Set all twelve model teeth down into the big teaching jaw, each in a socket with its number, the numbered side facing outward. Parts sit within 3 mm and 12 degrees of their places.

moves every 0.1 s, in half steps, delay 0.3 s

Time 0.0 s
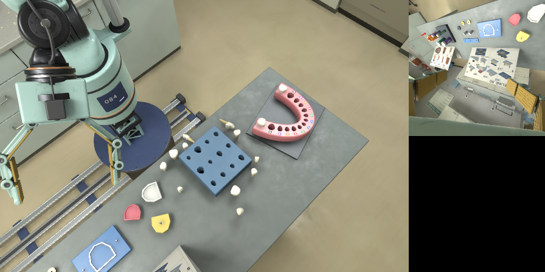C565 R418651288500564423588536530176e375516427

hold
R500496500
R500488500e500488500
R500478500e501476499
R500468500e503466497
R500460500e500460500
R500450500e497458506
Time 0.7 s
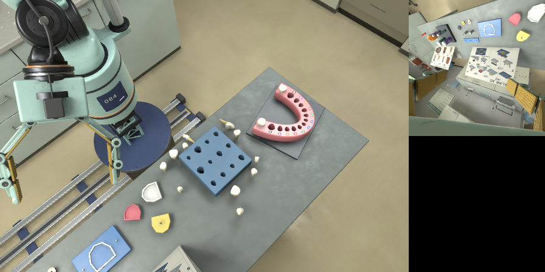C565 R418649288500564423588536530176e375513427

R500450500e496458507
R500456500e499460501
R501460499e500460500
R500460500e500460500
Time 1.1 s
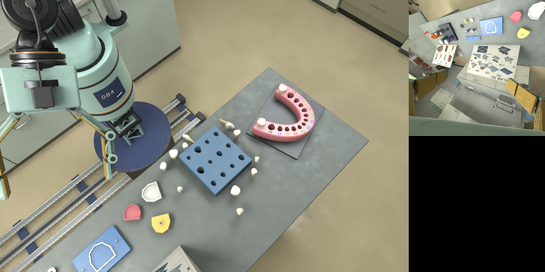C565 R418637288500564423588536530176e374504428

R499462501e501460499
R500460500e501460499
R501458499e500460500
R500460500e500460500
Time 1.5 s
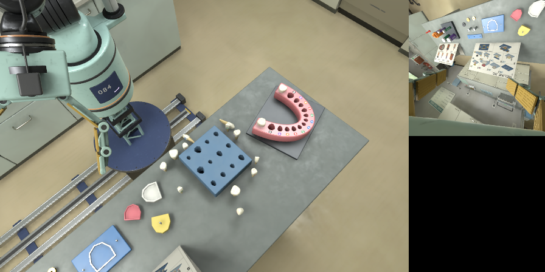C565 R418629288500564423588536530176e374495428

R500460500e500460500
R500460500e500460500
R500460500e500460500
R500462500e501460499
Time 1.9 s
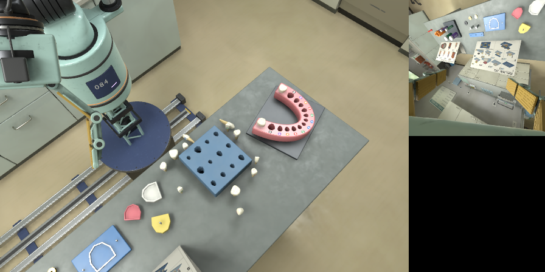C565 R418619288500564423588536530176e374486428

R500462500e501460499
R500460500e501460499
R500460500e500460500
R500462500e501460499
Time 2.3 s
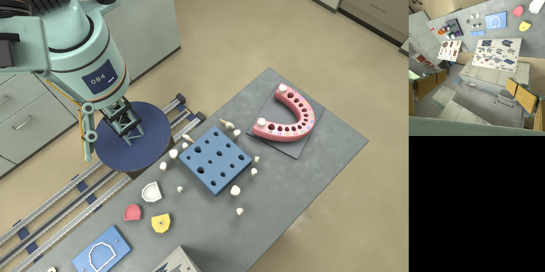C565 R418611288500564423588536530176e374477428

R500466500e503460494
R500474500e507462490
R501484499e504478493
hold
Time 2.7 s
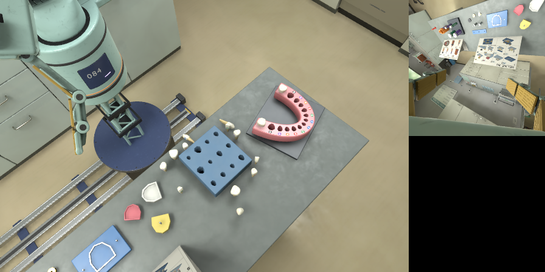C565 R418603288500564423588536530176e374468428

hold
hold
hold
hold
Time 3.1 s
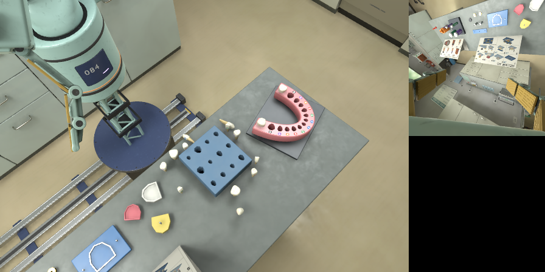C565 R418601288500564423588536530176e375466427

B500502500
B500510500
B500523500
B500537500
B501547500
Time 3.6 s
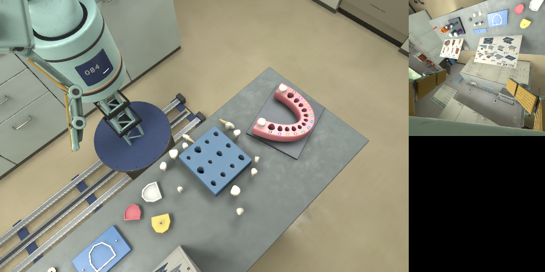C565 R419601289500564423588536530176e376466428

B501554500
B500556500
B500556500
B500552499
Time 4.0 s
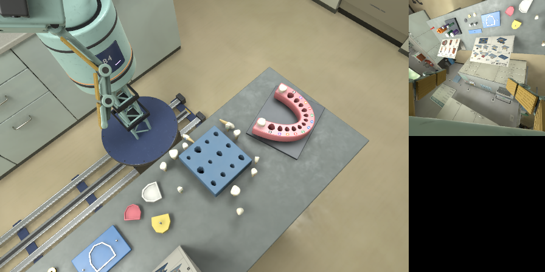C565 R434601302501564423588536530176e390466441

B500544499
B501534500
B501522500
hold
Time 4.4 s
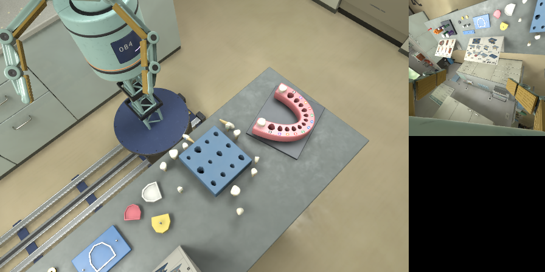C565 R450601318500564423588536530176e407466456

hold
hold
R500502500
hold
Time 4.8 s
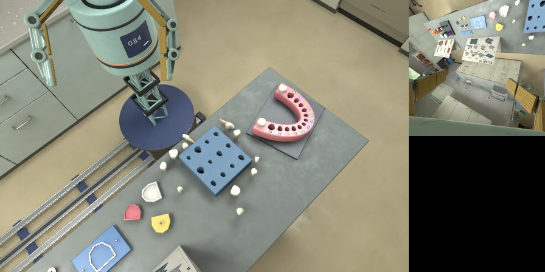C565 R454601322500563423588537529176e411466460

hold
R501500499
hold
hold
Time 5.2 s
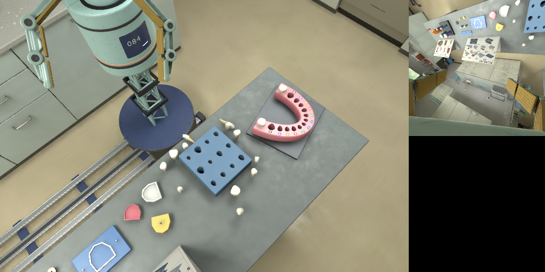C565 R454601321500564423588536530176e411466460

hold
R500514503503498503460
R497532506504496507460
R496560507509490517460
R494582511512482528460
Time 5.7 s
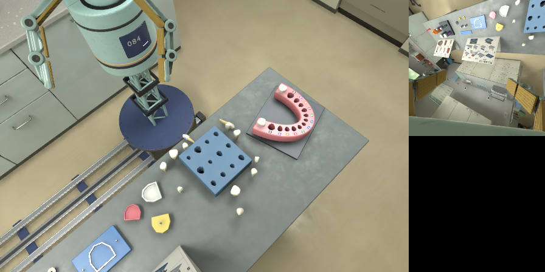C565 R454602321500564423588536530176e411466459

R495594514512472539460
R495594514512462545460
R493596516513458547460
R493596513515458545460
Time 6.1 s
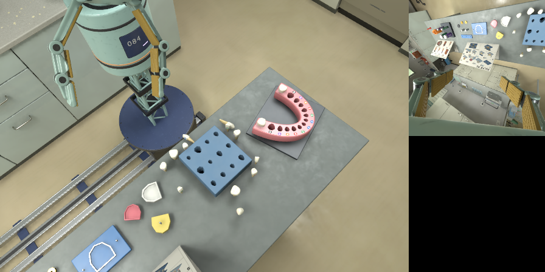C565 R453616323497569427577548542130e418468448

R496598513515458545460
R495596514516456544461
R495598514516454544500
R493598513517454542500
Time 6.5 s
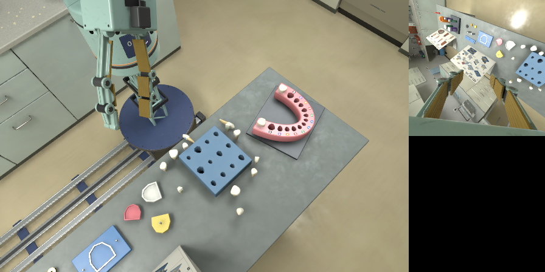C565 R452637326494573432539564566072e429473431

R496600513519454541500
R494600511517452539500
R494600511517450537500
R496602513519450535500
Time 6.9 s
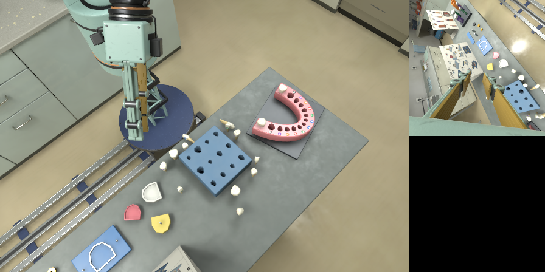C565 R451659329491579439490560579041e439483412

R494602511517450534500
R496602510517448531500
R496602510519448529500
R497600509517450528500
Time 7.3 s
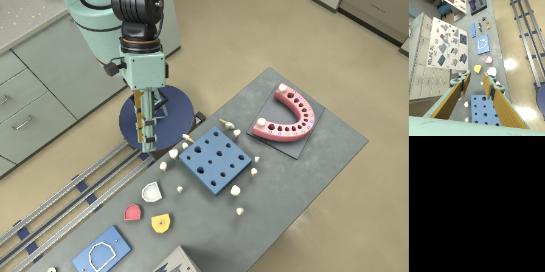C565 R450682332490583446445541573041e450497392

R497600509517448525500
R497602509517450522500
R497596509514460517500
R499586507511470511500
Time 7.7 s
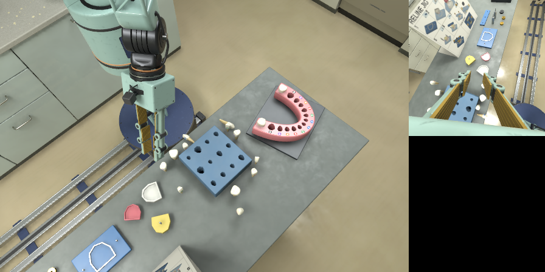C565 R449705334490587453413516548041e457515373

R499562504509484506500
R499538501504496501500
R500516503503500500500
hold
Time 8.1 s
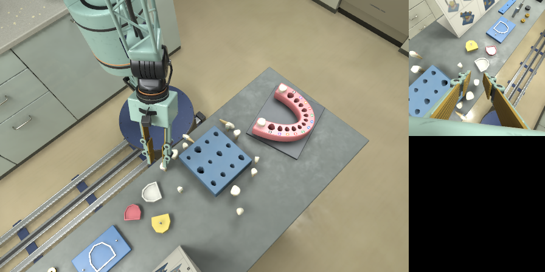C565 R448726335491591459402500522041e461532360

R499500501
hold
hold
hold
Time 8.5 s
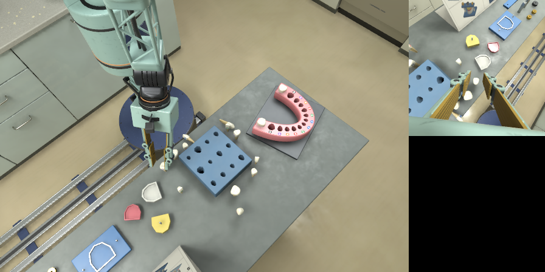C565 R448728335491591460402500522041e462534358

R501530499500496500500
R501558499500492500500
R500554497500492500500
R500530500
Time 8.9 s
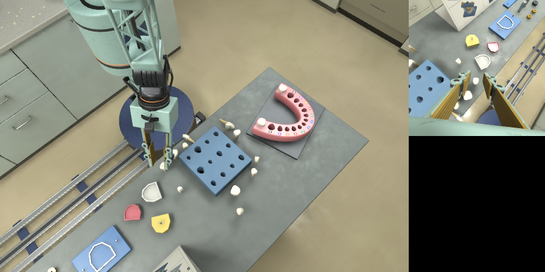C565 R448729335491591460402500521041e462536356

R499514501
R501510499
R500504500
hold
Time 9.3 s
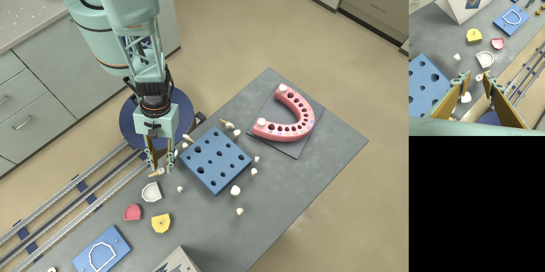C565 R448739335493591460401499517041e464546351

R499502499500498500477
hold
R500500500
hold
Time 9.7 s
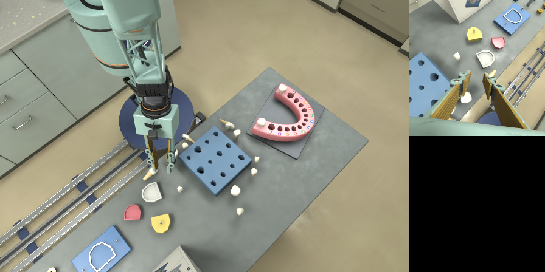C565 R448740335493591460401500517041e464546350

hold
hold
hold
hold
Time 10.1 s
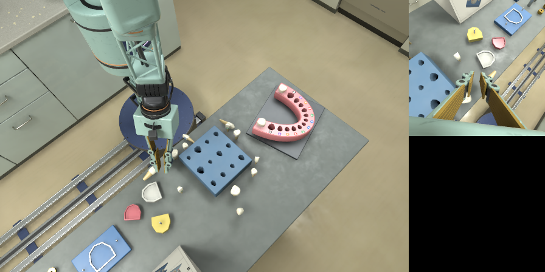C565 R448740335493591460401500516018e464546350

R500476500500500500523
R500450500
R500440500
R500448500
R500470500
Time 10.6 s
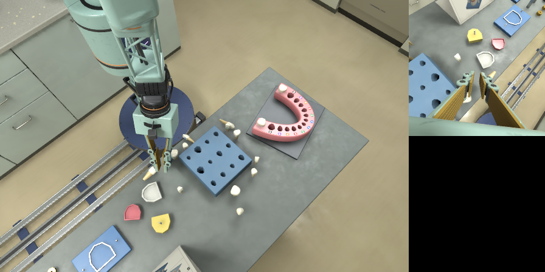C565 R448734335493591460401500516029e462541353

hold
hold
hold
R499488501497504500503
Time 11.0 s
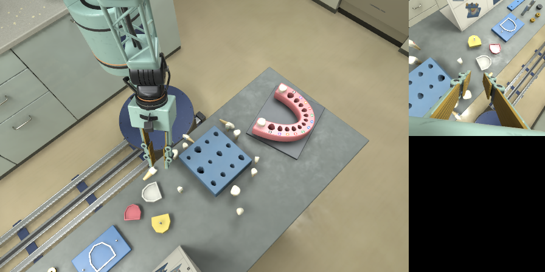C565 R448727335493591460401500516041e459532358

R496478501494510500500
R479474507484520504500
R461482512476532510500
R461518515479544513500
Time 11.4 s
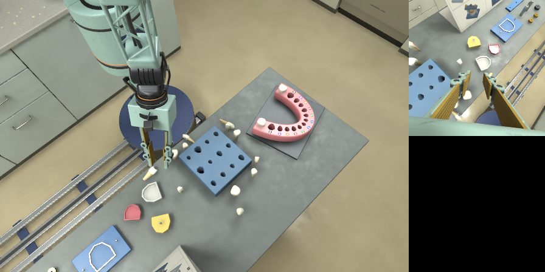C565 R448725335492591459402500520041e460531360

R470554510485554513500
R483566506492554509500
R493558507497548503500
R497542506500534500500
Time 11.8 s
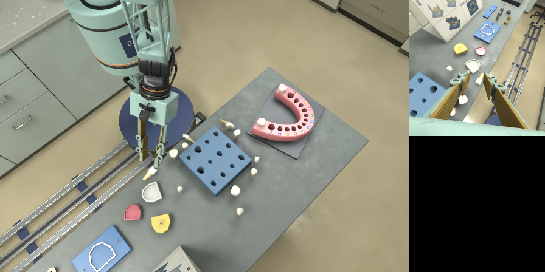C565 R440730338471583453415500553044e474541360

R500530503499516501500
R499516501
hold
hold
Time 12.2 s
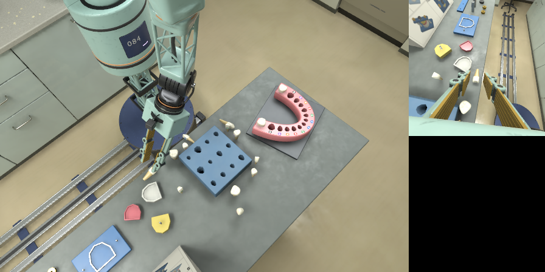C565 R439738338461583459428500569044e482551358

R501516499500500500500
R501532499497502503500
R500540497
R500536500
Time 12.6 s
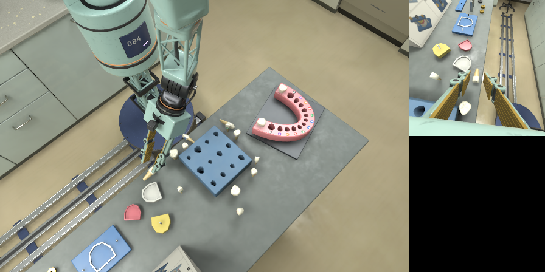C565 R439739338461583459428500569044e483553357

R500530500
R501524499500498500500
R500516500
R499510501
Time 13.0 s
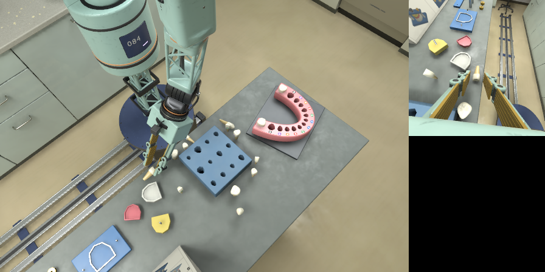C565 R439748338459581458428500570044e487563354

hold
hold
hold
R500502500500500500478
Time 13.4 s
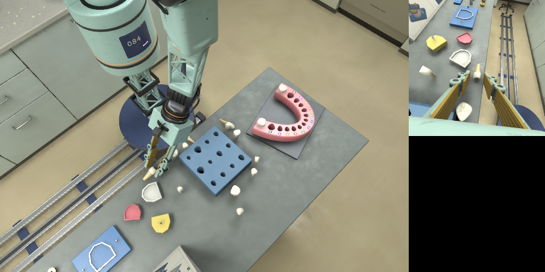C565 R439750338460581458428500569044e488566353

hold
R500500500
hold
hold
hold
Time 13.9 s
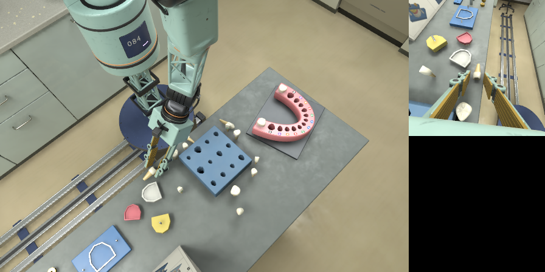C565 R439750338460581458428500569035e488566353

hold
R500500500500500500495
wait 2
R500486500
R500466500499502499500
R501438501493506493500
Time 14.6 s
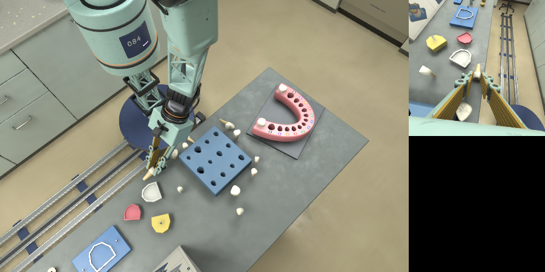C565 R439750338460581458428500569025e488566353

R509416503489512489500
R526412514484520485500
R547420523480524480500
R571440533477526478500
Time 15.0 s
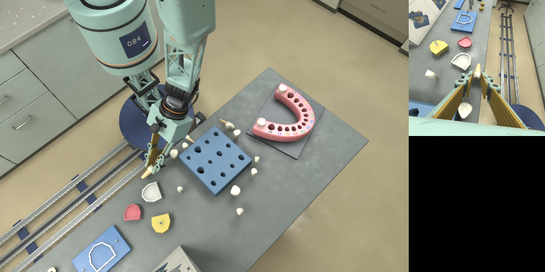C565 R440740338462581456430505571025e484553358

R585462541477526475500
R594482544478524473500
R597492547483522472500
R594498547484522470500
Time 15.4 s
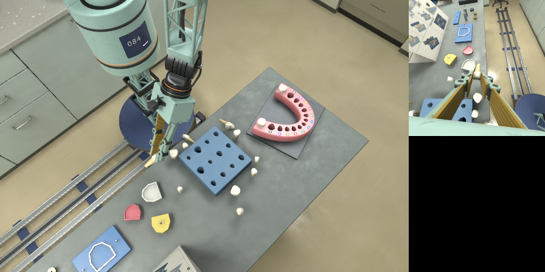C565 R451724344467580450447528580025e493539375

R595500548484522468500
R597500547485522466500
R597500547487522465500
R595502546490524462500
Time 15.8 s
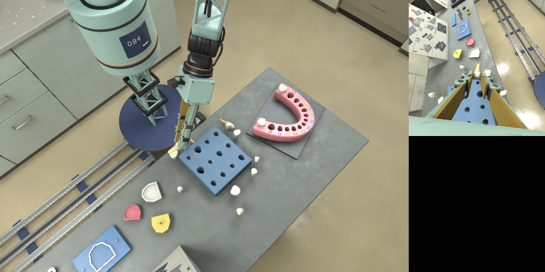C565 R472723354474579444470549582025e510539393

R595502546490524462500
R595500546491524461500
R595500548492524459500
R595500548494524458500
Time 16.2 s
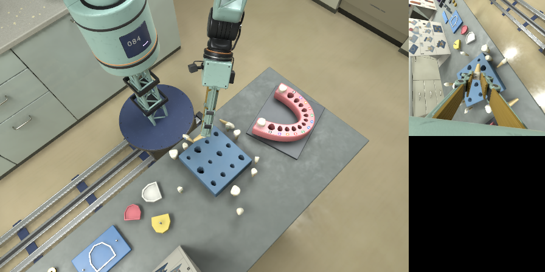C565 R493723365484578439501562579025e522540411

R597500547494524458500
R597500547495526456500
R595500546498526456500
R595498546499526455500
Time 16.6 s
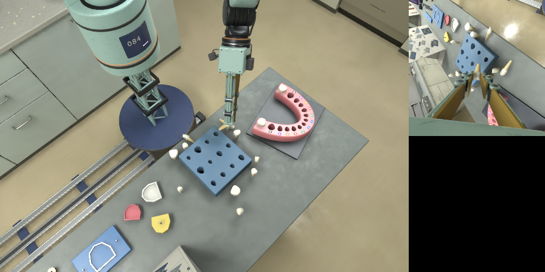C565 R514723375495577436535561571025e530540428

R595498546501526453500
R597500547502526452500
R597500547504526453500
R597500547504526453500
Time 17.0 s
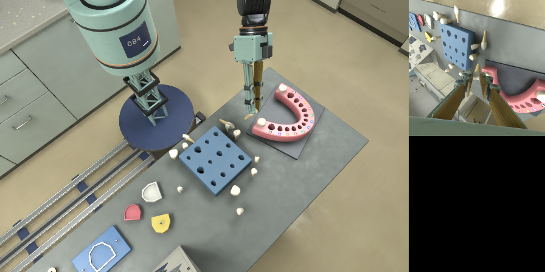C565 R535722386505575434567546558025e535541442

R595502546505524455500
R591506541507516462500
R582508539505508472500
R560510528503500483500
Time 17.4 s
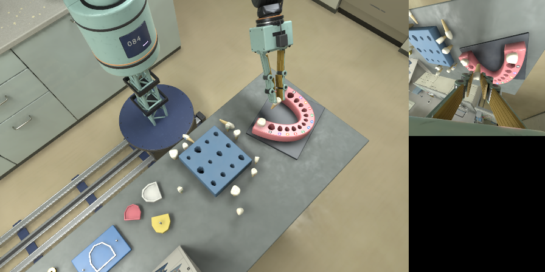C565 R556723396516573433590517541025e539544455

R537512517
R514508505
R503504500
hold
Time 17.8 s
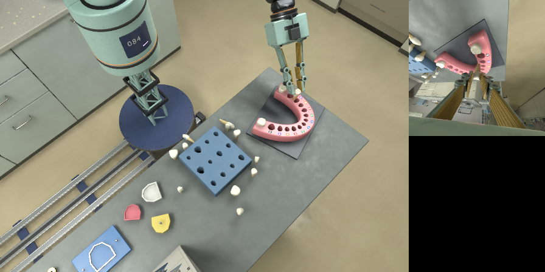C565 R573725404524571434594501535025e542547462

hold
R500526500499500499500
R500550500496500499500
R501550499
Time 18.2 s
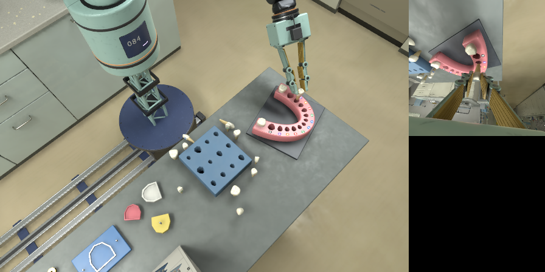C565 R573725404525571434593500536025e542548461

R499532501
R499518501
R500516500
R500510500
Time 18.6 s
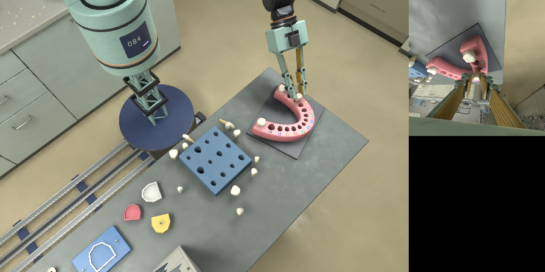C565 R573734404525569432593500535025e548558462

R500506500
R501506499
hold
hold
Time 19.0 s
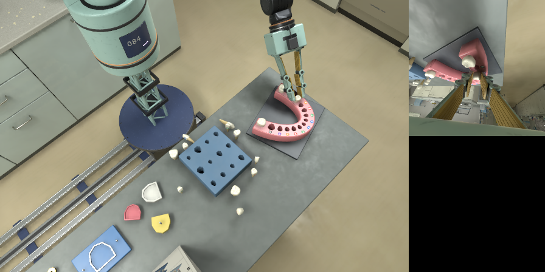C565 R573737404526569433593500536025e549560462

R500500500500500500500
hold
hold
hold
R500500500500500500510
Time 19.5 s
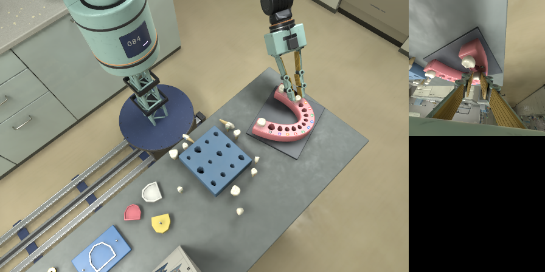C565 R573737404526569432593500536025e549560462

R500500500500500500508
hold
hold
R500496500
R500484500
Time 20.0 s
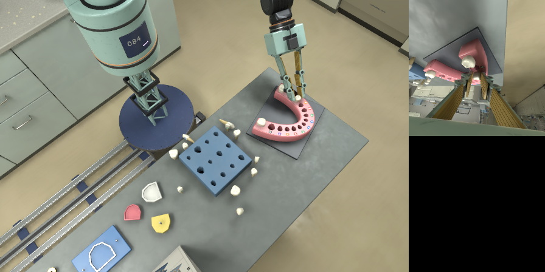C565 R573737404526569432593500536035e549560462

R499464499500500500506
R500434497
R491420483506506497500
R473434454517520494500
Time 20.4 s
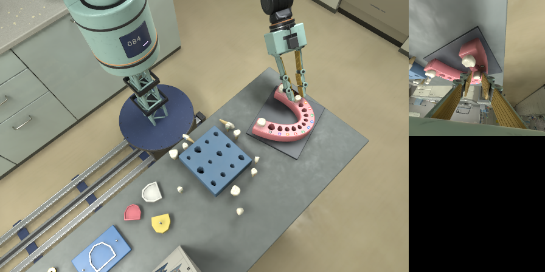C565 R573733404526569432593500536033e547556462

R457462427528532491500
R452484417535540487500
R450492417538544484500
R451496419538544484500
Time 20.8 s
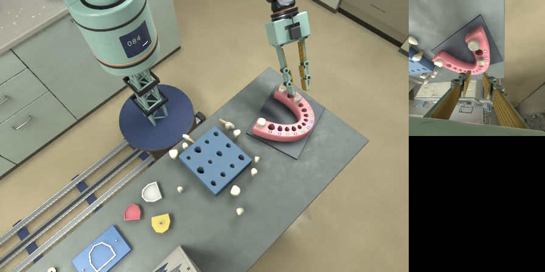C565 R569720398522573436596494527039e535539451

R450498420538544484500
R454498424538542484500
R457500427537538483500
R458500431537532483500
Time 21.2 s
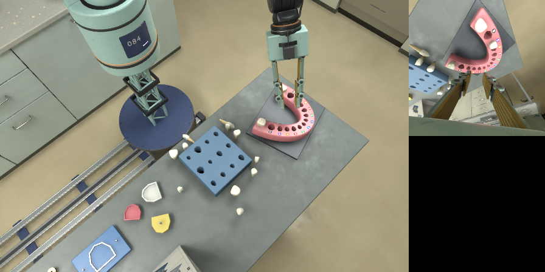C565 R558718380513587452598480491039e521529427

R460500435537524483500
R464500440535518484500
R471502455528512488500
R486498472517508491500
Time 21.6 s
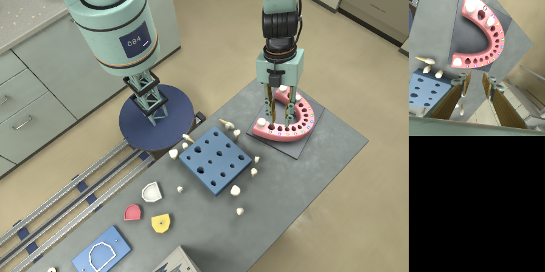C565 R547718363515596475586475456039e505525404

R493498482511506491500
R493500482510504493500
R491500480511504491500
R491498480511506491500
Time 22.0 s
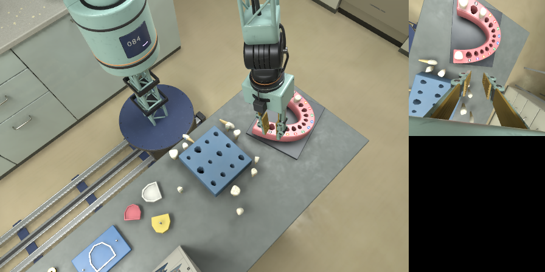C565 R543718356520597488581477446039e495525392

R490498482510506493500
R488500480513506493500
R481502468524514487500
R473504451535524478500
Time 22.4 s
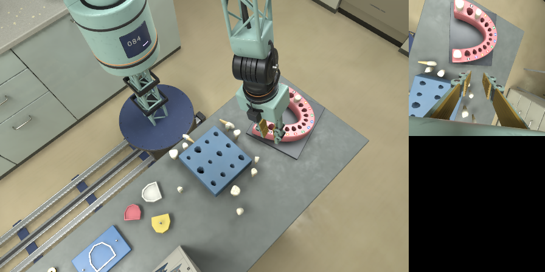C565 R541718352525597495578477441039e490526385

R465508441542530474500
R465510438543532470500
R465520438545530468500
R464536440542528471500
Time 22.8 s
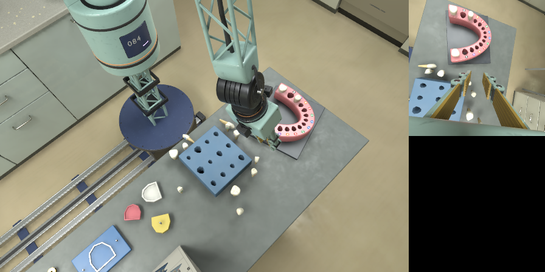C565 R536719344536593509566482427039e478532369

R468546449535522476500
R483544472518512484500
R494532489507506493500
hold
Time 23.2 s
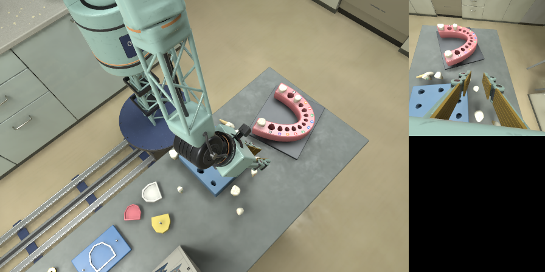C565 R528726330557577528545499411039e461551346

hold
hold
hold
R500530503
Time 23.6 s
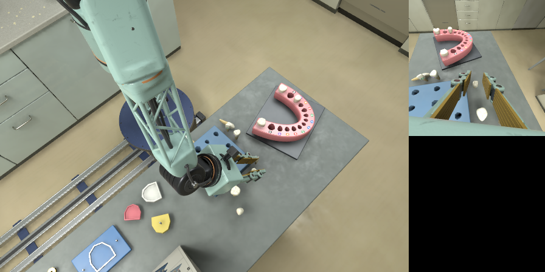C565 R527730329561574529543501410039e460557342

R499552504
R501550501
R499530501499498499500
R499514501
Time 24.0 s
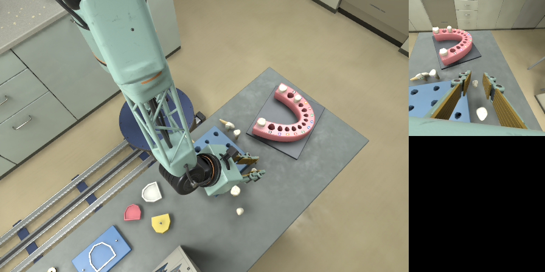C565 R527734329560574529543501410039e461561340

R500510500
hold
R500502500
hold
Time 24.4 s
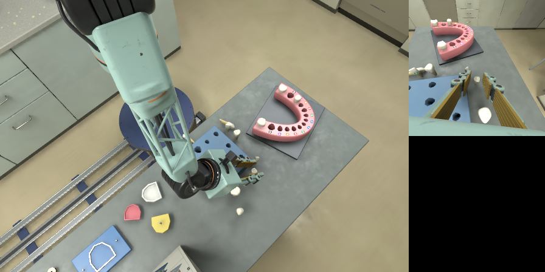C565 R527740329561574530544500410039e461566339

R500500500499500501477
hold
hold
hold
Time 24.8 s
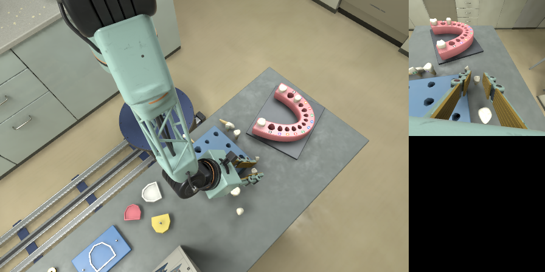C565 R527741329560574529544500410039e462566339

hold
hold
R500500500500500500494
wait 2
R500488500
R501472501501502499500
R507448510503510497500
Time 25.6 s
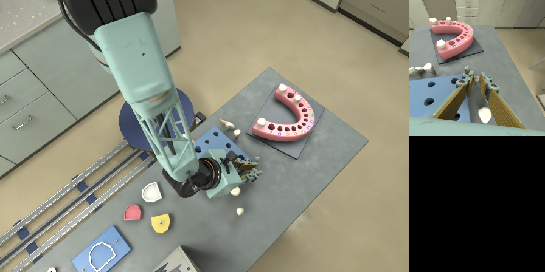C565 R527740329560574529544500410020e462565339

R517434520503518494500
R530436538503524494500
R542450552506528494500
R550468563507528496500
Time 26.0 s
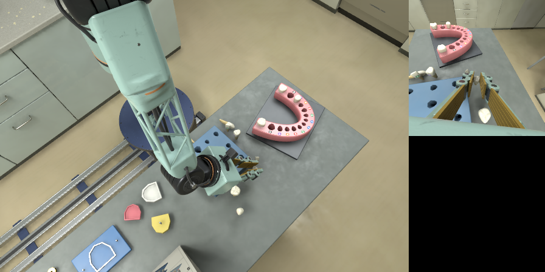C565 R528732331563573526538500408020e461556343

R555480567506524497500
R557490570504522499500
R557498570503522500500
R556500569500520503500
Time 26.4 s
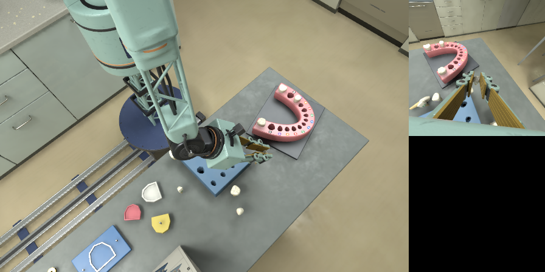C565 R538722343569571514518502402020e470546353

R555502570497518506500
R553506569494514506500
R549510562494510506500
R534512545
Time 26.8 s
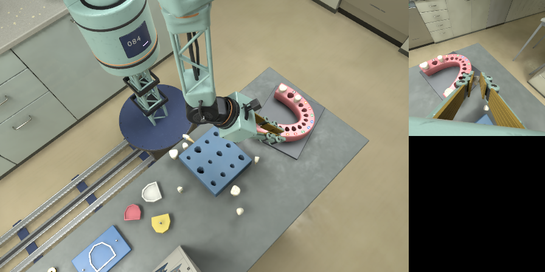C565 R552722360569572502500503400020e487543367

R522512527
R509508511
hold
hold
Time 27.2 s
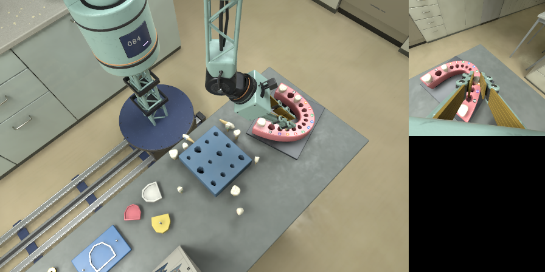C565 R559724370567574497495500400020e499544377

hold
R501522499
R501544499499500501500
R501544499
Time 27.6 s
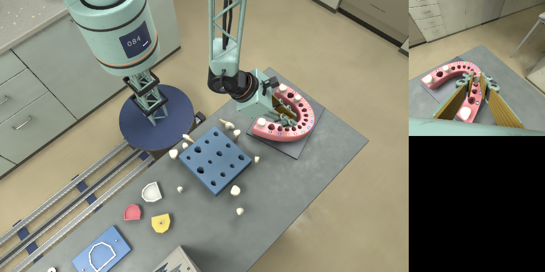C565 R560725370567574497496500400020e499544377

R499530501
R497518500
R500516500
R500510500
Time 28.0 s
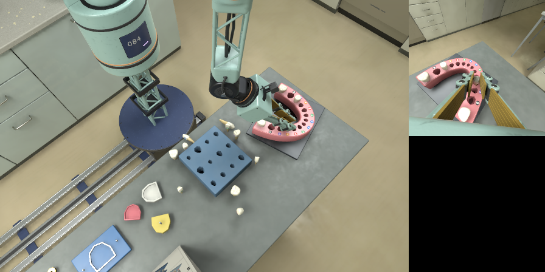C565 R560732370567574497496500400020e502552374

R500506500
hold
hold
hold
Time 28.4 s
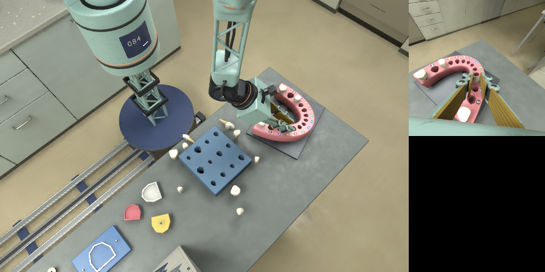C565 R560735370567574497496500400020e504555373

R499500499500500500510
R500500500500500500507
hold
R500500500
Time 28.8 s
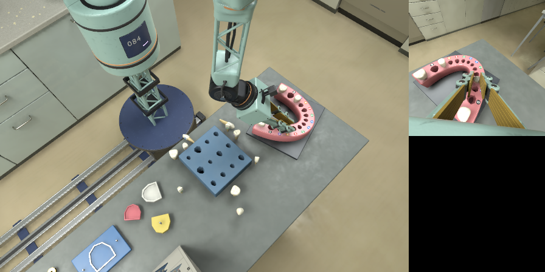C565 R560736370567574497496500400020e503555373

R500498500
R500486500
R500472500500500500517
R500446500
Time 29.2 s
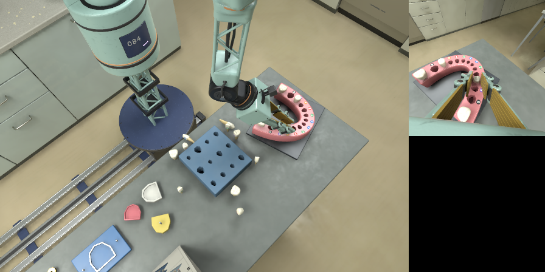C565 R560736370567574497496500400027e503555373

R494428500501502501500
R469428500504516504500
R442444499509534506500
R424468498510548504500
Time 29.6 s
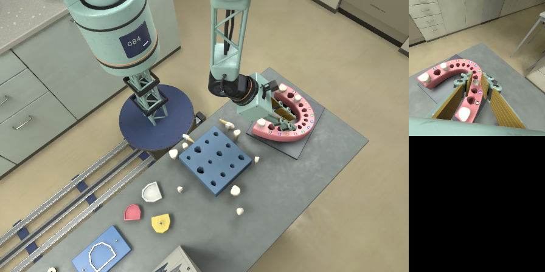C565 R560725370567574496495500400040e499544377

R411486500510558504500
R402498500509562511500
R400504497507562518500
R402514497509560525500
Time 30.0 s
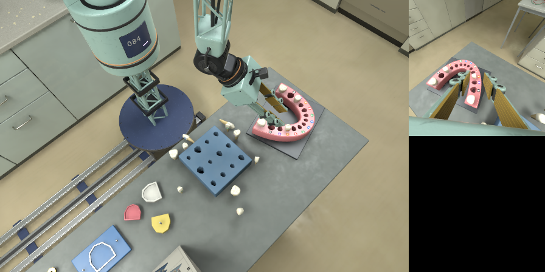C565 R544716370561577481463507407044e495533383

R409526498512558528500
R424542501512556528500
R441552501510548524500
R466548500506532517500
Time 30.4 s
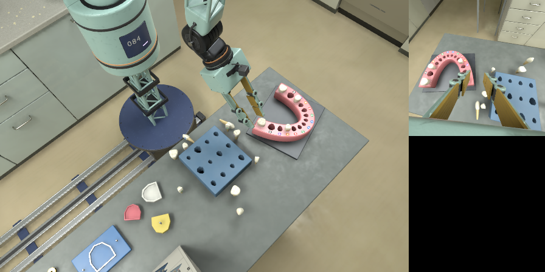C565 R521719369535587466423506436044e498528391

R484534502502514513500
R496518501
hold
hold
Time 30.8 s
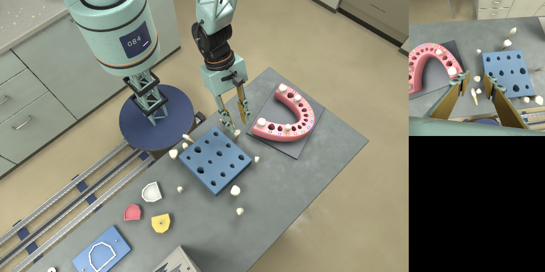C565 R515728370521591465412502452044e504533393

hold
R499532501
R499558501500502500500
R501554501
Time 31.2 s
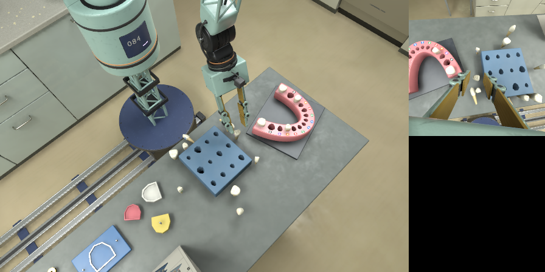C565 R515729370519591464412500452044e506534394

R499530501
R499514501
R500512500
R500506500
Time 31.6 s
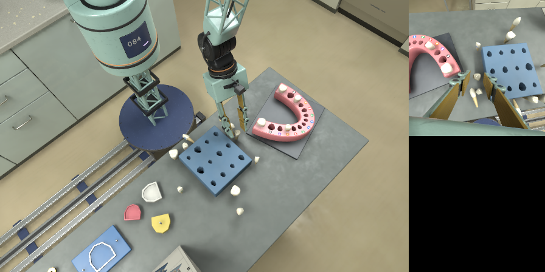C565 R514738370519591464412500453044e511544390

hold
R501500499500500500477
hold
hold
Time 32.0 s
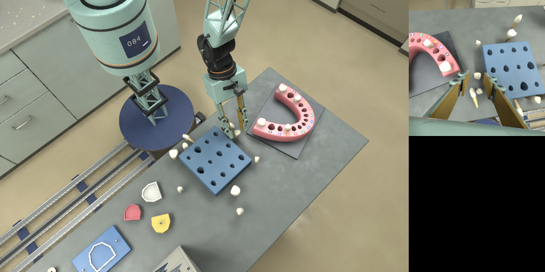C565 R514740370519591464412500453044e512546390

hold
hold
hold
R500500500500500500495
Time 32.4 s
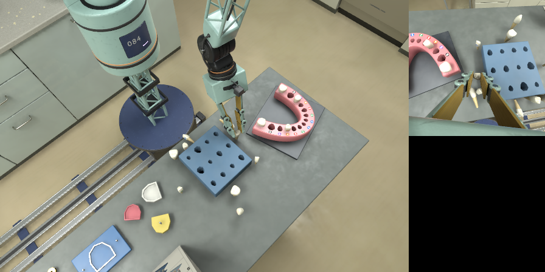C565 R515740370519591464412500453024e512546390

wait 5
R500484500
R503464500500496497500
R518438501497480492500
R538424501496464482500
R568434502497452475500
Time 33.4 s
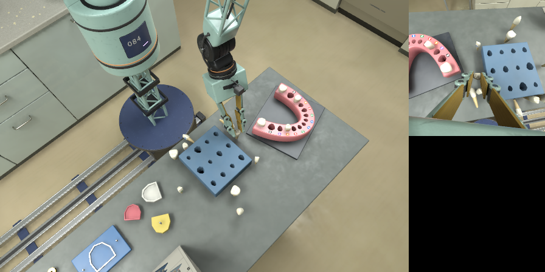C565 R515736370520591464412500452024e510542391

R592454503498444473500
R602480504504438487500
R598494506507436504500
R586500503502438518500
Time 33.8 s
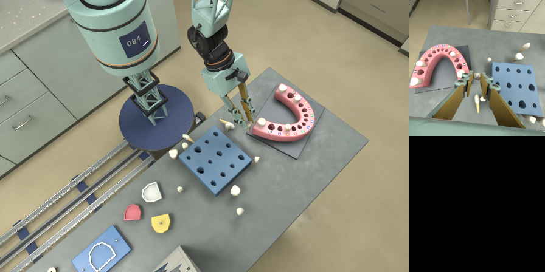C565 R529722370542586470433508427024e500532389

R576506502495442523500
R558510501493458516500
R538514498496480504500
R520510500499492499500
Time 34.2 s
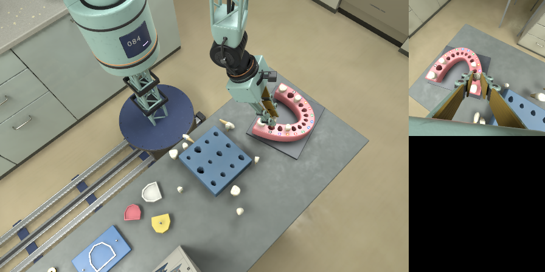C565 R548722372541591490472502404024e500529392

hold
hold
hold
R500526500
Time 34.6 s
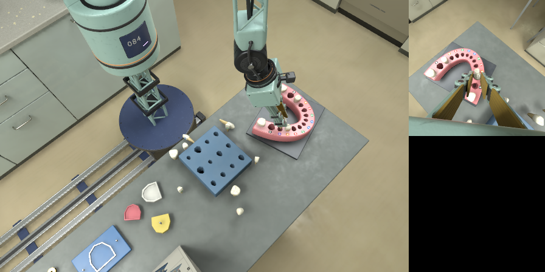C565 R553724371539592493481500402024e502531393

R500548500
R503548497
R500530500
R499516501
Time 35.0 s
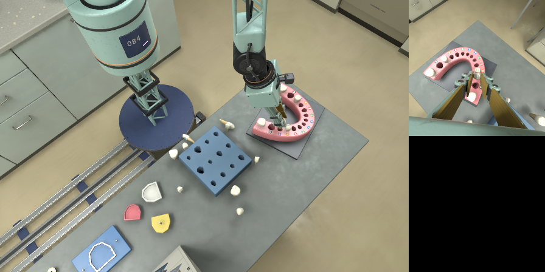C565 R553731371539592493481500402024e505536391

R500514500
R500512500
R500506500
hold
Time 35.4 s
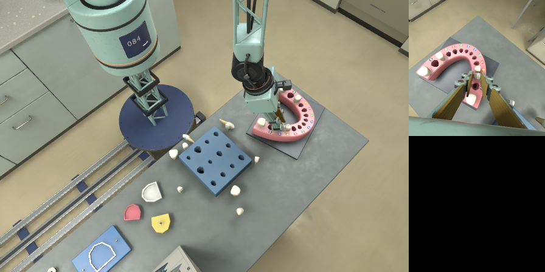C565 R553735371539592492481500402024e507541389

hold
R500500500
hold
hold
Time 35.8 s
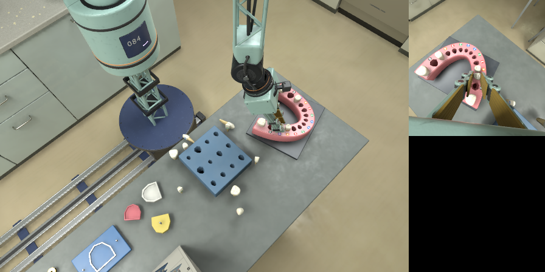C565 R553735371540591492481500402024e507541388

hold
R500500500500500500510
R500500500500500500507
hold
hold
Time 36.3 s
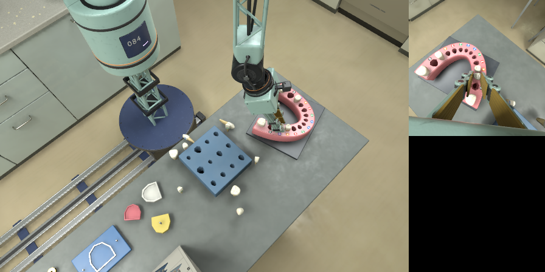C565 R553735371540592492481500402024e507541388

hold
hold
R500496500
R501484501
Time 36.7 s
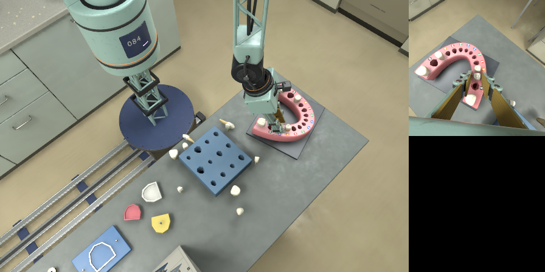C565 R553735371540592493481500402031e507541388

R499464501500500500517
R490440499499500499500
R470432493
R438450487501496496500
R415474478504494493500
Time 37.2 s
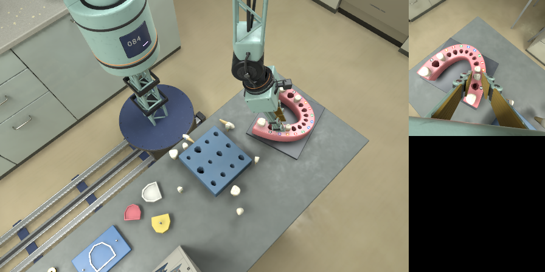C565 R553730371540591492481500402032e503534391

R406490476505492486500
R408496480507492482500
R412500481508496477500
R416502480510498476500
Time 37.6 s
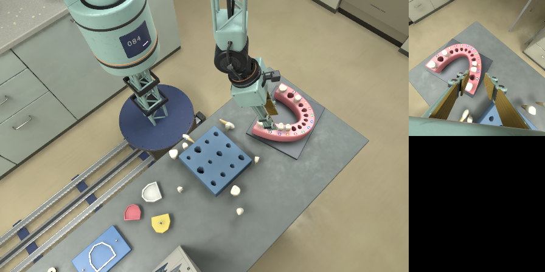C565 R539720368544590493484501401049e488527382

R418502481508498477500
R418502481508500477500
R415502481507500479500
R409502478504498482500
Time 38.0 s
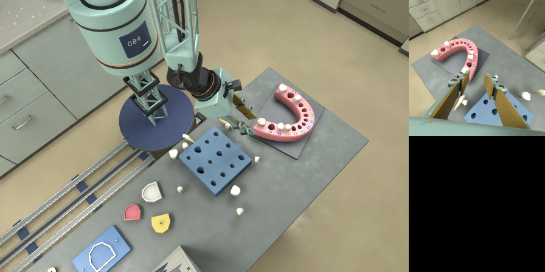C565 R518719363560580498487508401049e469533362

R404502479501494487500
R401504479499490493500
R401502476494486500500
R401504476492482506500
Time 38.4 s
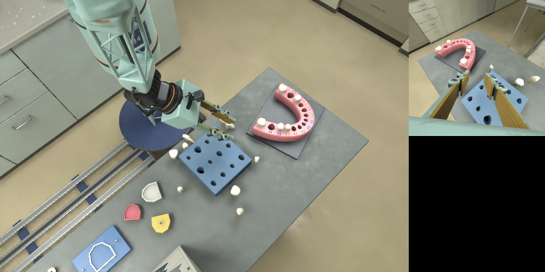C565 R498719359569572501490511401049e444541346

R399506477490480510500
R398510476487480510500
R404520476490482507500
R415536478494490503500
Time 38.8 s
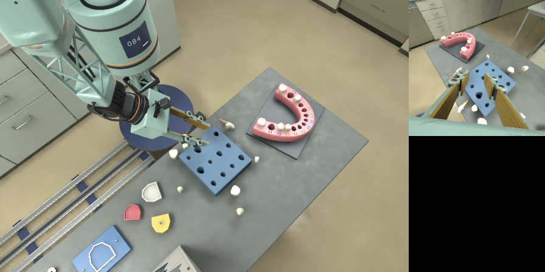C565 R476720354568573504502504400049e420540341

R433544482500496500500
R460540489
R484530496
R497516500
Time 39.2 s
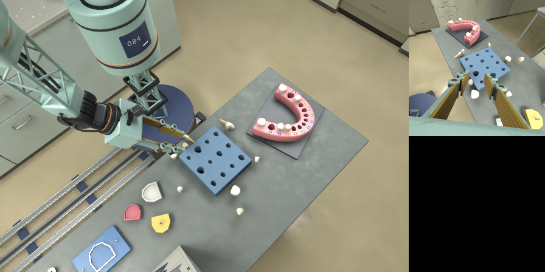C565 R459725349567574506510499401049e401546336

R500504500500502503500
hold
hold
R499528499
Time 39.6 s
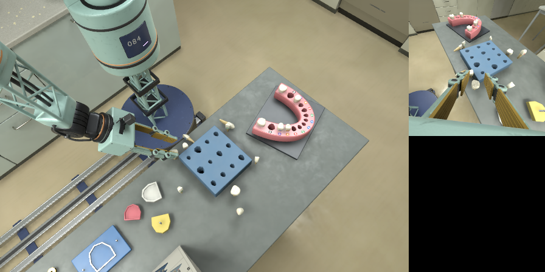C565 R455730349567574506510500400049e399550334

R499554499
R500552497
R499530499
R497514500
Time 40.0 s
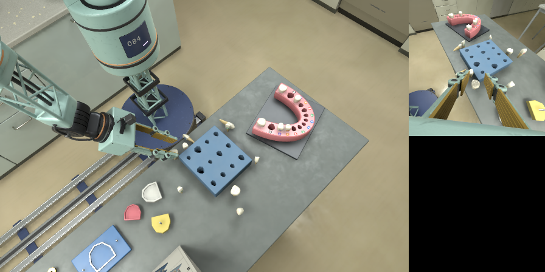C565 R455734349567574506510500400049e399556331

R499510499
R500506500501500501500
hold
hold
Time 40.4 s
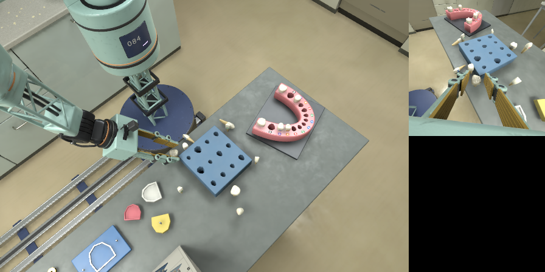C565 R455741348567574506510500400049e399561328

R500498503499500501477
hold
R500500500500500500500
hold
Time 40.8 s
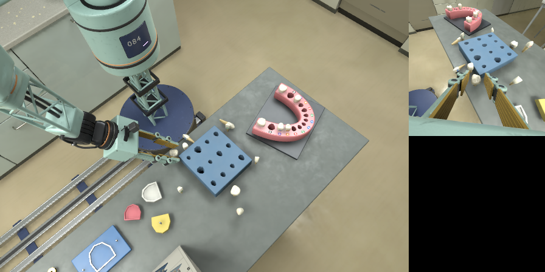C565 R455741348566574507510500401049e399561328

hold
hold
hold
R500500500500500500494
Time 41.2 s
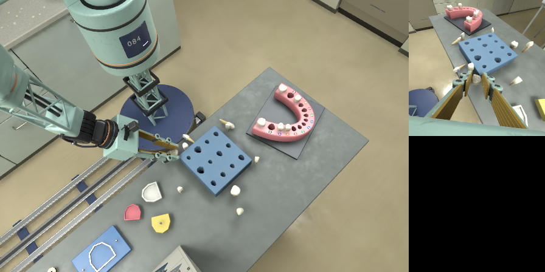C565 R455741348566574507510500401030e399561328

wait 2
R500486500
R503466500500502500500
R510440504499508501500
R523422511500512503500
R546422525504518507500
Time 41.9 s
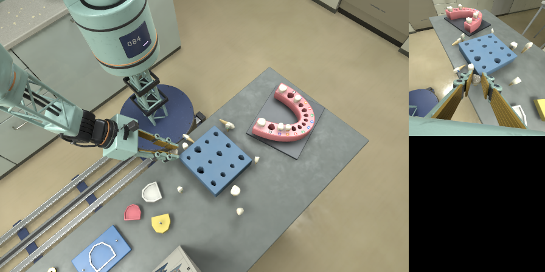C565 R455737348567574506509500400030e399557330

R567438535509522508500
R578464540510522510500
R578480543509518511500
R575490540507514510500
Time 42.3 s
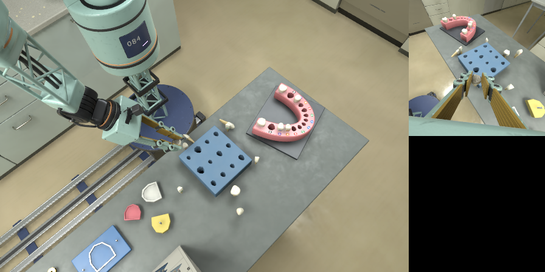C565 R465722353563578499495503400030e413538341

R574496539506512511500
R573498537503512511500
R571498539502514510500
R570500537502514510500
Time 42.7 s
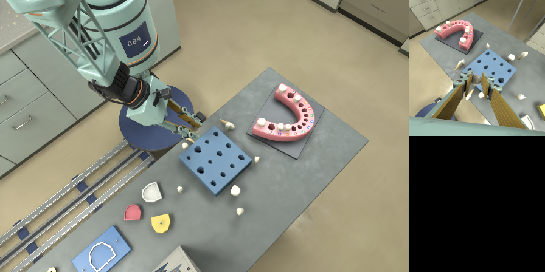C565 R481719362555583496482508402030e439531351

R570500537500514508500
R574500539499514507500
R573498540497516506500
R575500540497516503500
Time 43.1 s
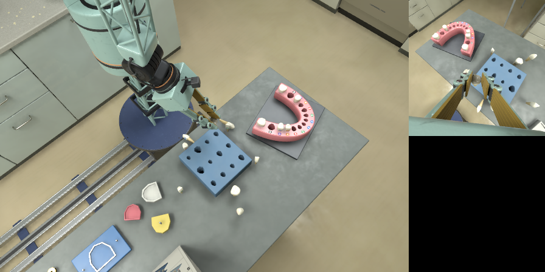C565 R499719371547588492470507405030e463528364

R577500542496516501500
R577500542494518500500
R577498542493518496500
R578498540491518494500
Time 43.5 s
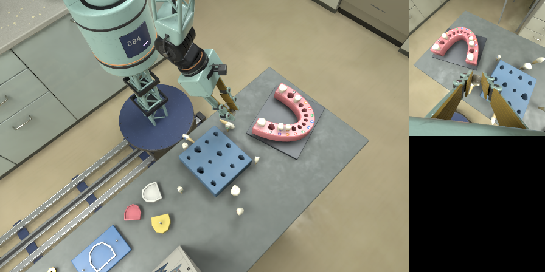C565 R516719380543589485458505409030e486526381

R580500541490518493500
R580500541489518492500
R578500540487518490500
R578500540487518490500
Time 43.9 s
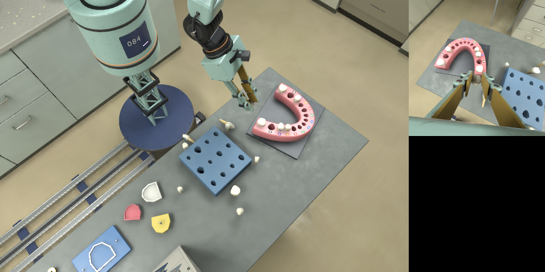C565 R531719388543587475447502415030e506528401

R580500541487518490500
R580502541486520489500
R581508543487518487500
R581516543490514487500
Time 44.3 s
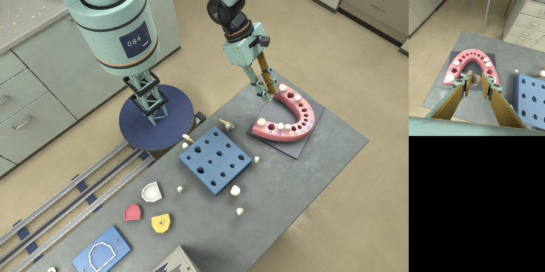C565 R548719397545581463436500423030e523533423

R573524537493508490500
R548526525
R526524511
hold
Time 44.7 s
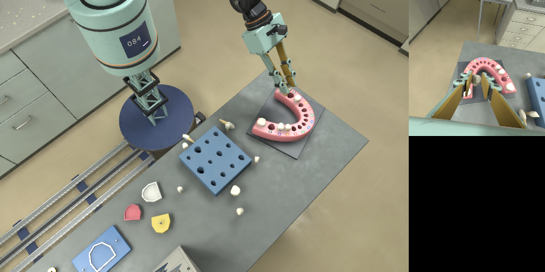C565 R565722406546575452428500431030e535541444

hold
hold
R500500500
hold
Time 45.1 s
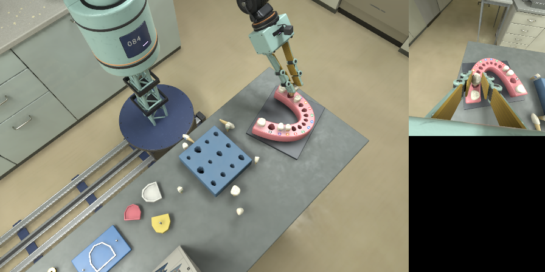C565 R568725408547574452428500431030e538545446

R501516501
R500536503
R501542501
R499532501
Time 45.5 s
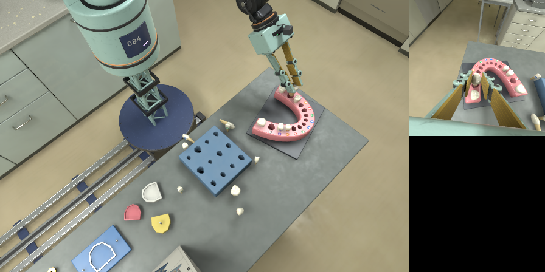C565 R568728408547575452428501430030e539546446

R499520501
R499516501
R500512500
R500508500500500500500
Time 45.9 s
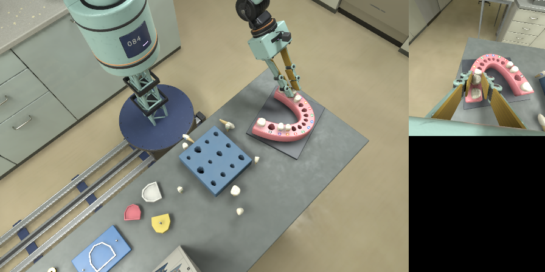C565 R568734408547574452428500430030e543554445

R501506501
hold
hold
R500500500500500500500
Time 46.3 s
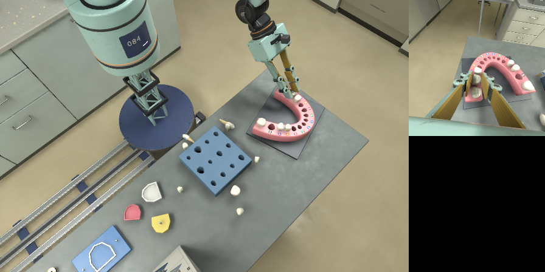C565 R568735408547574451428500431030e544556446

hold
hold
hold
R500500500500500500500
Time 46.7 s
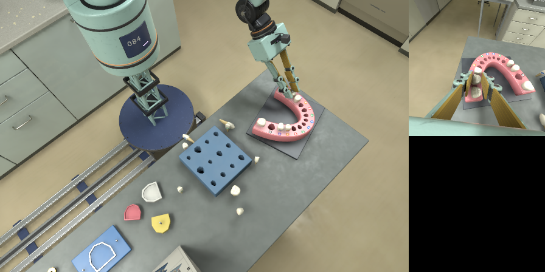C565 R568735408546574451428499431030e544556446

hold
hold
hold
R500500500500500500510
R500500500500500500507
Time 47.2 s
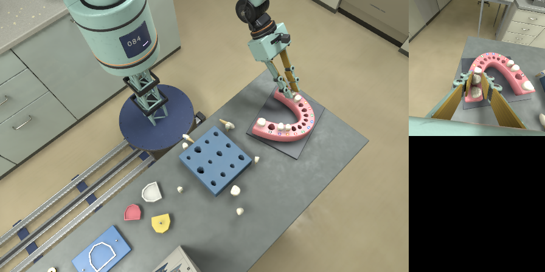C565 R568735408546574451428499431030e544556446

hold
hold
hold
R500490500503500500500
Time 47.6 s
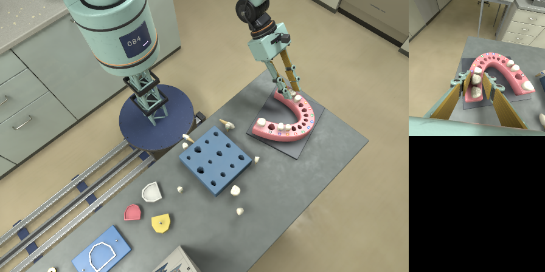C565 R568735408546574451428499431037e544556446

R500474500
R499446499
R494422497500502500500
R466426483500512500500
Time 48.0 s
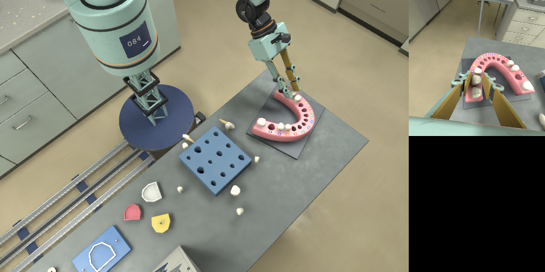C565 R568733408546574452428500431037e543553446

R432450464499526501500
R413476452493534501500
R405490449486538500500
R403498450484540502500
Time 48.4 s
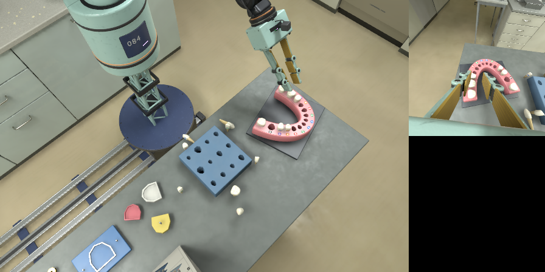C565 R561718404542574448422500437037e534538446

R400502447486544503500
R400502447490548502500
R402504452496554501500
R402510452503560500500
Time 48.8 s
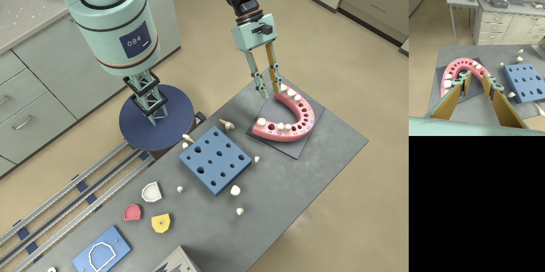C565 R540717393526570433408497461037e535541445

R405518452508564497500
R415536456508560497500
R429554464507554499500
R454554478504536501500
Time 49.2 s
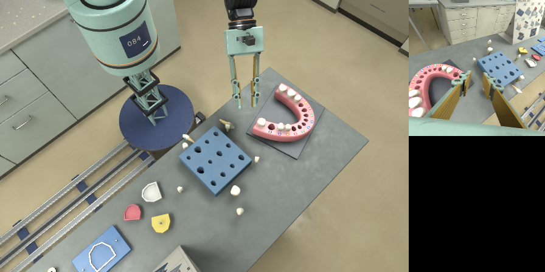C565 R516719381496572431400501507037e533541437

R479542490503516503500
R493522499
R499510501500502503500
R500502500
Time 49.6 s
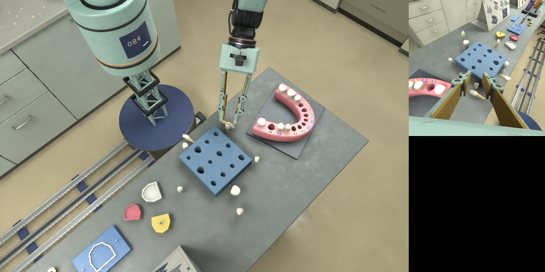C565 R508729377481574436404500528037e535548427

hold
R500502500
R499522499
R499548499
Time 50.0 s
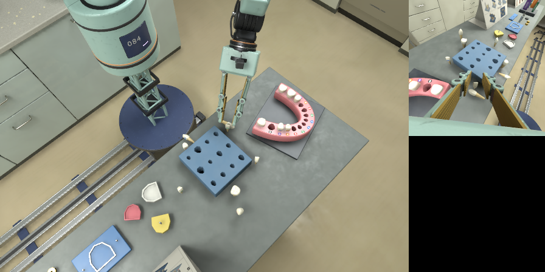C565 R508730377480574436404499529037e535550427

R499550499
R500534500
R500518503
R501512501
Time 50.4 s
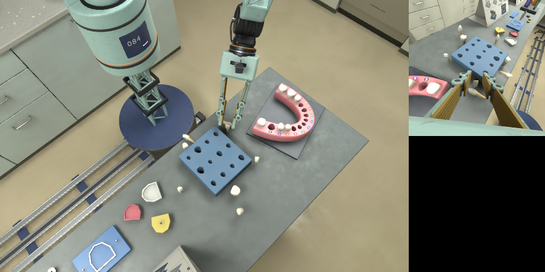C565 R507738376480574436404499529037e539558425

R500506500501500499500
hold
hold
R500500500500500500476
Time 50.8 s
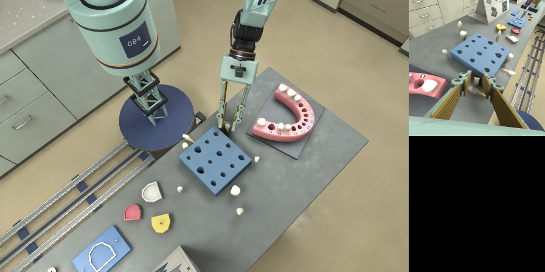C565 R508741377480574436404500529037e541561425

hold
hold
hold
hold
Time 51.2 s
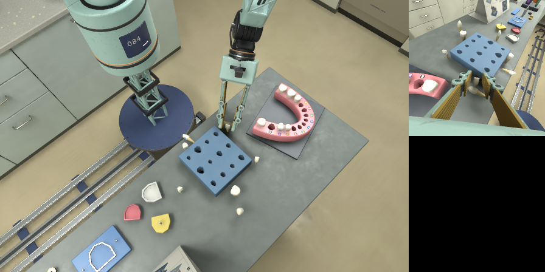C565 R508741377480574436404500529024e541561425

hold
R500500500500500500495
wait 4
R500484500
R500464500
R500434500501498499500
R507414499500496497500
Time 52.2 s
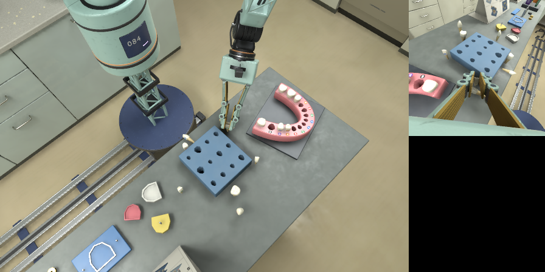C565 R508740376480574436404500529017e540560425

R530410498500490497500
R558420495501480496500
R585444493500472497500
R602466493499468496500
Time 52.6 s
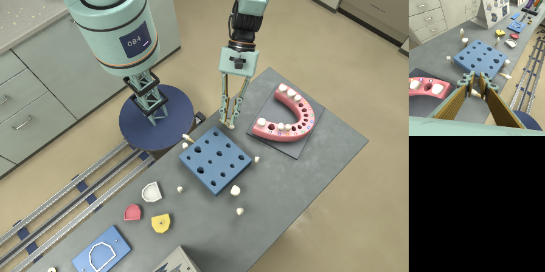C565 R509725377484575436403502526017e531541428

R610484493499466496500
R613494490499464496500
R613498493499462496500
R613504493499462496500
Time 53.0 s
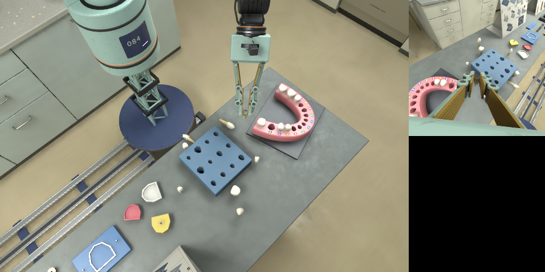C565 R531714375500576434400503503017e525532433

R610508493499464496500
R609516492499464499500
R599534493497466500500
R582548496497472500500
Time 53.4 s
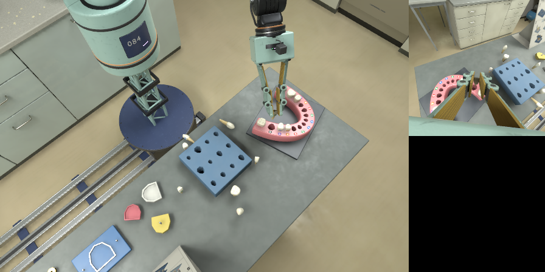C565 R552714374515575435402502480017e527534433

R551546497499480499500
R521536498501490499500
R506522500
hold
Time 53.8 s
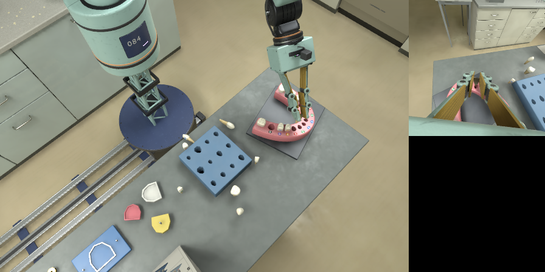C565 R572721372526574438408499461017e533543431

hold
hold
R500522500
R501540501
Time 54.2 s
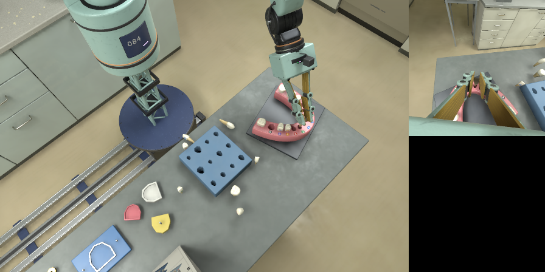C565 R573725372528574439409500458017e534545429

R503542500
R500530500
R499518501
R500514500
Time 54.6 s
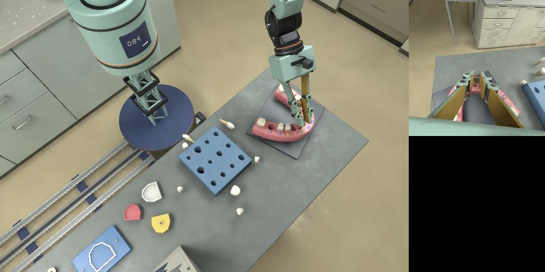C565 R573731372528575439409500458017e537551429

R500510500
R500508500
hold
hold
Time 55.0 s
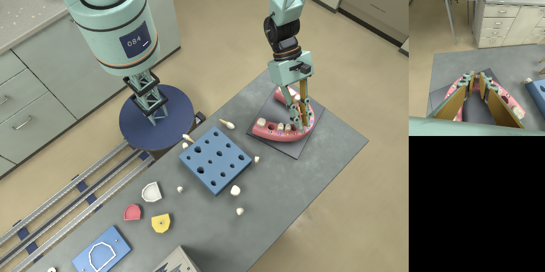C565 R573735372528574439409500458017e539555428

R500500500
hold
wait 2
R500500500500500500510
R500500500500500500507
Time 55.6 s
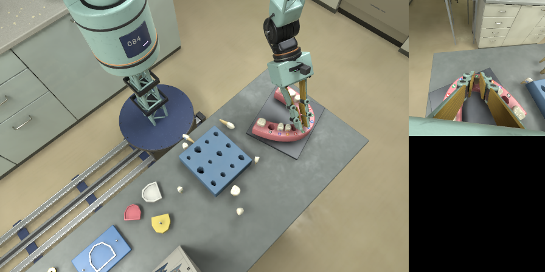C565 R573735372528574439409500458017e539555428

hold
hold
hold
R500490500
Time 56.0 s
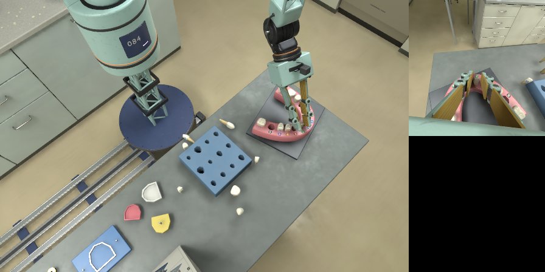C565 R573735372528574439409500458024e539555428

R501478501500500500515
R499452501
R496430501501498501500
R466432503509494506500
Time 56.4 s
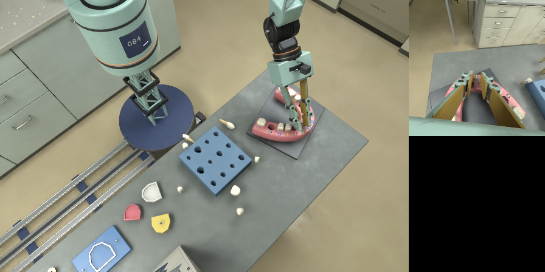C565 R573733372528574439409500458024e538553428

R431454505516486510500
R408476505519478513500
R400488508519472515500
R398496510519470515500
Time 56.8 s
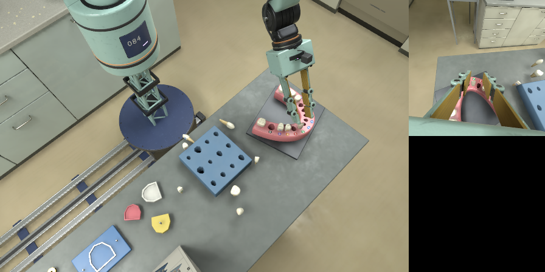C565 R566720373529578445412499453039e527537426

R398502510520472517500
R398506510527474521500
R400510511536476526500
R405516508541486532500
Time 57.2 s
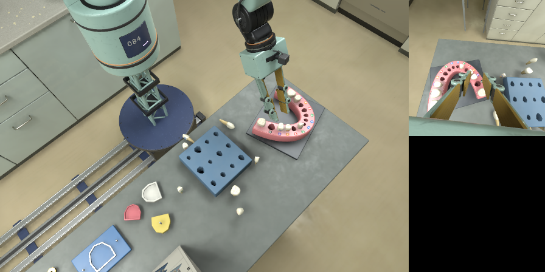C565 R542718376529588464426497433039e512527413

R414522505543500536500
R425536508543504539500
R435550506541502541500
R453564505536494538500
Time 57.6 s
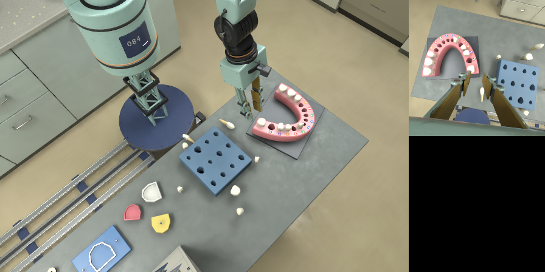C565 R522722378510599491431501428039e498521400

R472570503526480534500
R486560503514480522500
R494542500506490511500
R497520500
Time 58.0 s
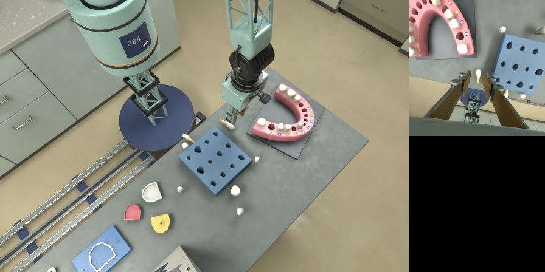C565 R513735379484598514437501422039e503536388

R500508500
hold
hold
R499528499
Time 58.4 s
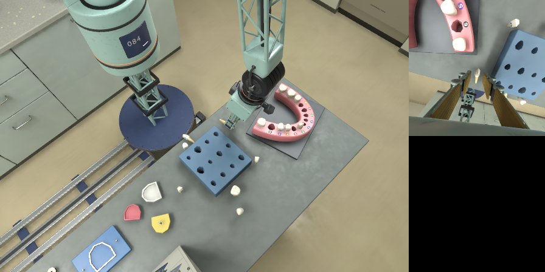C565 R513739379481597515439500421039e507543386

R499554499
R501554499
R500530500
R499514501
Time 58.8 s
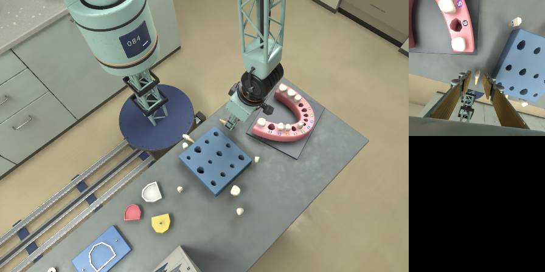C565 R513745379481597515439500421039e509548384

R500510500
R500506500
hold
R500500500500500500477
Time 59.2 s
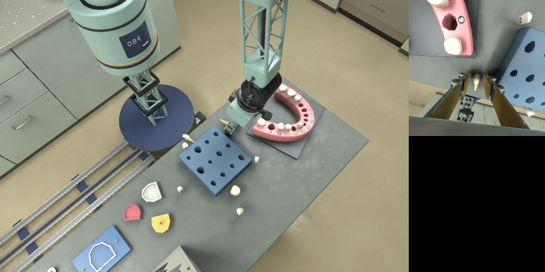C565 R513750379481597515439500421039e511553382

hold
hold
hold
hold
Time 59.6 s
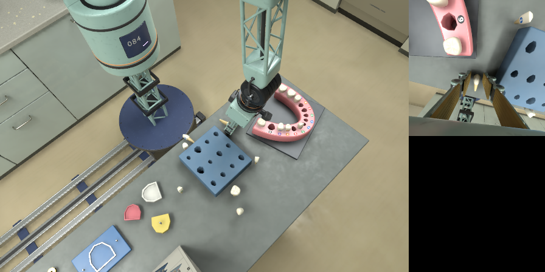C565 R513750379481597515439500421030e511553382

hold
hold
R500500500500500500495
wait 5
R500486500
R501470499499498499500
R500446500493490490500
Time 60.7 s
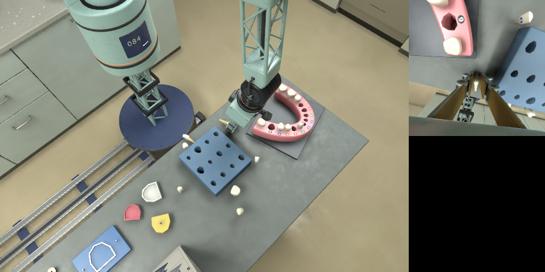C565 R513750379481597515439500421019e511553382

R503428500486482483500
R513422501478486473500
R528428502476494465500
R541444504478494462500
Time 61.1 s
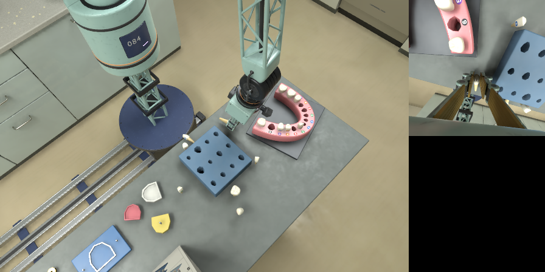C565 R513742379486598510443500418019e506540388

R550458506480490463500
R561474512481482462500
R574478510483468458500
R584484512487460453500
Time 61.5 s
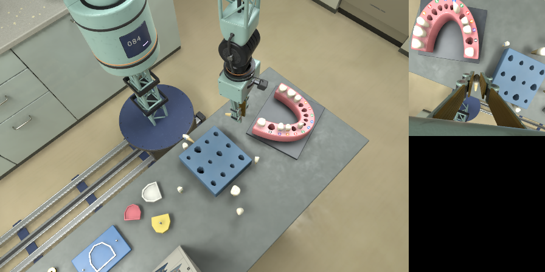C565 R520727379511599492449499414019e499526396

R592494514494456449500
R598500514499456446500
R598500514502456443500
R599500513504454442500
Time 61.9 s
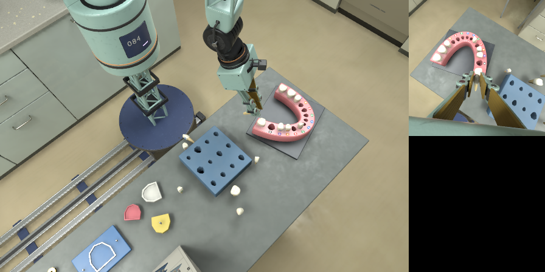C565 R537722382542590486471499404019e501530393

R596504513506456442500
R589506512506460442500
R581510509506464445500
R567514506504474456500
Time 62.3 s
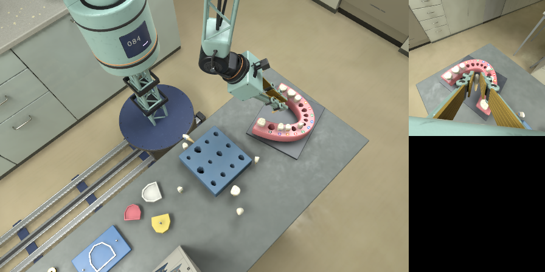C565 R559722386573569504503503400019e502549376

R541516504501486473500
R521516501498496487500
R508512497499500496500
hold
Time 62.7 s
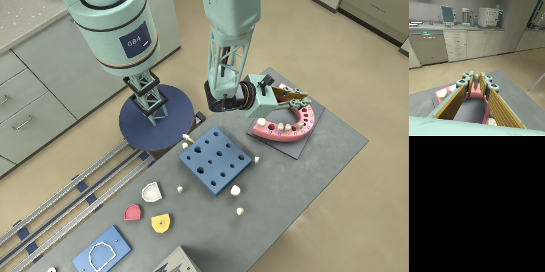C565 R575723389587542525527502404019e504571365

hold
hold
hold
R500528500504500501500
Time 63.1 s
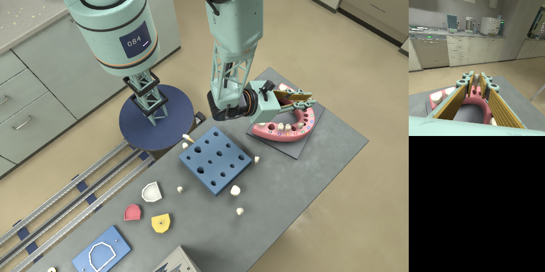C565 R577725389588539526528500404019e505574364

R500554500509500503500
R500552497508500500500
R499532499
R499518499
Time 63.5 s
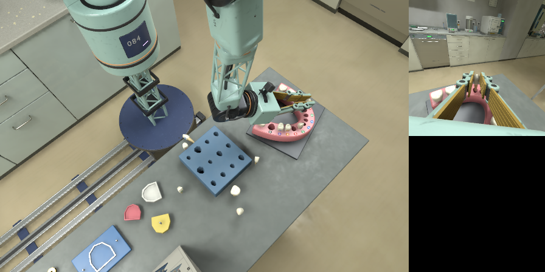C565 R577730389588539527528504404019e506579362

R500514500500502503500
R499512501
R499508501
hold
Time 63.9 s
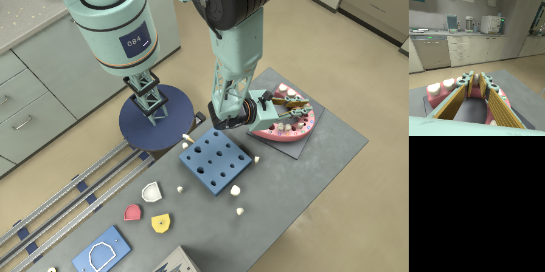C565 R577736389588538528528505404019e507585360

hold
R500500500
hold
hold
hold
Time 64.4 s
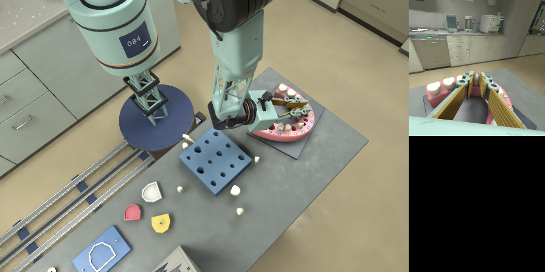C565 R577737389588539528528505404019e507586360

R500500500500500500510
R500500500500500500507
hold
hold
R500496500
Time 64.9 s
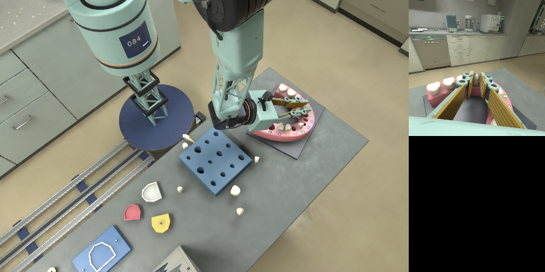C565 R577737389588539528528506404021e507586360

R500482500
R500462500500500500508
R497434500
R482422496500502506500
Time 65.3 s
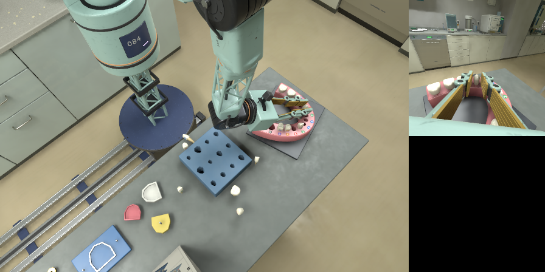C565 R577734389588539528528506404026e507584361

R446438492500510514500
R416462485502516524500
R402480483500522534500
R397492483500524537500
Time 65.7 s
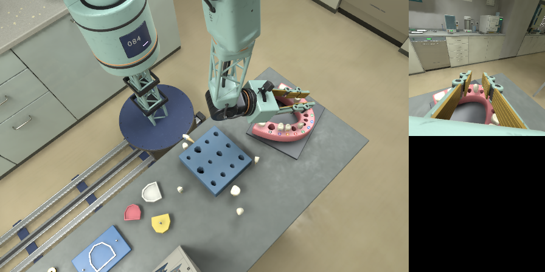C565 R571721388587543524523506403034e501566364

R397500483500526537500
R397504480502528535500
R397502486503528534500
R395502484503530537500
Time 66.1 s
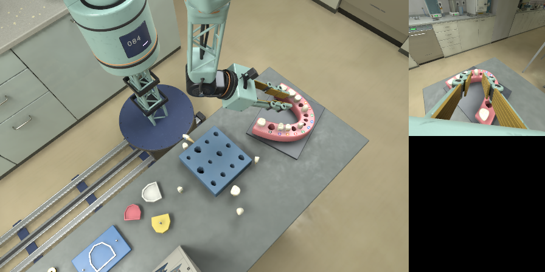C565 R549718384577563509503510401034e491547367

R395504481503528540500
R395502481502526541500
R395502481502526547500
R394504483503524551500
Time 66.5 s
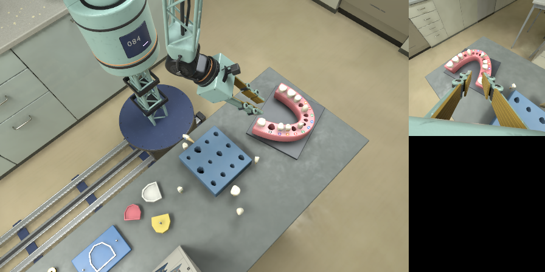C565 R526718380561579496479512403034e484534372

R394502483508524555500
R395502481512522556500
R398502484513516558500
R399506483515508556500
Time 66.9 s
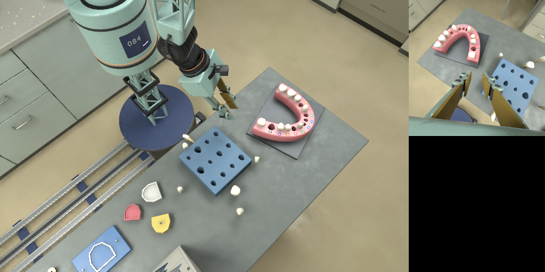C565 R503719376533594492460506409034e478521380

R408512483519506555500
R416518477523512553500
R430530477526524548500
R439554488523528542500
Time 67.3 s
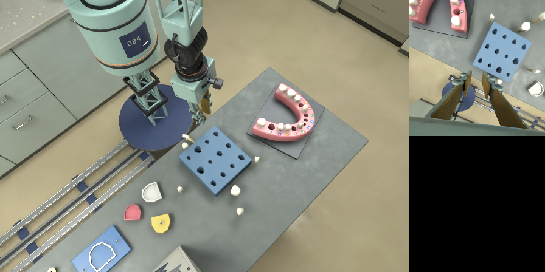C565 R479722375497600503452501412034e476520381

R460568492519522532500
R477568497513514521500
R490552499506508511500
R497530500
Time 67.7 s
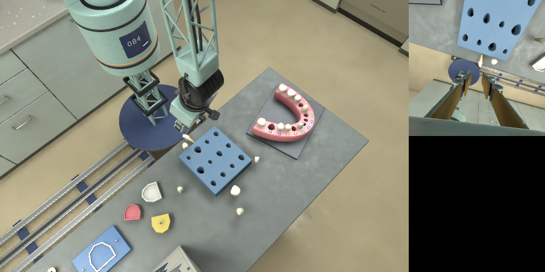C565 R467731371472593524437501423034e479536367

R500510503
R500504500497498500500
hold
R500500500
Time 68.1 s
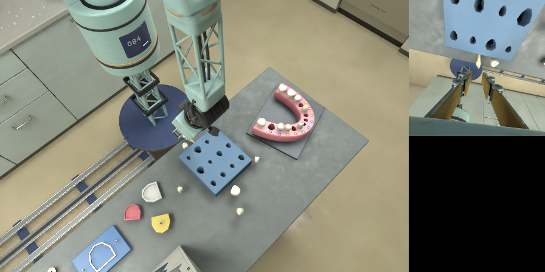C565 R466739371468591528434500425034e482545362

R501508499
R501534499
R500552500
R501546501
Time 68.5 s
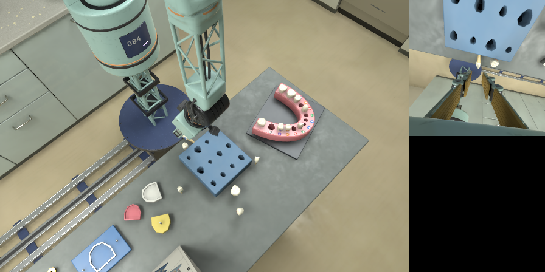C565 R466739371468591528434500425034e483546362

R501526501
R500514500
R501510499
hold
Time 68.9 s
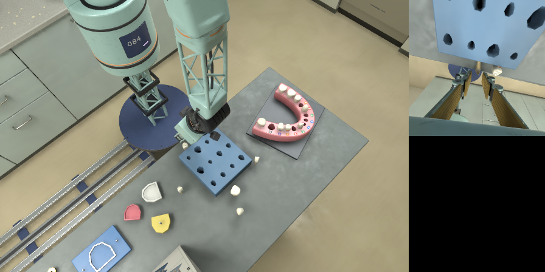C565 R466748371468590528434500425034e486555358

hold
R500500500500500500477
hold
hold
hold
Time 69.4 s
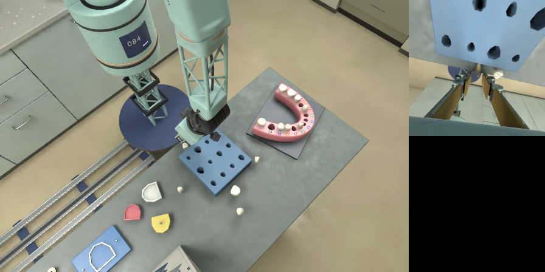C565 R466750371468591528434500425034e486556358

hold
hold
hold
R500500500500500500494
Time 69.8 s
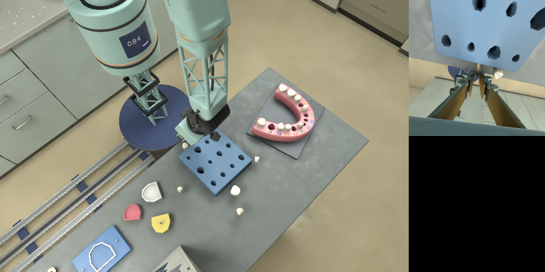C565 R466750371468591528434500425016e486556358

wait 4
R500486500
R500470500500498500500
R503444500497488497500
R509424503493474496500
R527418510490458493500
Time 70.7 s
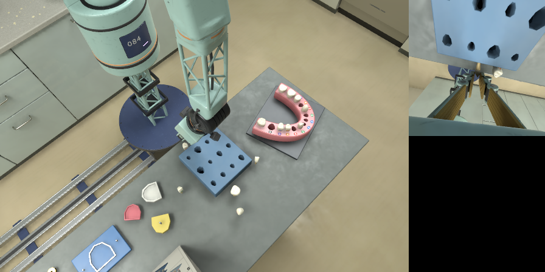C565 R466747371468591527435500424016e485553359

R548426516490446490500
R570448520491440489500
R581466523494438489500
R587484526496438493500
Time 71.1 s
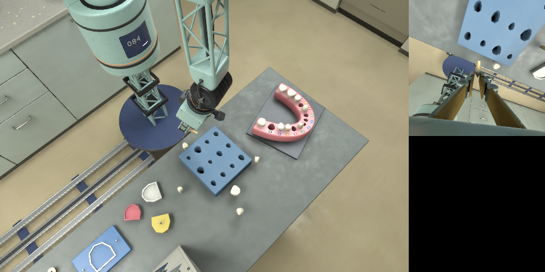C565 R472730373469594511460498409016e487533376

R588498527497438497500
R587508526496438501500
R581518523496438507500
R574534522496438513500
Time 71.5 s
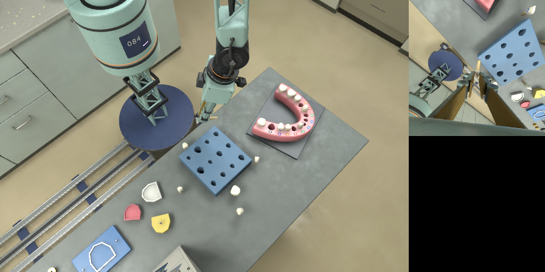C565 R493726379473596492513495401016e500528395

R564552518493440516500
R545568511495448514500
R527574507497458511500
R511560500499474504500
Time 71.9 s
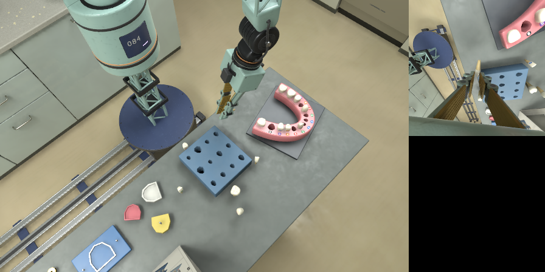C565 R506733383470593478552497415016e519537409

R503538500500490500500
R499524499
R499520499
R499516499
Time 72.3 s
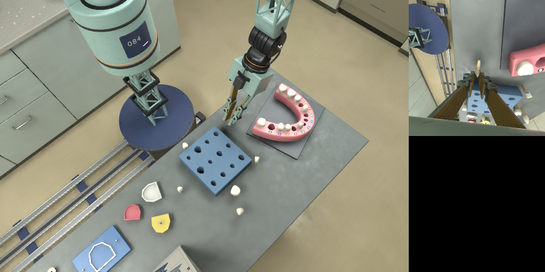C565 R510746384469590471569500427016e530552412

R500512500
hold
hold
hold
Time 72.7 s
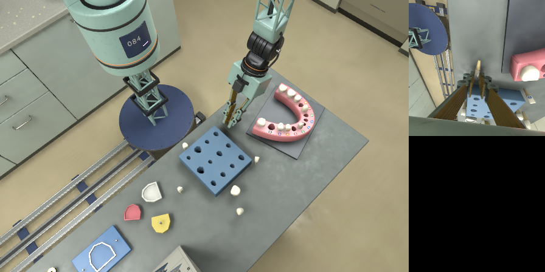C565 R510750384469591471569500427016e531555411

hold
R500500500500500500517
hold
hold
hold
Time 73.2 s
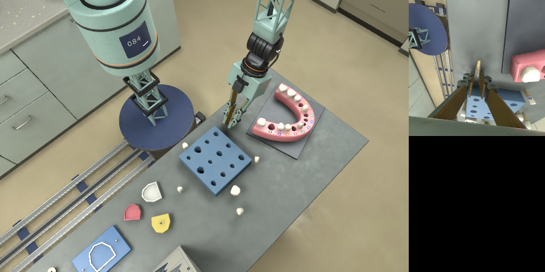C565 R510750384469591471569500427016e531555411

R500492500
R500478500
R500460500499506499500
R499446501499516499500
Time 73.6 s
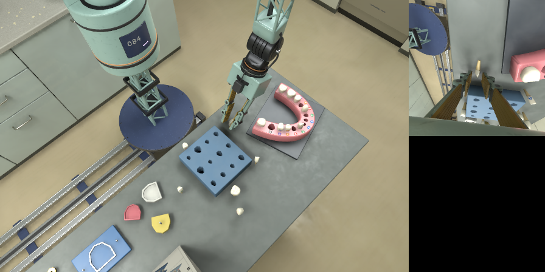C565 R510749384469591471569500427033e531554411

R499452501499534496500
R497472500500552492500
R499490499503564486500
R500494500505566483500
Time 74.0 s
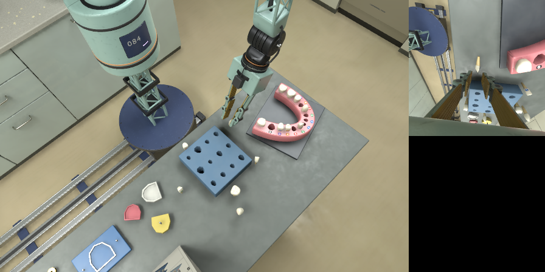C565 R510739384468591474558497419033e526545412

R499494501507566482500
R500494500505566480500
R499494499505566480500
R497494500505566480500
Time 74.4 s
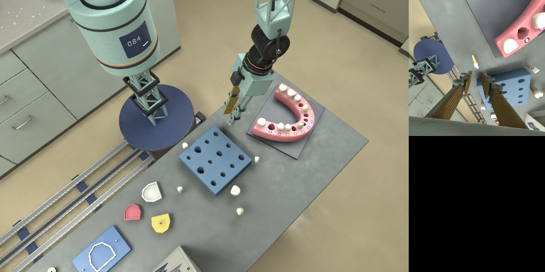C565 R510737385471595490513494401033e517540404

R497494497505566483500
R497494497504566487500
R497494497504568490500
R496496496507568493500
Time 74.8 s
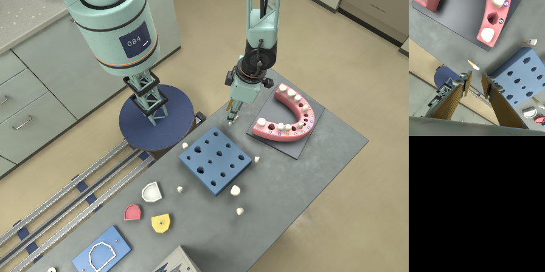C565 R510735384481598502469496405033e508536394

R494498494510568496500
R494502494514566500500
R494504497520564500500
R497506497521564498500
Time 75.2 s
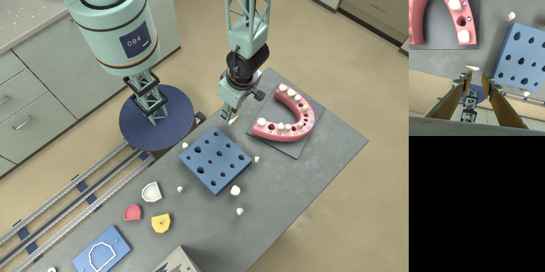C565 R509734384491599512426501432033e500534387

R497506497525564497500
R499506499527564495500
R500508497528564494500
R501508499530564493500
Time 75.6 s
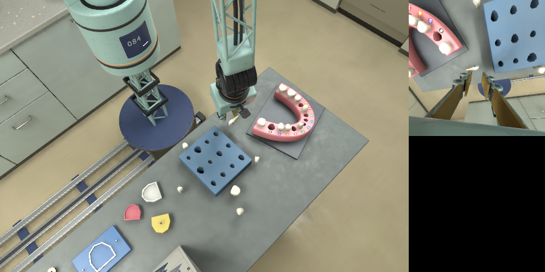C565 R508735383500596527403506476033e492538375

R500506497530562493500
R499506499528562491500
R501506499527562493500
R501508499523562494500
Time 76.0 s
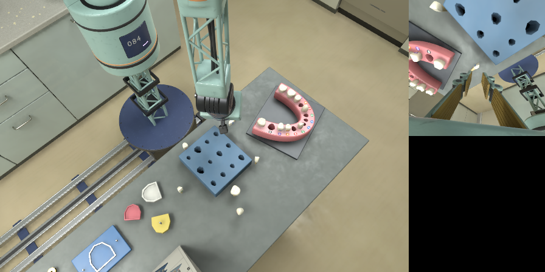C565 R508736383518589541404508526033e481545361

R500510500517552497500
R497508500510534498500
R499506499506518500500
R500504500
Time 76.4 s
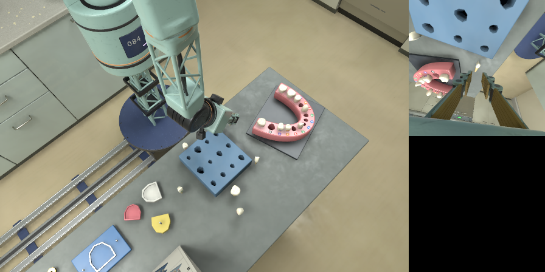C565 R508738383542581541428502569033e472552351

hold
hold
hold
R500528503500498500500
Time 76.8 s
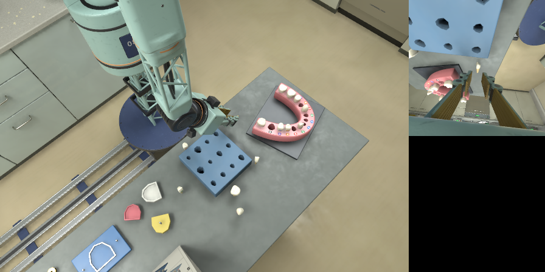C565 R508739383545580540434500575033e470553349

R501556504500496500500
R503552503501496499500
R501530501500496500500
R499514501
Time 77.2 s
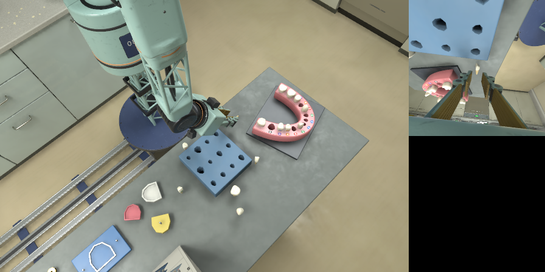C565 R508745383544580541432500574033e472560347

R501510499
hold
hold
hold
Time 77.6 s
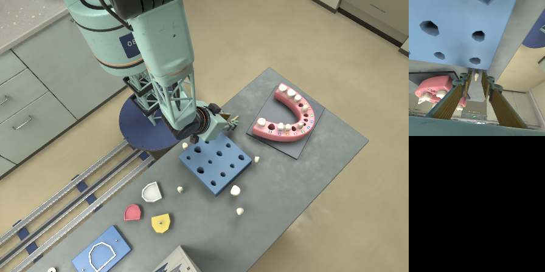C565 R509750383544580542431499572033e473564345

R500500500500500500478
hold
hold
hold
hold
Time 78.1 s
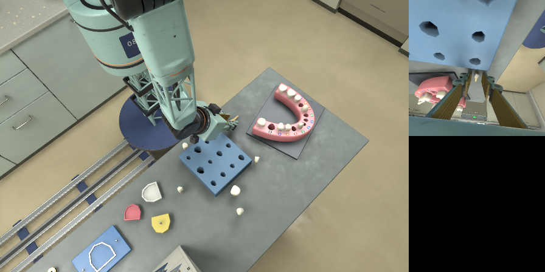C565 R509750383544580542431500572033e473564345

hold
hold
hold
R501478501500500500521
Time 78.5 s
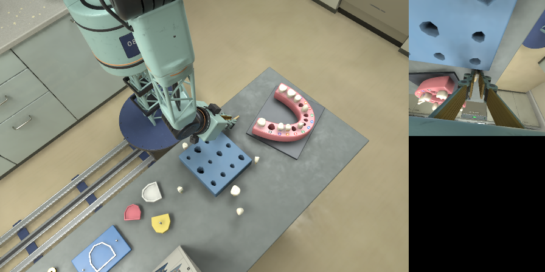C565 R509750383544580542431499572012e473564345

R501454501
R499440501
R499448501
R500470500
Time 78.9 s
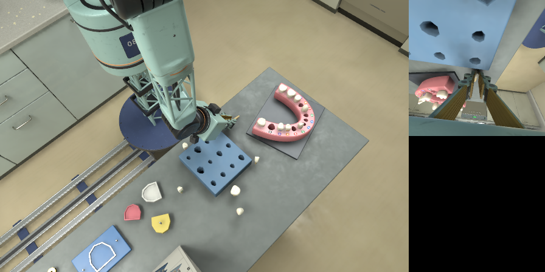C565 R509745383544580542431500573023e472559347

R500490500
hold
hold
R500518503500506500500
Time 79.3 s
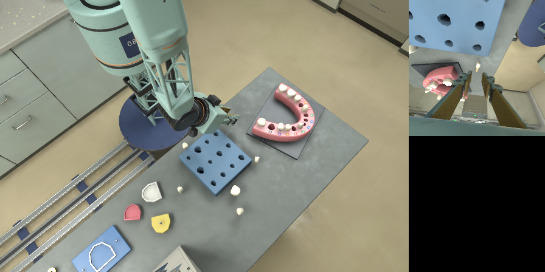C565 R508737383543580541431500573033e471552351

R501536504500510500500
R501542504
R501538501500504500500
R500532500
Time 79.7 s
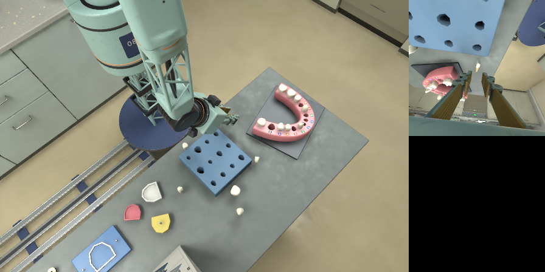C565 R509740384544580541433499574034e472556349

R500526500499502499500
R500516500
R500510497
hold
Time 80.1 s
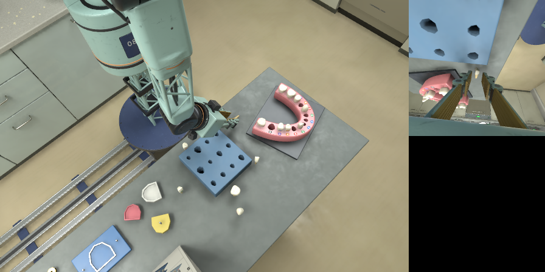C565 R509749384546579540435499576033e473564345

R500502500
hold
R499500501500500500477
hold
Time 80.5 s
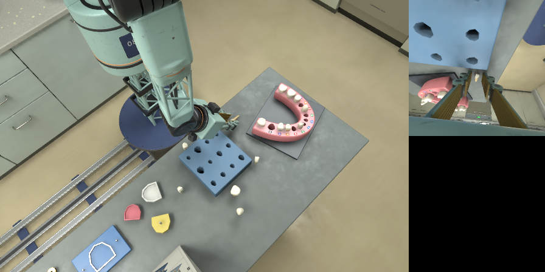C565 R509750384546579539435500576033e473565345

R500500500
hold
hold
hold
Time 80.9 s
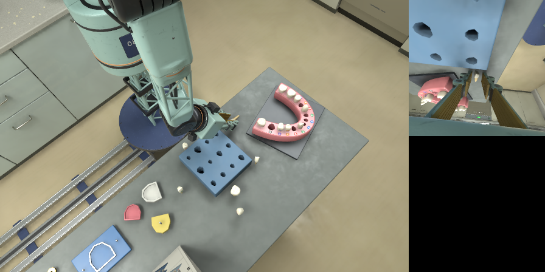C565 R509750384546579539435500576020e473565345

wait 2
R500486500
R500468500496496501500
R500446500487478504500
R501434501477458506500
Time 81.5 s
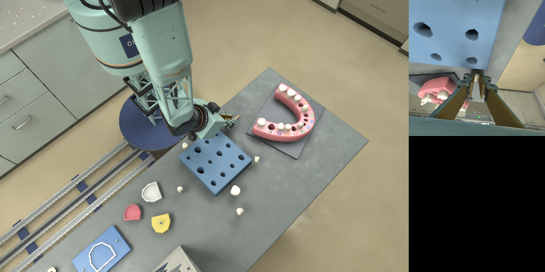C565 R509750384546579539435500576014e473564345

R501438501470446510500
R504448501468442513500
R514456500466442512500
R521460498465442510500
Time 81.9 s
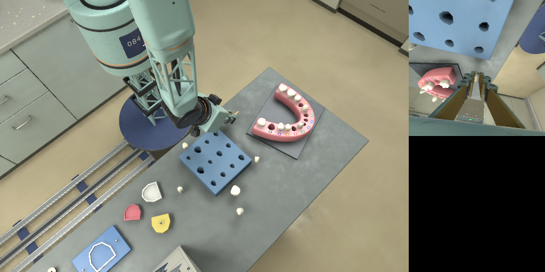C565 R509738384537585538421508561014e477545358

R531464500462442510500
R542466500459446510500
R559472496453458508500
R571476496451470505500
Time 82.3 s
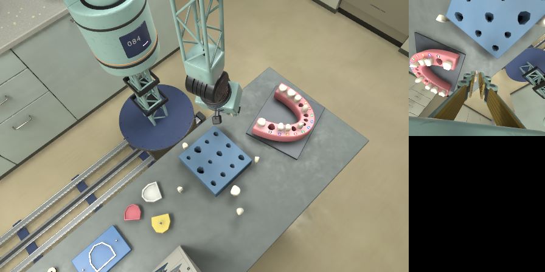C565 R512728384517595526403513519014e487530379

R576482496449474503500
R583486495451474502500
R588490493450470499500
R576496496456458499500
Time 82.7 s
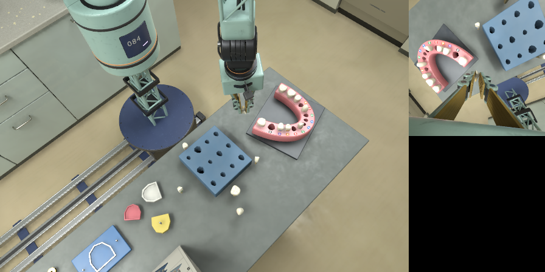C565 R527722383508599494402507483014e501522402

R573494493460446495500
R569498495467442490500
R569500498473444488500
R568502499476446485500
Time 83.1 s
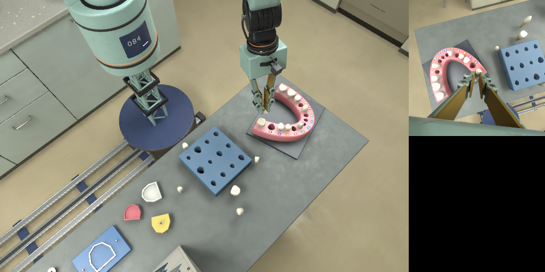C565 R542721382513594469409499458014e514525418

R568504499481448479500
R569506498487450473500
R576512496491452469500
R579520499495454465500
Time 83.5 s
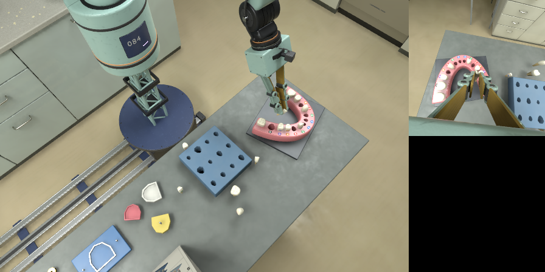C565 R558721381538584461437493423014e519532417

R561526501500466472500
R535528501503480483500
R513518501
R503510500
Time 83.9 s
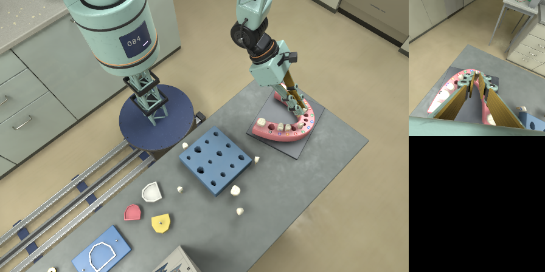C565 R574725380562573472461498408014e522545404

hold
R500500500
hold
R500516500499500493500
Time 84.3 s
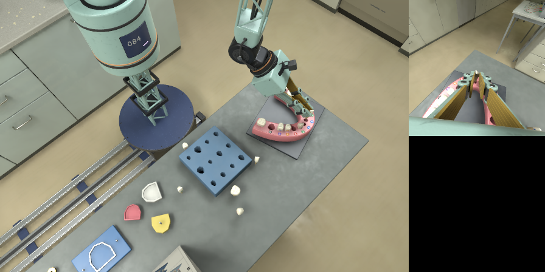C565 R576727381566571475465500407014e522549401

R499536501496500484500
R499542499494500483500
R497532500494500486500
R496522501
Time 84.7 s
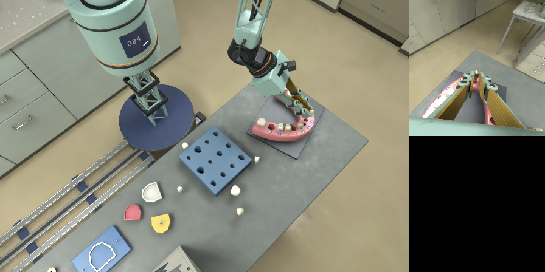C565 R575729381568569475465500407014e524556398

R500518500
R501512499
R500510500
hold
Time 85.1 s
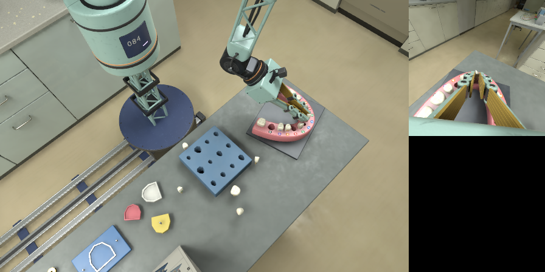C565 R575736381573563473465500406014e528566395

hold
R500500500500500500500
hold
hold
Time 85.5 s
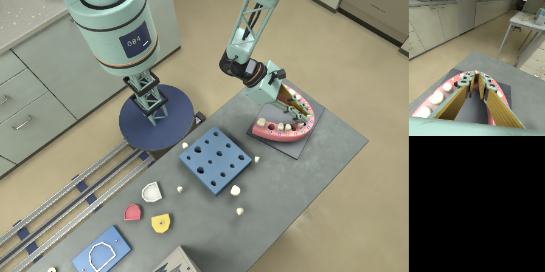C565 R575737381573562472465500406014e528568394

hold
R500500500500500500510
R500500500500500500509
hold
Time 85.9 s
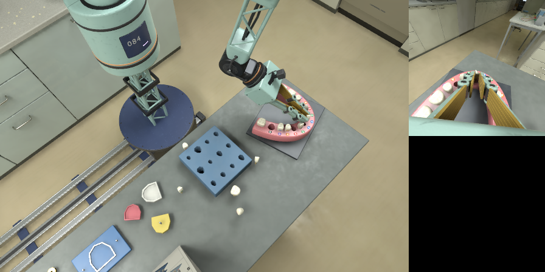C565 R575737381573562472465500406014e528567394

hold
hold
R500488500
R500468500501500501500
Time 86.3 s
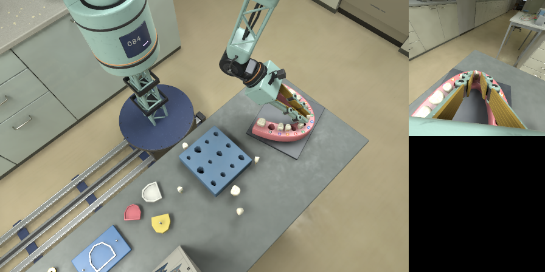C565 R575737381573562472465500407023e528567394

R500452500
R500446500
R501462499
R501482499
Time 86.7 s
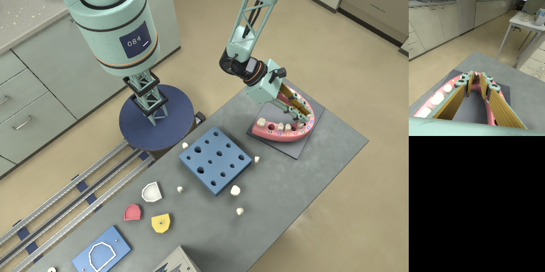C565 R575732381573563473465501407023e526560396

hold
hold
R499498501500498500505
R500494500501498501500
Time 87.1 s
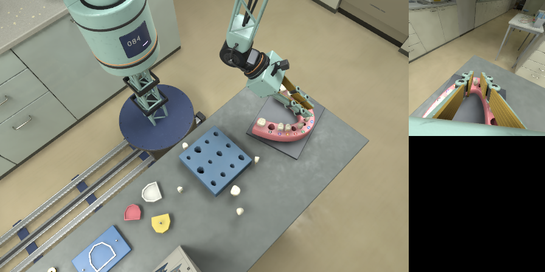C565 R575725380573563473465501407023e523555397

R501486499501496504500
R506476500504490510500
R510472498507484515500
R517484494506482520500
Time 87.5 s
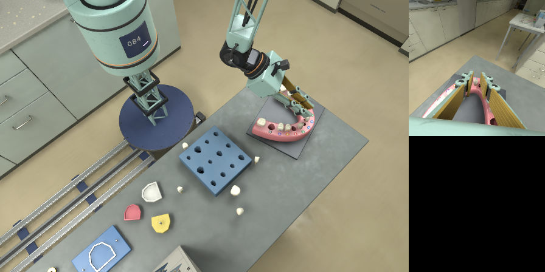C565 R575725380573564474465501406028e522552397

R520504494504482521500
R516514496503488517500
R504510496502494510500
R500504500
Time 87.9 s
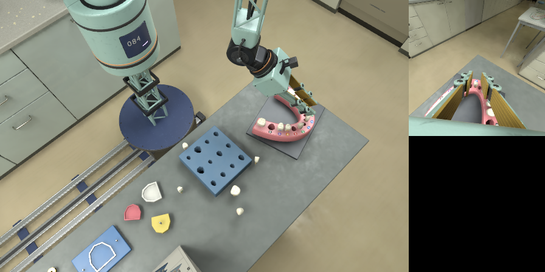C565 R578721380567572483476500403028e515542398

hold
hold
hold
R500530500500502500500
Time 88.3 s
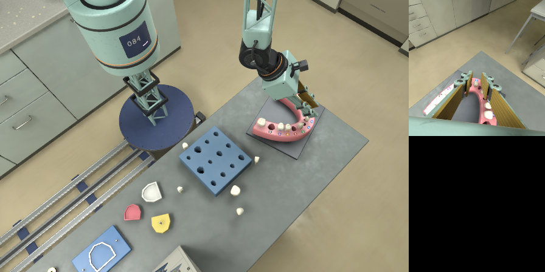C565 R579723379563576487480500402028e515541398

R500556500499504501500
R503554500
R500530500500502500500
R497514500
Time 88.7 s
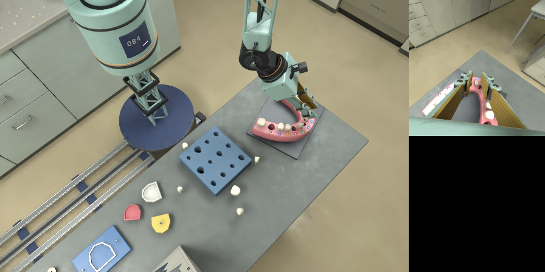C565 R580731379563577486479500402028e518547397

R501512499500502500500
R501506501
hold
hold
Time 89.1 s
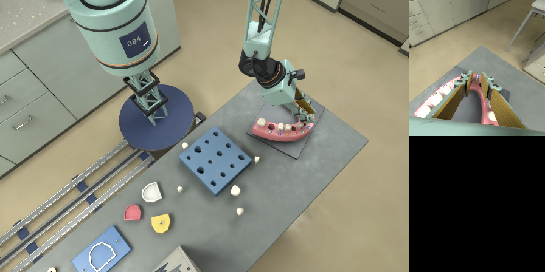C565 R580734379563577486478500403028e520551396

R500500500500500500484
hold
hold
hold
hold
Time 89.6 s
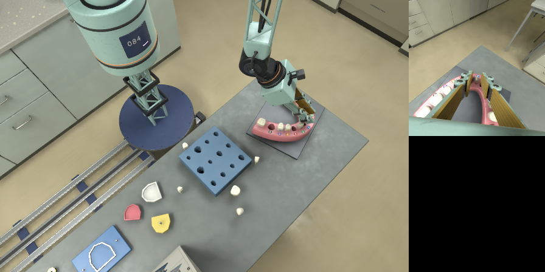C565 R580734379563577485478500403024e521551396

hold
R500500503500500500495
hold
hold
hold
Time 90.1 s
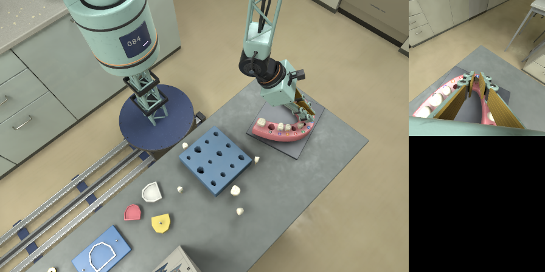C565 R580734379563576485477500403016e521551396

hold
R500486503
R500470503
R499450501499506501500
R500442500497514500500
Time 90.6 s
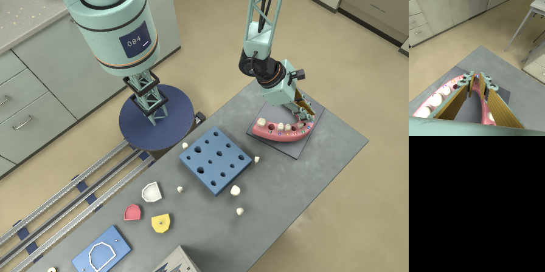C565 R580733379563576485477499403016e520551397

R501456499494526500500
R501476499490536502500
R503488500486542503500
R500488500484544504500
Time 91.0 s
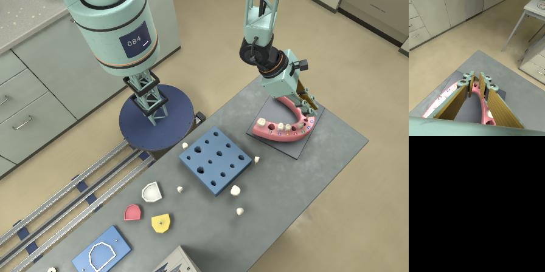C565 R579722379561576478468499405015e518541404

R500488500483544503500
R501490501483544503500
R503494506484546502500
R503498506484546502500
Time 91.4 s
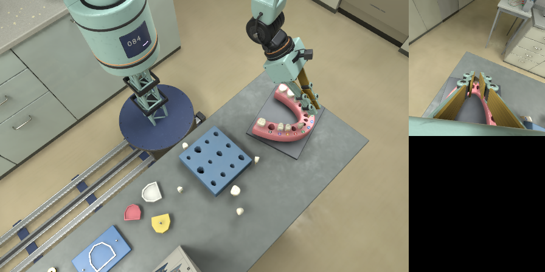C565 R580719379551574456442492419015e526539421

R506504506486546500500
R504508504487550499500
R500512506489552497500
R499514504493552496500
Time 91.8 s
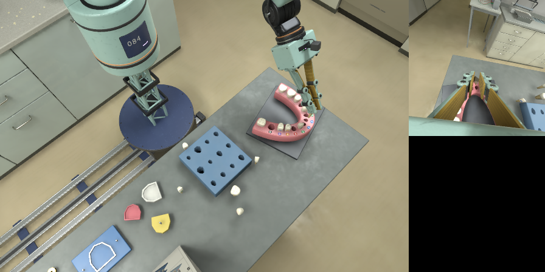C565 R581719379531569435417487446015e535543438

R499514501496554493500
R499514501500556492500
R500514503504558490500
R500514503510558487500
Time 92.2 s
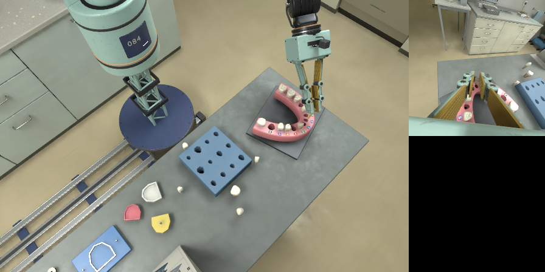C565 R581721380509566425403489478015e543552449

R499514501513556487500
R499514501514544489500
R501512501510528493500
R500506500506514494500
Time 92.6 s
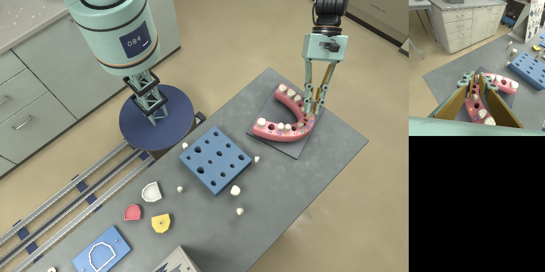C565 R580724380483570431402497522015e546558449

hold
hold
R500500500
hold
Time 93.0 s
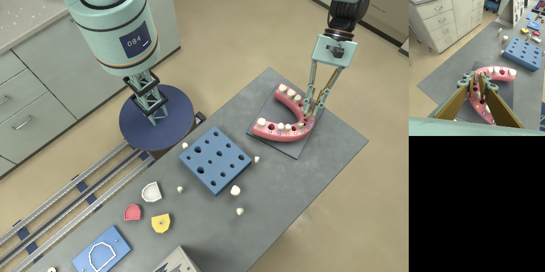C565 R581726381477574437406500535015e546559446

R501514499
R501532499500502500500
R503540497
R501534499
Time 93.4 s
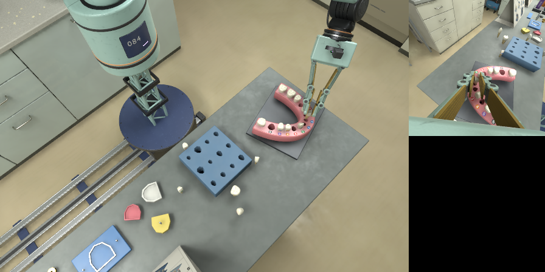C565 R581728380477574437406500535015e546560445

R500522500
R500516500
R500514500
R501512501
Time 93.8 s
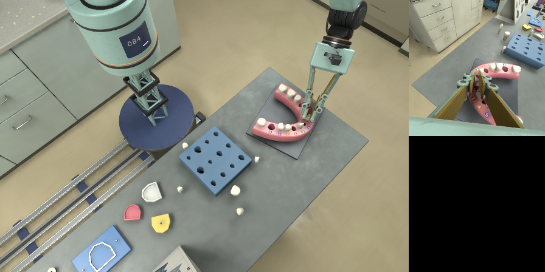C565 R581735380476574437406500535015e549566445

R501508501
hold
hold
R500500500500500500500
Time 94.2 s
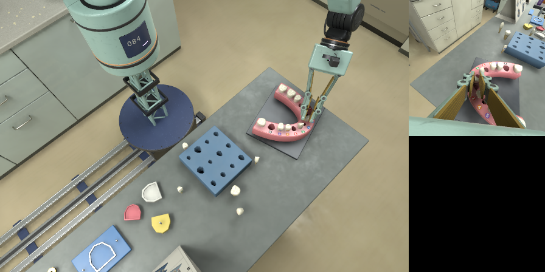C565 R581735380476574437406500535016e549568445

hold
hold
hold
hold
R500500500
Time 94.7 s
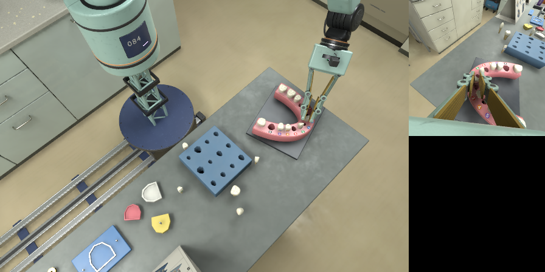C565 R581735380476574437406500535016e549567445

hold
hold
R500500500500500500510
R500500500500500500507
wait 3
R500492500
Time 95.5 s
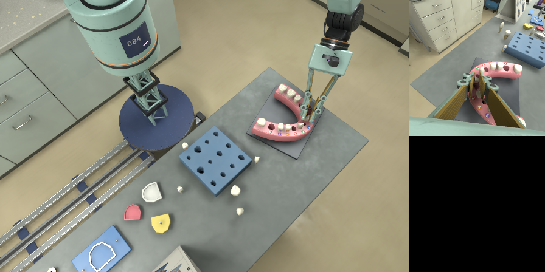C565 R581735380476574437406500535024e549567445

R501480501503500500514
R500454500
R496428499
R473428485500502500500
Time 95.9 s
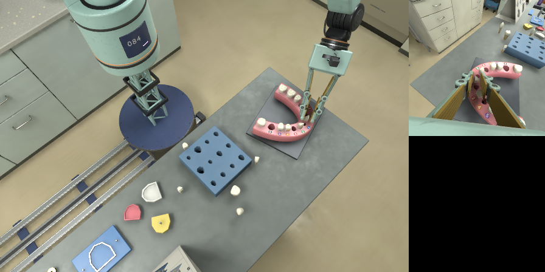C565 R581734380476574437406500535023e548565445

R440446467500506503500
R419472451499508504500
R410486449497508506500
R409494450497508506500
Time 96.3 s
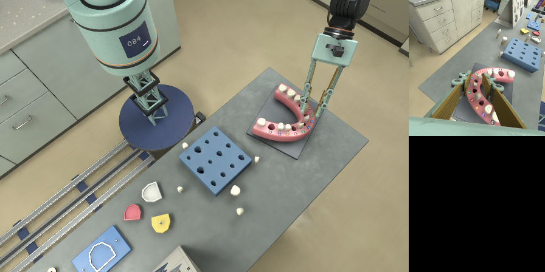C565 R577720378477575438407501536037e541552443

R407498449499508507500
R407500449499510507500
R407500449497510506500
R409500447499510504500
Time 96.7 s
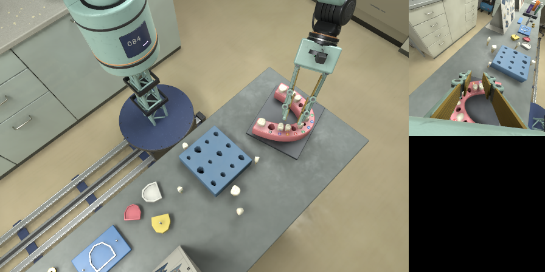C565 R555717366471573438409498541037e535546432

R409500450499510504500
R409500450500510503500
R409500450499510501500
R409500447499512501500
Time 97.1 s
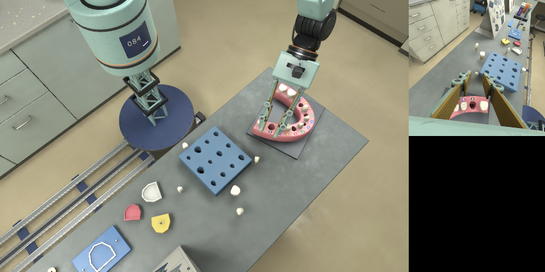C565 R537717356467573440411497546037e529544420

R410500449499512501500
R409500450499512501500
R409500450499512499500
R409500450499512499500
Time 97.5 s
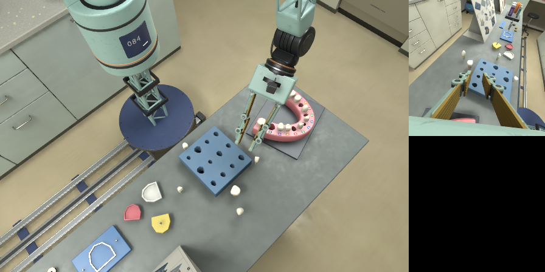C565 R517717344462572442415497552037e521542407

R409500450499514499500
R409500450497514497500
R410502449497514497500
R412510450500514497500
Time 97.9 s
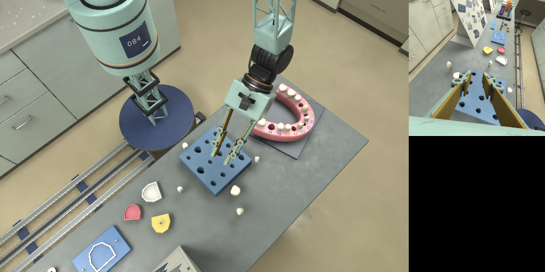C565 R496717333458573446420498560037e510540393

R412520450500514497500
R422536457499512499500
R437552467500510500500
R462552479500506503500
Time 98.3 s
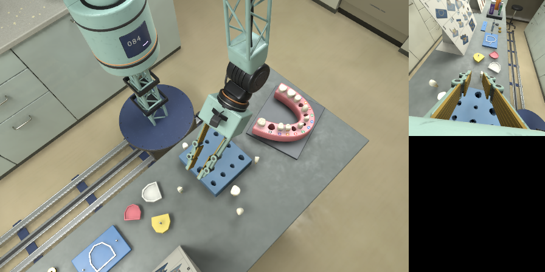C565 R477719322455574450427501568037e497541378

R484540490500502503500
R497522500
hold
R500502500500500500500
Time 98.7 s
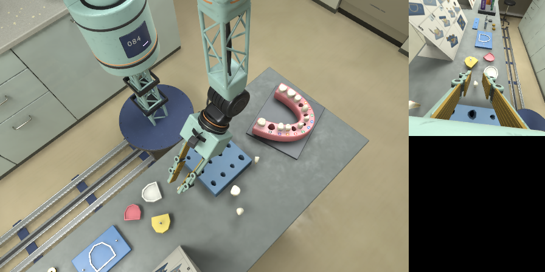C565 R464730315451575454432500573037e494550368

R501500501
hold
hold
R500518500
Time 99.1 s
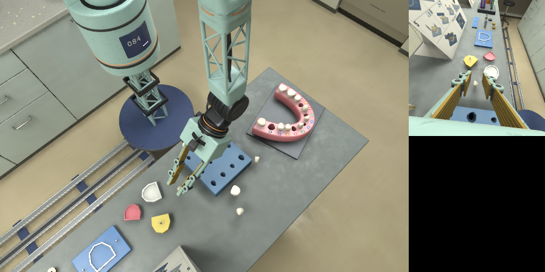C565 R464731316451574454432500573037e495551367

R499544501
R500548500
R500532500
R501518501
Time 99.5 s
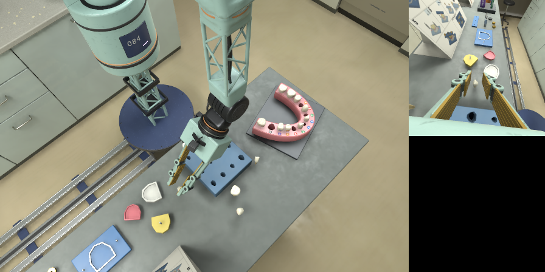C565 R464736316451574455432500573037e496556366

R500512500
R500506500
R499502501
hold
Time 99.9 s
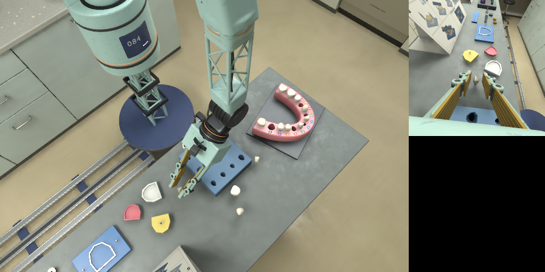C565 R465741316451574454432500573037e498561364

R500500500500500500477
R500500500
hold
hold
hold
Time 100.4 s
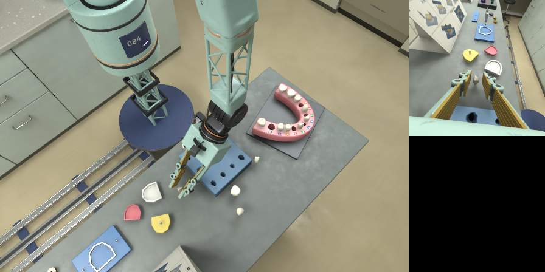C565 R464741316451574454431500573033e498561364

hold
hold
R500500500500500500495
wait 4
R500484500
R500464500499500499500
R501436501497500497500
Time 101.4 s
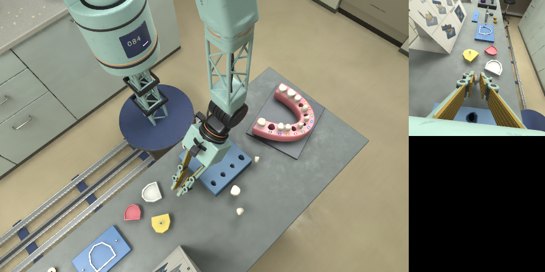C565 R464741316451574454431500573018e498561364

R509416503497498497500
R528412517499494499500
R550420529500490500500
R570442540500484503500
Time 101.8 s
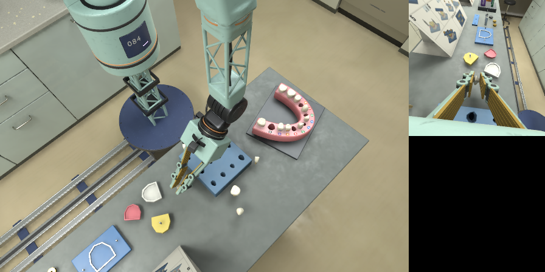C565 R465731316453574452431502572018e494549369

R581464549500482503500
R590482554501480504500
R594492555501480504500
R595498554503478503500
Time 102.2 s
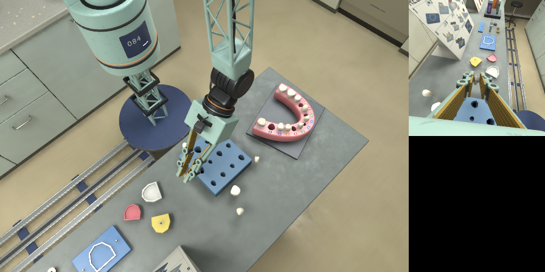C565 R477716323459575448424503565018e498536384

R594502555504478501500
R593502554504480501500
R593502554503480500500
R593500554503478500500
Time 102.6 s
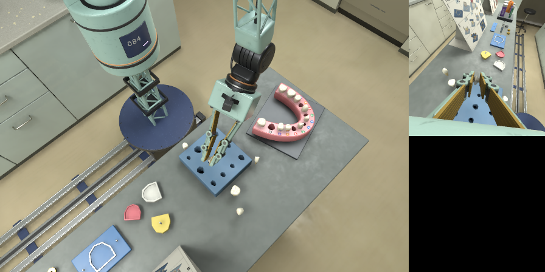C565 R497714335465574442414500552018e511535399

R591500555501478499500
R593500554501480499500
R593502554501482499500
R593500554501482499500
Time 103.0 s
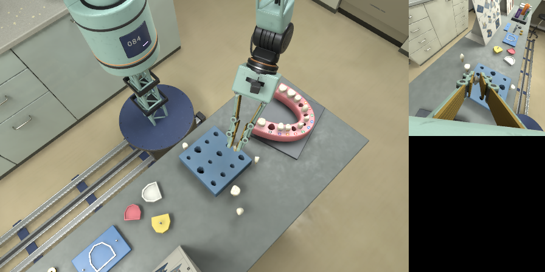C565 R520714349474574438407498536018e520536413

R593500554501480496500
R593500554501480496500
R593500554501482496500
R593500554500482497500
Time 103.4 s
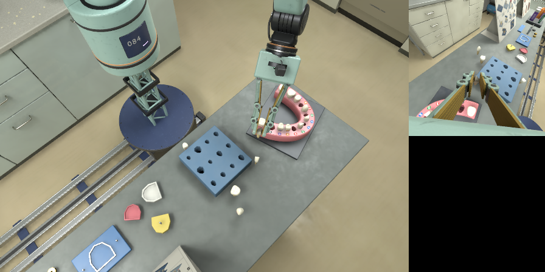C565 R541714361483574435403498523018e527537427

R591504553500482497500
R593508554500482494500
R591518553500484494500
R580534547500486497500
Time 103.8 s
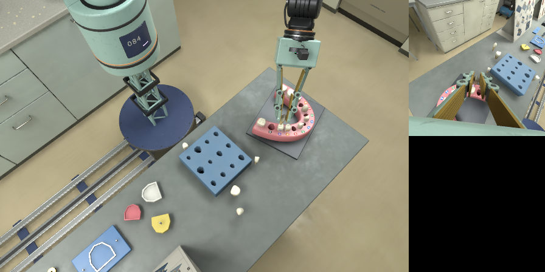C565 R561714373492574433401499511018e533539440

R566546539501488499500
R540546522
R517534508501494499500
R504520501
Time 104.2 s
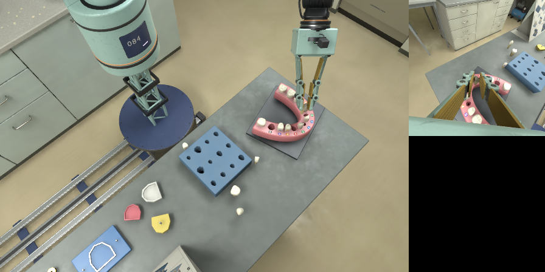C565 R578721384498574433400499502018e540547449

hold
R499500499501500499500
hold
R499504499
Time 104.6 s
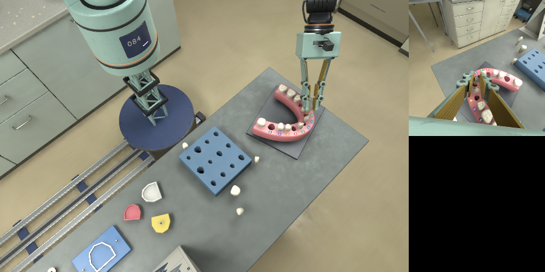C565 R581726385500574433400500499018e543551449

R499522499
R499540499
R501542499
R501528499
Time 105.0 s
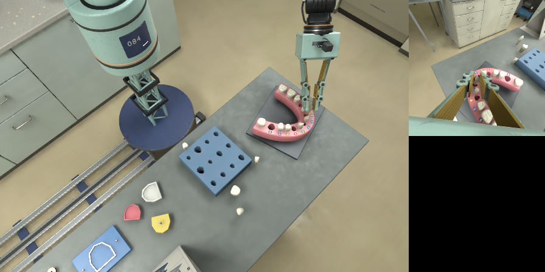C565 R581727385500575433400500499018e543552449

R500518500
R500514500
R500510500
R500506500
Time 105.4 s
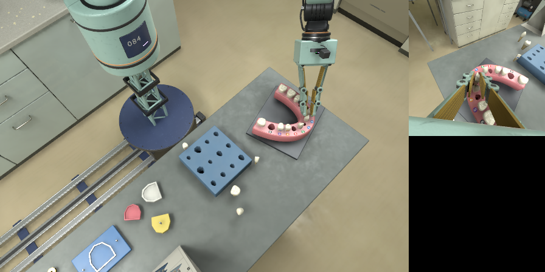C565 R581734385500574433400500500018e546559448

R500504500
hold
hold
R500502500500500500510
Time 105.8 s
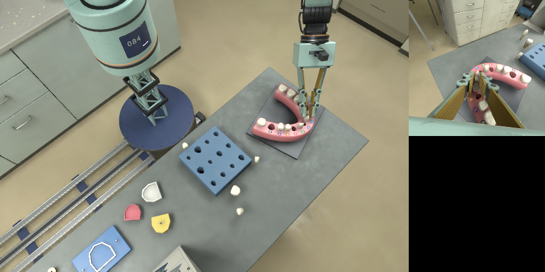C565 R581736385500574433400500499018e547560448

R500502500500500500507
hold
hold
R500492500
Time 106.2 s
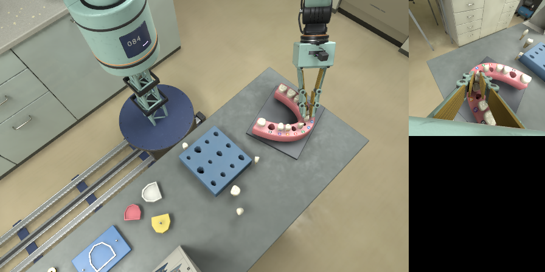C565 R581736385501574433400500499022e547560448

R500478500
R499456499500502500523
R497430497
R481426482500504500500
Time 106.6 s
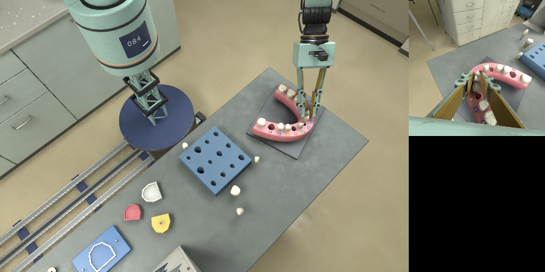C565 R581734385501574433400500499025e546558448

R457444455500508500500
R440470433501510501500
R428486424500512503500
R427492426499514501500
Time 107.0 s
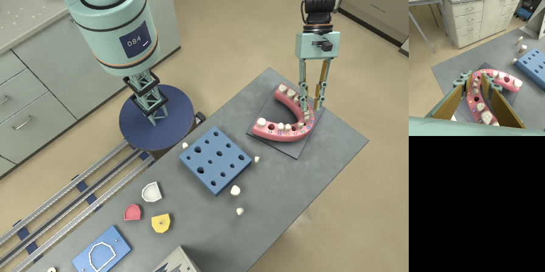C565 R576720380500574433400501502048e539546446

R427498426499514504500
R428500424499514504500
R428500424499514501500
R428500427499514501500
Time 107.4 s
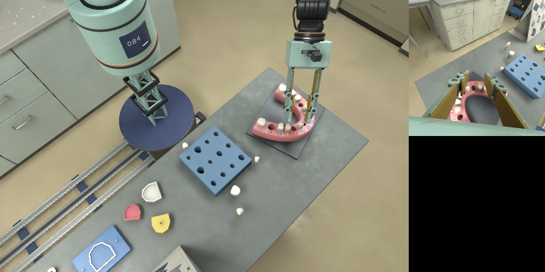C565 R563718366494575434400501510048e532542432

R428500427499514501500
R428500427497514500500
R428500427497514500500
R430500426497514500500
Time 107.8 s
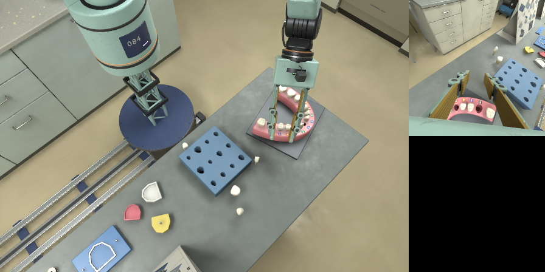C565 R547718349487575435402499519048e526541417

R430502426499514499500
R428506427499514499500
R428512427497512500500
R437526433497512500500
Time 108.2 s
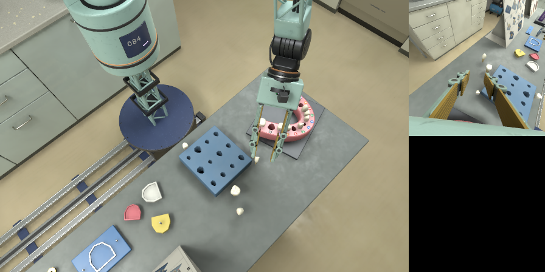C565 R531718333481575436404501530048e518542403

R446544444499512501500
R463548461
R481540482499502501500
R494524494499502501500
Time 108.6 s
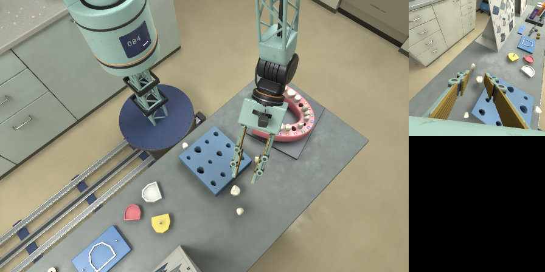C565 R516722318475575438408501539048e512547388

R501510501
hold
R500500503500498500500
R500500500
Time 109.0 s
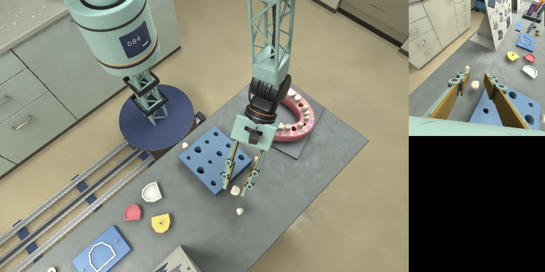C565 R512730313472574439409500542048e513553384

hold
R500514500
R501544501
R501554499500502500500
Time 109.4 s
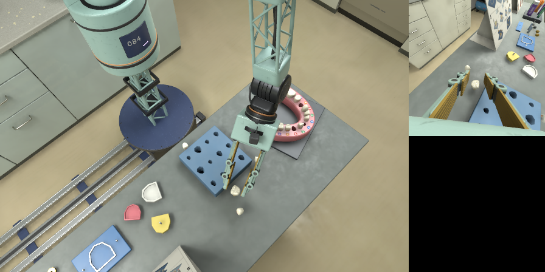C565 R512730314473574439409500541048e513553384

R501538499
R501520501
R501512501
R500508500
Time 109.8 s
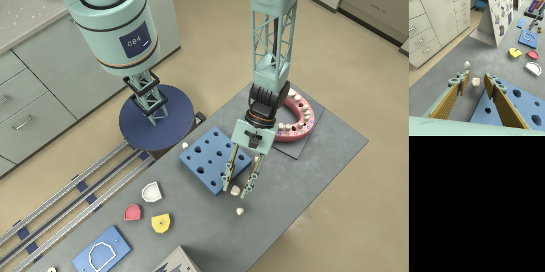C565 R512739313472574439409500542048e516561382

hold
R500500500500500500477
hold
hold
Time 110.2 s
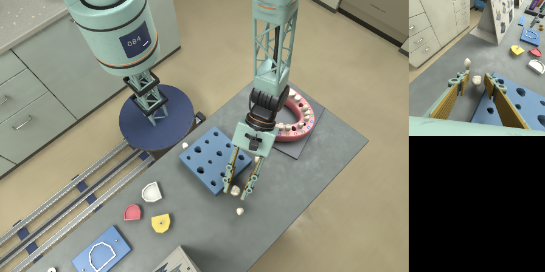C565 R512741314472574439409500542048e516563382

hold
hold
hold
R500500500500500500495
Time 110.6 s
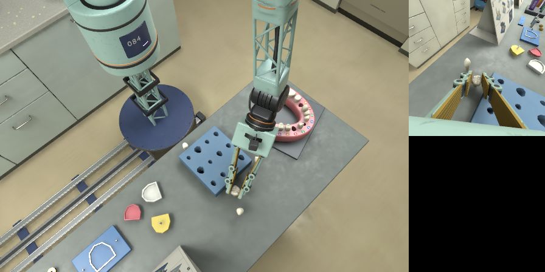C565 R512741314472574439409500542029e516563382

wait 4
R500484500
R500466503500494500500
R507444515499478504500
R516432527497462509500
R527440544497448514500
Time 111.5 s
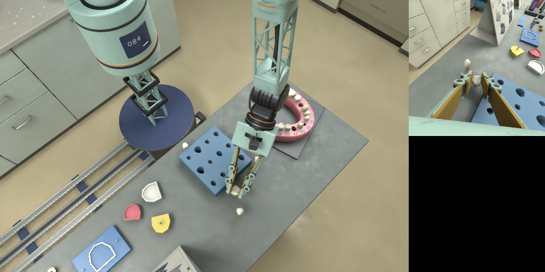C565 R512737314473574439408500540029e515559383

R532456556500440517500
R540474565502436516500
R543484573502434513500
R546492576504434507500
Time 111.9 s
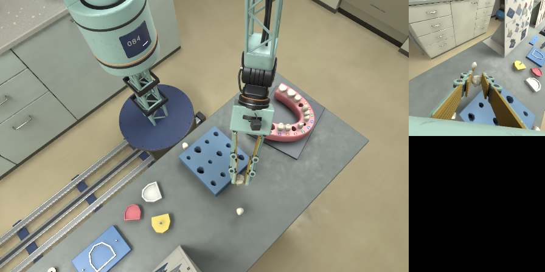C565 R518724323491572431400491503029e513546391

R548500577507434504500
R546502576511436500500
R548504577513438496500
R545504577513440493500
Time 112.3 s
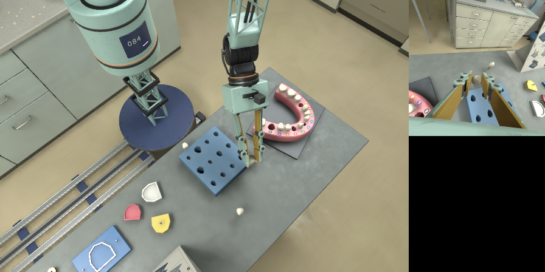C565 R528722339518573434412483456029e513542395

R546502579514440489500
R546504579515440484500
R546508579515442484500
R542512572515450484500
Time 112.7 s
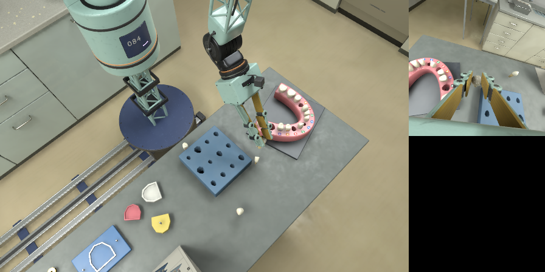C565 R539722359547576455442489420029e509540391

R530514549513468490500
R516512524508484494500
R506508508
R500504500
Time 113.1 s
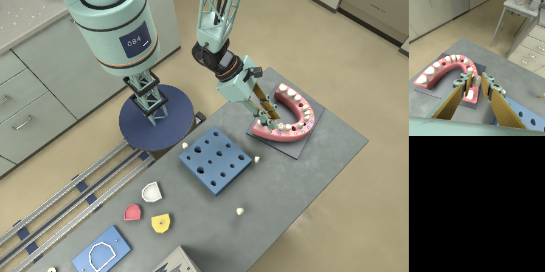C565 R546724372562575475465498406029e505544384

hold
hold
hold
R501522499
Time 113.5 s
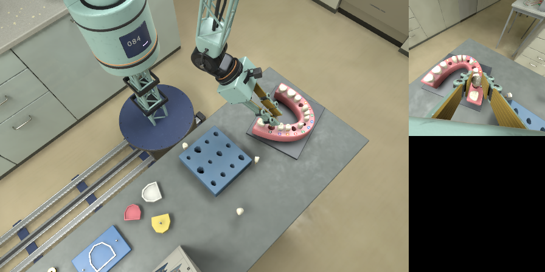C565 R547725373563574478468500405029e504545382

R501542499
R501542499
R500528500
R500518500
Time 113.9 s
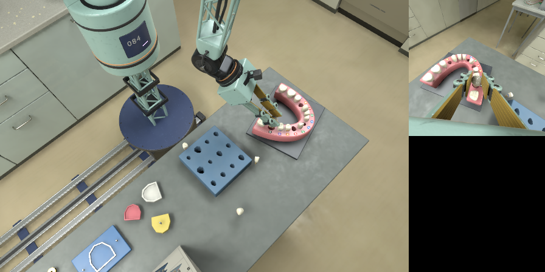C565 R547730373563574479467500405029e506550380

R500516500
R500510500
R501508501
hold
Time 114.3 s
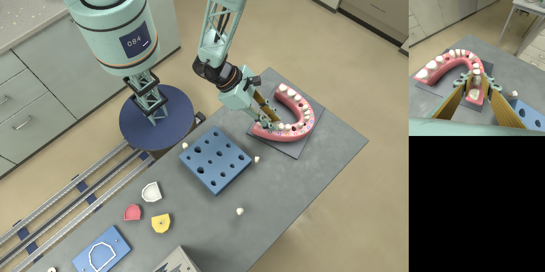C565 R547735373563574478467500405029e509555378

hold
R500500500500500500500
hold
hold
hold
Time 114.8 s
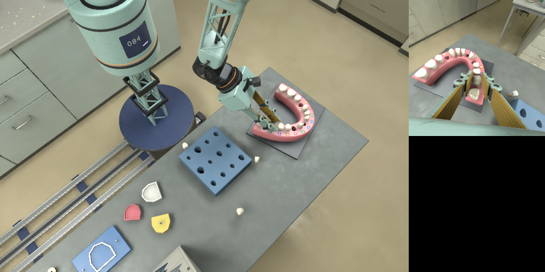C565 R547735373563574478468500405029e509556378

R500500500500500500510
R500500500500500500507
hold
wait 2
R500488500
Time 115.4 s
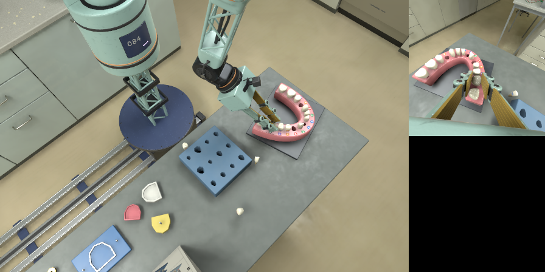C565 R547735373563574478468500405037e509556378

R501474501500500500504
R499446499
R497420492500502500500
R483426461500510500500
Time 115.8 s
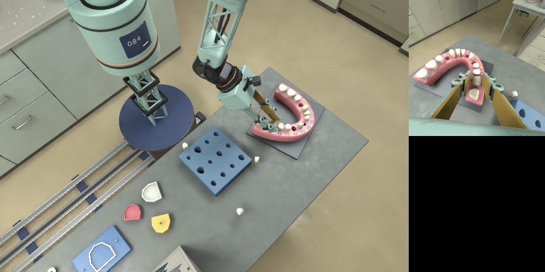C565 R547732373564574478468500405038e508553379

R468454427497522500500
R462478401497530500500
R458490397497532500500
R455494397496534501500
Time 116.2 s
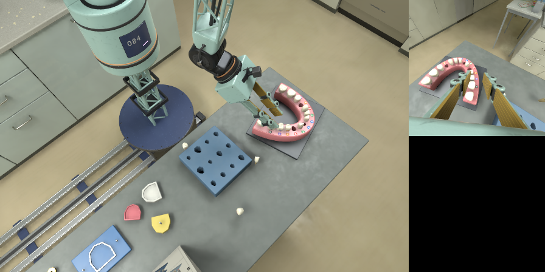C565 R544718365562574472460499408041e499538382

R456500396496538501500
R456500399496538501500
R455500397494538500500
R456502396494538500500
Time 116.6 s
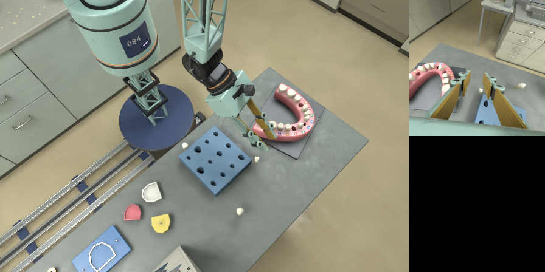C565 R534717342553573458439499421041e491537376

R458502397494538500500
R456506399496538499500
R458516400494536497500
R461532409496534499500
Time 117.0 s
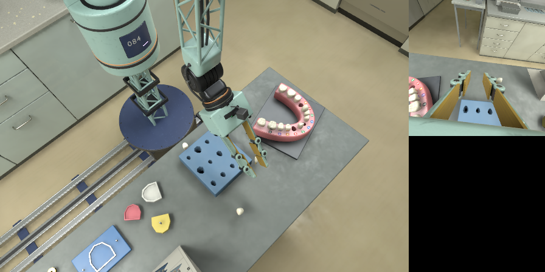C565 R523717317540572443419499442041e486538371

R467548423497530500500
R477548449499520501500
R488540478499512501500
R497524494
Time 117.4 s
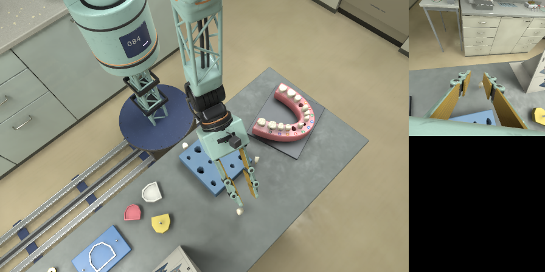C565 R516723300530571436409501459041e485546363

hold
hold
hold
R499530501
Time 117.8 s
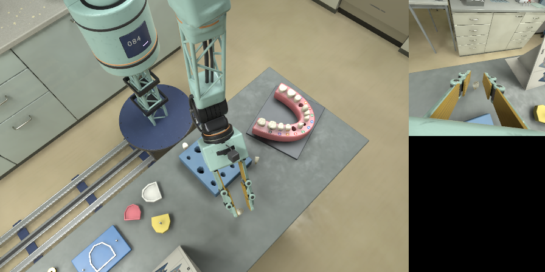C565 R515729297526571435407501463041e486551361

R497556500
R499552499
R500530500
R499514501
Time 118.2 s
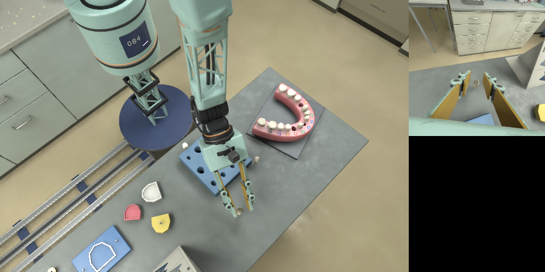C565 R515736297526571434407500464041e488557359

R500512500
hold
hold
hold
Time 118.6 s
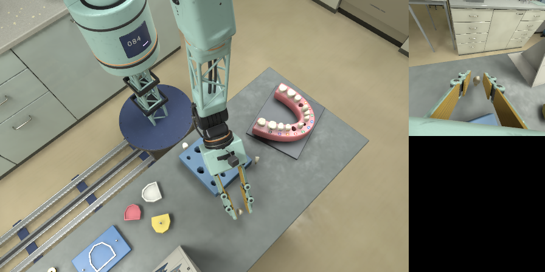C565 R514740297526571434407500464041e490562357

R500500500500502500477
hold
R500500500500500500500
hold
hold
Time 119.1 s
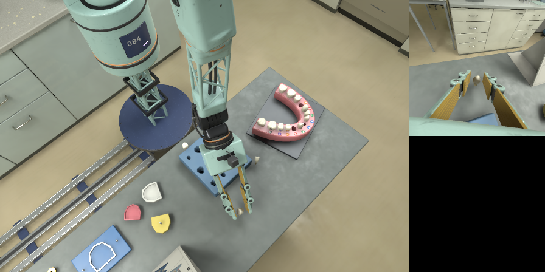C565 R514740297525571434407500464041e490562357

hold
hold
R500500500500500500494
hold
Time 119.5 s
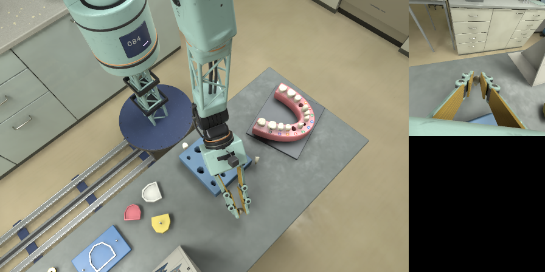C565 R514740297525571434407500464022e490562357

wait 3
R500486500
R500466500500498500500
R500436503499494499500
R506412508500486497500
R522410527504476499500
R536420549509466503500
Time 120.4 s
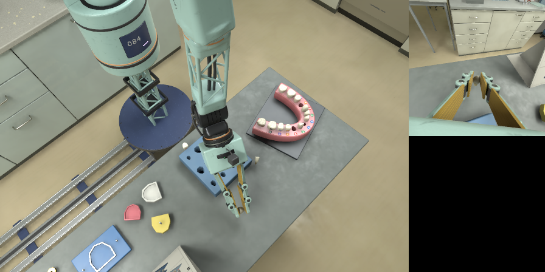C565 R514732297527570434407500462022e487555359

R550442569513458507500
R560462581516454510500
R563482587514452514500
R565494588511450514500
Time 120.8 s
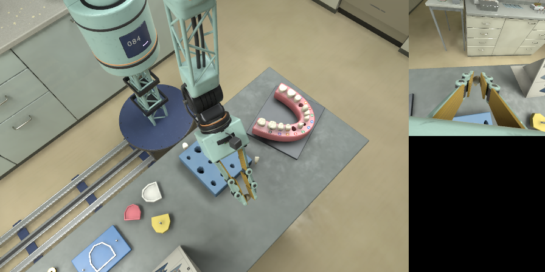C565 R521715307538574444418499443022e480536367

R563498590507450510500
R565500591506450506500
R566500590501450499500
R566500590500450492500
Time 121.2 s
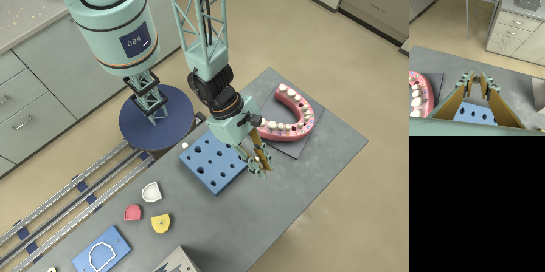C565 R537712329547581465446495416022e482528376

R565502591501452484500
R565504591504452479500
R565508591505452477500
R562518591507452479500
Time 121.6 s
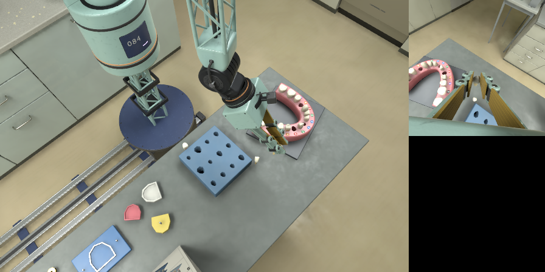C565 R551712348559578482477495403022e487529379

R556536580507456484500
R546548567506464491500
R527546541504478496500
R513536518504490499500
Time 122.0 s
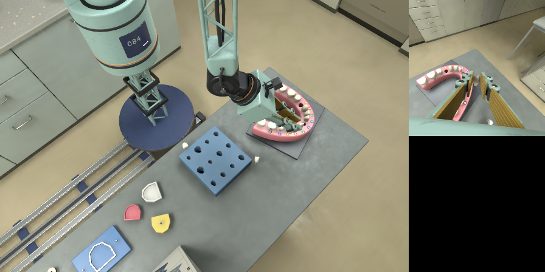C565 R563716365569572502505498400022e493538376

R500520506
R500508500
hold
hold
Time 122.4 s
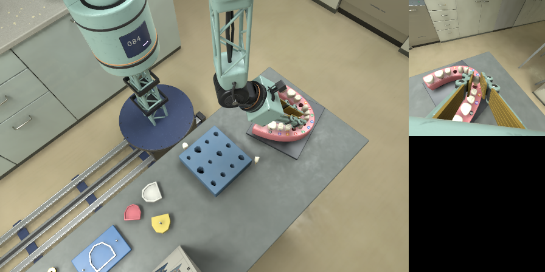C565 R566724370570571511515500401022e497547373

R500528503
R500552503
R500552500
R497532500
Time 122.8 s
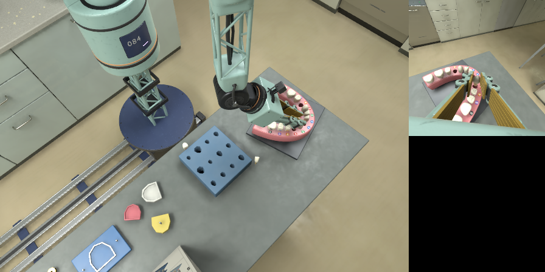C565 R566726370569571511515500401022e498549372

R499516501
R501516501
R500512500
R501508501
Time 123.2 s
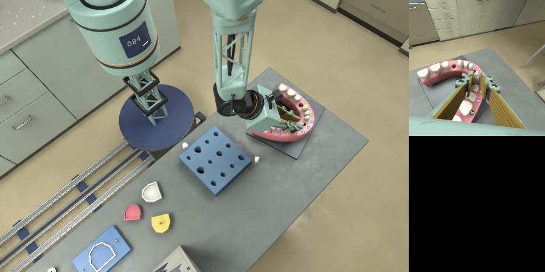C565 R566734370570571511515500401022e501557369

hold
hold
R500500500500500500500
hold
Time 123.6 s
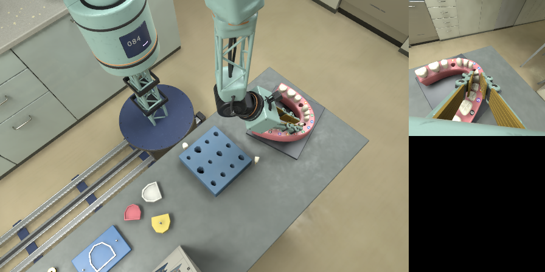C565 R566736370570571510515500401022e501558368

hold
hold
R500500500
hold
hold
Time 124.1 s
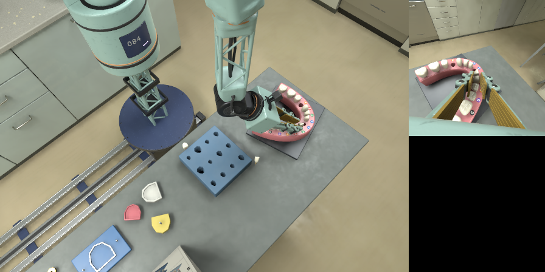C565 R566736370570571510515500401022e501558369

hold
R500500500500500500510
R500500500500500500507
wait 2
R500496500
R501484501
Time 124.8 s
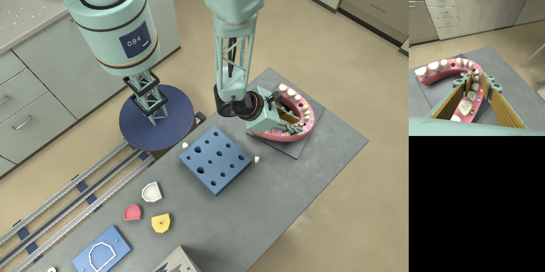C565 R566736370570571510515500401029e501558368

R501466501500500500506
R497434500
R487416490500502500500
R457430467500510500500
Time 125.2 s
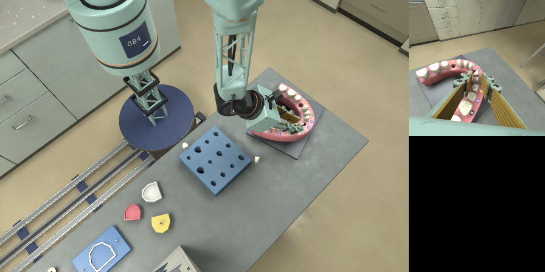C565 R566732370570571510515499401029e500554370

R430460443500518500500
R414484430500522500500
R413496429501524501500
R413510429500524503500
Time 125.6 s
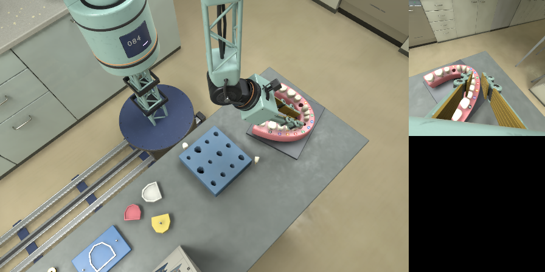C565 R558718363570571504507499400035e489540371

R416524432499524504500
R429546441500522506500
R444562454501518507500
R469558475501510507500
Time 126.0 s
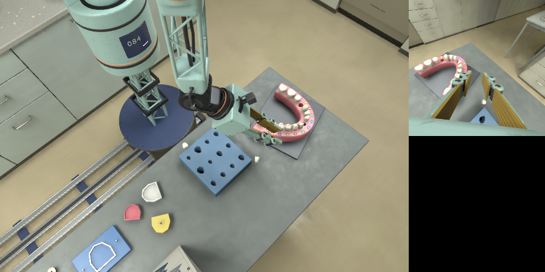C565 R539719348569572492490499401035e476541361

R487542490
R497522497500504503500
hold
hold
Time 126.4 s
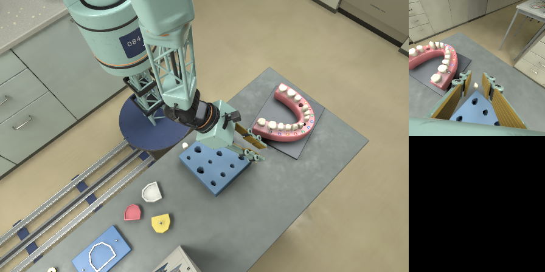C565 R531730342567574488482500402035e474550354

R501498501499500501500
R500508500
R500530500499498501500
R500550500
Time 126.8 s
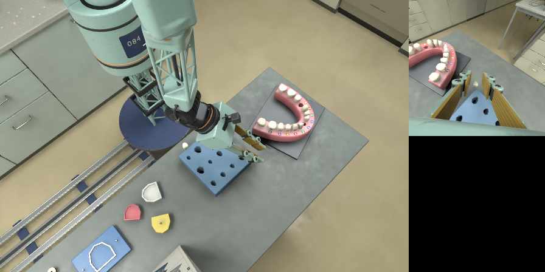C565 R531731342566574488481500402035e475550354

R500548500500498500500
R499528501
R499514499
R501510499
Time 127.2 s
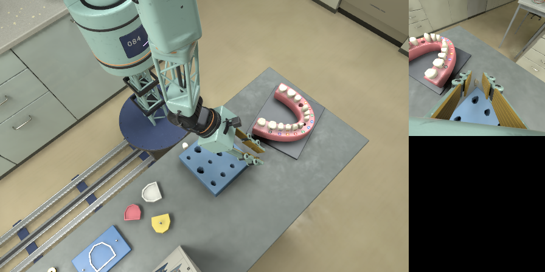C565 R531740342566574488483500401035e477558350

hold
hold
R499500501500500500477
hold
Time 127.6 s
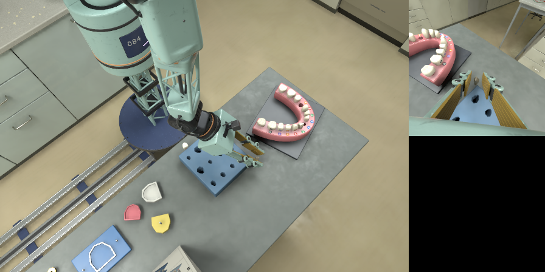C565 R531742342566574488483500401035e477561349

R500500500
hold
hold
hold
R500486500500500500495
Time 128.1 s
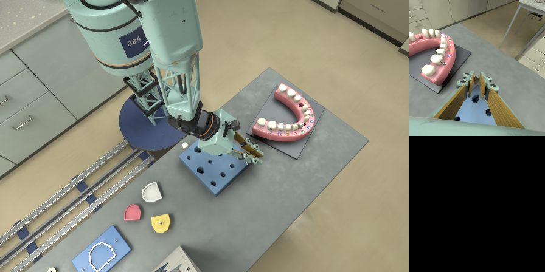C565 R531742342566574488483500401016e477561349

R500466500500504500500
R500440500497516503500
R501422499493528507500
R503424500489536511500
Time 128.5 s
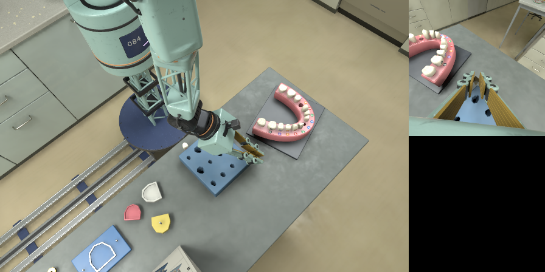C565 R531738342566574487482500402016e477557351

R504434501489540514500
R511442506489542514500
R519446513489540514500
R529452519490538513500
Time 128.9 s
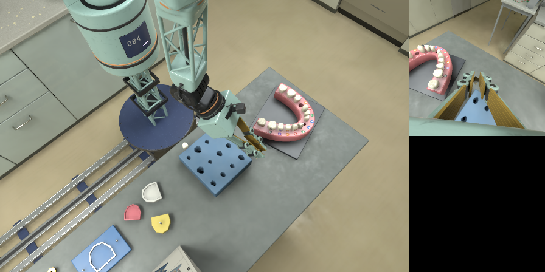C565 R531722342557576469460494409016e484540367

R537464525493538513500
R543470531493540510500
R547476535494540506500
R549484536494540500500
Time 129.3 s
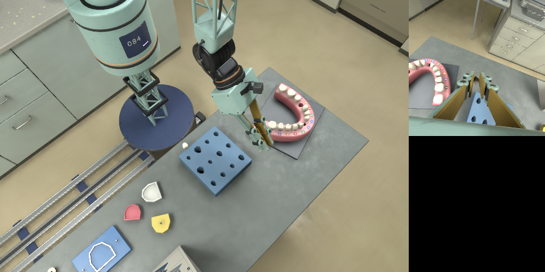C565 R537712345540578453437486423016e497528390

R549490536493540499500
R551494536491540497500
R550498538489542494500
R550500538486542495500
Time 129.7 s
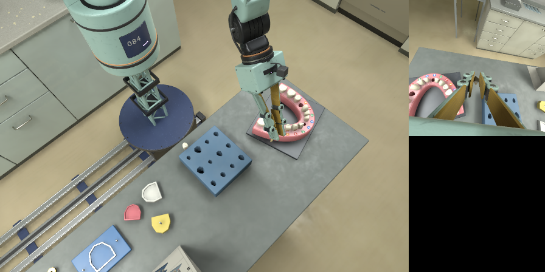C565 R547708353525577441418485445016e511526412

R550500535483542495500
R549504536482544493500
R549506536480546492500
R546508536482550493500
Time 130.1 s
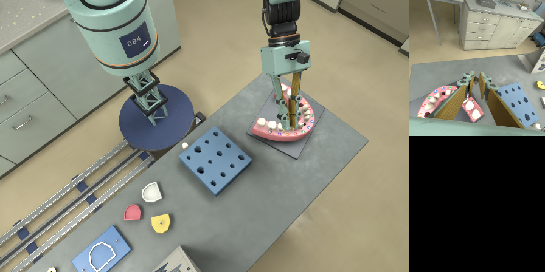C565 R558708360508571430405485474016e525533429

R544512532484550490500
R541518529490550490500
R536520526494548489500
R533526526503550486500
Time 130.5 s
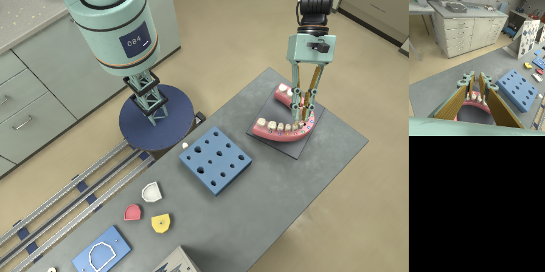C565 R568709368485563424401491512016e538546443

R530532524508550483500
R526546519515550484500
R521556515518548484500
R513552507514532489500
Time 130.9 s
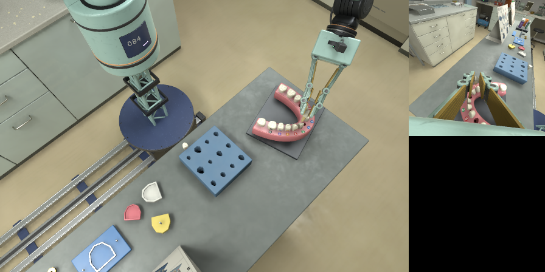C565 R575715374462565435413500550016e546560444

R506540500508514494500
R501520499
hold
hold
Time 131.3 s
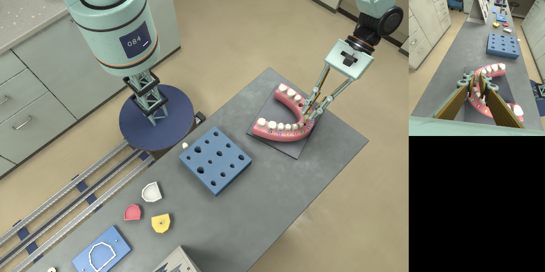C565 R578725376452573452429499570016e548571436

hold
R500520497501500499500
R500538497
R500540497
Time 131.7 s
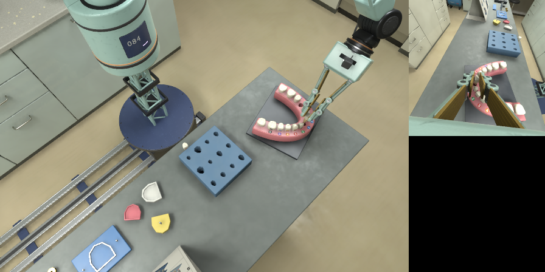C565 R578726376453574452428500570016e548570436

R500528500
R499518501
R500516500
R500512500
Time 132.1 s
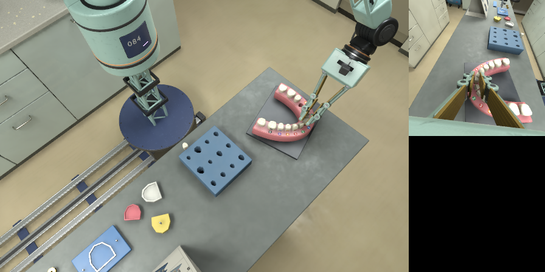C565 R578733376453574452428499570016e550576435

R500506500
hold
R500502500
hold
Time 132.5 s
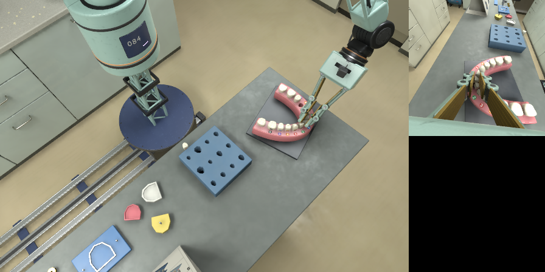C565 R578736375453574452428500570016e551578435

hold
R500502500500500500510
R500502500500500500507
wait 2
R500492500
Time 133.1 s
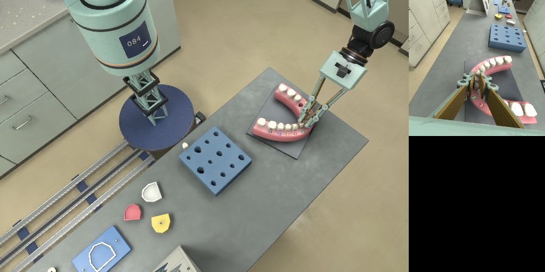C565 R578736376454574452428500570020e551578435

R500478500
R500454500500500500516
R497426500
R476422496
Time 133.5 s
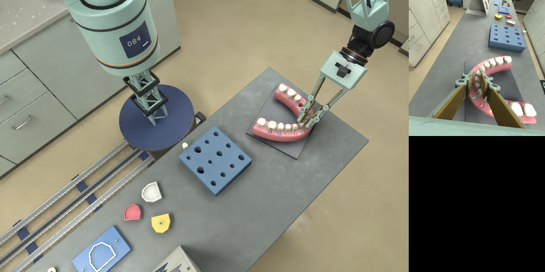C565 R578734375454574452428500569023e550576435

R440438489500504503500
R414464483500504503500
R405482483501502499500
R401492484504502493500
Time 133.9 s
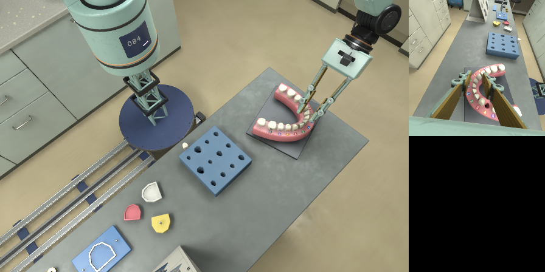C565 R572719375454574452428501570039e544561435

R402496483507504487500
R402498483510508484500
R399498483513510481500
R398500481513510484500
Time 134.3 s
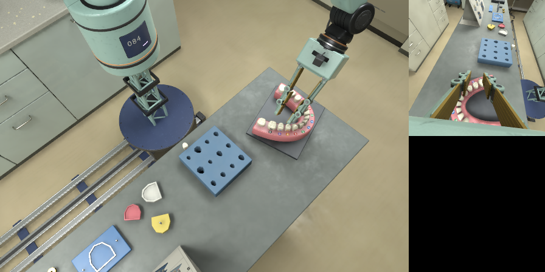C565 R551717371459578453429504570039e534546429

R395500481511512489500
R397500483507514493500
R395500481504516499500
R397498480501514507500
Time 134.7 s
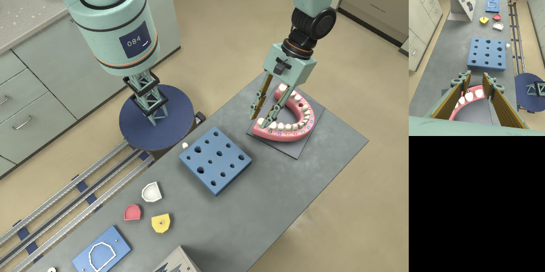C565 R529717367467586461434508575039e520533418

R397500480497512514500
R398500481492512520500
R395502481490510524500
R398504481490510524500
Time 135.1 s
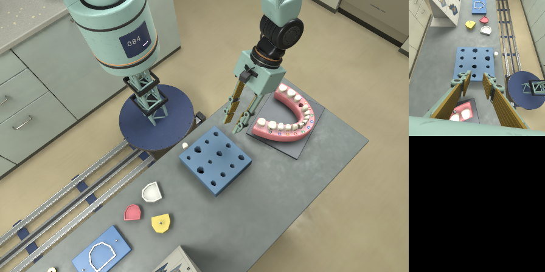C565 R506717363462586465441506581039e512530408

R398510481492510520500
R404522481493510516500
R414538485497512511500
R439542488500510508500
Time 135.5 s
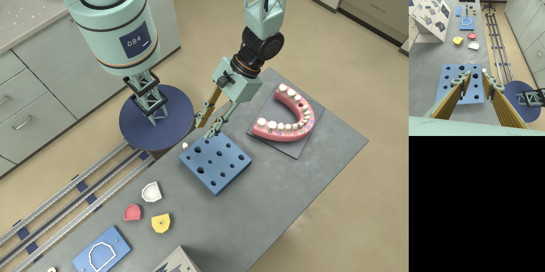C565 R483718359448578464447503584039e511535400

R467538493501506507500
R490524499
R500510500
hold
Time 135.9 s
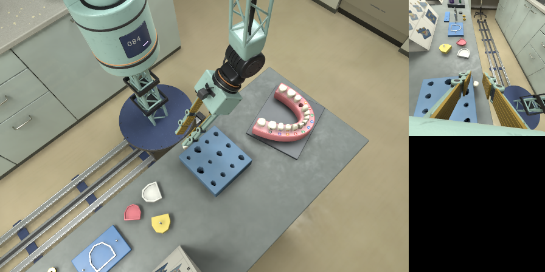C565 R469726356442575468452500588039e511545389

hold
hold
R500530500
R500558500
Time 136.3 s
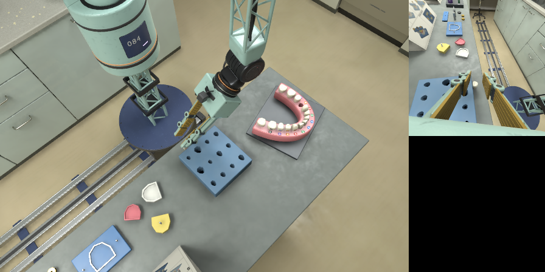C565 R469727356441574468452500588039e512546389

R501554499
R500530500
R499514501
R500512500
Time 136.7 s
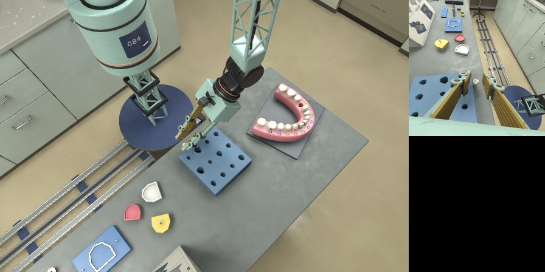C565 R469736356440574468453500588039e516555386

hold
hold
R501500499
R500500500500500500477
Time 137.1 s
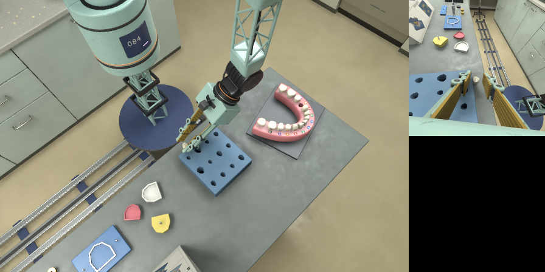C565 R469738357441574468452500588039e517558385

hold
hold
hold
hold
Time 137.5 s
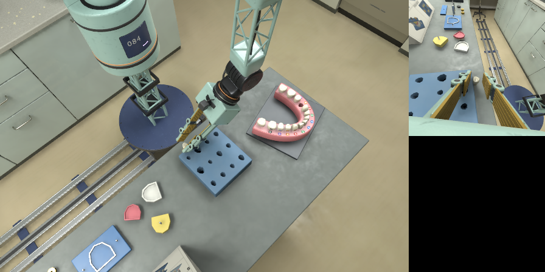C565 R469738356441574468452500588027e517558385

hold
R500500500500500500495
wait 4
R500484500
R500466500
R500436500
R504418501500498500500
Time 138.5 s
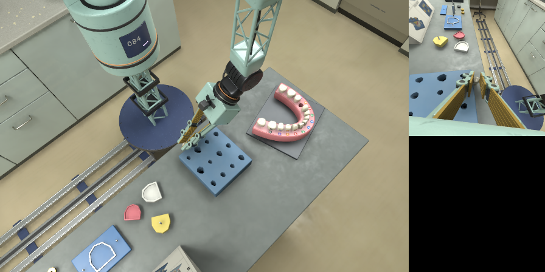C565 R469736356441574468452500588019e516556386

R530420512500490500500
R560438522500480500500
R584464532501466501500
R595484534503456500500
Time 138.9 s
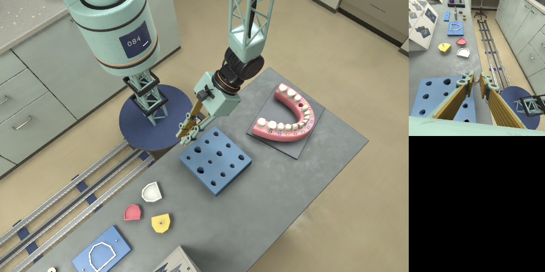C565 R471722357444576466449501586019e510540393

R601496537506454494500
R602500538510454490500
R601500537513454490500
R601500537513456490500
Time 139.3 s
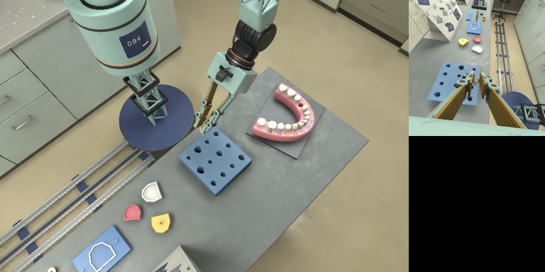C565 R491716365457577452426500567019e517534411

R602500538511456491500
R602500538508456491500
R601500537504454493500
R604502537500454497500
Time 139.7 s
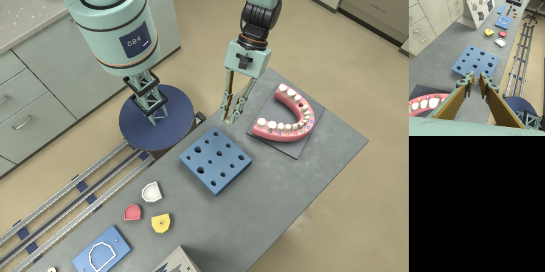C565 R514716373477582447408499539019e520530423

R604500537496454499500
R601500537492454500500
R602500538489452497500
R602500538487454496500
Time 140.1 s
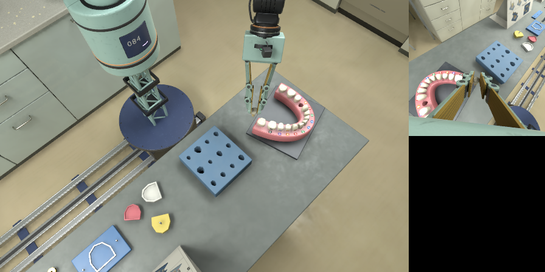C565 R536716381496582443400500506019e525530435

R602504538490456496500
R602506538491458494500
R598514534494464494500
R587522532497472494500
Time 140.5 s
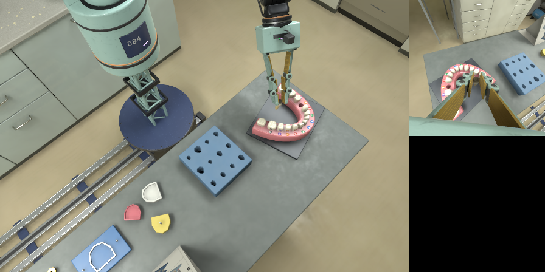C565 R558717390515577438404498474019e531534445

R558526521500482494500
R528524511501490496500
R511514503
hold
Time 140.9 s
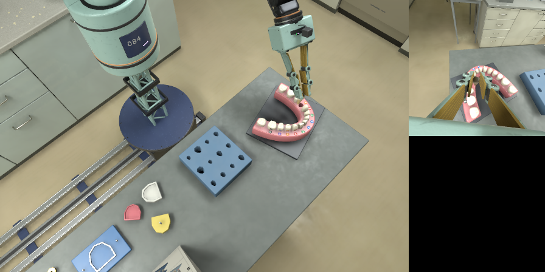C565 R576721396529574440410498456019e536541450

hold
hold
R499526501
R499546501
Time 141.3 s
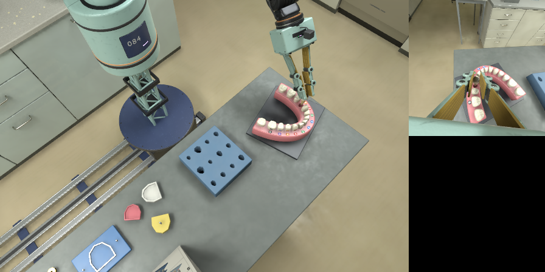C565 R577722397531574441411500454019e537542450

R500546500
R499530501
R499518501
R500514500
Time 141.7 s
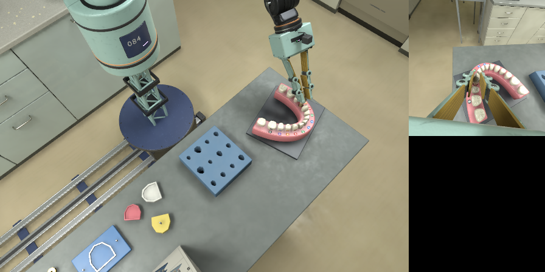C565 R577730397531574441411500454019e541549449

R500510500
R500508500
hold
hold
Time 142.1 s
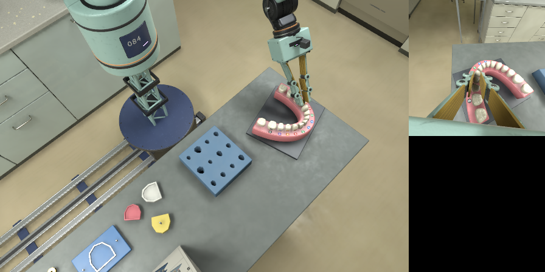C565 R577733397531574441411500454019e543552449

R500502500500500500510
R500502500500500500507
hold
hold
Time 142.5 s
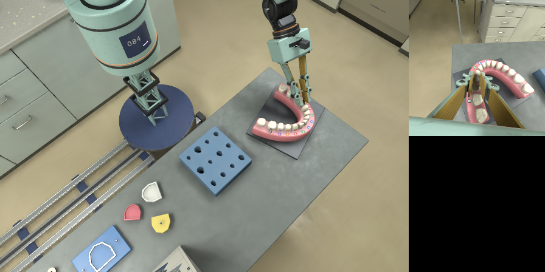C565 R577733397531574441411500454021e543553449

R500496500
R500484500
R499466501500500497540
R494438503499500496540
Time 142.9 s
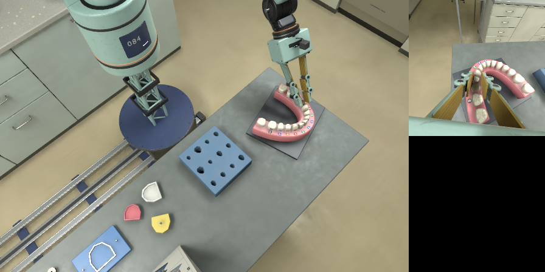C565 R577733397531574441411500454026e543553449

R490414504499500496540
R472404512500500497540
R455410520501498499540
R435426529500498503536
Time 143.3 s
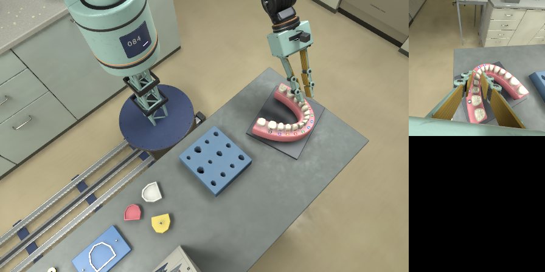C565 R576721397534573440412502453039e537541450

R418444535499498507500
R413464538500498511500
R414480536502498513500
R434494528500498511500
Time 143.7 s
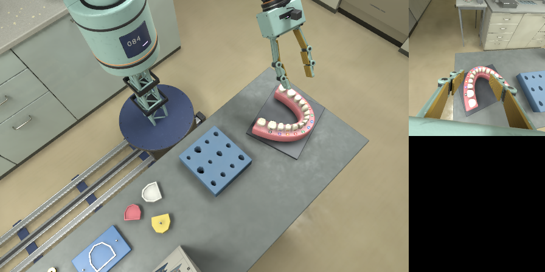C565 R562704404535574442413502451089e525524454

R459500519500500508500
R482502507
R493502501
hold
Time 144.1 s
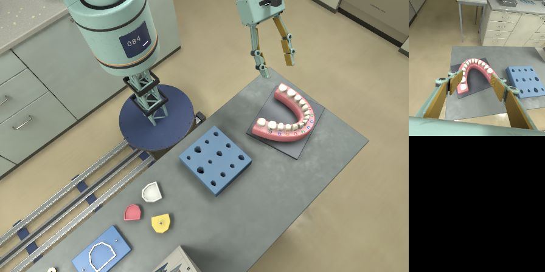C565 R548701410532576443414497449090e521519458

hold
hold
hold
hold
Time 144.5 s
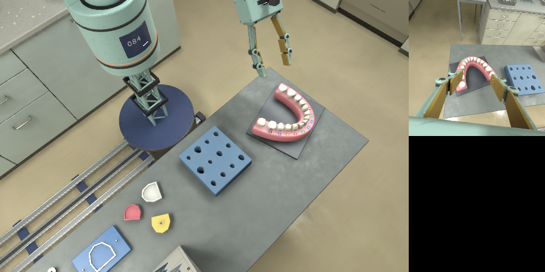C565 R547701410530576443414496449090e521519459

hold
hold
hold
hold
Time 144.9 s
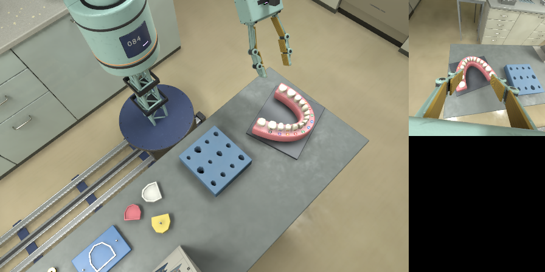C565 R547701410530576443414496449089e521518459

hold
hold
hold
hold
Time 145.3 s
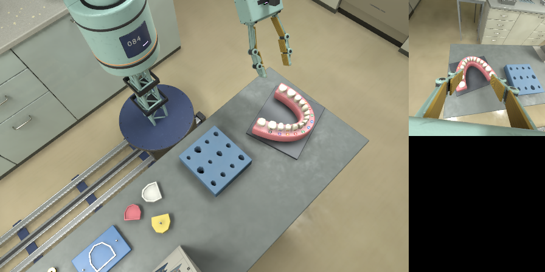C565 R547701410530576443414496449089e521518459

done
